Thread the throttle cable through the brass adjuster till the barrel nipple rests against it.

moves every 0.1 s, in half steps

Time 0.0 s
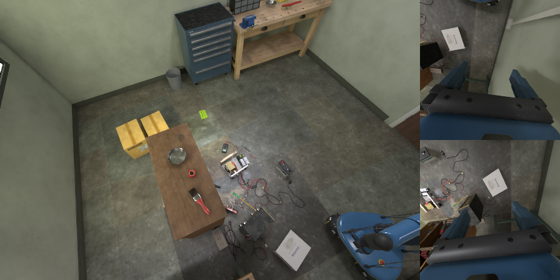C560 R694810245500600500542500409094e770754269 L759790127500600500542500409094e825757165

hold
B500498498
B499494494
B498488489
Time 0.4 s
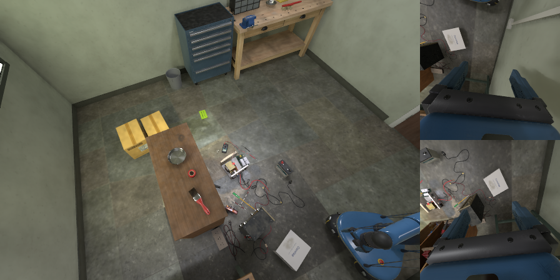C560 R694810248500600500541500409094e770754270 L757791130500600500541500409094e824757167

B498481483
B497475478
B496470472
B495465467
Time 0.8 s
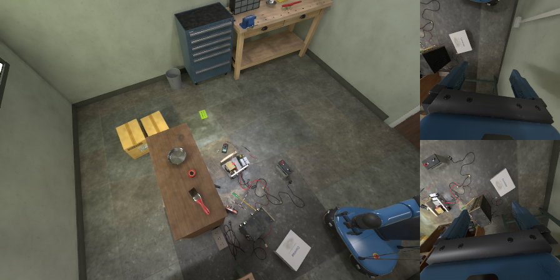C560 R691810272500600500534500406094e769754286 L745791149500600500534500406094e816757179

B495461463
B494457460
L501498502 B493453456
B492449452
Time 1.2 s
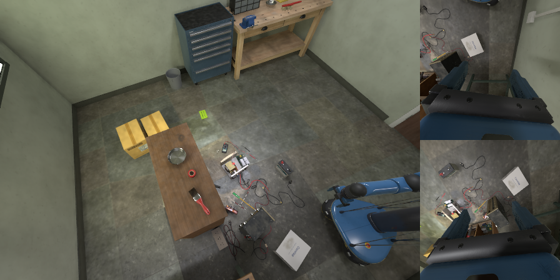C560 R691810312500600500521500402094e770754315 L729791183500600500521500402094e803757203

B492447450
B492444448
B491443447
B491443446
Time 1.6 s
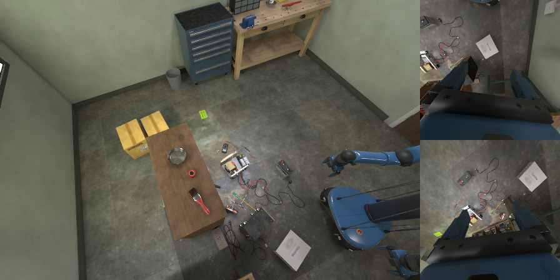C560 R698811363500600500505500400094e777754352 L715791230500600500505500400094e791757236

B491443446
B491444447
B492445449
B492447450
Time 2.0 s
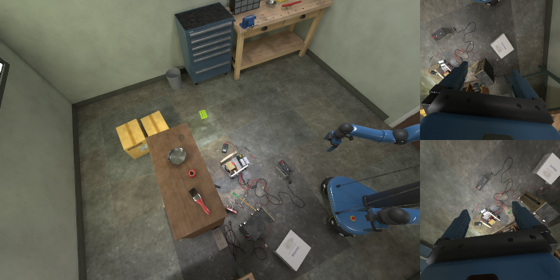C560 R714810411500600500488500401094e790754388 L709790277500600500488500401094e785757271

R502498499 B492449452
B493452455
B494456459
B495461463
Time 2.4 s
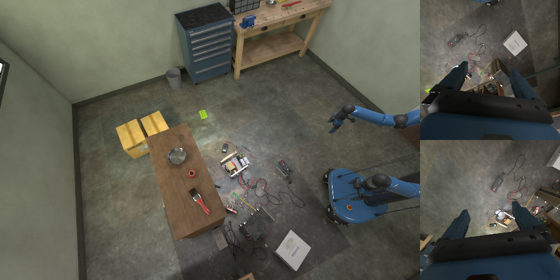C560 R733811449500600500475500403094e805754416 L710790317500600500475500403094e784757301

B496465467
B496470472
B497476477
B498481482
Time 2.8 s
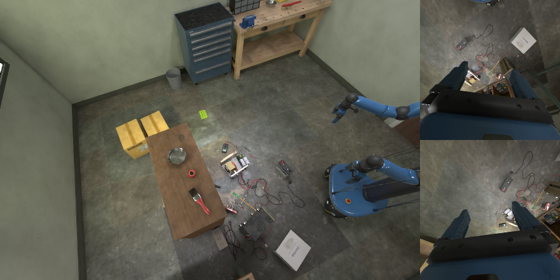C560 R746810468500600500468500405094e817754433 L712790338500600500468500405094e786757320

B499487488
B499493494
hold
B502498499
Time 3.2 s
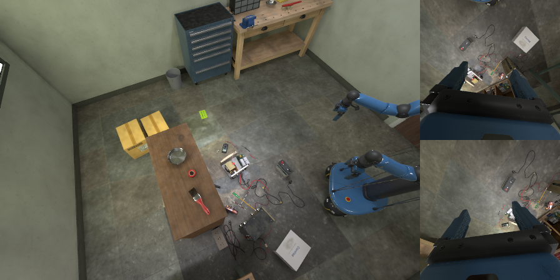C560 R750810474500600500466500406094e821754437 L714790345500600500466500406094e787757325

B505496498
B508494497
B510491495
B512489493
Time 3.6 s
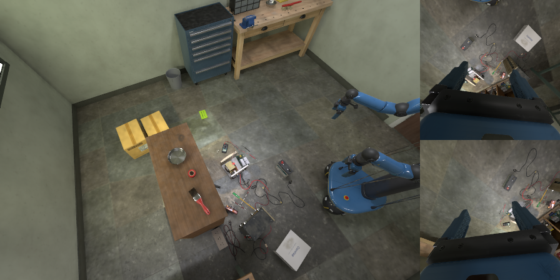C560 R749810480500600500464500407094e820754441 L711790351500600500464500407094e784757330

B515487493
B517485492
B519482490
B521481489
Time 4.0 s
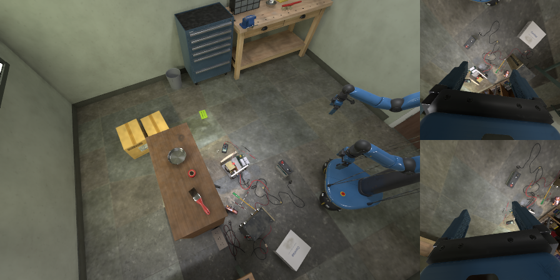C560 R748810492500600500462500408094e817754451 L706790365500600500462500408094e779757341

B523480488
B524478487
B526476487
B528474486
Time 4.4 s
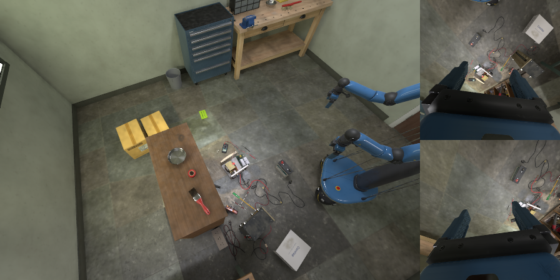C560 R746810510500600500458500409094e814754466 L699790385500600500458500409094e772757357

B530473484
B531472484
B531471484
B532470483
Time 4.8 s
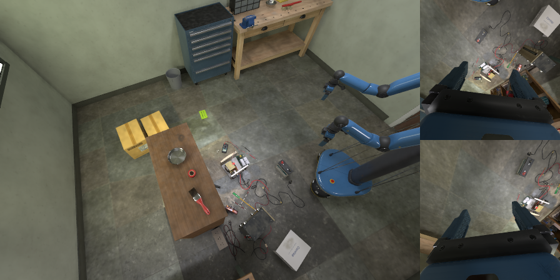C560 R745810533500600500453500411094e811754485 L692790410500600500453500411094e763757378

B534469482
B534469482
B534469482
B535468482
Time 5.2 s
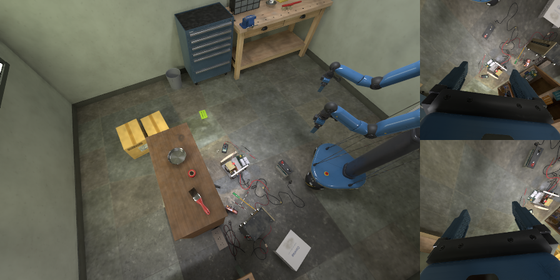C560 R746810558500600500449500414094e809754506 L686790438500600500449500414094e755757402

B535468482
B535468482
B534468482
B534469482
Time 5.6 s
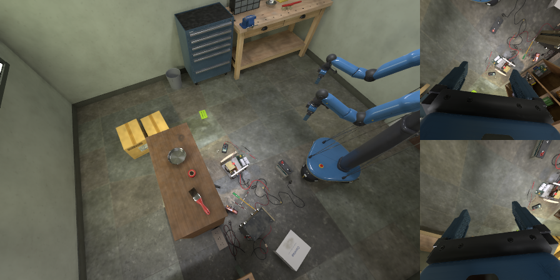C560 R748810583500600500444500417094e808754527 L681790466500600500444500417094e748757427

B533470483
B533470483
B532471484
B530472484
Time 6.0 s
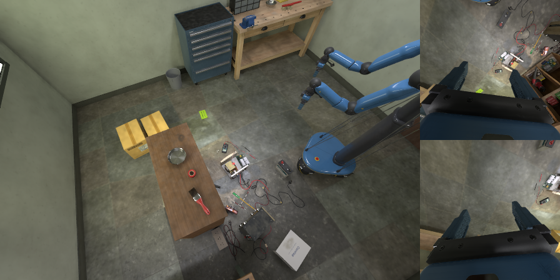C560 R750810606500600500440500420094e808754548 L678790493500600500440500420094e743757450

B529473485
B528475486
B526477486
B524478487
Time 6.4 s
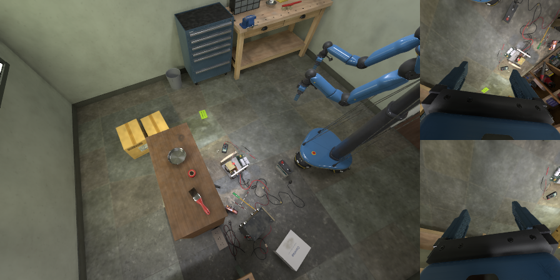C560 R754810625500600500436500423094e809754565 L677790516500600500436500423094e739757471

B522479489
B521481489
B519483490
B516485492
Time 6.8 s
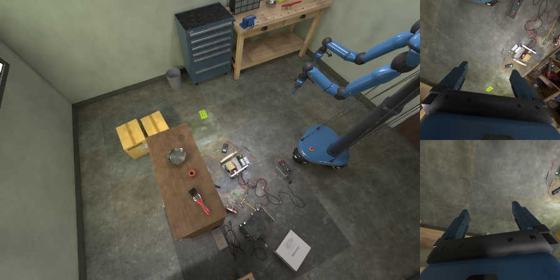C560 R757810639500600500434500425094e810754578 L676790533500600500434500425094e737757486

B514488493
B512490493
B509492495
B507494497
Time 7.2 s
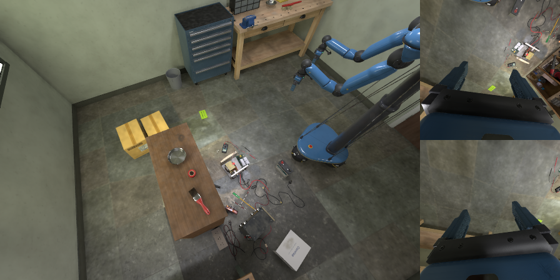C560 R759810647500600500432500426094e811754585 L676790541500600500432500426094e737757495

B505496498
hold
B501499500
B502499500
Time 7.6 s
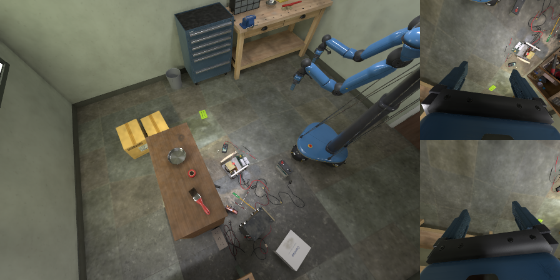C560 R759810648500600500432500427094e811754587 L676790543500600500432500427094e736757497

B504499501
B506500501
B508499502
B510498502
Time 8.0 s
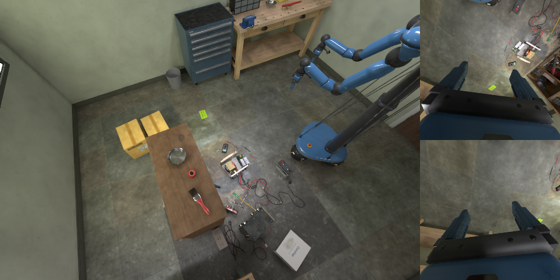C560 R757810650500600500433500426094e809754589 L674790544500600500433500426094e735757498

B511498503
B513499503
B515498503
B517497503
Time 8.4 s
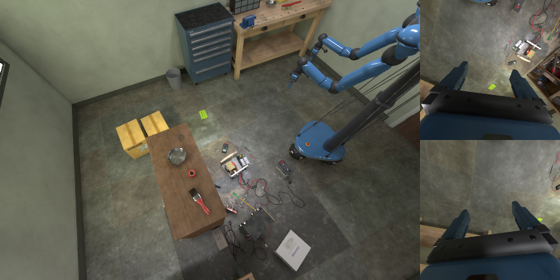C560 R752810654500600500433500426094e804754593 L670790548500600500433500426094e731757502

B518497504
B519497505
B521497505
B523497505
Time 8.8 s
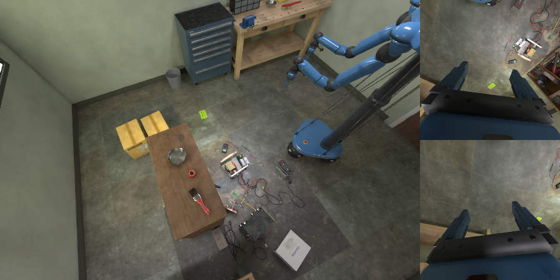C560 R744810661500600500434500425094e798754600 L663790553500600500434500425094e726757508

B524497505
B525496506
B527496506
B528496506
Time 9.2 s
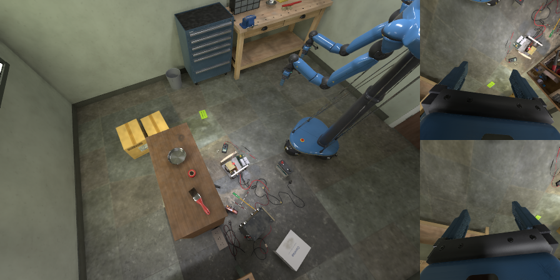C560 R733810668500600500436500423094e789754609 L655790559500600500436500423094e718757515

B529496506
B530495507
B531495507
B532496507
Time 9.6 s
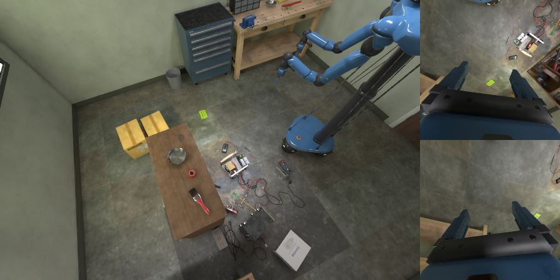C560 R721810677500600500437500422094e778754619 L645790567500600500437500422094e709757524

B533496507
B534495508
B534495508
B534495507
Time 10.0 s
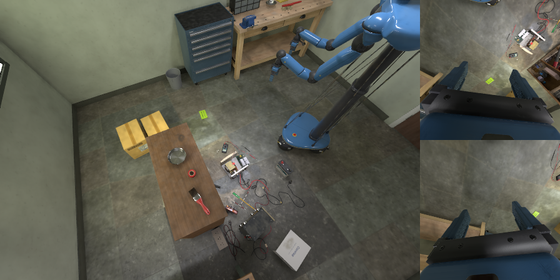C560 R709810686500600500439500421094e765754629 L635790573500600500439500421094e699757533

B535495507
B535495508
B535495508
B536495508
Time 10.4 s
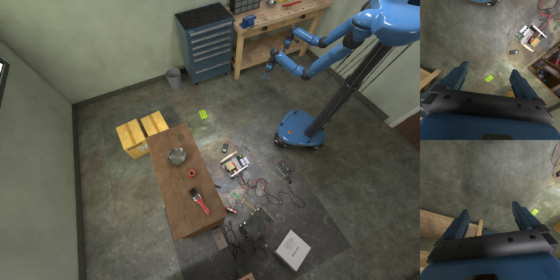C560 R693810696500600500441500419094e752754640 L622790582500600500441500419094e688757542

B536495508
B536495508
B535494508
B535495508
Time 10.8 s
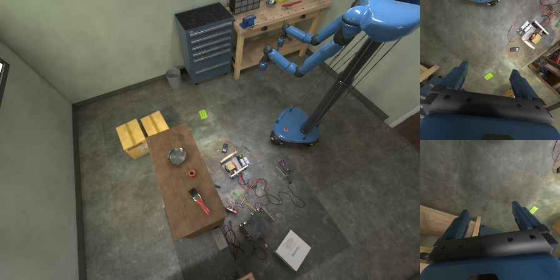C560 R677810706500600500443500418094e738754651 L609790590500600500443500418094e677757552

B535495508
B534495507
B533495507
B533495508
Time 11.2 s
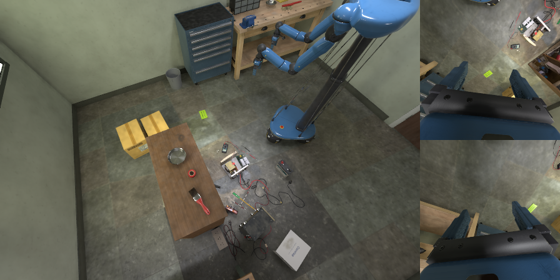C560 R663810714500600500445500416094e725754661 L598790597500600500445500416094e666757560

B533495508
B532496507
B530496506
B529495506
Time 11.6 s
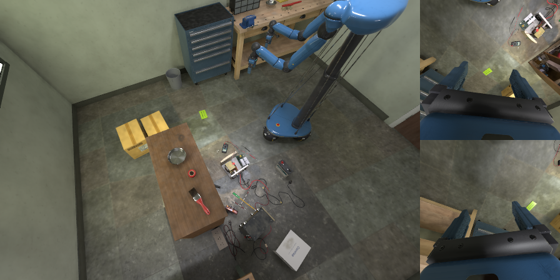C560 R649810722500600500447500415094e712754670 L587791603500600500447500415094e655757568

B529496506
B528496506
B526496506
B525496506
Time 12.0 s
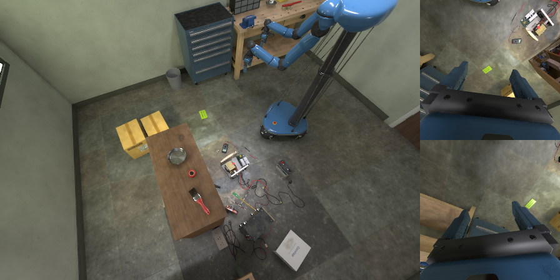C560 R637810728500600500448500414094e701754678 L577790608500600500448500414094e646757575

B524497505
B522497505
B520497505
B519497504
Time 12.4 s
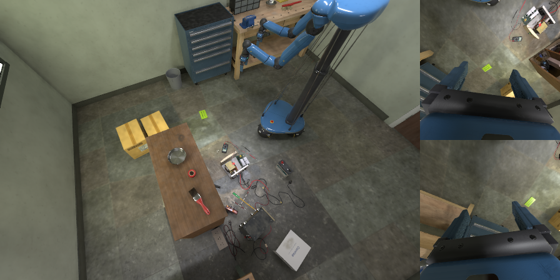C560 R627810733500600500450500414094e692754684 L569790612500600500450500414094e639757580

B517497504
B516498504
B514498503
B512498502
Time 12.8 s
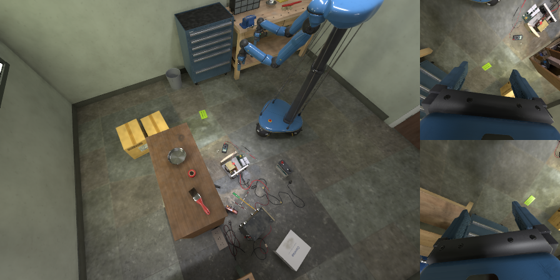C560 R621810737500600500451500413094e685754688 L564790615500600500451500413094e633757583

B510498502
B509499502
B507499502
B505499501
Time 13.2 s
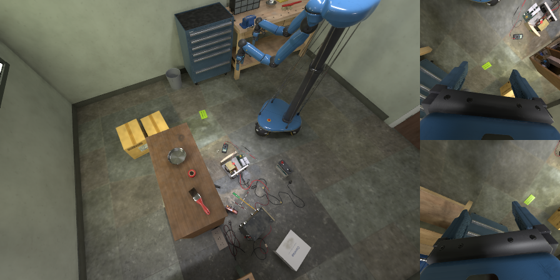C560 R617810738500600500451500413094e682754691 L561790616500600500451500413094e630757585

B504500501
hold
B501500500
B502500501
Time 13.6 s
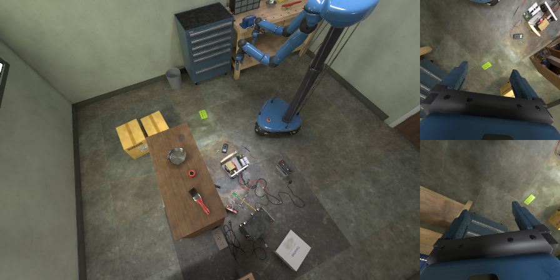C560 R616810738500600500451500413094e681754691 L560790617500600500451500413094e629757586

B505500502
B508500503
B511500504
B513501505
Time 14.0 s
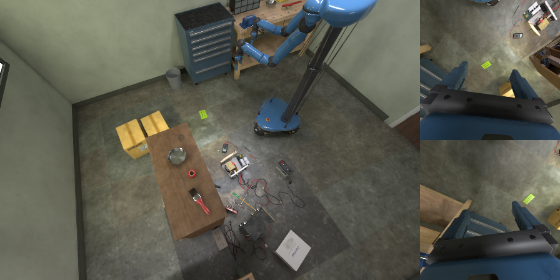C560 R612810739500600500452500412094e677754692 L557790617500600500452500412094e627757587

B515501505
B517501506
B519501508
B521501508
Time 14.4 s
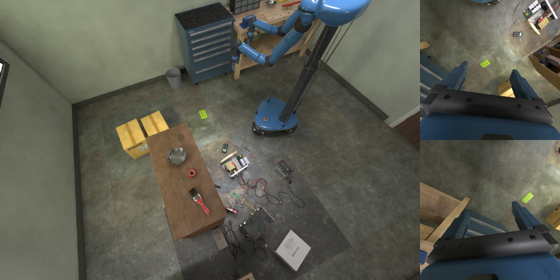C560 R601810740500600500454500411094e669754695 L549790617500600500454500411094e620757588

B523501508
B524501509
B526501510
B528501511
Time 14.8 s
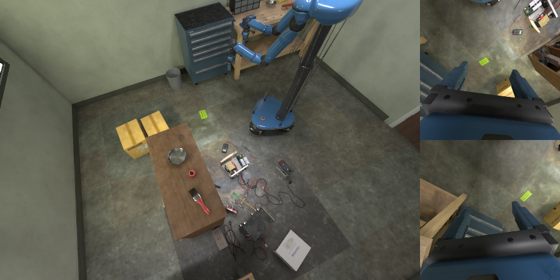C560 R588810743500600500457500410094e656754699 L539790618500600500457500410094e611757591

B529502512
B531502512
B532502512
B533502512
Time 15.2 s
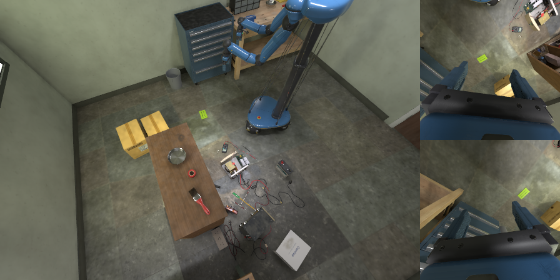C560 R570810744500600500460500408094e641754703 L526790617500600500460500408094e599757593

B533502512
B534501513
B534501513
B535502513
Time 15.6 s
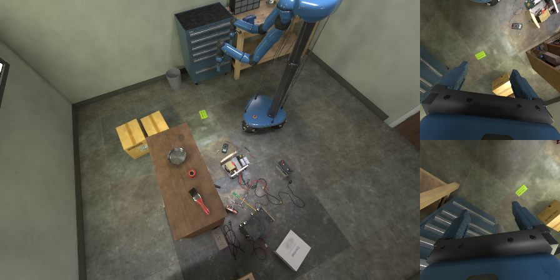C560 R553810745500600500463500407094e623754707 L514790617500600500463500407094e587757595

B535502513
B535502514
B535502514
B534502513
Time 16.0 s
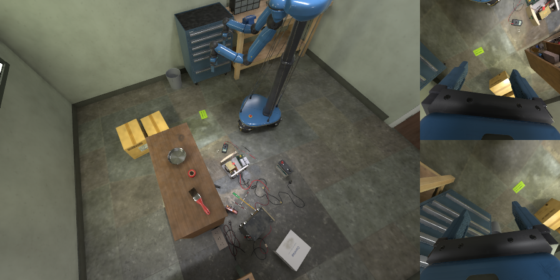C560 R531810745500600500468500405094e605754710 L497790615500600500468500405094e573757597

B533502512
B533502512
B532502512
B531501512
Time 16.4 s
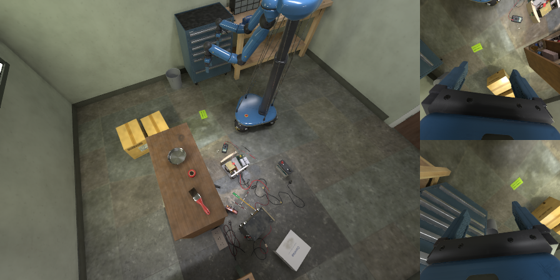C560 R515810745500600500471500404094e588754712 L486790614500600500471500404094e560757598

B530501512
B529501511
B527502510
B525502509
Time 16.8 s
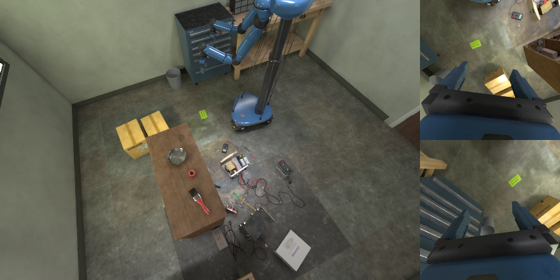C560 R497810743500600500475500403094e573754714 L473790611500600500475500403094e549757599

B524501509
B522501509
B520501508
B518501506
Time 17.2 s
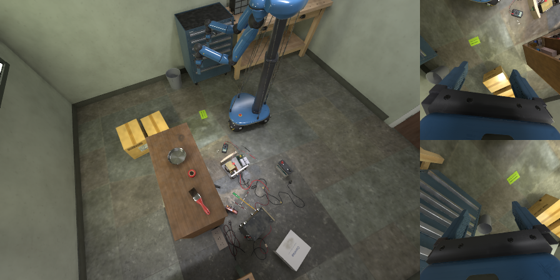C560 R485810742500600500477500403094e561754714 L464790610500600500477500403094e540757599

B516500506
B513501505
B511501504
B509500503
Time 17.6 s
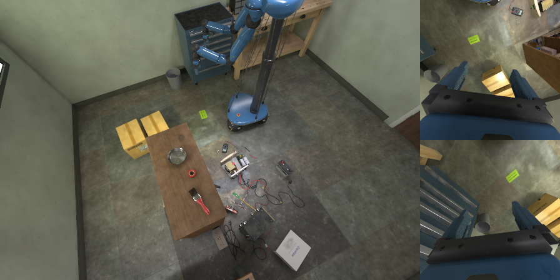C560 R478810741500600500479500402094e554754715 L459790609500600500479500402094e535757599

B507500503
hold
hold
hold
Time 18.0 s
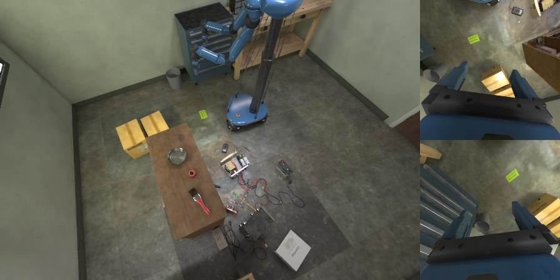C560 R476810741500600500479500402094e552754715 L458791608500600500479500402094e533757599

hold
hold
hold
hold
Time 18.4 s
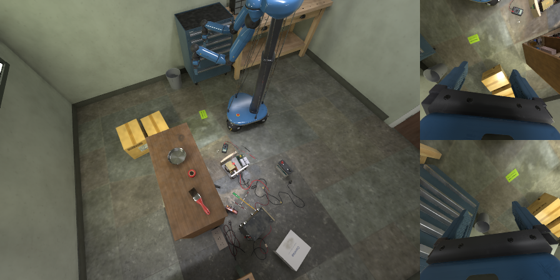C560 R476810741500600500479500402094e552754715 L458790608500600500479500402094e533757599

hold
hold
hold
hold
hold
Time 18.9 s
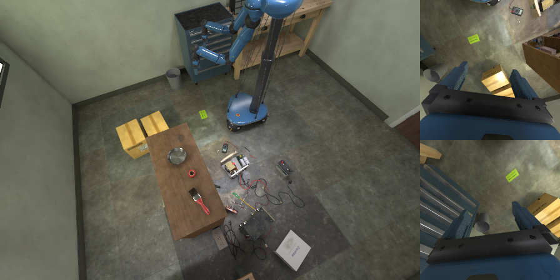C560 R476810741500600500479500402094e552754715 L458790608500600500479500402094e533757599

hold
B501500500
B504500500
B506500500
B508501500
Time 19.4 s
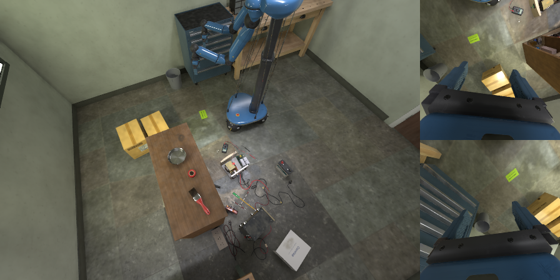C560 R475810741500600500479500402094e550754715 L457790608500600500479500402094e532757599

B510501500
B513501500
B514501500
B516501500
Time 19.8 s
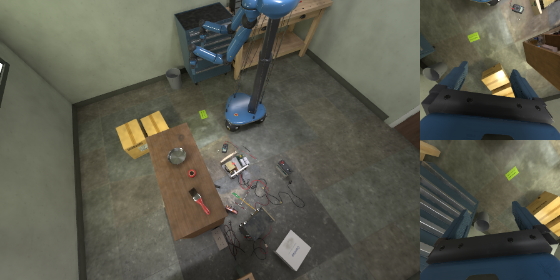C560 R470810742500600500479500402094e545754716 L451790609500600500479500402094e527757600

B518501500
B520501500
B521502500
B523502500
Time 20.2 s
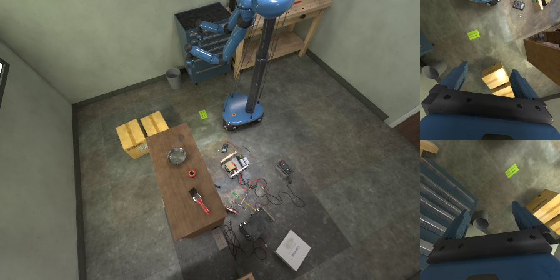C560 R461810743500600500479500402094e536754717 L443790610500600500479500402094e518757601

B525502500
B527501501
B528502501
B529502500
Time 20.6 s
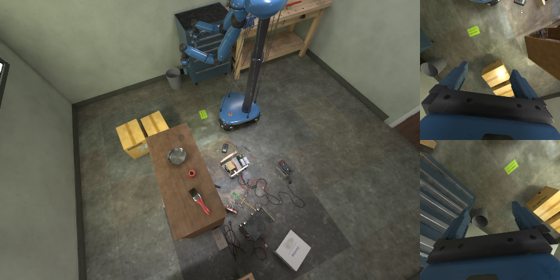C560 R449810745500600500479500402094e524754718 L431790612500600500479500402094e506757603

B530502499
B531502500
B532502501
B533502500
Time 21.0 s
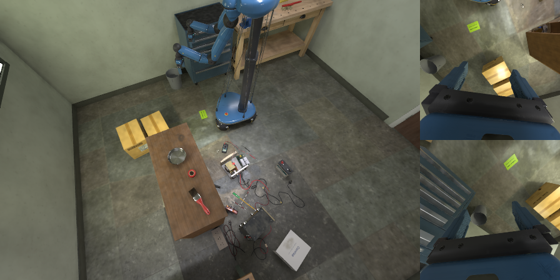C560 R435810747500600500479500402094e511754721 L417790614500600500479500402094e492757605

B534503500
B535503500
B535502500
B535502500
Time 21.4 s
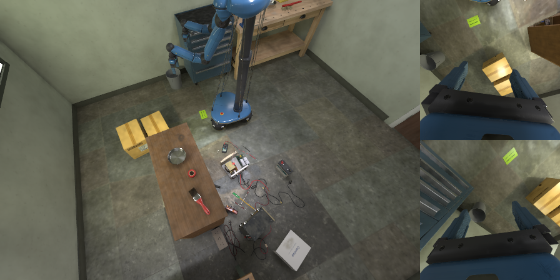C560 R420810749500600500479500402094e495754723 L402790616500600500479500402094e477757607

B535502500
B535502500
B535503501
B535503501
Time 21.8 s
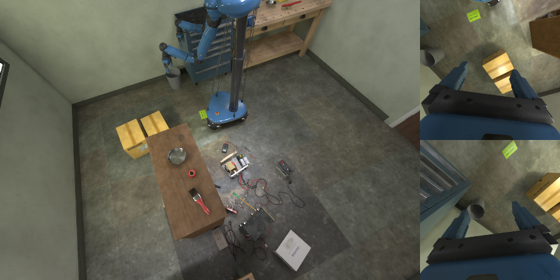C560 R404810751500600500479500402094e479754725 L386790618500600500479500402094e461757609

B535502500
B535502500
B534503500
B533503500
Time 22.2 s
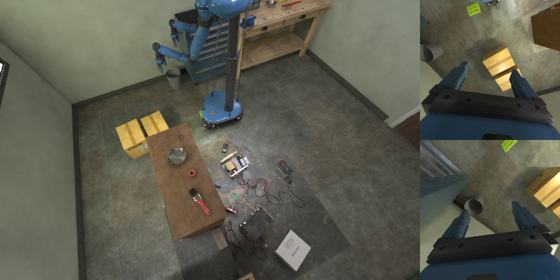C560 R388810753500600500479500402094e464754727 L371790620500600500479500402094e446757611

B532502500
B531502500
B530502500
B529502500
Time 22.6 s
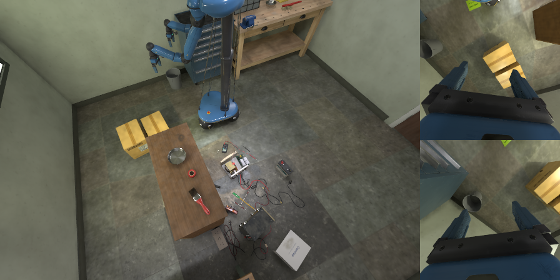C560 R375810755500600500479500402094e450754729 L357790622500600500479500402094e432757613

B527502500
B526502500
B525501500
B523501500
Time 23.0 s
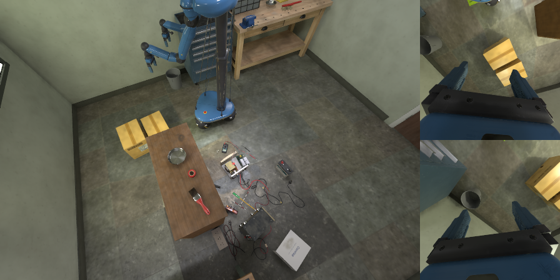C560 R363810757500600500479500402094e438754731 L345790624500600500479500402094e420757615

B521502500
B520502500
B518501500
B515501501
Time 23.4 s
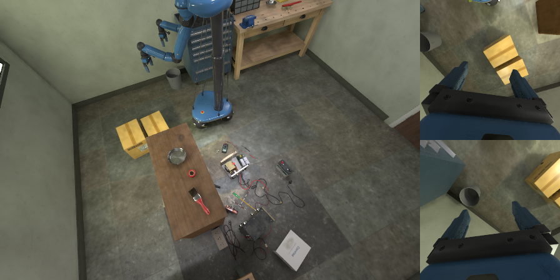C560 R354810758500600500479500402094e429754732 L336790625500600500479500402094e411757616

B513501501
B512501500
B510500500
B508500500
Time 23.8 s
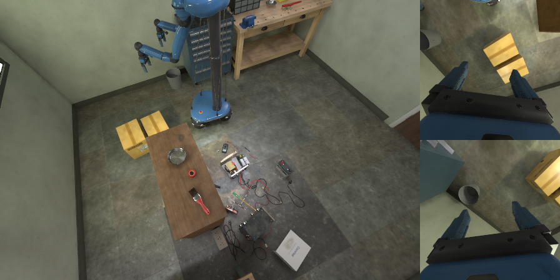C560 R348810759500600500479500402094e424754733 L331790626500600500479500402094e406757617

B506500500
B503501500
B501500500
B502499504
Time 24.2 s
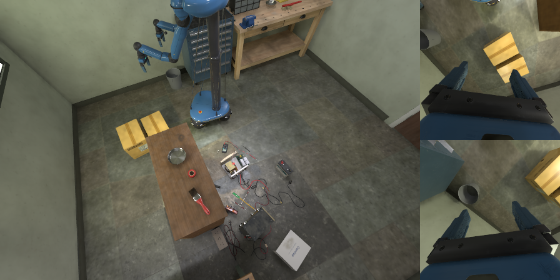C560 R347810759500600500479500402094e422754733 L329791626500600500479500402094e405757617

B506496512
B510493520
B515490527
B519487535
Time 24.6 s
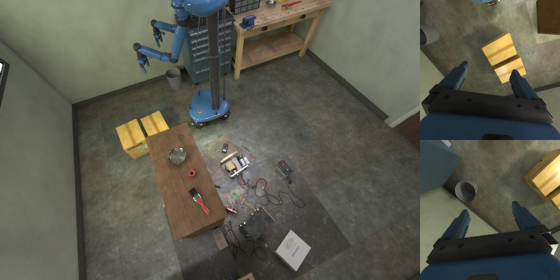C560 R338810755500600500485500401094e415754733 L329790621500600500485500401094e404757617

B522485542
B525484548
B528482553
B530480558
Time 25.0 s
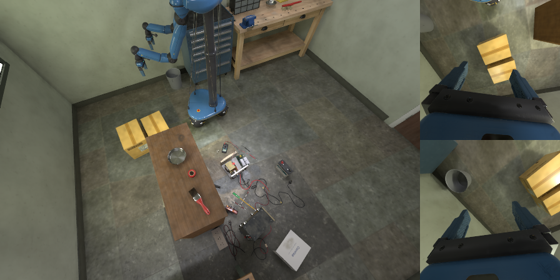C560 R316810744500600500500500400094e395754733 L326790610500600500500500400094e401757616

B532480561
B533479563
B534478564
B534478565
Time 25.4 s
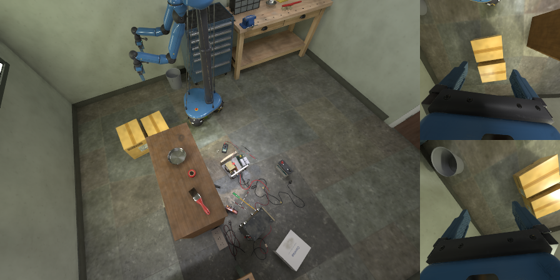C560 R290810724500600500519500402094e370754729 L326790594500600500519500402094e398757615

B534479564
B532480562
B531480559
B529481555
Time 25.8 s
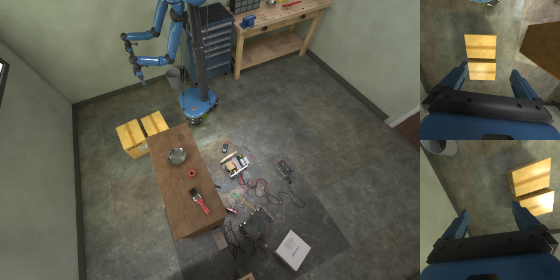C560 R269810699500600500538500407094e346754719 L328790578500600500538500407094e396757613

B526483550
B523485544
B520487538
B516489531
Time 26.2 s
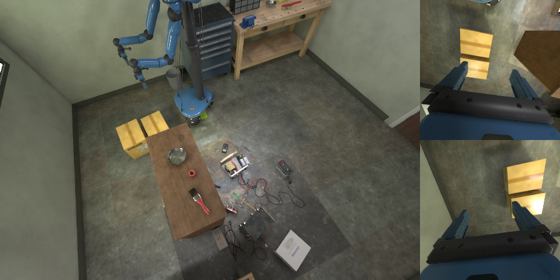C560 R256811678500600500550500414094e330754709 L332790568500600500550500414094e394757612

B511492523
B507495515
B503498507
B503495504
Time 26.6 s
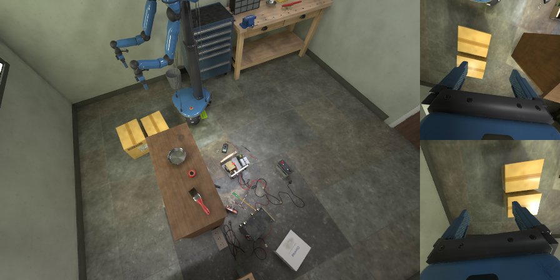C560 R253810670500600500555500416094e325754705 L334791564500600500555500416094e394757611

B507485509
B513473518
B519463525
B523454529
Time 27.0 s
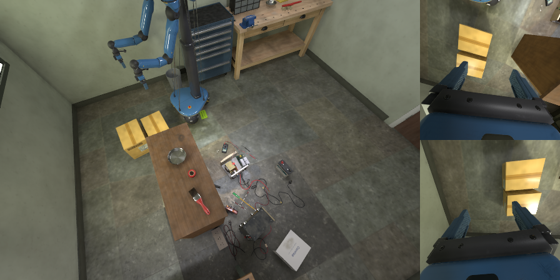C560 R245809668499600500559501419094e314754707 L332790566499600500559501419094e388757616

B526449533
B528447536
B528448536
B525450534
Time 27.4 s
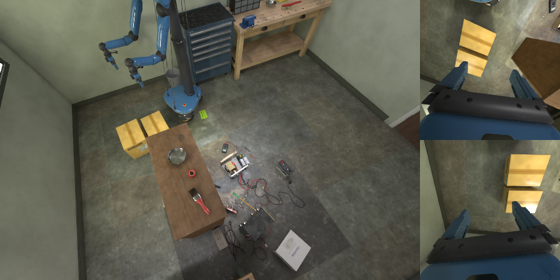C560 R223811664500600500567500426094e289754709 L321790571500600500567500426094e373757627

B522457530
B518465524
B513475517
B507486510
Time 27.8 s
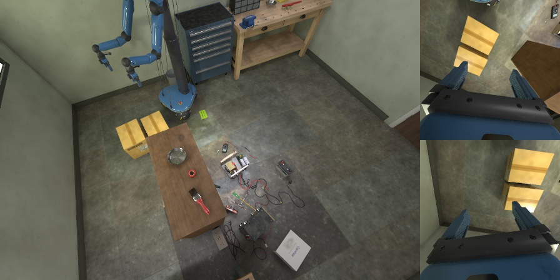C560 R210811658501600500573500431094e272754708 L314790573500600500573500431094e362757633

hold
hold
hold
hold
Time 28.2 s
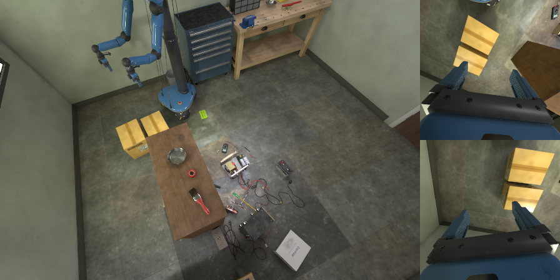C560 R211810657500600500573500432094e271754708 L315790573500600500573500432094e361757633

hold
hold
hold
hold
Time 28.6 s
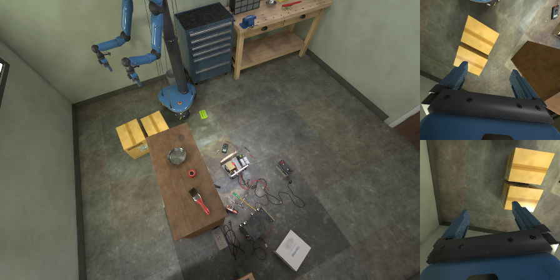C560 R209811657500600500573500432094e271754708 L314790573500600500573500432094e361757633

hold
hold
hold
B501498503
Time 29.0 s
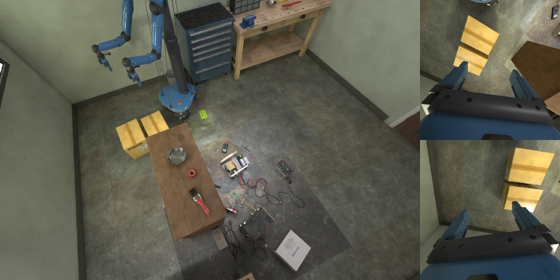C560 R210810657500600500573500432094e271754708 L315790573500600500573500432094e361757633

B504490510
B508478520
B513466530
B517456538
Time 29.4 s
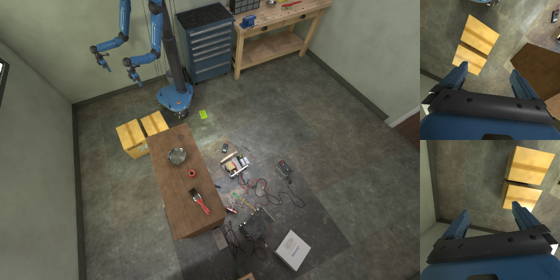C560 R206810652500600500577501436094e263754707 L316790574499600500577501436094e357757637

B520449545
B522445549
B523444550
B522445549
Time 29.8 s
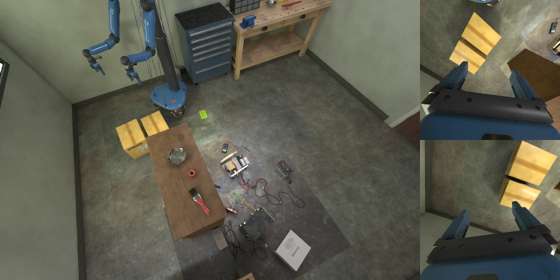C560 R191810639500600500585500448094e241754701 L310790579500600500585500448094e344757646

B520450546
B517458539
B513467530
B508477520
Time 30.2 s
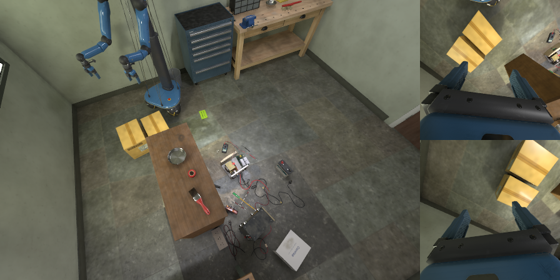C560 R182811627500600500591500458094e224754694 L308790580500600500591500458094e333757652

B504489510
B501494506
B501488512
B503477522
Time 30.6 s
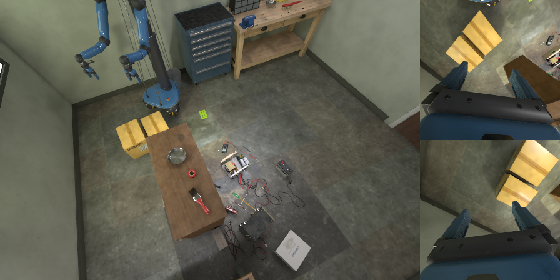C560 R181810623500600500593500462094e220754692 L309791581500600500593500462094e330757654

B506467530
B507458538
B509450546
B510444552
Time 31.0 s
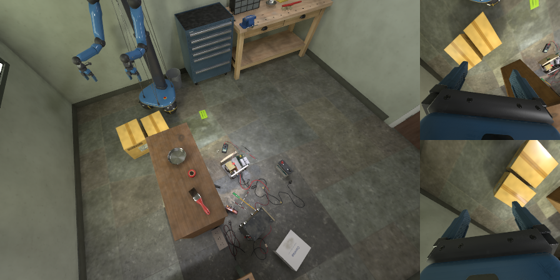C560 R176810614500600500596500473094e207754687 L307790587500600500596500473094e321757662

B511441555
B512440558
B512439559
B512440557
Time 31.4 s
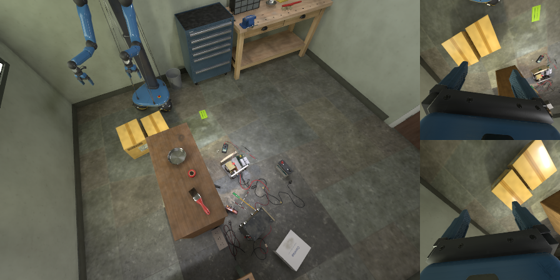C560 R172810598500600500600500491094e189754676 L306790596500600500600500491094e306757671

B511443553
B510448549
B508455543
B506463535
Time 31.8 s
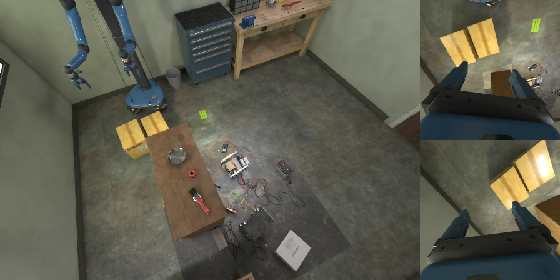C560 R168811584500600500600500506094e175754664 L301790602500600500600500506094e291757677

B504473527
B503483518
B501492507
B500496503
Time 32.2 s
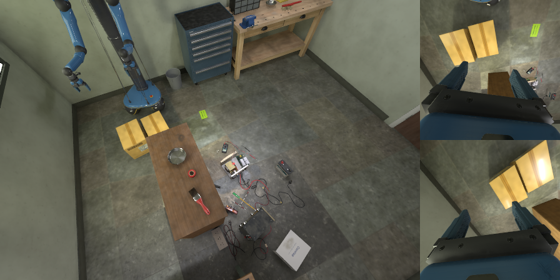C560 R169810579500600500599500512094e170754658 L301790604500600500599500512094e285757679

B500494505
B500488508
B500483512
B501478516
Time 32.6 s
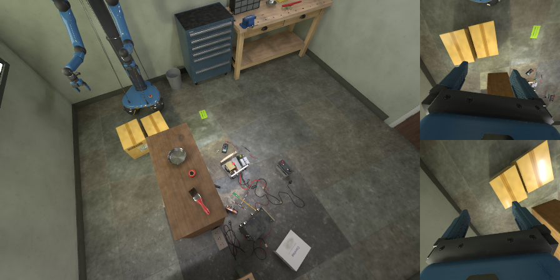C560 R169810577500600500599500514094e167754657 L300791606500600500599500514094e282757680

B501473520
B502468523
B502464527
B502460530
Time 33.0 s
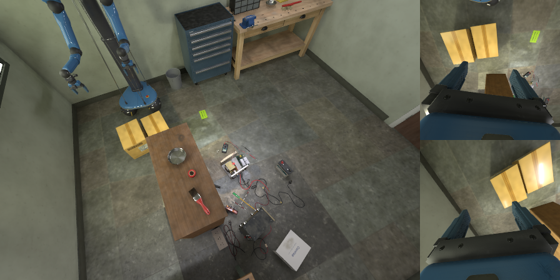C560 R166810571500600500598500521094e159754650 L295790609500600500598500521094e272757682

B502456533
B503452536
B503449538
B503446540
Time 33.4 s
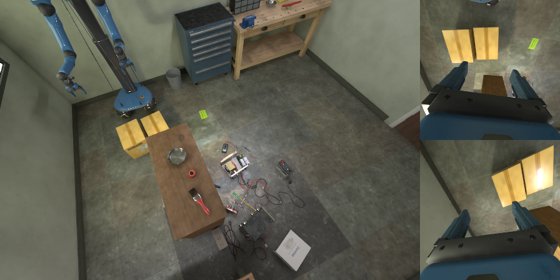C560 R163810562500600500595500532094e147754640 L287790614500600500595500532094e256757683

B504444542
B504442544
B504439546
B504438547
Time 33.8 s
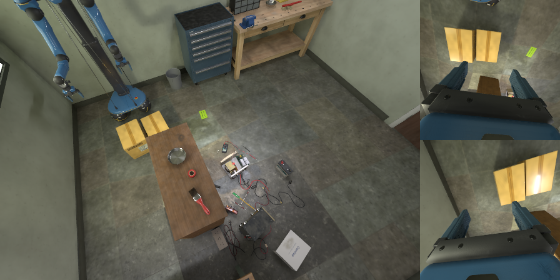C560 R161810550500600500590500545094e134754625 L276790619500600500590500545094e236757683

B505437548
B505436548
B505436548
B504436548
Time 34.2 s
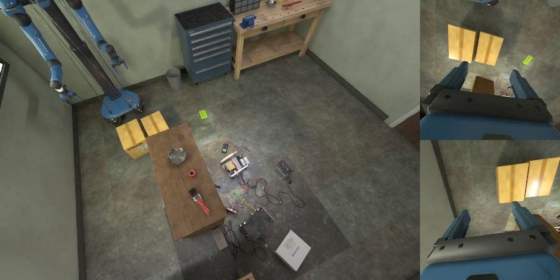C560 R160810537500600500582500557094e123754607 L264790622500600500582500557094e215757679

B504437547
B504438546
B504440546
B504441545
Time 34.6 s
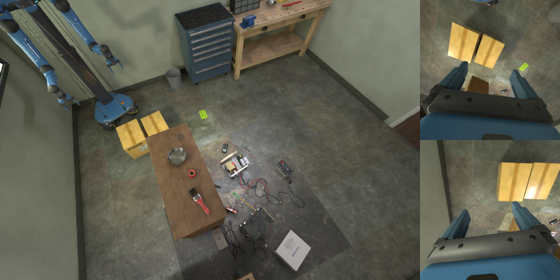C560 R162810524500600500573500569094e115754588 L252790623500600500573500569094e195757673

B504443543
B503445540
B503449538
B503452536
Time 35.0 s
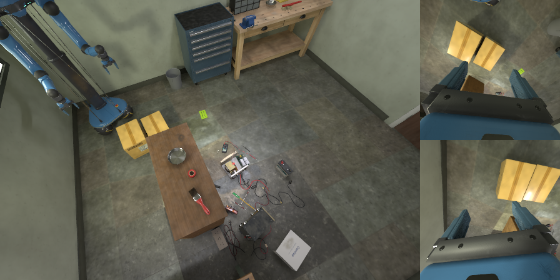C560 R164810512500600500563500577094e110754570 L241790622500600500563500577094e178757665

B503456534
B502459531
B502464527
B501468524
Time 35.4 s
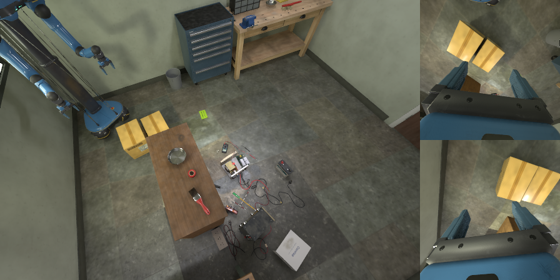C560 R168810504500600500555500583094e107754557 L233790621500600500555500583094e167757658

B501473520
B501477517
B501482513
B500487510
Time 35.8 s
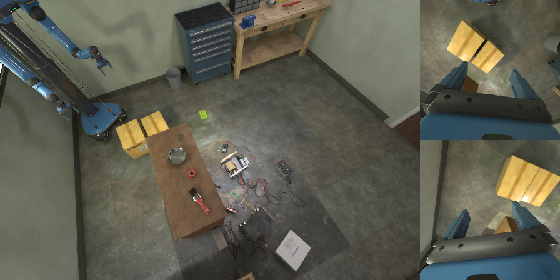C560 R170810500500600500551500586094e107754549 L229790620500600500551500586094e160757653

B500493506
hold
hold
hold
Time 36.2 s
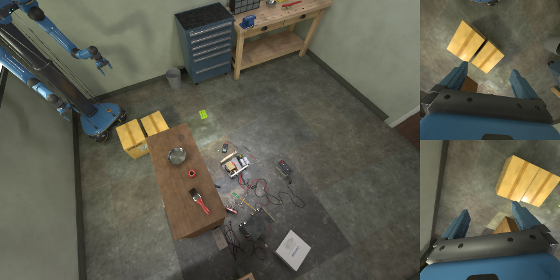C560 R170810499500600500550500587094e107754548 L228790620500600500550500587094e159757652

hold
hold
hold
hold
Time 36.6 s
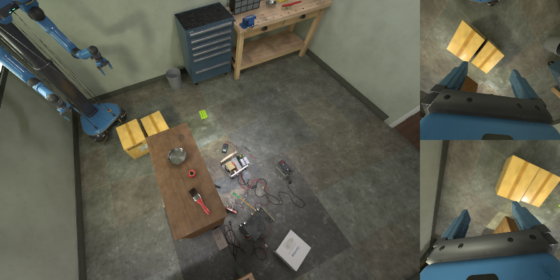C560 R170810500500600500550500587094e107754548 L228790621500600500550500587094e159757652

hold
hold
hold
hold
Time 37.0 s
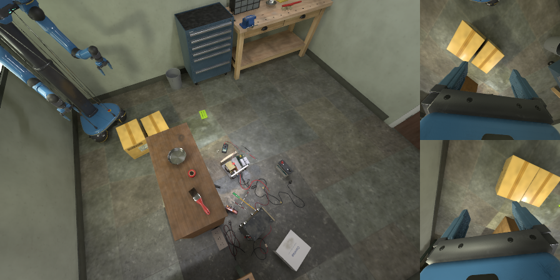C560 R170810500500600500550500587094e107754548 L228790621500600500550500587094e159757652

B501497503
B503488512
B505476525
B508464537
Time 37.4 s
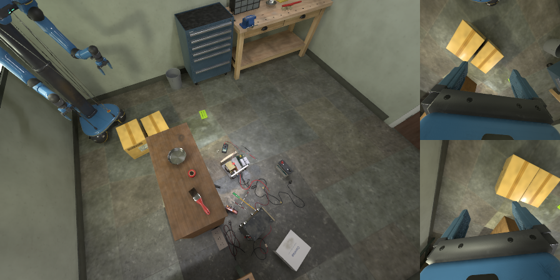C560 R174810499500600500546500589094e108754544 L227791622500600499546501589094e157757650

B511454547
B514447555
B515443560
B515441561
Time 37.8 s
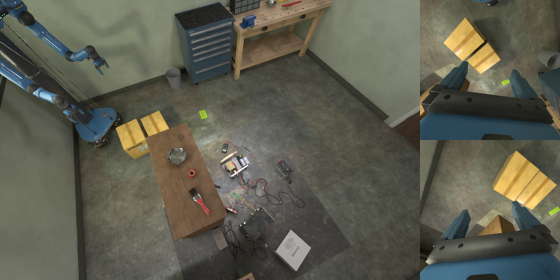C560 R188810492500600500531500595094e117754526 L220790622500600500531500595094e147757640

B515443560
B514448555
B512455548
B509463539
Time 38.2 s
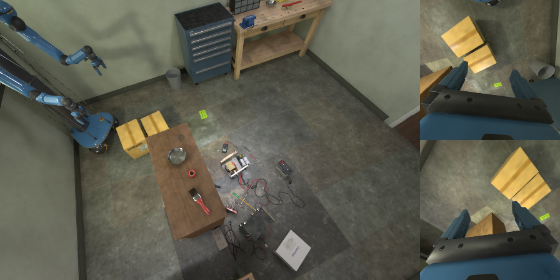C560 R205810489500600500515500599094e128754511 L215790622500600500515500599094e139757627

B506474527
B503487513
B501495504
B503494500
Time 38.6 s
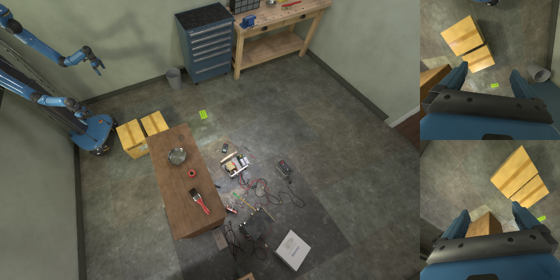C560 R211811488500600500509500600094e133754506 L213790622500600500509500600094e137757623

B506488501
B510481501
B513474501
B516468502
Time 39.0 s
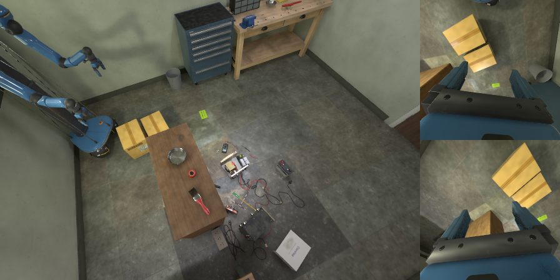C560 R213810484500600499509501600094e136754498 L215790618500600499509501600094e140757615

B519463503
B522458504
B524454505
B526451505
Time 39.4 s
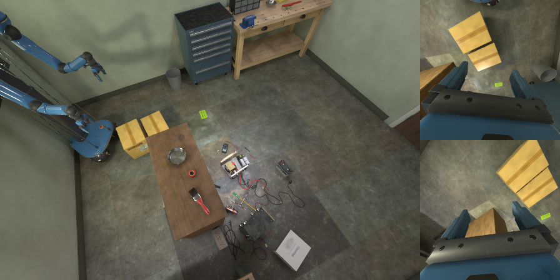C560 R223810463500600500508500600094e145754479 L223790597500600500508500600094e148757596

B528447504
B529443505
B530441505
B532439505
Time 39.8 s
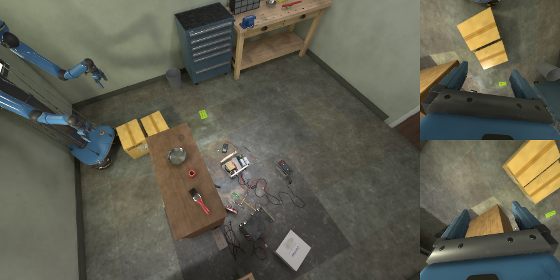C560 R235810439500600500506500600094e157754454 L234790573500600500506500600094e158757571

B532438505
B532438506
B532438506
B532439505
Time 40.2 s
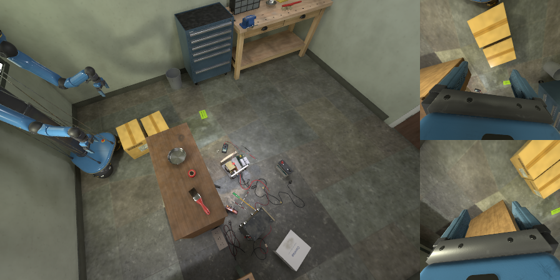C560 R249810413500600500505500600094e171754427 L245790547500600500505500600094e170757544

B531441505
B529444505
B528446505
B526449504
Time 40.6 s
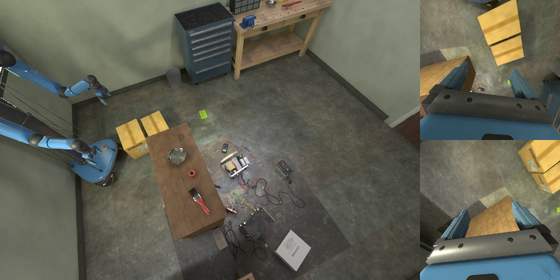C560 R263811389500600500503500600094e184754401 L257790523500600500503500600094e181757518

B524454504
B521459504
B519463503
B516468502
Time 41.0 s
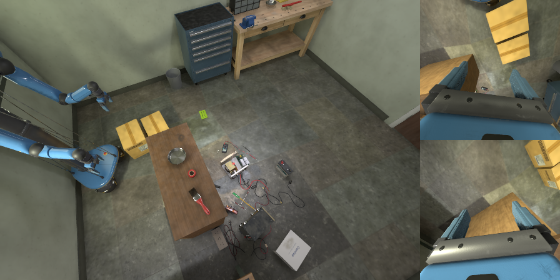C560 R273811371500600500502500600094e194754383 L265790505500600500502500600094e189757500

B513475502
B510481502
B507487501
B504493501
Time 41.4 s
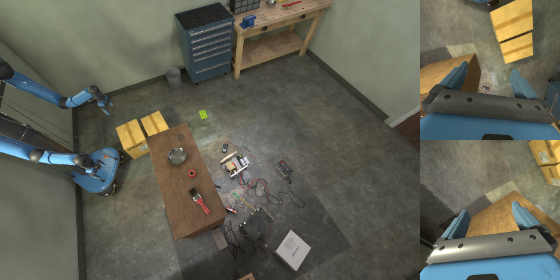C560 R278811363500600500502500600094e199754374 L269790497500600500501500600094e194757491

B502497500
B503497498
B506495495
B509493493
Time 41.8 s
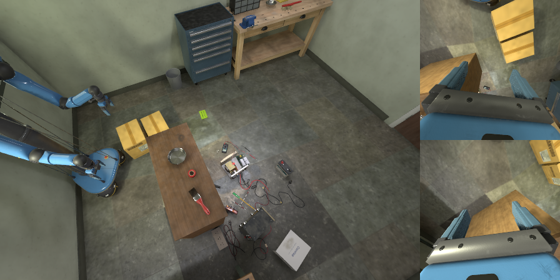C560 R278810361500600500502500600094e200754372 L271790495500600500502500600094e196757489

B512490491
B515487489
B518485486
B520483484
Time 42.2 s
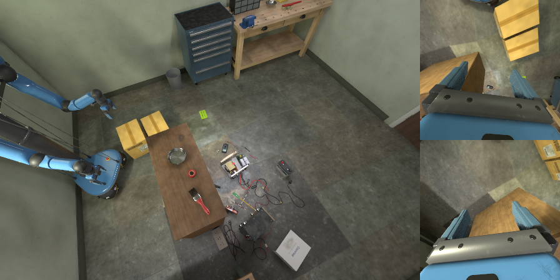C560 R282810350500600500506500600094e204754364 L280790484500600500506500600094e204757481

B523480483
B525478481
B527477479
B528476478
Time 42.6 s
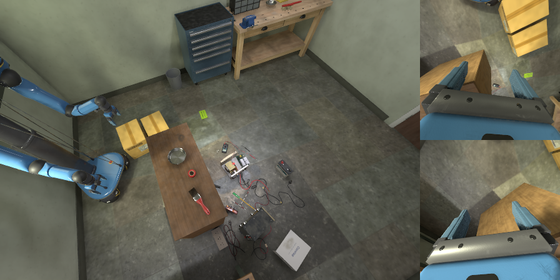C560 R288810332500600500512500599094e210754350 L293790466500600500512500599094e217757467

B530474477
B531473476
B532472475
B533472475
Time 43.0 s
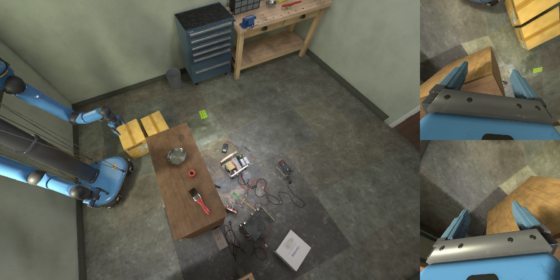C560 R293810308500600500519500598094e217754333 L309790441500600500519500598094e233757449

B534471474
B533471474
B533471475
B533472475
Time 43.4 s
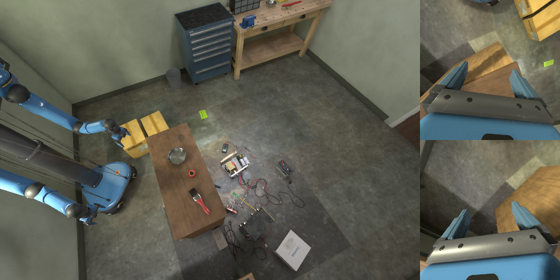C560 R298810282500600500527500596094e224754313 L323790414500600500527500596094e249757427

B532472475
B530473476
B530475477
B528476478
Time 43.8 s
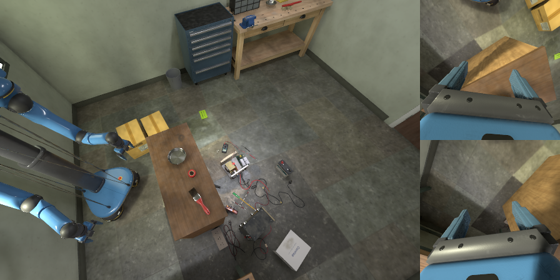C560 R299810258500600500534500594094e228754294 L335790387500600500534500594094e261757406

B526477480
B524479482
B522482483
B520483485
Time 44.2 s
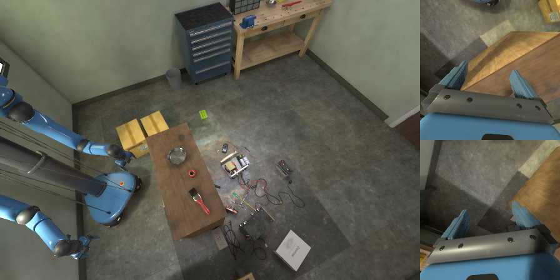C560 R299811239500600500539500592094e230754279 L343790366500600500539500592094e270757389

B517485487
B514488489
B511491491
B509493494
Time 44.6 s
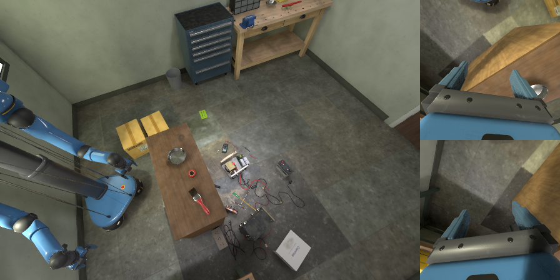C560 R299811227500600500543500590094e231754270 L347790353500600500543500590094e275757379

B506496496
hold
B501499499
B503499498
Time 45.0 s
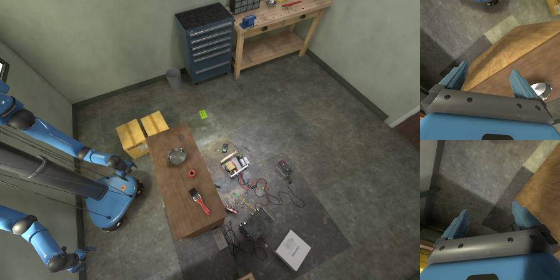C560 R299811225500600500543500590094e232754268 L348790350500600500543500590094e276757376

B507499497
B510499496
B512498495
B514498494
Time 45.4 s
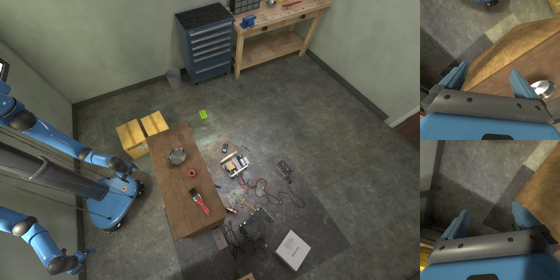C560 R300810222500600500544500590094e234754266 L351790346500600500544500590094e280757373

B517497493
B520497491
B522497490
B524497489
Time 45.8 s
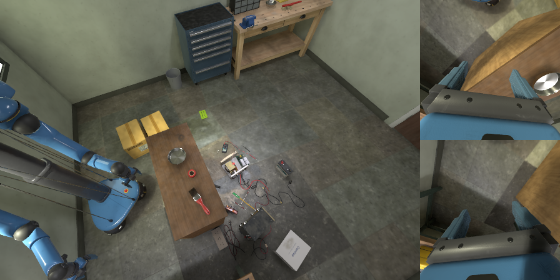C560 R304810214500600500547500588094e239754260 L358790337500600500547500588094e288757366

B526496489
B528495488
B529495487
B530495486
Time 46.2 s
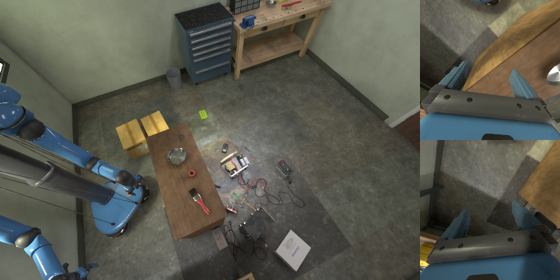C560 R309810203500600500550500587094e246754251 L367790324500600500550500587094e299757356

B531495486
B533495486
B534495485
B534495485
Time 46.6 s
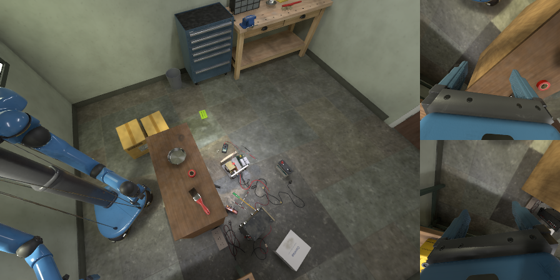C560 R314810190500600500554500584094e253754241 L378790308500600500554500584094e311757343

B534495485
B534494485
B534494484
B534495485
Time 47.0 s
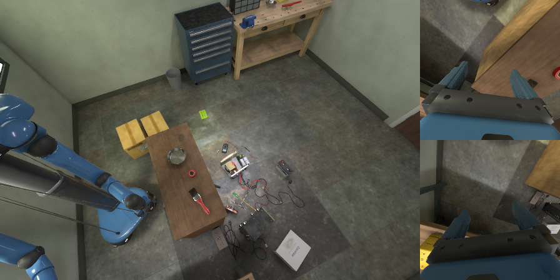C560 R319810177500600500557500582094e261754229 L387791293500600500557500582094e323757328

B533495485
B532495486
B532495486
B530495487
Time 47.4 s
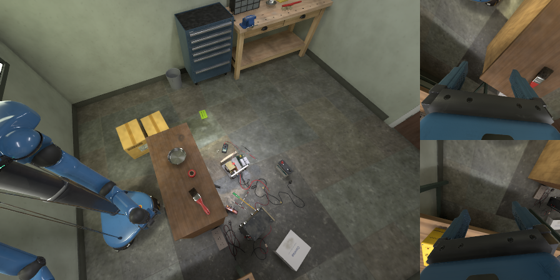C560 R324810162500600500562500579094e267754218 L398790273500600500561500579094e334757314

B528495487
B527496488
B525496489
B523497490
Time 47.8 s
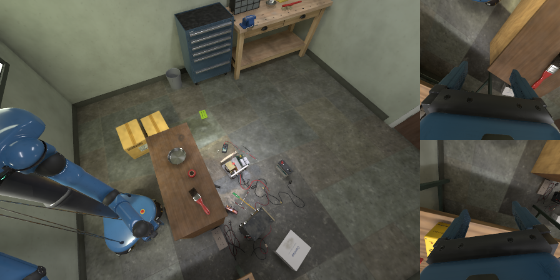C560 R326810150500600500564500576094e272754209 L405790259500600500564500576094e343757302

B521497491
B519497492
B516497493
B513498494
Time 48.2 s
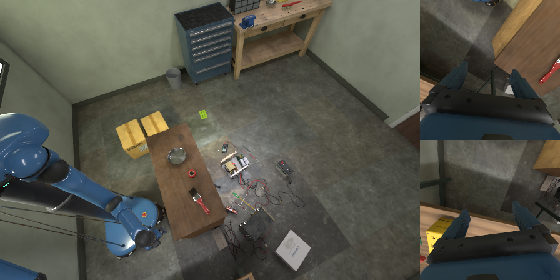C560 R329810142500600500566500575094e276754202 L410791249500600500566500575094e348757294

B510499495
B508499496
B505499497
B503500499
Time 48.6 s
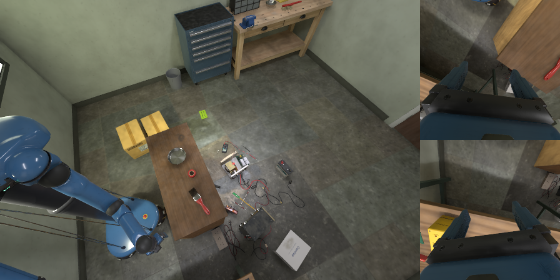C560 R329810138500600500567500574094e277754199 L411790244500600500567500574094e351757290

hold
hold
hold
hold
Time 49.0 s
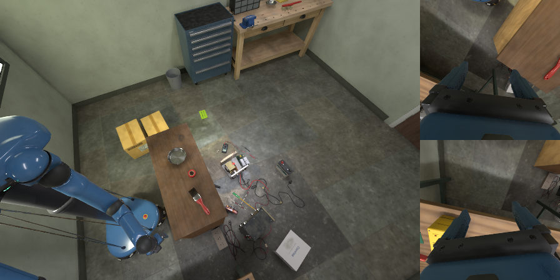C560 R329810138500600500567500574094e277754199 L412790244500600500567500574094e351757290

hold
hold
hold
hold
R509500508500504497460 L504500499500494500460
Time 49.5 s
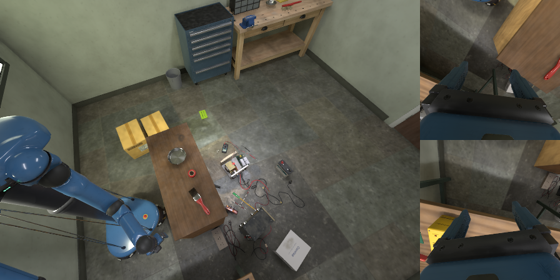C560 R329810138500600500567500574094e277754199 L412790244500600500567500574094e351757290

R520504517498508494460 L510500500500486500460
R534508529497514490460 L517502500497478500460
R549508543498522487500 L525504496497468500460
R563510558498528481500 L532504496497456500466
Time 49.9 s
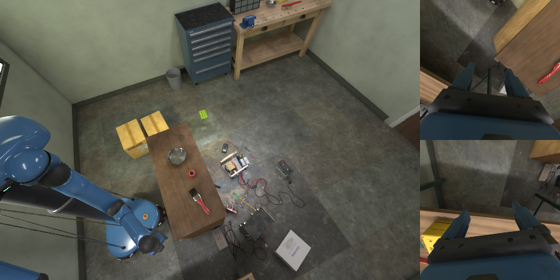C560 R337812144507600498575496566094e277755203 L415791243500600499554501584060e353756289

R571512569499532478500 L539504496496450501500
R573510578501536474460 L539504496496448501500
R572508583505536474460 L539506496494446499500
R566504585510536473469 L539504496494446499500
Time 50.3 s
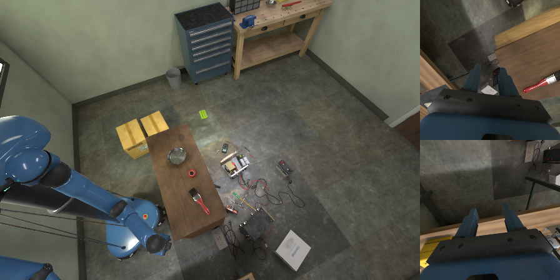C560 R351814159521598495587483547055e275759212 L423792242500600496521503598040e359753287

R561502589511536472500 L538504497496446501500
R557498593517536472500 L538502497494446502500
R552496596521536472500 L539502498494446502500
R546492598524536472500 L540502500494446502500
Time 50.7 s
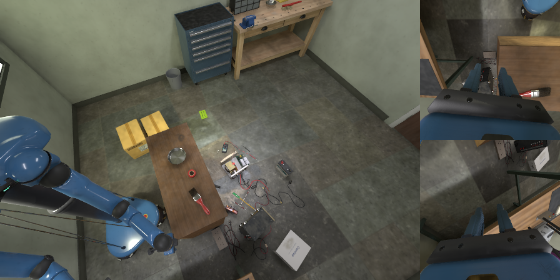C560 R366814182542591497590459514032e270762221 L433793242502600493474508596040e365750286

R538490601528534474500 L537502500494446502500
R533486605531534474500 L536502501495446504500
R526482605535534476500 L537502502495446504500
R521480604540532477500 L535502504495446504500
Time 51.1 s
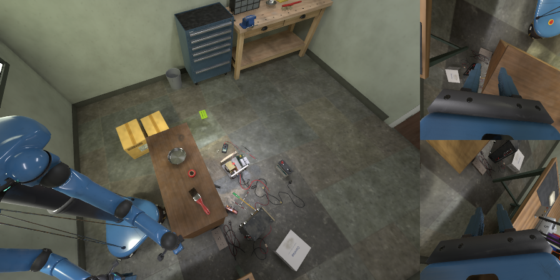C560 R373811205558581503580444479032e263764228 L441794242503599490436510577040e370746286

R515478606543530478500 L535500504495446504500
R507474607547530480500 L535500504492446503500
R502470606551528482500 L536498505492446503500
R493468605554526485500 L535498506494446505500
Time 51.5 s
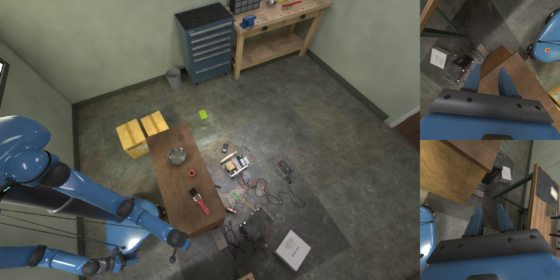C560 R376806229572568515562447442032e254765232 L450794243504599486410510543040e375742286

R487466602556526488500 L535498506494446505500
R481462599558524491500 L533500508494446505500
R477460592560520493500 L533498510492446506500
R472462586561518495500 L533498510492448506500
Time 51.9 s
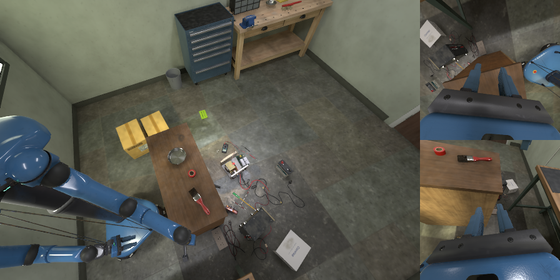C560 R372797251580553527545475414032e245765233 L457794244506598483400506502040e381738286

R468462581559516496500 L530498510495450506500
R470464570552512499500 L527498510495454506500
R473470555543508501500 L522498509495462504500
R483480538530506500500 L515498504497474502500
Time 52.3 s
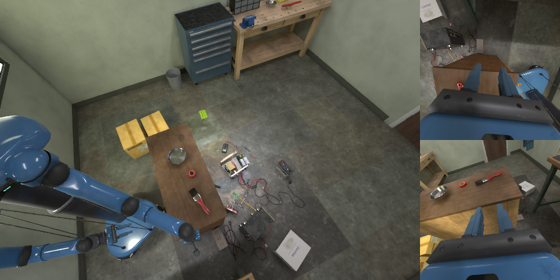C560 R365790266584539537536511407032e237765231 L463794247508598482405501467040e385734287

R488488524520504500500 L510498503497484502500
R494492512
hold
R500500500
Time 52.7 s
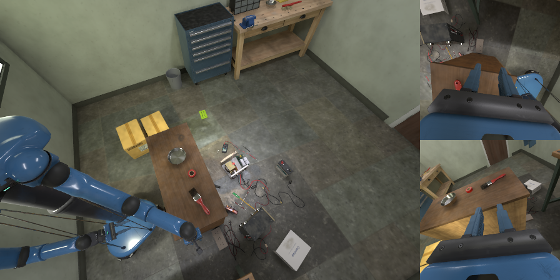C560 R364788269585536539534519408032e236764230 L465794247508598481408500461040e386733287

hold
hold
B501500500
B503500500
B506500500
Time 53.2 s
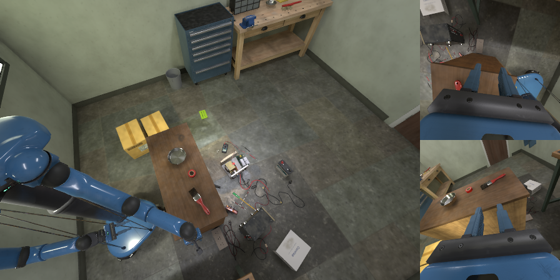C560 R364788269585536539534519408032e236764230 L465794246508598481408500461040e386733287

B509499500
B511499500
B513499499
B515499499
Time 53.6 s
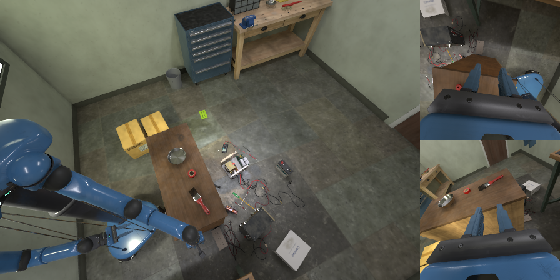C560 R368788265585536539534519408032e239764226 L469794242508598481408500461040e389733283

B517499500
B519499500
B521499500
B523498500
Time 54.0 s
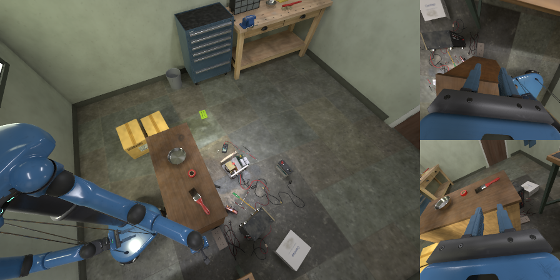C560 R373788259585536539534519408032e245764220 L474794237508598481408500461040e395733277

B525498499
B527498499
B529498499
B530498500
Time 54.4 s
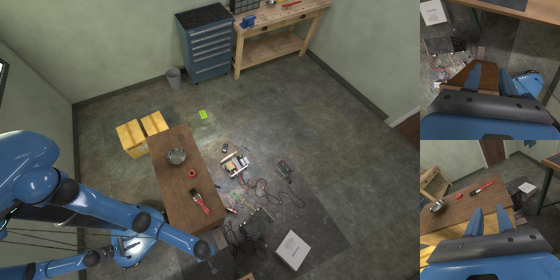C560 R383788249585536538534519408032e253764212 L483794226508598481408500461040e403733268

B531498500
B532498499
B534498499
B535498499
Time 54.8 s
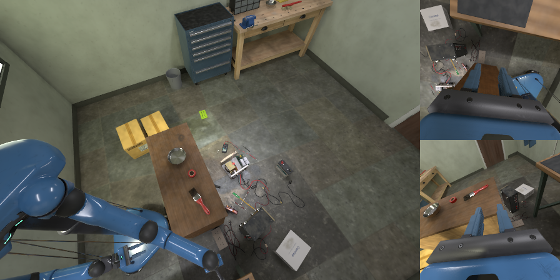C560 R393788238585536538534519408032e263764201 L493794215508598481408500461040e413733258

B536498499
B536498500
B537497500
B537497499
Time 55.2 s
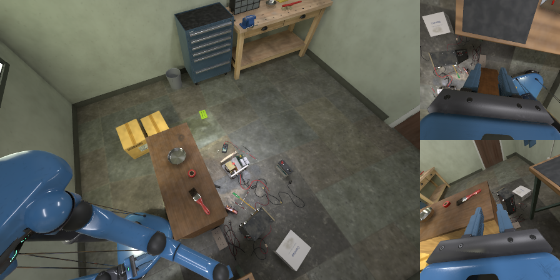C560 R404788226585536538533519408032e275764189 L505794203508598481408500462040e425733245

B538498499
B538498499
B538497499
B537497499
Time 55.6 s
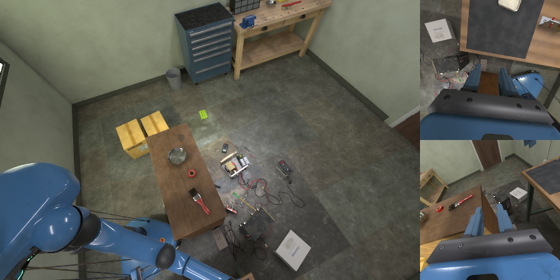C560 R416788213585536538533519408032e286764177 L516794190508598481408500462040e436733233

B537498500
B537498500
B537497499
B535497499
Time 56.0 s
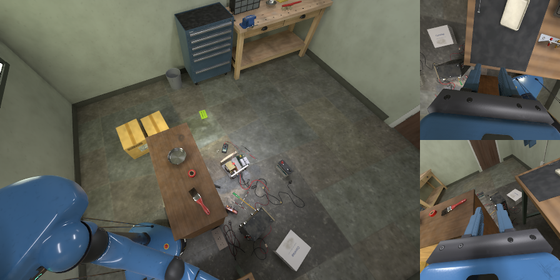C560 R427788201585536538533519407032e297764165 L528794178508598481408500462040e448733220

B534498499
B534498499
B533498500
B531498500
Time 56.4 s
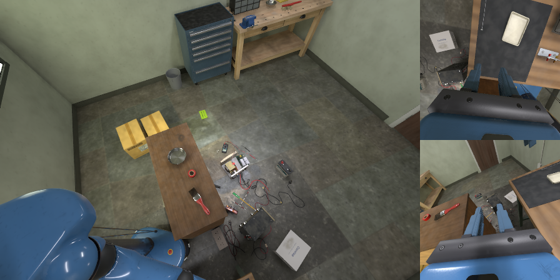C560 R437788190585536538533519407032e308764154 L538794166508598481407500462040e458733209

B529498499
B528498499
B527498500
B525498500
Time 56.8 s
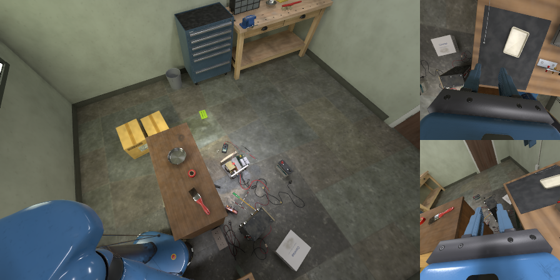C560 R446788181585536537533519407032e316764145 L546794157507598481407500462040e467733200

B523499499
B521499499
B519499500
B516499500
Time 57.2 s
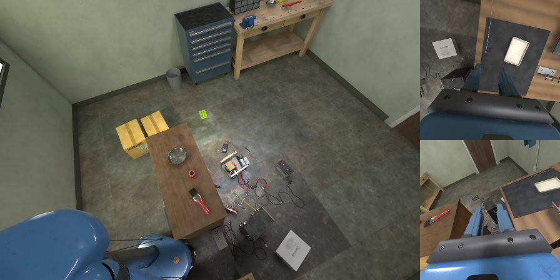C560 R452788175585536537532519407032e323764138 L552794151507598481407500462040e473733192

B514499500
B512499500
B510499500
B508499499
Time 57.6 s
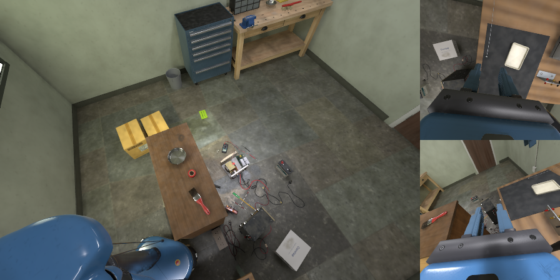C560 R455788171585536537532519407032e327764134 L556794147507598481407500462040e477733188

B506500500
B503500500
hold
hold
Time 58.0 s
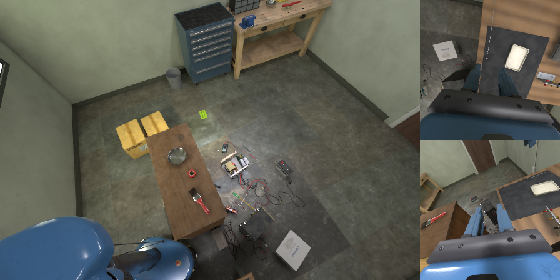C560 R456788169585536537532519407032e328764133 L557794145507598481407500463040e478733187

hold
hold
hold
hold
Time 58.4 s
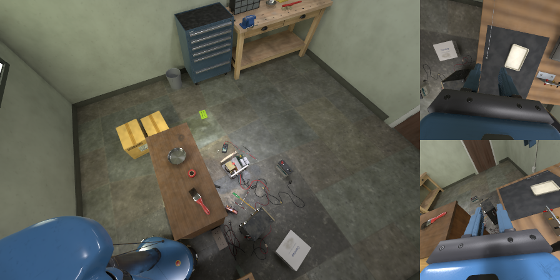C560 R456788169585536537532519407032e327764133 L556794145507598481407500462040e478733187

hold
hold
R498504501 L498504501
R498516501e500516500 L498514501e500516500
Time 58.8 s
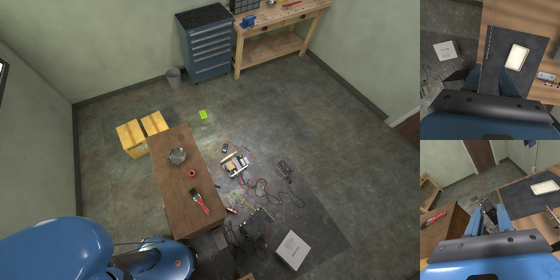C560 R456789169585536537532519407032e328764133 L557794145508598481407500462040e478733187

R500528500e500534500 L500528500e500532500
R502540499e500542500 L500542500e500542500
R502550499e500542500 L502550499e500540500
R500550500e500540500 L500550500e500540500
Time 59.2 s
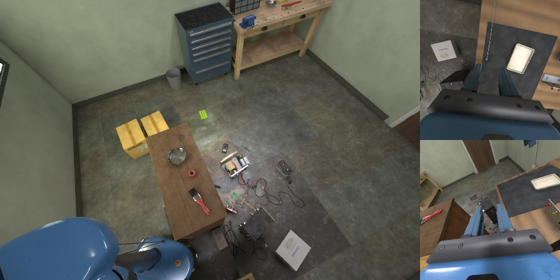C560 R456799169585536537532519407032e328773133 L556805145507598481407499462040e478741187

R498542501e500540500 L500540500e500540500
R498540501e500540500 L500540500e500540500
R500540500e500540500 L500540500e500540500
R500538500e500540500 L500538500e500540500
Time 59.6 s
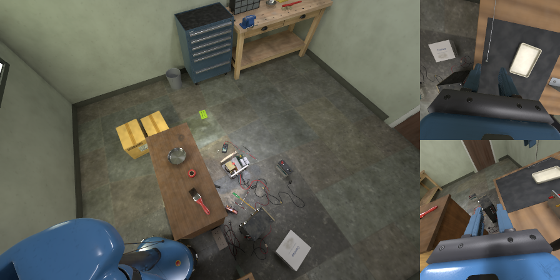C560 R456808170586536537532519407032e328782133 L556814145507598481407500462040e478750187

R500538500e500540500 L500538500e500540500
R500538500e500540500 L500538500e500540500
R500538500e500540500 L500538500e500540500
R500538500e500540500 L500536500e500540500
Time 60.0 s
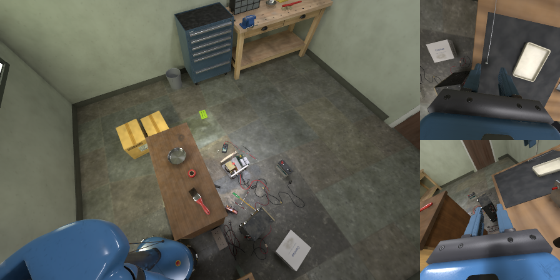C560 R456817170585536537532519407032e328791133 L557823145507598481407500463040e478759187

R499532498e500540500 L500530500e500542500
R499518498e500532500 L500518500e498534501
hold
hold
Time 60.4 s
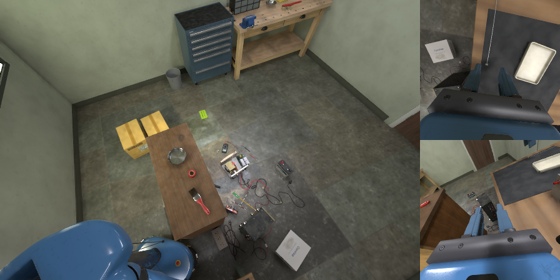C560 R456820169585536537532519407032e327797133 L557826145508598481407500462040e478766187

hold
L498500501
hold
hold
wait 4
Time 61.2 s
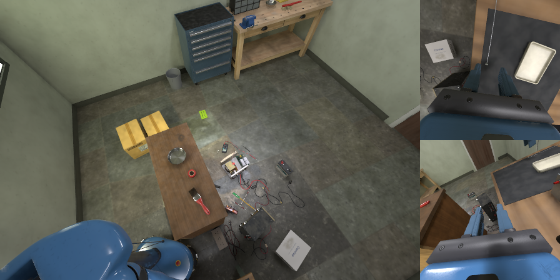C560 R456821169585536537532519407032e327797133 L557826145507598481407500462040e478766187

L502506499500500500484
L503516498
L505526496
L509534496
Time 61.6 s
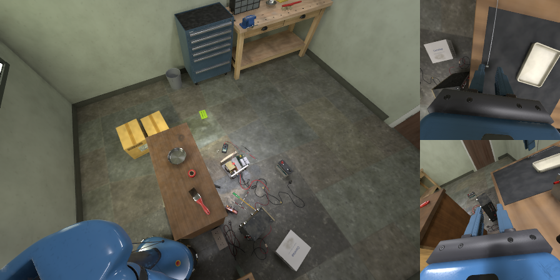C560 R456821169585536537532519407032e327797133 L558831145507598481407499462024e479764187

L509538496
L509538496
L508528497
L503516498
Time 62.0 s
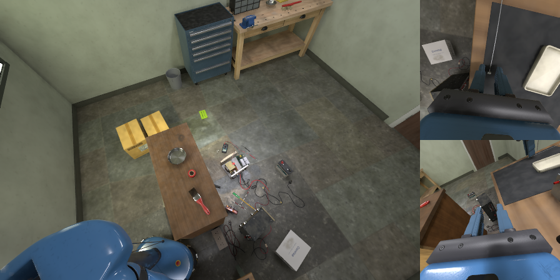C560 R456821169585536537532519407032e327797133 L559838144507598481407499463024e484757185

L502508499
L500502500
hold
hold
hold
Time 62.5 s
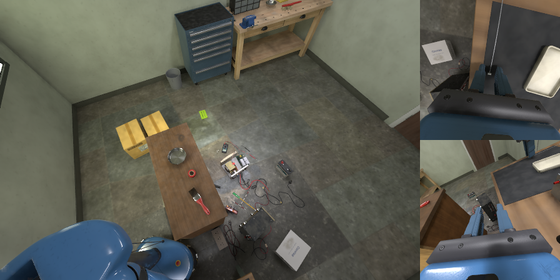C560 R456821169585536537532519407032e327797133 L559839144507598481407500462024e485756184

L500502500
L500504500
L500504500
L498504501
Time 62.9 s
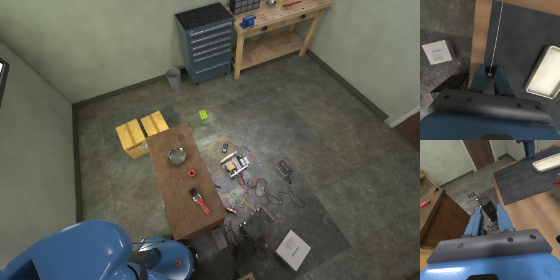C560 R456821169585536537532519407032e327797133 L559840144507598481407500463024e486755184

L498506501
L500506500
L500504500
L500506500
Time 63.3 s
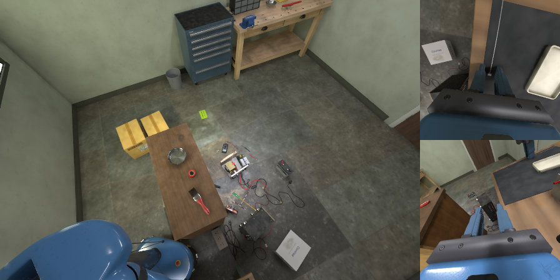C560 R456821169586536537532519407032e327797133 L559840144508598481407500462024e487753184

L500510500
L502502499
hold
hold
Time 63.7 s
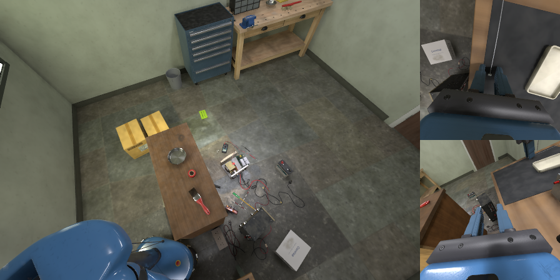C560 R456821169585536537532519407032e327797133 L559840144507598481407500462024e487752183

hold
hold
hold
L499502498500500500476
hold
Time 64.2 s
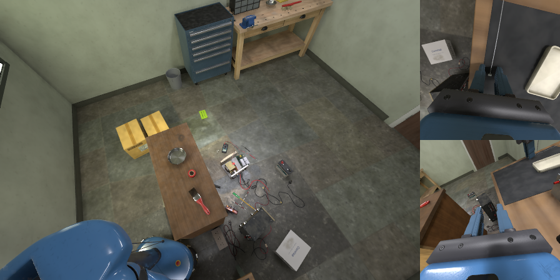C560 R456821169585536537532519407032e327797133 L560840144508598481407500462024e487752183

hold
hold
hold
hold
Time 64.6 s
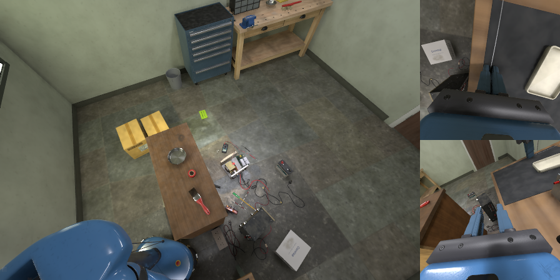C560 R456821169585536537532519407032e328797133 L559840144507598481407500462007e487752183

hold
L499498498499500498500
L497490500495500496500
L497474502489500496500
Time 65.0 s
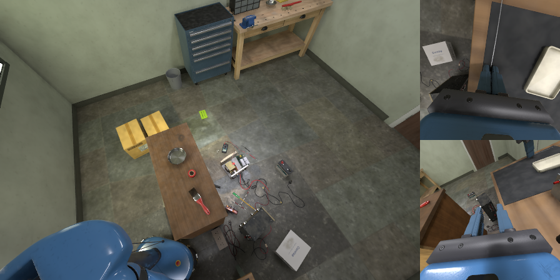C560 R456821169585536537532519407032e327797133 L559839143509597478407500462007e484758185

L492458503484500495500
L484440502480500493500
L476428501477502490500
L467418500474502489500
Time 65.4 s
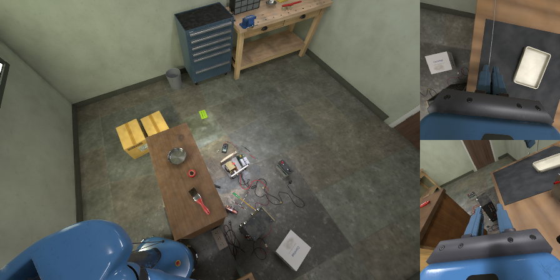C560 R456821169585536537532519407032e327797133 L555825144515592463407501463004e472773192

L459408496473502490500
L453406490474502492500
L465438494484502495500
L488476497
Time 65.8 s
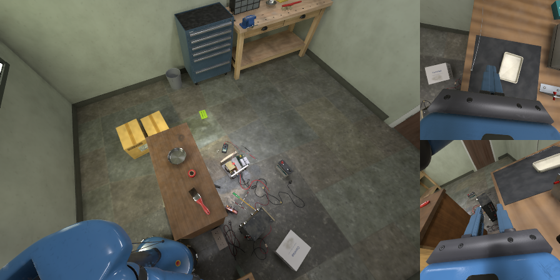C560 R456821169585536537532519407032e328797133 L547809143520584450407501464000e463782197

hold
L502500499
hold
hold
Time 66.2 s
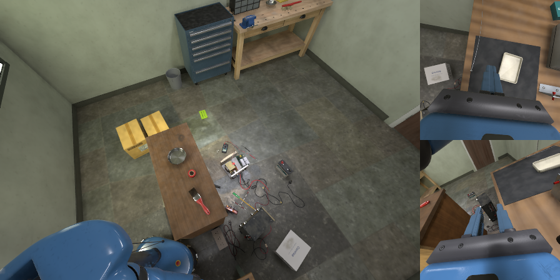C560 R456821169585536537532519407032e327797133 L547809143520584450407500464000e463782197

L505508504504502502524
L514522505510504503500
L526542508516506505500
L538558511522508506500
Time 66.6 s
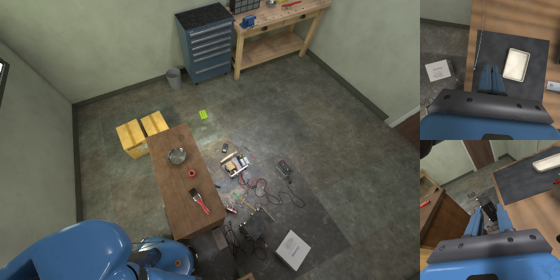C560 R456821169586536537532519407032e327797133 L551816144515589457405500467012e467779195

L542566513525508506500
L541564514526510508500
L534558512522508506500
L526552508515506504500
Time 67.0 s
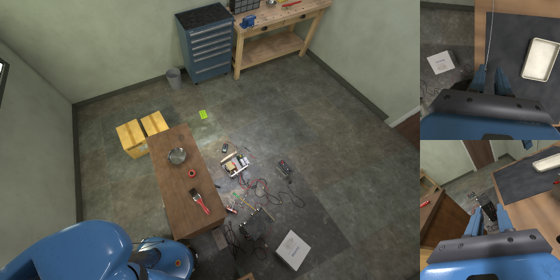C560 R456821169585536537532519407032e327797133 L560831147507596472404500474024e479766190

L516546505512504503500
L511536502
L506528498
L502518499
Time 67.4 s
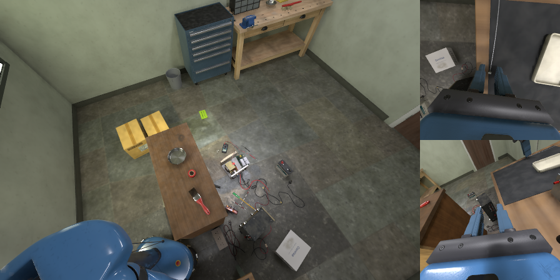C560 R456821169585536537532519407032e327797133 L562838147506597476403500475024e487754187

L500510500
hold
hold
hold
hold
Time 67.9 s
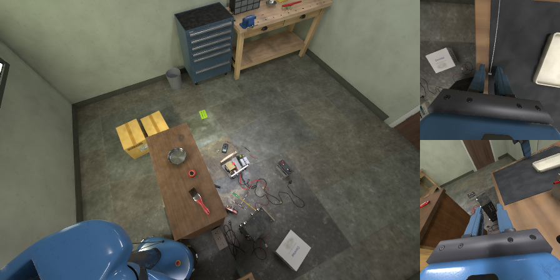C560 R456821169585536537532519407032e327797133 L562839147506597476403500475024e489752186

L500502500
L500504500
L497502500
L497504500e506488498
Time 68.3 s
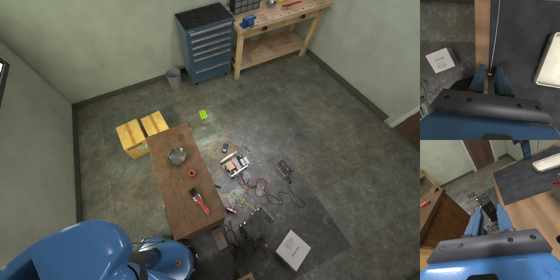C560 R456821169585536537532519407032e327797133 L561840147506597476403500475024e489751186

hold
hold
hold
hold
Le495512504
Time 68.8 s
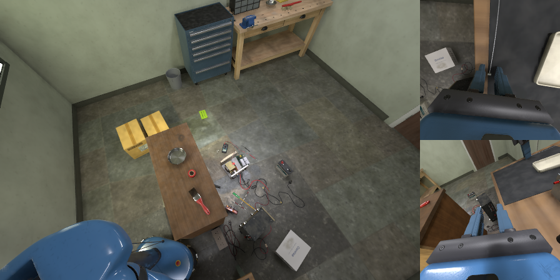C560 R456821169585536537532519407032e327797133 L561840147506597476403500475024e490748186

L501498502497498500500
L500498500494498499500
L500500500493496498500
hold
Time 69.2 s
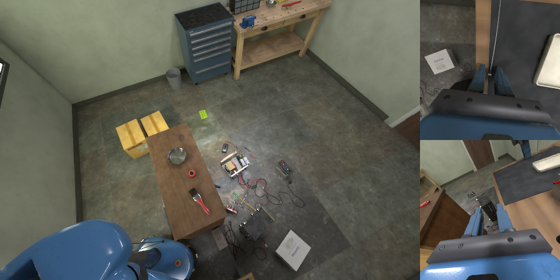C560 R456821169585536537532519407032e327797133 L562840147508596473404500473024e487756188

L500502500497498500500
L500502500
L500504500
L500506500
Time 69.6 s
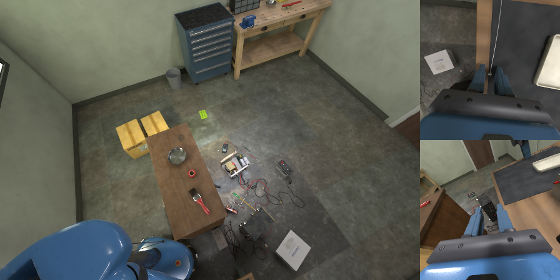C560 R456821169585536537532519407032e327797133 L562840147508596472404500472024e486756188

L500500500
hold
hold
hold
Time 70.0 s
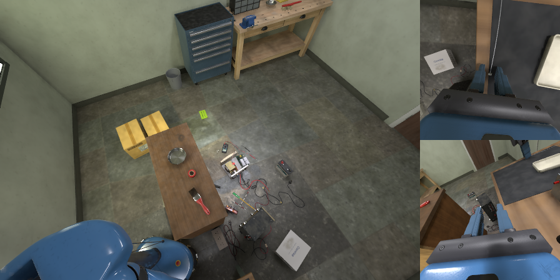C560 R456821169585536537532519407032e327797133 L562840147508596472404500472024e486757188

hold
hold
L500500500500500500496
hold
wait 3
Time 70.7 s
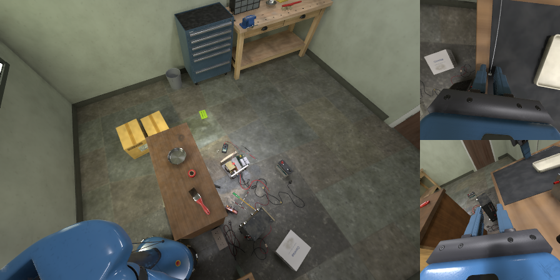C560 R456821169585536537532519407032e327797133 L562840147508596472404500472020e486757188

L499500498500500500496
hold
L500500500500500500496
hold
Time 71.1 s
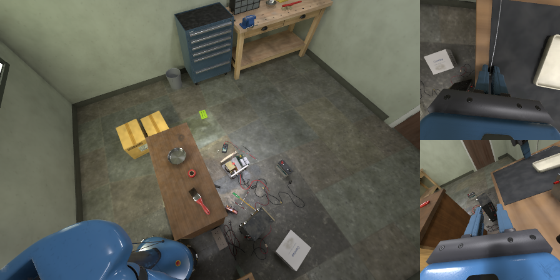C560 R456821169585536537532519407032e327797133 L562840147508596472404500472012e486757188

L502500499500500500497
hold
L500500500499500498497
L500500500
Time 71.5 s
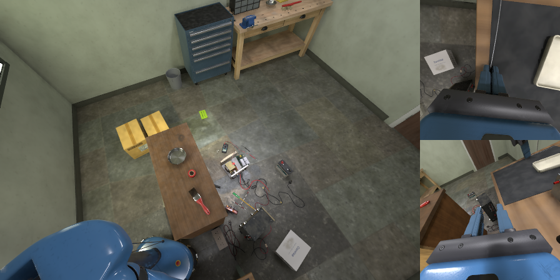C560 R456821169585536537532519407032e327797133 L562840147508596472404500472007e486757188

hold
hold
hold
L498496501
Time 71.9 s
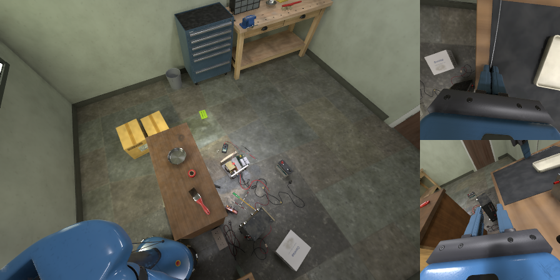C560 R456821169585536537532519407032e327797133 L562840147508596472404500472007e486757188

L494488502497500500500
L487476500493500498500
L480464500490500497500
L472448499486500495500
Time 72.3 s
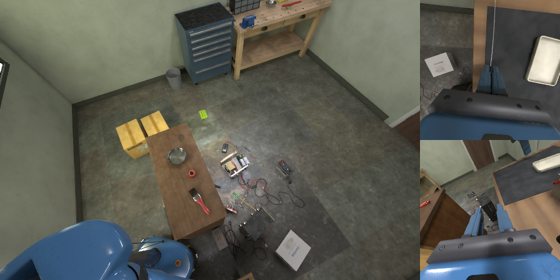C560 R456821169585536537532519407032e327797133 L558834147510594466404500472007e479767192

L465434496482500496500
L458424494479500496500
L456416491477500492500
L452412489475500494500
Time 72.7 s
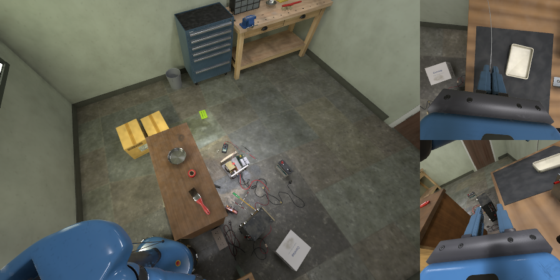C560 R456821169585536537532519407032e327797133 L549816146515586452404501472007e466779197

L449410488475502494500
L442416486476500495500
L434426485479500496500
L423438480481500494500
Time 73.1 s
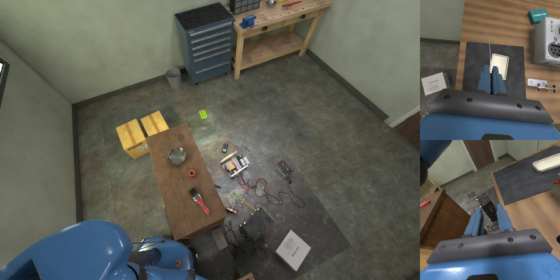C560 R456821169585536537532519407032e328797133 L535799143519576438404501471007e456786200

L414450479483498498500
L406462481487498500500
L402474486492498499500
L406492495
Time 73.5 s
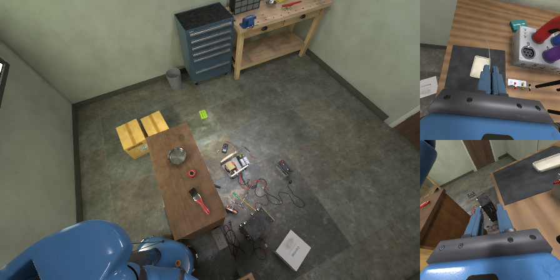C560 R456821169585536537532519407032e327797133 L514792140522571433405500469007e441793203

L413510507501500502500
L427534519508500504500
L444556532514500505500
L459574543518500507500
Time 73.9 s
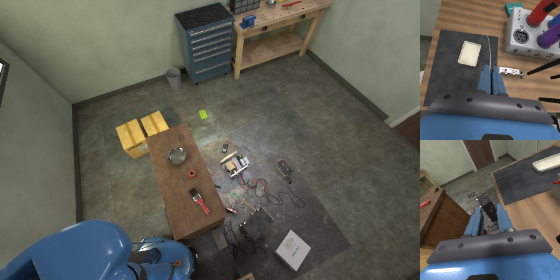C560 R456821169585536537532519407032e327797133 L499801145520577439405500469007e427797208

L471584549520500507500
L478590551523500508500
L482590553526498508500
L482586553527498510500
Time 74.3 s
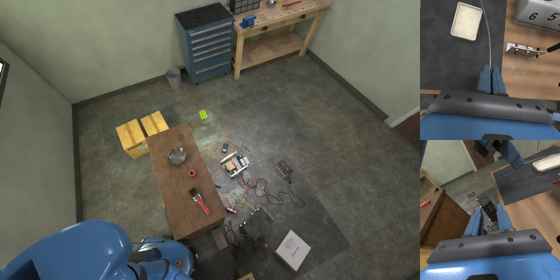C560 R456821169585536537532519407032e327797133 L495821157516587454405500468007e417798212

L484580552526498508500
L487568550523500508500
L486558545520500507500
L488544534516498505500
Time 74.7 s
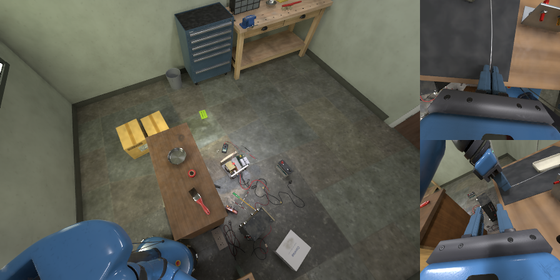C560 R456821169585536537532519407032e327797133 L492836167510595469405500468007e413798214

L492532523512498503500
L495520516510500503500
L496512508
hold
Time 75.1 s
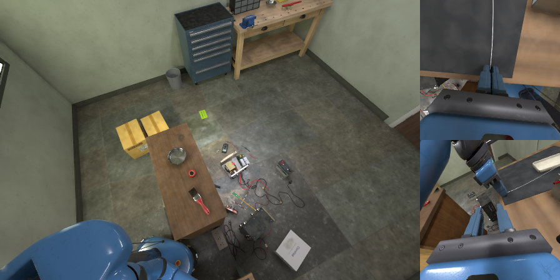C560 R456821169585536537532519407032e327797133 L491840170509596474405500468007e413798214

hold
hold
hold
L495496504500504500500
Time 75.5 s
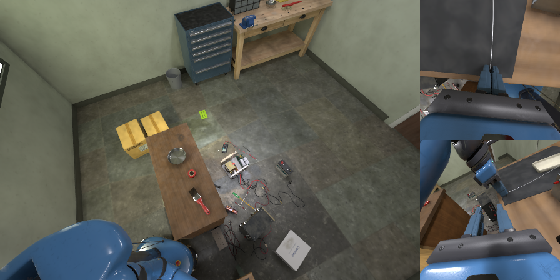C560 R456821169585536537532519407032e327797133 L490840170509596474405500468007e412798214

L491490504500508500500
L482484506500514500500
L473478508500520500500
L467474510500524500500
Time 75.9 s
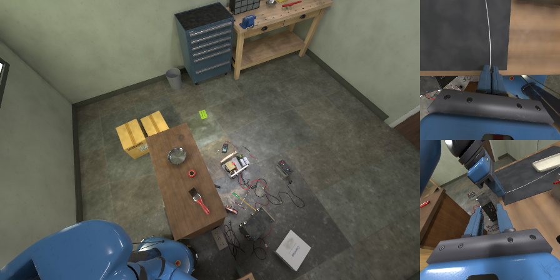C560 R456821169585536537532519407032e327797133 L486836172506596474402500480007e410798215

L467474512500526500500
L470484517501520502500
L480496523501510502500
L490512527504498502500
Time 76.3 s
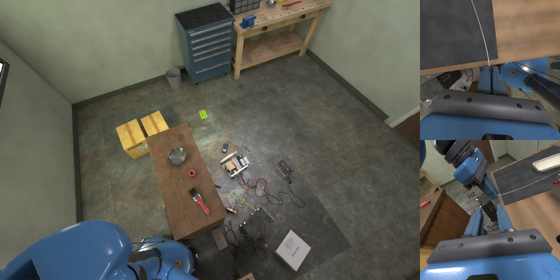C560 R456821169585536537532519407032e327797133 L480833176502596474400500492007e406798216

L498524531506488501500
L504526529506482501500
L506524525504482502500
L504520519503488500500
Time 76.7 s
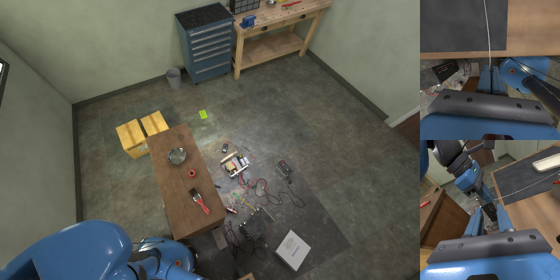C560 R456821169585536537532519407032e327797133 L481839182504597477402499480007e404797216

L502512513502492499500
hold
hold
L500500500
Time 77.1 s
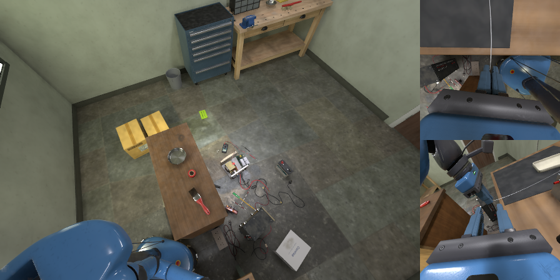C560 R456821169585536537532519407032e327797133 L481840183505597478403500477007e403797217

hold
hold
hold
L500500500500500500515
hold
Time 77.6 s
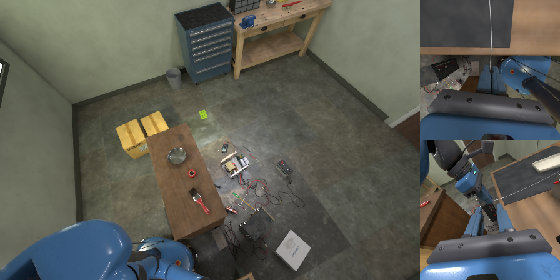C560 R456821169585536537532519407032e327797133 L481840183505597478403500477007e402797217

hold
hold
hold
hold
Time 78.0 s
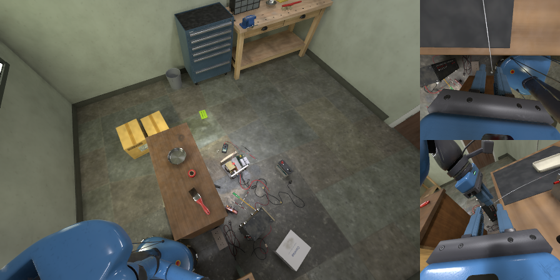C560 R456821169585536537532519407032e327797133 L481840183505597478403500477022e402797217

L502494499
L500488497
L503480490
L508470481501498502500
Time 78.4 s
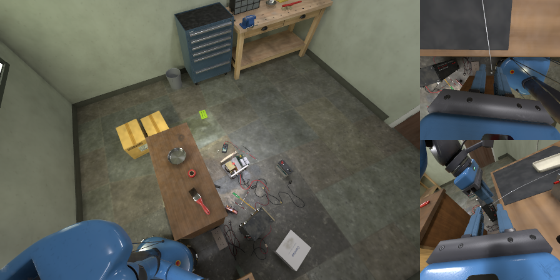C560 R456821169585536537532519407032e327797133 L482837182505597478403500477022e404797216

L518468464503494500500
L527472445504490502500
L535480429505486504500
L542488416507484502500
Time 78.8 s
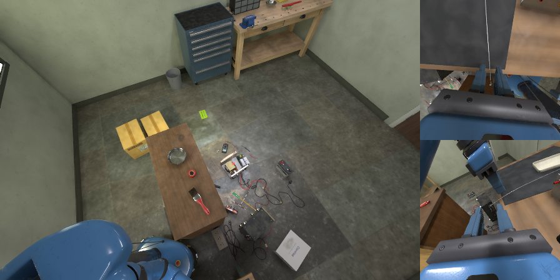C560 R456821169585536537532519407032e327797133 L489831168505598483405500469022e415798213

L546494411507484502500
L547496410507484502500
L547500410508484504500
L547502410508488504500
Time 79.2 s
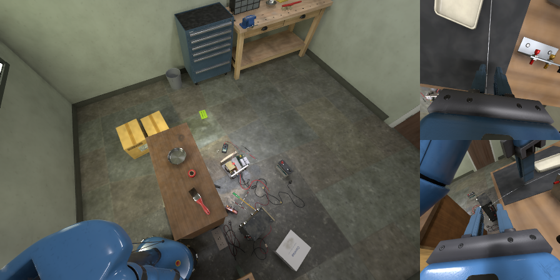C560 R456821169586536537532519407032e327797133 L499831148504599490410499457022e432795201

L549504411507490502500
L551506412507490502500
L548508417508490504500
L542506429507492502500
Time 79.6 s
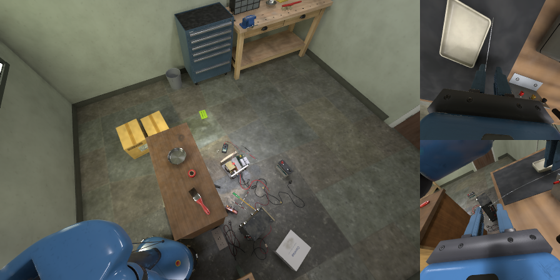C560 R456821169586536537532519407032e327797133 L510833129502600497413500450022e448786185

L532504446504494502500
L522502463501496502500
L513500480500498500500
L505500494
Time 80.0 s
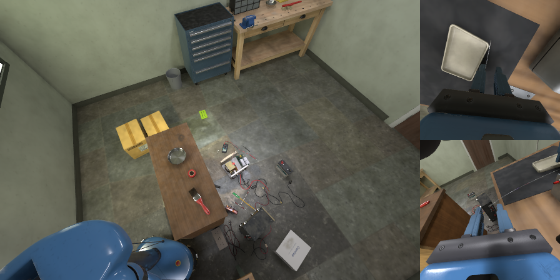C560 R456821169585536537532519407032e327797133 L514833122501600499414500448022e455779176

hold
hold
hold
L498502507500500500491
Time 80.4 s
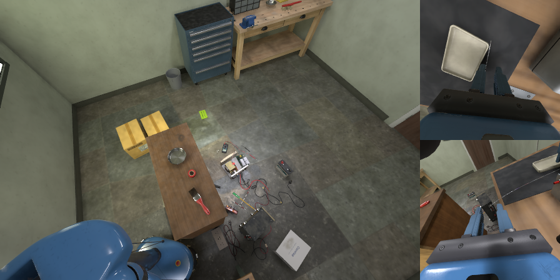C560 R456821169585536537532519407032e327797133 L514833122501600498414500448022e455779176

L496504515
L496510525501502502500
L496516528
L497520520503502500500
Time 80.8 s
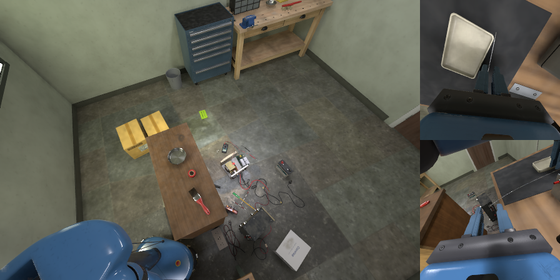C560 R456821169585536537532519407032e327797133 L513836127500600499414500449013e453782179

L497522510
L497520502
L498512501
L500506500
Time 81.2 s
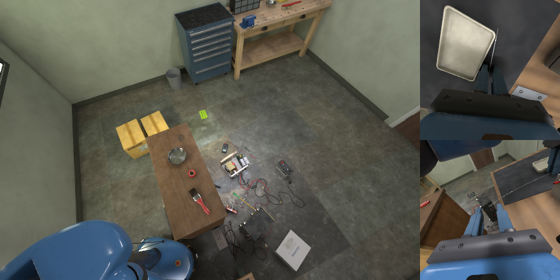C560 R456821169585536537532519407032e327797133 L513840128500600500414500449013e453782180

hold
L500498500
hold
hold
L500502500
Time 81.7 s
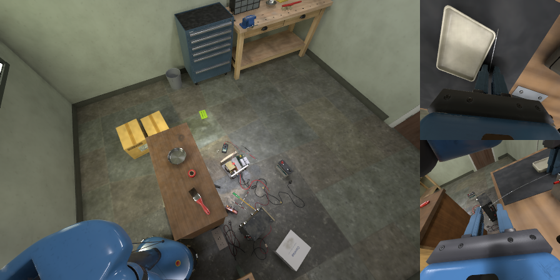C560 R456821169585536537532519407032e327797133 L513840128500600500414500449013e453782180

L500504500
hold
L500502500
L500504500
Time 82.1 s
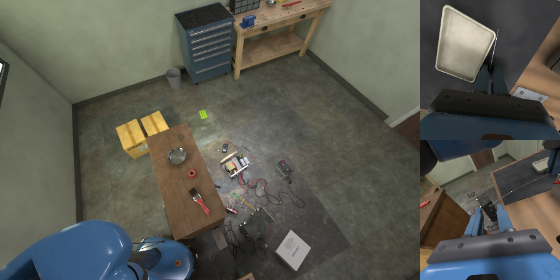C560 R456821169585536537532519407032e327797133 L513841128500600500414500449013e453782180

L500504500
L500504500
L500506500
L500500500
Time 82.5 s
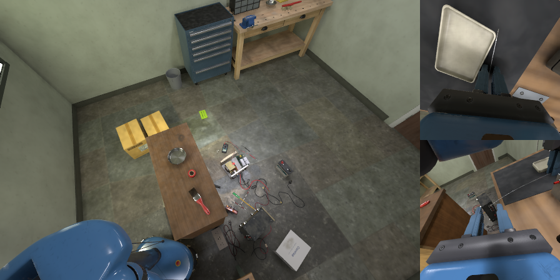C560 R456821169586536537532519407032e327797133 L513841128500600500414500449013e453782180

hold
hold
hold
hold
hold
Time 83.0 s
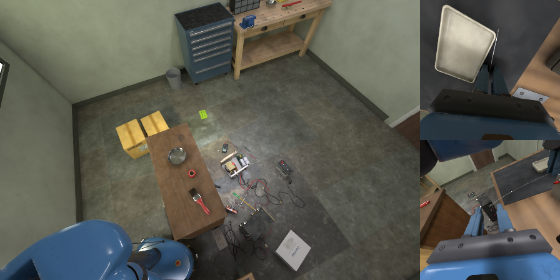C560 R456821169585536537532519407032e327797133 L513841127500600500414500449013e453782180

L502500496
L502500493
L503500490
L503500490
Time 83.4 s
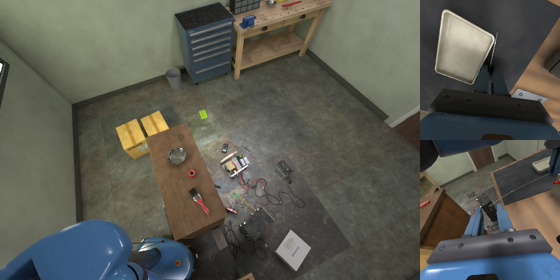C560 R456821169585536537532519407032e327797133 L514841126500600500414500450013e453781179

L502500493
hold
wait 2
L500500500500500500487
hold
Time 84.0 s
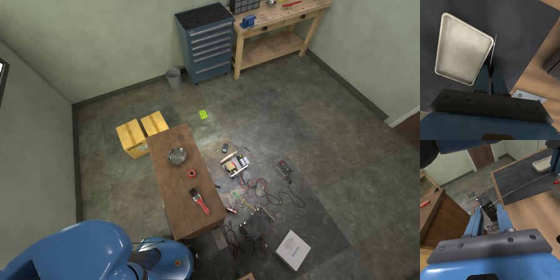C560 R456821169585536537532519407032e327797133 L514841125500600500414500450013e454781178

hold
hold
hold
hold
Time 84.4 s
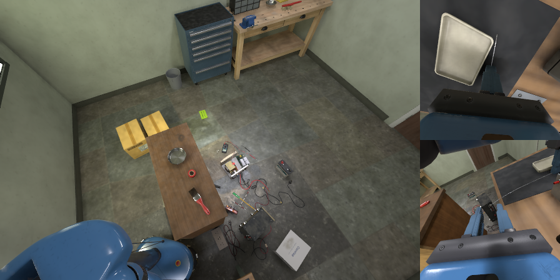C560 R456821169585536537532519407032e327797133 L514841125500600500414500450000e454781178

L498496501
L496490505
L493478510497500500500
L486466518497502500500
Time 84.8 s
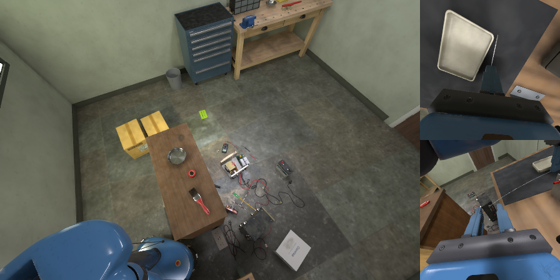C560 R456821169585536537532519407032e327797133 L513838127500600499414500450000e453782180

L478462527497504500500
L469462536496506498500
L460468547494508499500
L452476556493510500500
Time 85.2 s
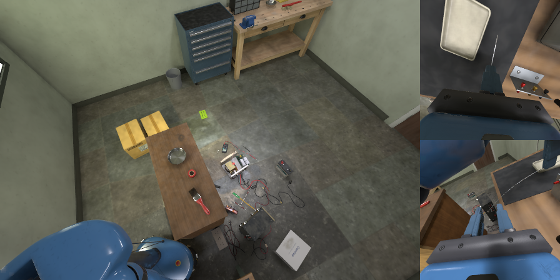C560 R456821169585536537532519407032e327797133 L505830136501600495411499454000e446788187

L448482561493510500500
L445486563493510500500
L444492562492510503500
L440496557492510503500
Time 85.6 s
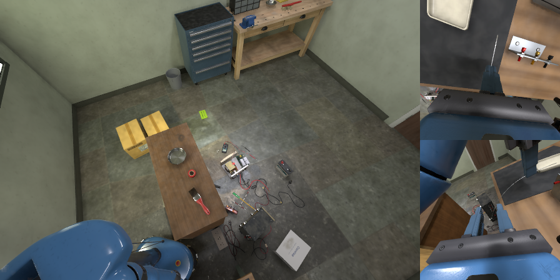C560 R456821169585536537532519407032e327797133 L493827150500599488408496462000e433795199

L440500547492510503500
L441504534492508506500
L441506521495504506500
L442508506498502507500
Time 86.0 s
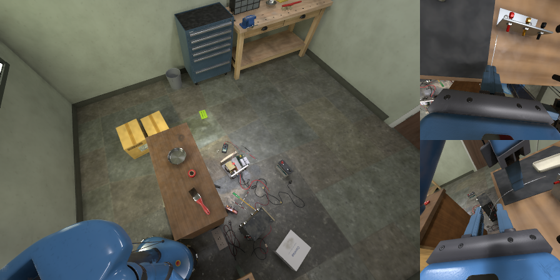C560 R456821169585536537532519407032e327797133 L479828156496599483406491466000e421798208

L448510491499502508500
L455510483500502507500
L464508479502502506500
L476506481
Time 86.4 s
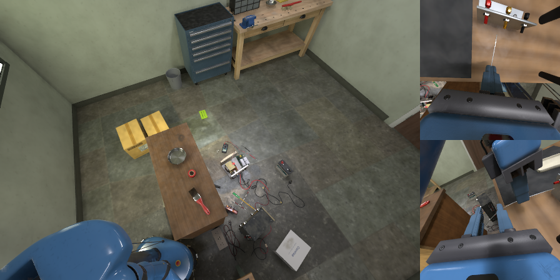C560 R456821169585536537532519407032e327797133 L470830153492598484406487468000e417798211

L485504486502500503500
L491502492
L498500494
hold
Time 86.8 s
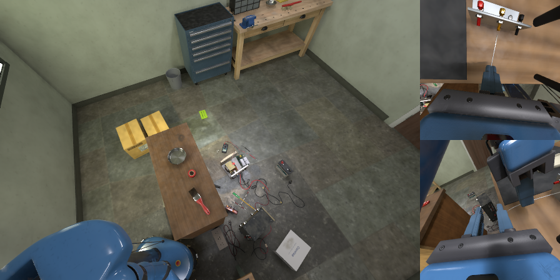C560 R456821169585536537532519407032e327797133 L469830151491598485407486467000e418798210

hold
hold
hold
hold
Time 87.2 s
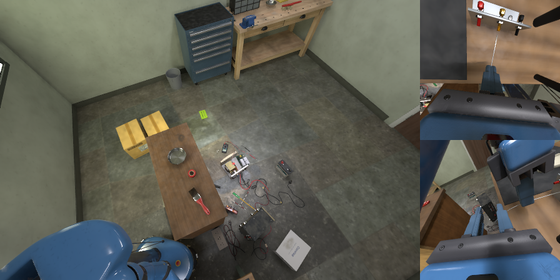C560 R456821169585536537532519407032e327797133 L469830151490598485407486467000e418798210

hold
hold
hold
hold
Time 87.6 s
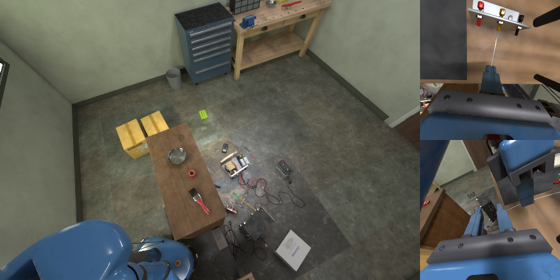C560 R456821169585536537532519407032e327797133 L469830151490598485407486467000e418798210

hold
hold
hold
hold
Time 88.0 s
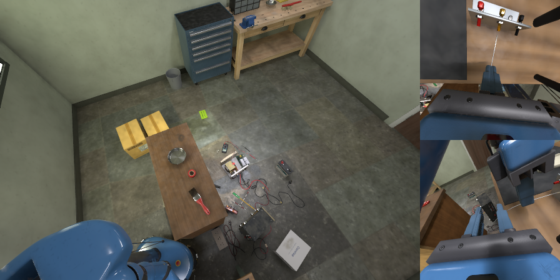C560 R456821169585536537532519407032e327797133 L469830151490598485407486467000e418798210

hold
hold
hold
hold
L502502499497500500500
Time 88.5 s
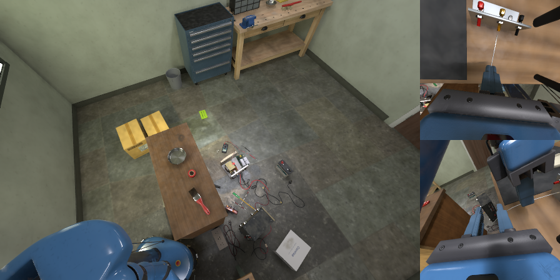C560 R456821169585536537532519407032e327797133 L469830151491598484407486467000e418798210

L500504497494502499500
L500504497493502498500
L502504496495502496500
hold
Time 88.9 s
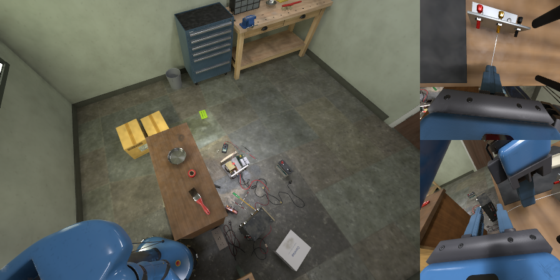C560 R456821169585536537532519407032e327797133 L469831150492598481406486469000e417798211

hold
hold
hold
hold
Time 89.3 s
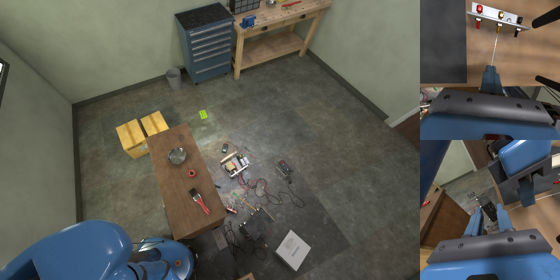C560 R456821169585536537532519407032e327797133 L469831150492598481406486469000e417798211

hold
hold
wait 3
L500500500
hold
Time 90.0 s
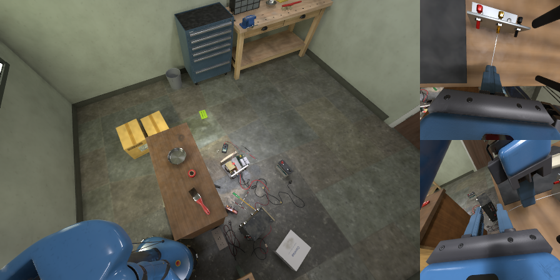C560 R456821169585536537532519407032e327797133 L469831150492598481406486469000e417798211

L500500497
L501500494
L502500493
L502500493
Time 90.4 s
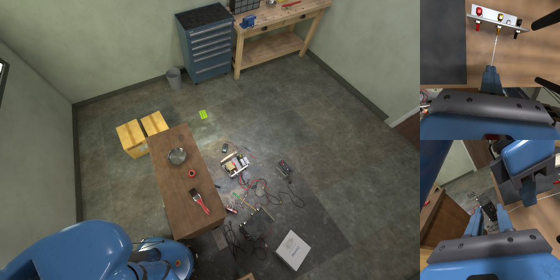C560 R456821169585536537532519407032e327797133 L470832149492598481406486469000e417798211

L502500493
hold
L500498497
hold
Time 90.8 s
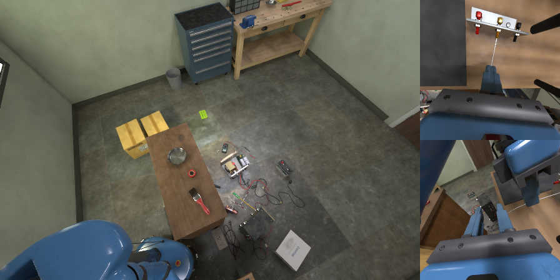C560 R456821169585536537532519407032e327797133 L470832148492598481406486469000e418798210

hold
hold
hold
hold
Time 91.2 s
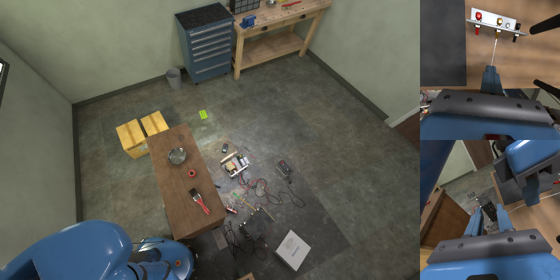C560 R456821169585536537532519407032e327797133 L470831148492598481406486469000e418798210

hold
hold
L500500500
hold
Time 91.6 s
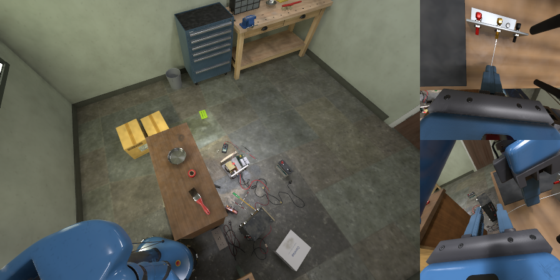C560 R456821169585536537532519407032e327797133 L470832148492598481406486469000e418798210

hold
hold
hold
R496502498493498498500
R492508496482494493500 L500498500
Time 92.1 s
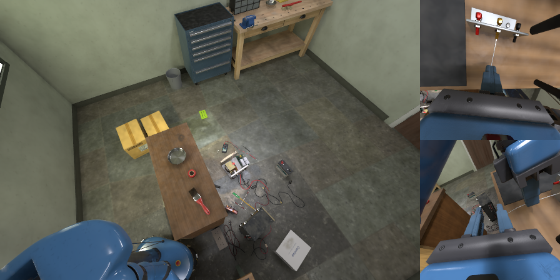C560 R456821169586536537533517407032e327797133 L470832148492598481406486469000e418798210

R487514492468488491500
R483520488458484487500 L502496499502500499500
R479522486448482484500 L502496499504500499500
R479524486442480483500 L499496498504500499500
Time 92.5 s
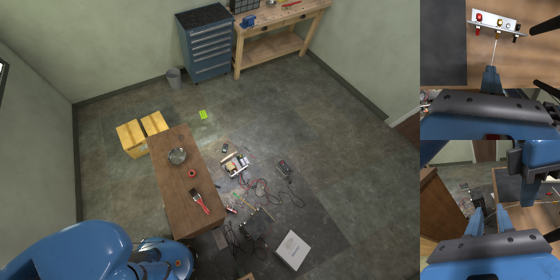C560 R452825167585539535544484411032e324796132 L470831148492598482406487469000e419798209

R482522486441478481500 L499496498
R488520487442476483500 L500496500502500499500
R492516489442476483500 L500496500503500498500
R497514490441476484500 L500496500504500499500
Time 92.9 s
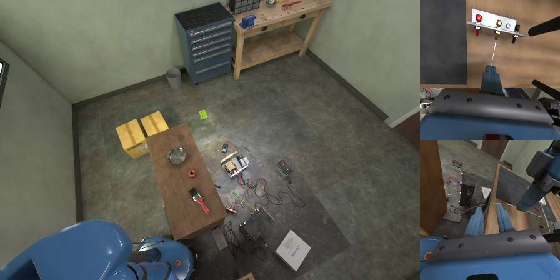C560 R449829164585543531552442437032e321796132 L470830147494599484406489469000e419798209

R504510492441476484500 L502496499
R510506493442476486500 L500496497502500499500
R514504495442476486500 L500496497503500498500
R520500497442476486500
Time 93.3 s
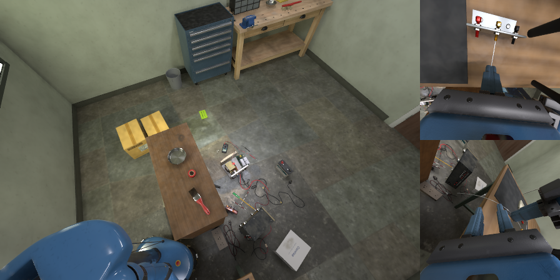C560 R451831162584546527552417480032e323796132 L470829147494599486406490469000e420798208

R524496499440476487500 L500496500504498499500
R527494500442474489500 L500496500
R529494498447476489500 L502496499502500499500
R526494498453480490500 L502496499502500499500
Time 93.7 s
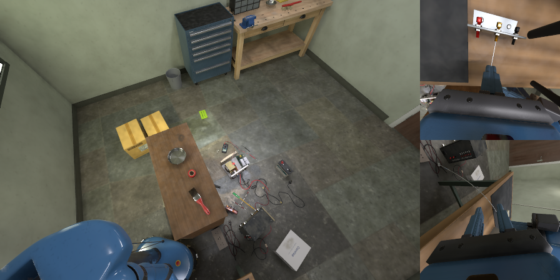C560 R457830162584549522543414528032e329797133 L471829147495599489406492468000e421797207

R520494500465484494500 L500498500502500499500
R513496500479490496500
R507498500490496497500 L500498500
hold
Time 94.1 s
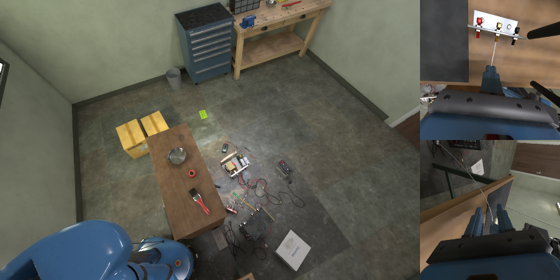C560 R460830162584550520536420547032e333798134 L471828147496599489406492468000e421797207

hold
hold
R504500502
R511504504500500497500
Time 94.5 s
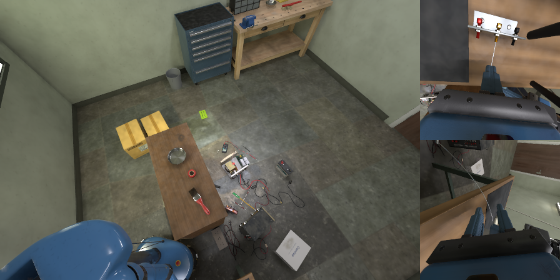C560 R461830162585550520536419547032e333798134 L471828147496599489406492468000e421797207

R520508507502498493500
R529510508502498493500
R530512507501498492500
R529512508503498490500
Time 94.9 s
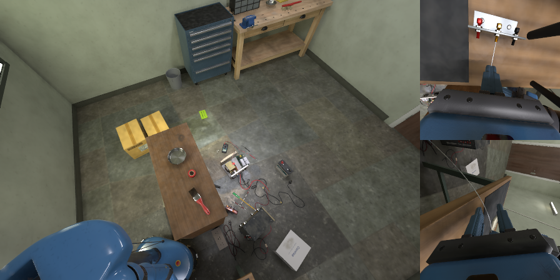C560 R467832164587544522530417546032e338798135 L471828147496599489406492468000e421797207

R520508507502498493500 L499500498
R514504505502498496500 L499502496
R507502502 L501502492500500503500
L504502489
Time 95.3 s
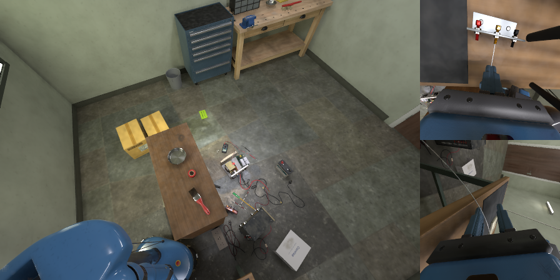C560 R470833165588541523528415545032e341798135 L471829145494599489406491468000e421797206

L506504485498500501500
L505504484498500501500
L505502484498500504500
L505502484
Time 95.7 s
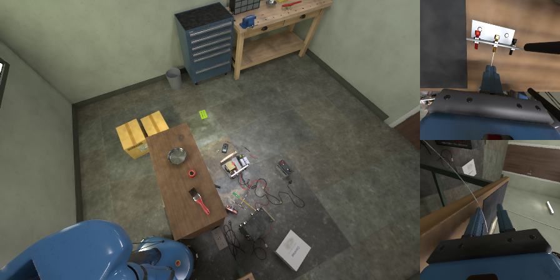C560 R470833165588541523528415545032e341798135 L472830142492599488406489468000e424797204

L505500484498500501500
L507500482498500501500
L507500482500500503500
L505500484498500504500
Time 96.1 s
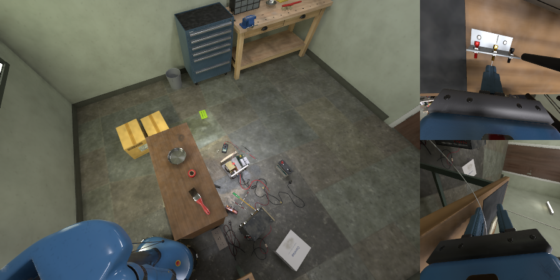C560 R470833165588541523528415545032e341798135 L474830138491599488406487468000e426796201

R500500500 L503500488
L502500493
hold
L500498497
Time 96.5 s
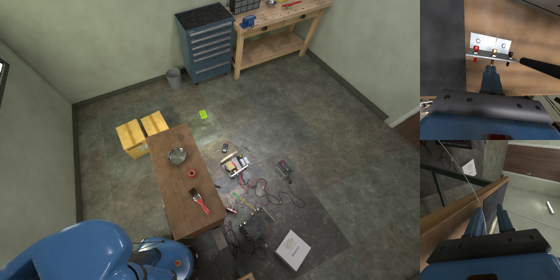C560 R470834165588541523528415545032e341798135 L474830137490599487406486468000e427796200

hold
L500500500
hold
hold
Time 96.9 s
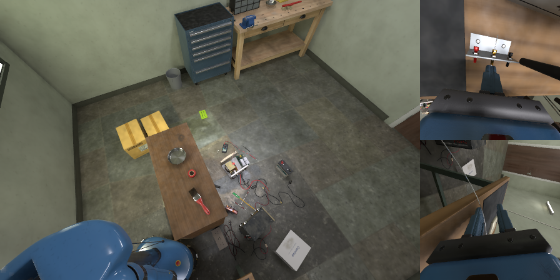C560 R470834165588541523528415545032e341798135 L474830136490599487406486468000e427796199

hold
hold
R500500500500500500468
hold
hold
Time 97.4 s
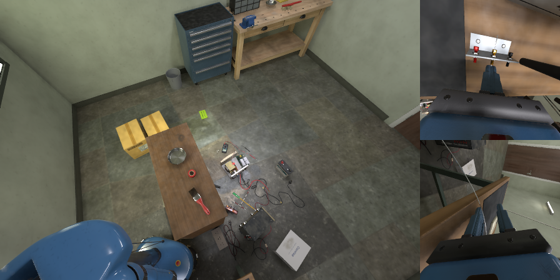C560 R470834165588541523528415545032e341798135 L474830136490599487406486468000e427796200

hold
hold
hold
hold
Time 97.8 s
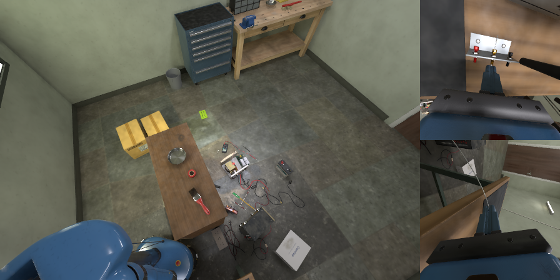C560 R470834165588541523528415545000e341798135 L474830136490599487406486468000e427796200

hold
hold
hold
hold
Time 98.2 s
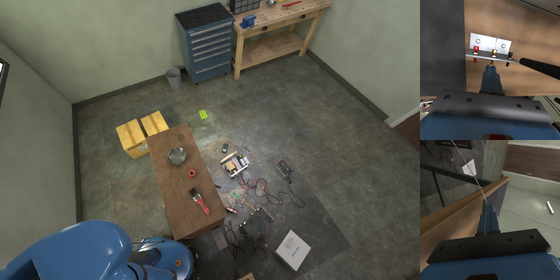C560 R470834165588541523528415545000e341798135 L474830136490599487406486468000e427796200

hold
hold
hold
hold
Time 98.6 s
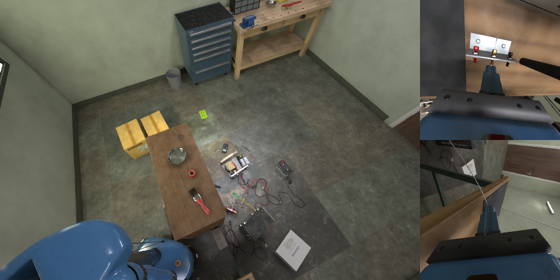C560 R470834165588541523528415545000e341798135 L474830136490599487406486468000e427796200

L500498500500500500518
hold
L500500500
hold
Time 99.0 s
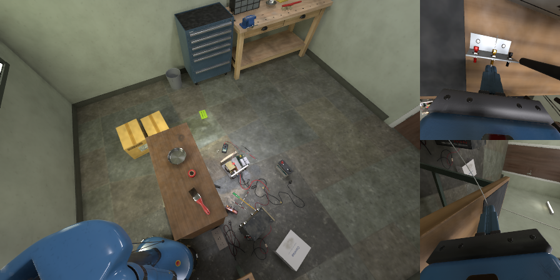C560 R470834165588541523528415545000e341798135 L474830136490599487406486468007e427796199

hold
hold
L500498500
L501490502498500501500
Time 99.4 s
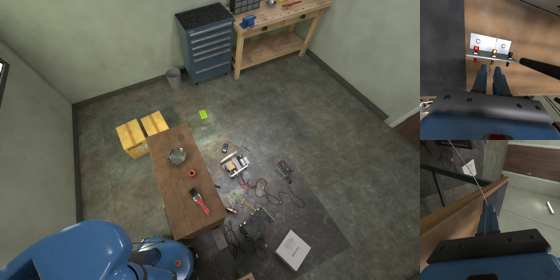C560 R470834165588541523528415545000e341798135 L474830136490599487406486468018e427796199

L501480502496500501500
L503470498491498502500
L507464492488498504500
L515470476486498505500
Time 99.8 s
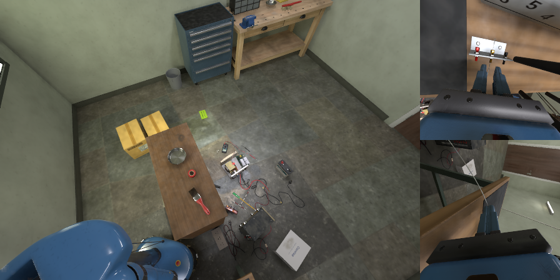C560 R470834165588541523528415545000e341798135 L475823135488597479407482468018e429796199

L522480459485496506500
L525492449485496506500
L523500448488498507500
L516506458491500504500
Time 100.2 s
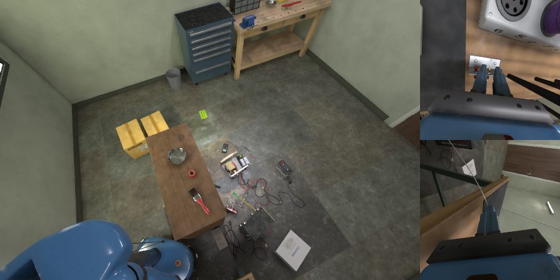C560 R470834165588541523528415545000e341798135 L481822124484594470409474468018e434794194

L507514470495500504500
L500522483500500503500
L494526492503500500500
L492528496503500500500
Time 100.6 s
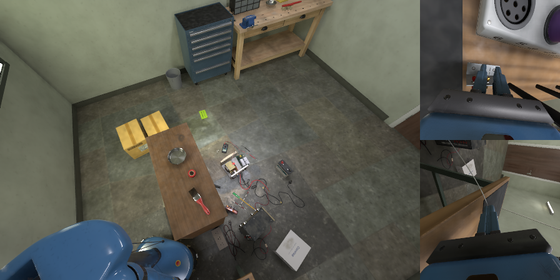C560 R470834165588541523528415545000e341798135 L480827121482594470409472468018e436793192

L493528498503500500500
L494520499503502500500
L496512498
L497506500
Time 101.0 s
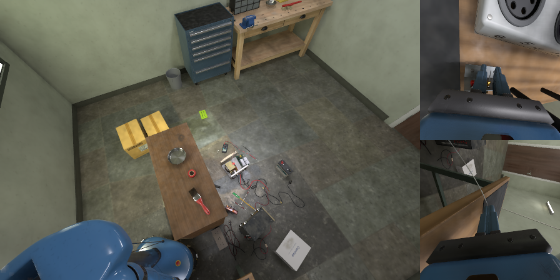C560 R470834165588541523528415545000e341798135 L479831120481594471409473469018e435793192

hold
hold
hold
L500500500501500502482
hold
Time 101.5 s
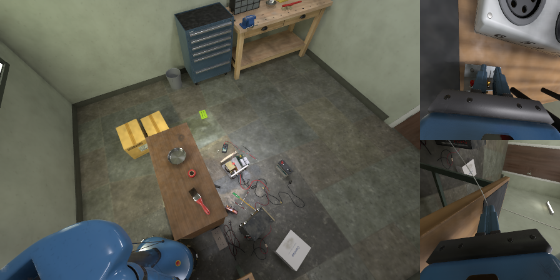C560 R470834165588541523528415545000e341798135 L479832120481594472409472469018e435793192

hold
L500498500
hold
hold
hold
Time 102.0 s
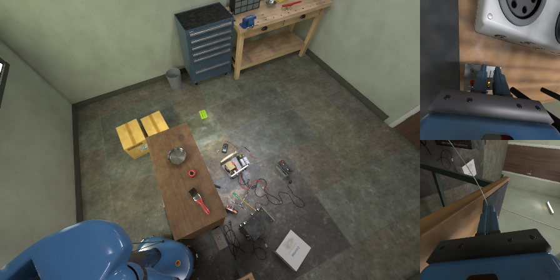C560 R470834165588541523528415545000e341798135 L479831120481594472409472469011e435793192

hold
hold
hold
R500498500499500498526
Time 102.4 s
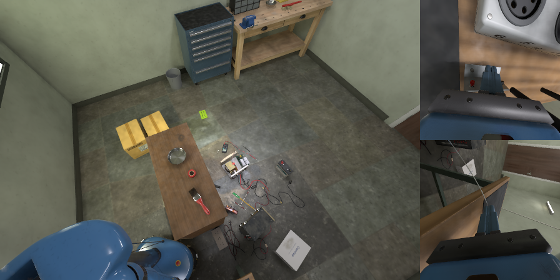C560 R470834165588541523528415545000e341798135 L479831120481594472409472469000e435793192

hold
hold
hold
hold
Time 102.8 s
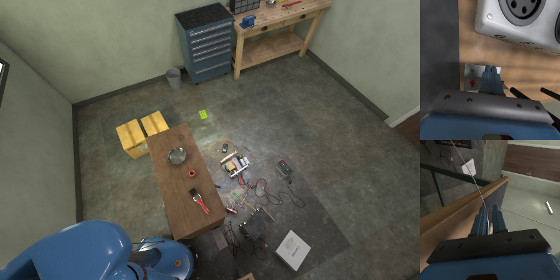C560 R470833165588541523527415546023e341798135 L479831120481594472409472469000e435793192

hold
hold
hold
R497500500 L502500499499498498500
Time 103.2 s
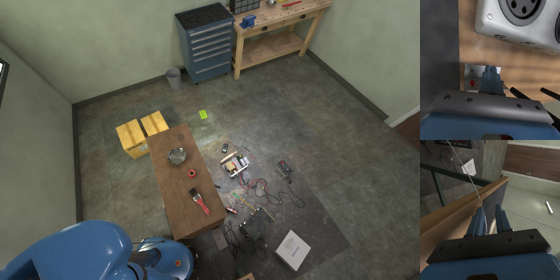C560 R470833165588541523527415546026e341798135 L479831120481594472409472469000e435793192

R494498499 L503500498
R490494497 L508500494500494497500
R485490496 L514500489500490497500
R478488494 L521500484499488496500
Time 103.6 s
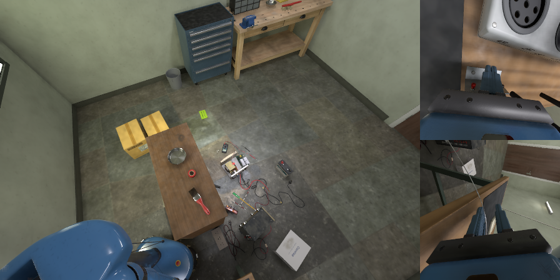C560 R467832164588541523527415546026e338798135 L481832118484594470411474463000e436793192

R472484493501500502500 L529500486498486494500
R470486493504502502500 L538498487497484492500
R472488493511504502500 L543498488497482492500
R475492496521508504500 L546498485497484490500
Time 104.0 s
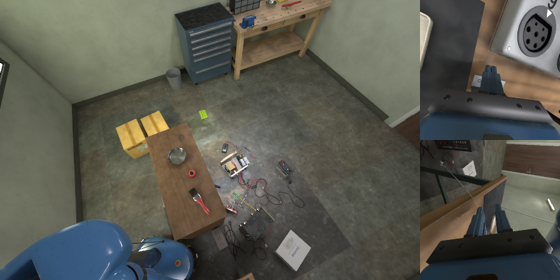C560 R461829162588541524530413539026e332798133 L490831115493594467415478453000e438792190

R479498498530512507500 L548498481496486488500
R482502499537514510500 L548500477494488489500
R483506500544516512500 L548498471493490488500
R484506502548518514500 L548498467494492485500
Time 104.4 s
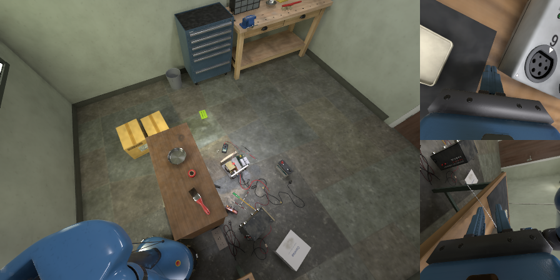C560 R457830162588541526540409507026e327797133 L501831109505593463417483446000e441790187

R487504502548518514500 L545498464494494485500
R487504502548518514500 L546498461491496484500
R488502504548518514500 L546500458491496484500
R491500504548518514500 L544500455490498483500
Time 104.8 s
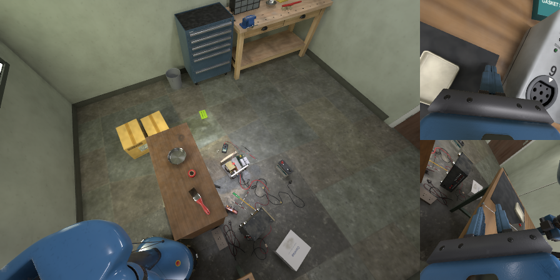C560 R454830163587540529548418468026e325797132 L511831100517589458418489444000e445787182

R494498505548518514500 L544500452488498481500
R495498504548518514500 L543504451487498482500
R496496505549518516500 L541504447484498479500
R498494507548518517500 L539504448484498479500
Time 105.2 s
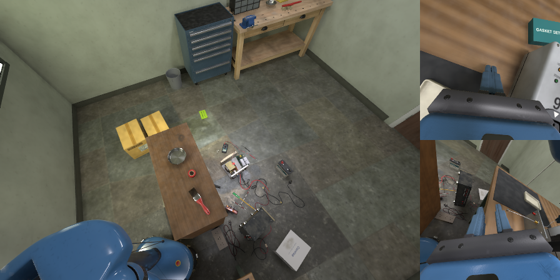C560 R453830164587539531549443434026e324796132 L520832089530581449417496444000e448783177

R500492507546518515500 L537504450486498481500
R502492509548518517500 L535504454487500482500
R503490508548516517500 L533504460488500487500
R506488508546516515500 L530502467491500492500
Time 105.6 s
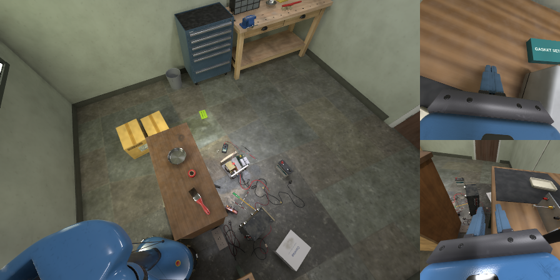C560 R453828166586538534544478413026e324797132 L528833079539572442417499444000e452778172

R506486508546518515500 L525504474495500494500
R506486508544516515500 L520504480496500495500
R506488508538512514500 L516502485
R505490506530510510500 L513500488497500500500
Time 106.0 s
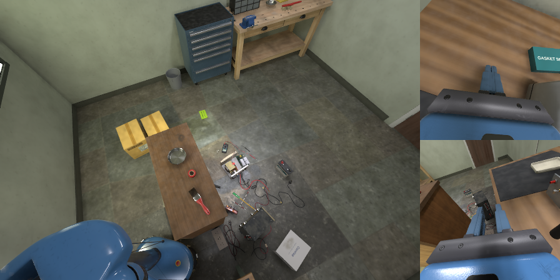C560 R455825167586537536534511407026e326797133 L533834074540570441417500444000e457772167

R502492503520506507500 L508500491
R501496502511504504500 L505500496
hold
hold
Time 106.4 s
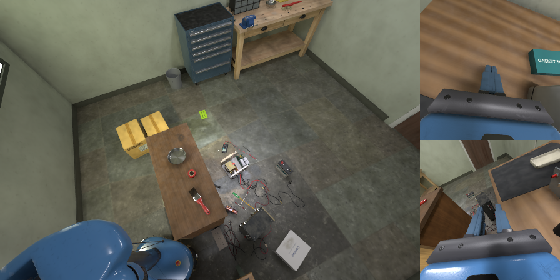C560 R455824168586536536531519407026e326797133 L534834073540569440417500444000e458770165

L500500500
hold
hold
L500498500500500500530
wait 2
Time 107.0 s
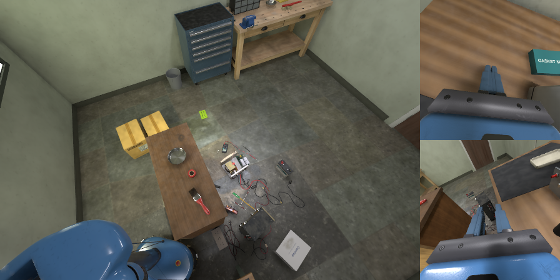C560 R455824168586536536531519407026e326797133 L534834073540569440417500444009e458770165

hold
hold
hold
hold
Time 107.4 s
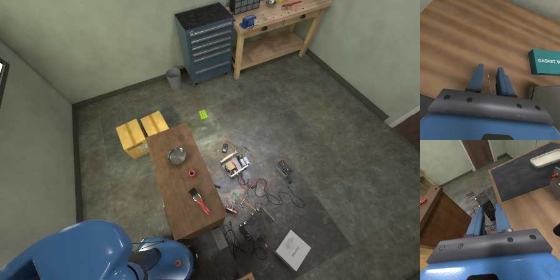C560 R455824168586536536531519407026e326797133 L534834073540569440417500444030e458770165

L500494500
L498486501
L498474504
L496464505
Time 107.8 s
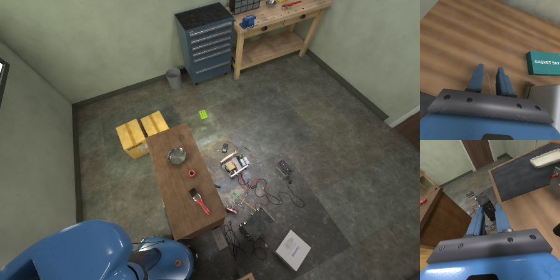C560 R455824168586536536531519407026e326797133 L533830074540569440417500444030e457772166

L496452508
L491442514
L487436522
L483434528
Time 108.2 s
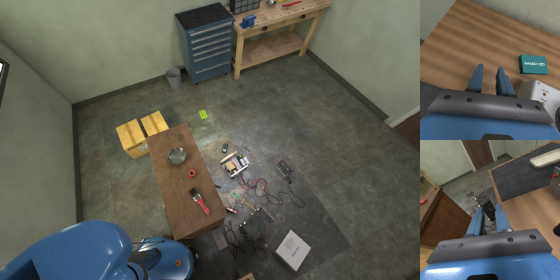C560 R455824168586536536531519407026e326797133 L531817078540569440417500444030e453777171

L483440528
L486452525
L492466519
L494478512
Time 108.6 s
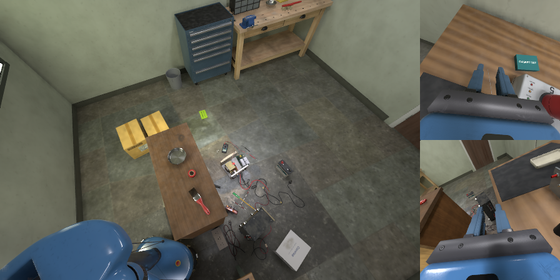C560 R455824168586536536531519407026e326797133 L528807083540569440417500444030e451781175

L496488505
hold
hold
hold
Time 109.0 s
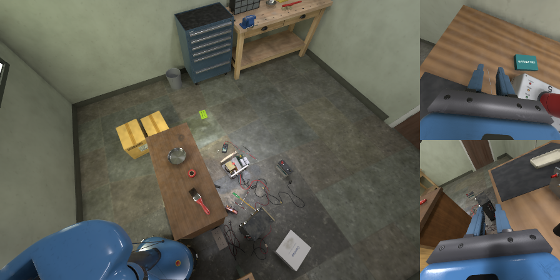C560 R455824168586536536531519407026e326797133 L528806083540569440417500444030e450781175

hold
hold
hold
hold
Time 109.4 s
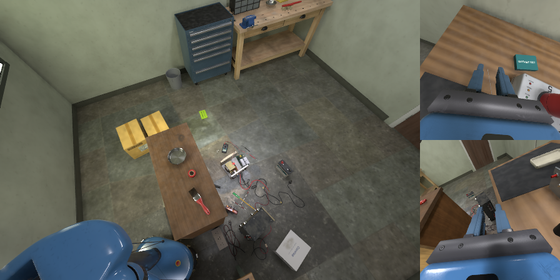C560 R455824168586536536531519407026e326797133 L528806083540569440417500444030e450781175

hold
hold
hold
hold
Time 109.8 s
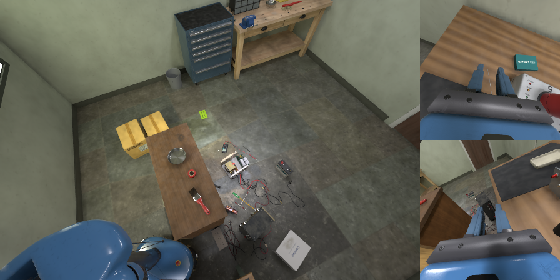C560 R455824168586536536531519407026e326797133 L528806083540569440417500444030e450781175

hold
hold
hold
hold
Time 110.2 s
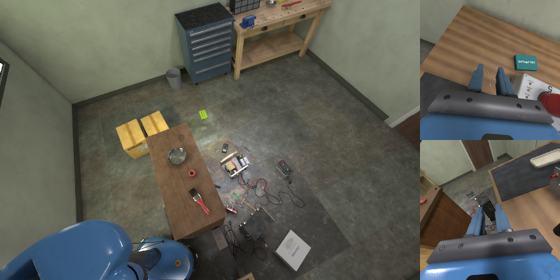C560 R455824168586536536531519407026e326797133 L528806083540569440417500444030e450781175

done
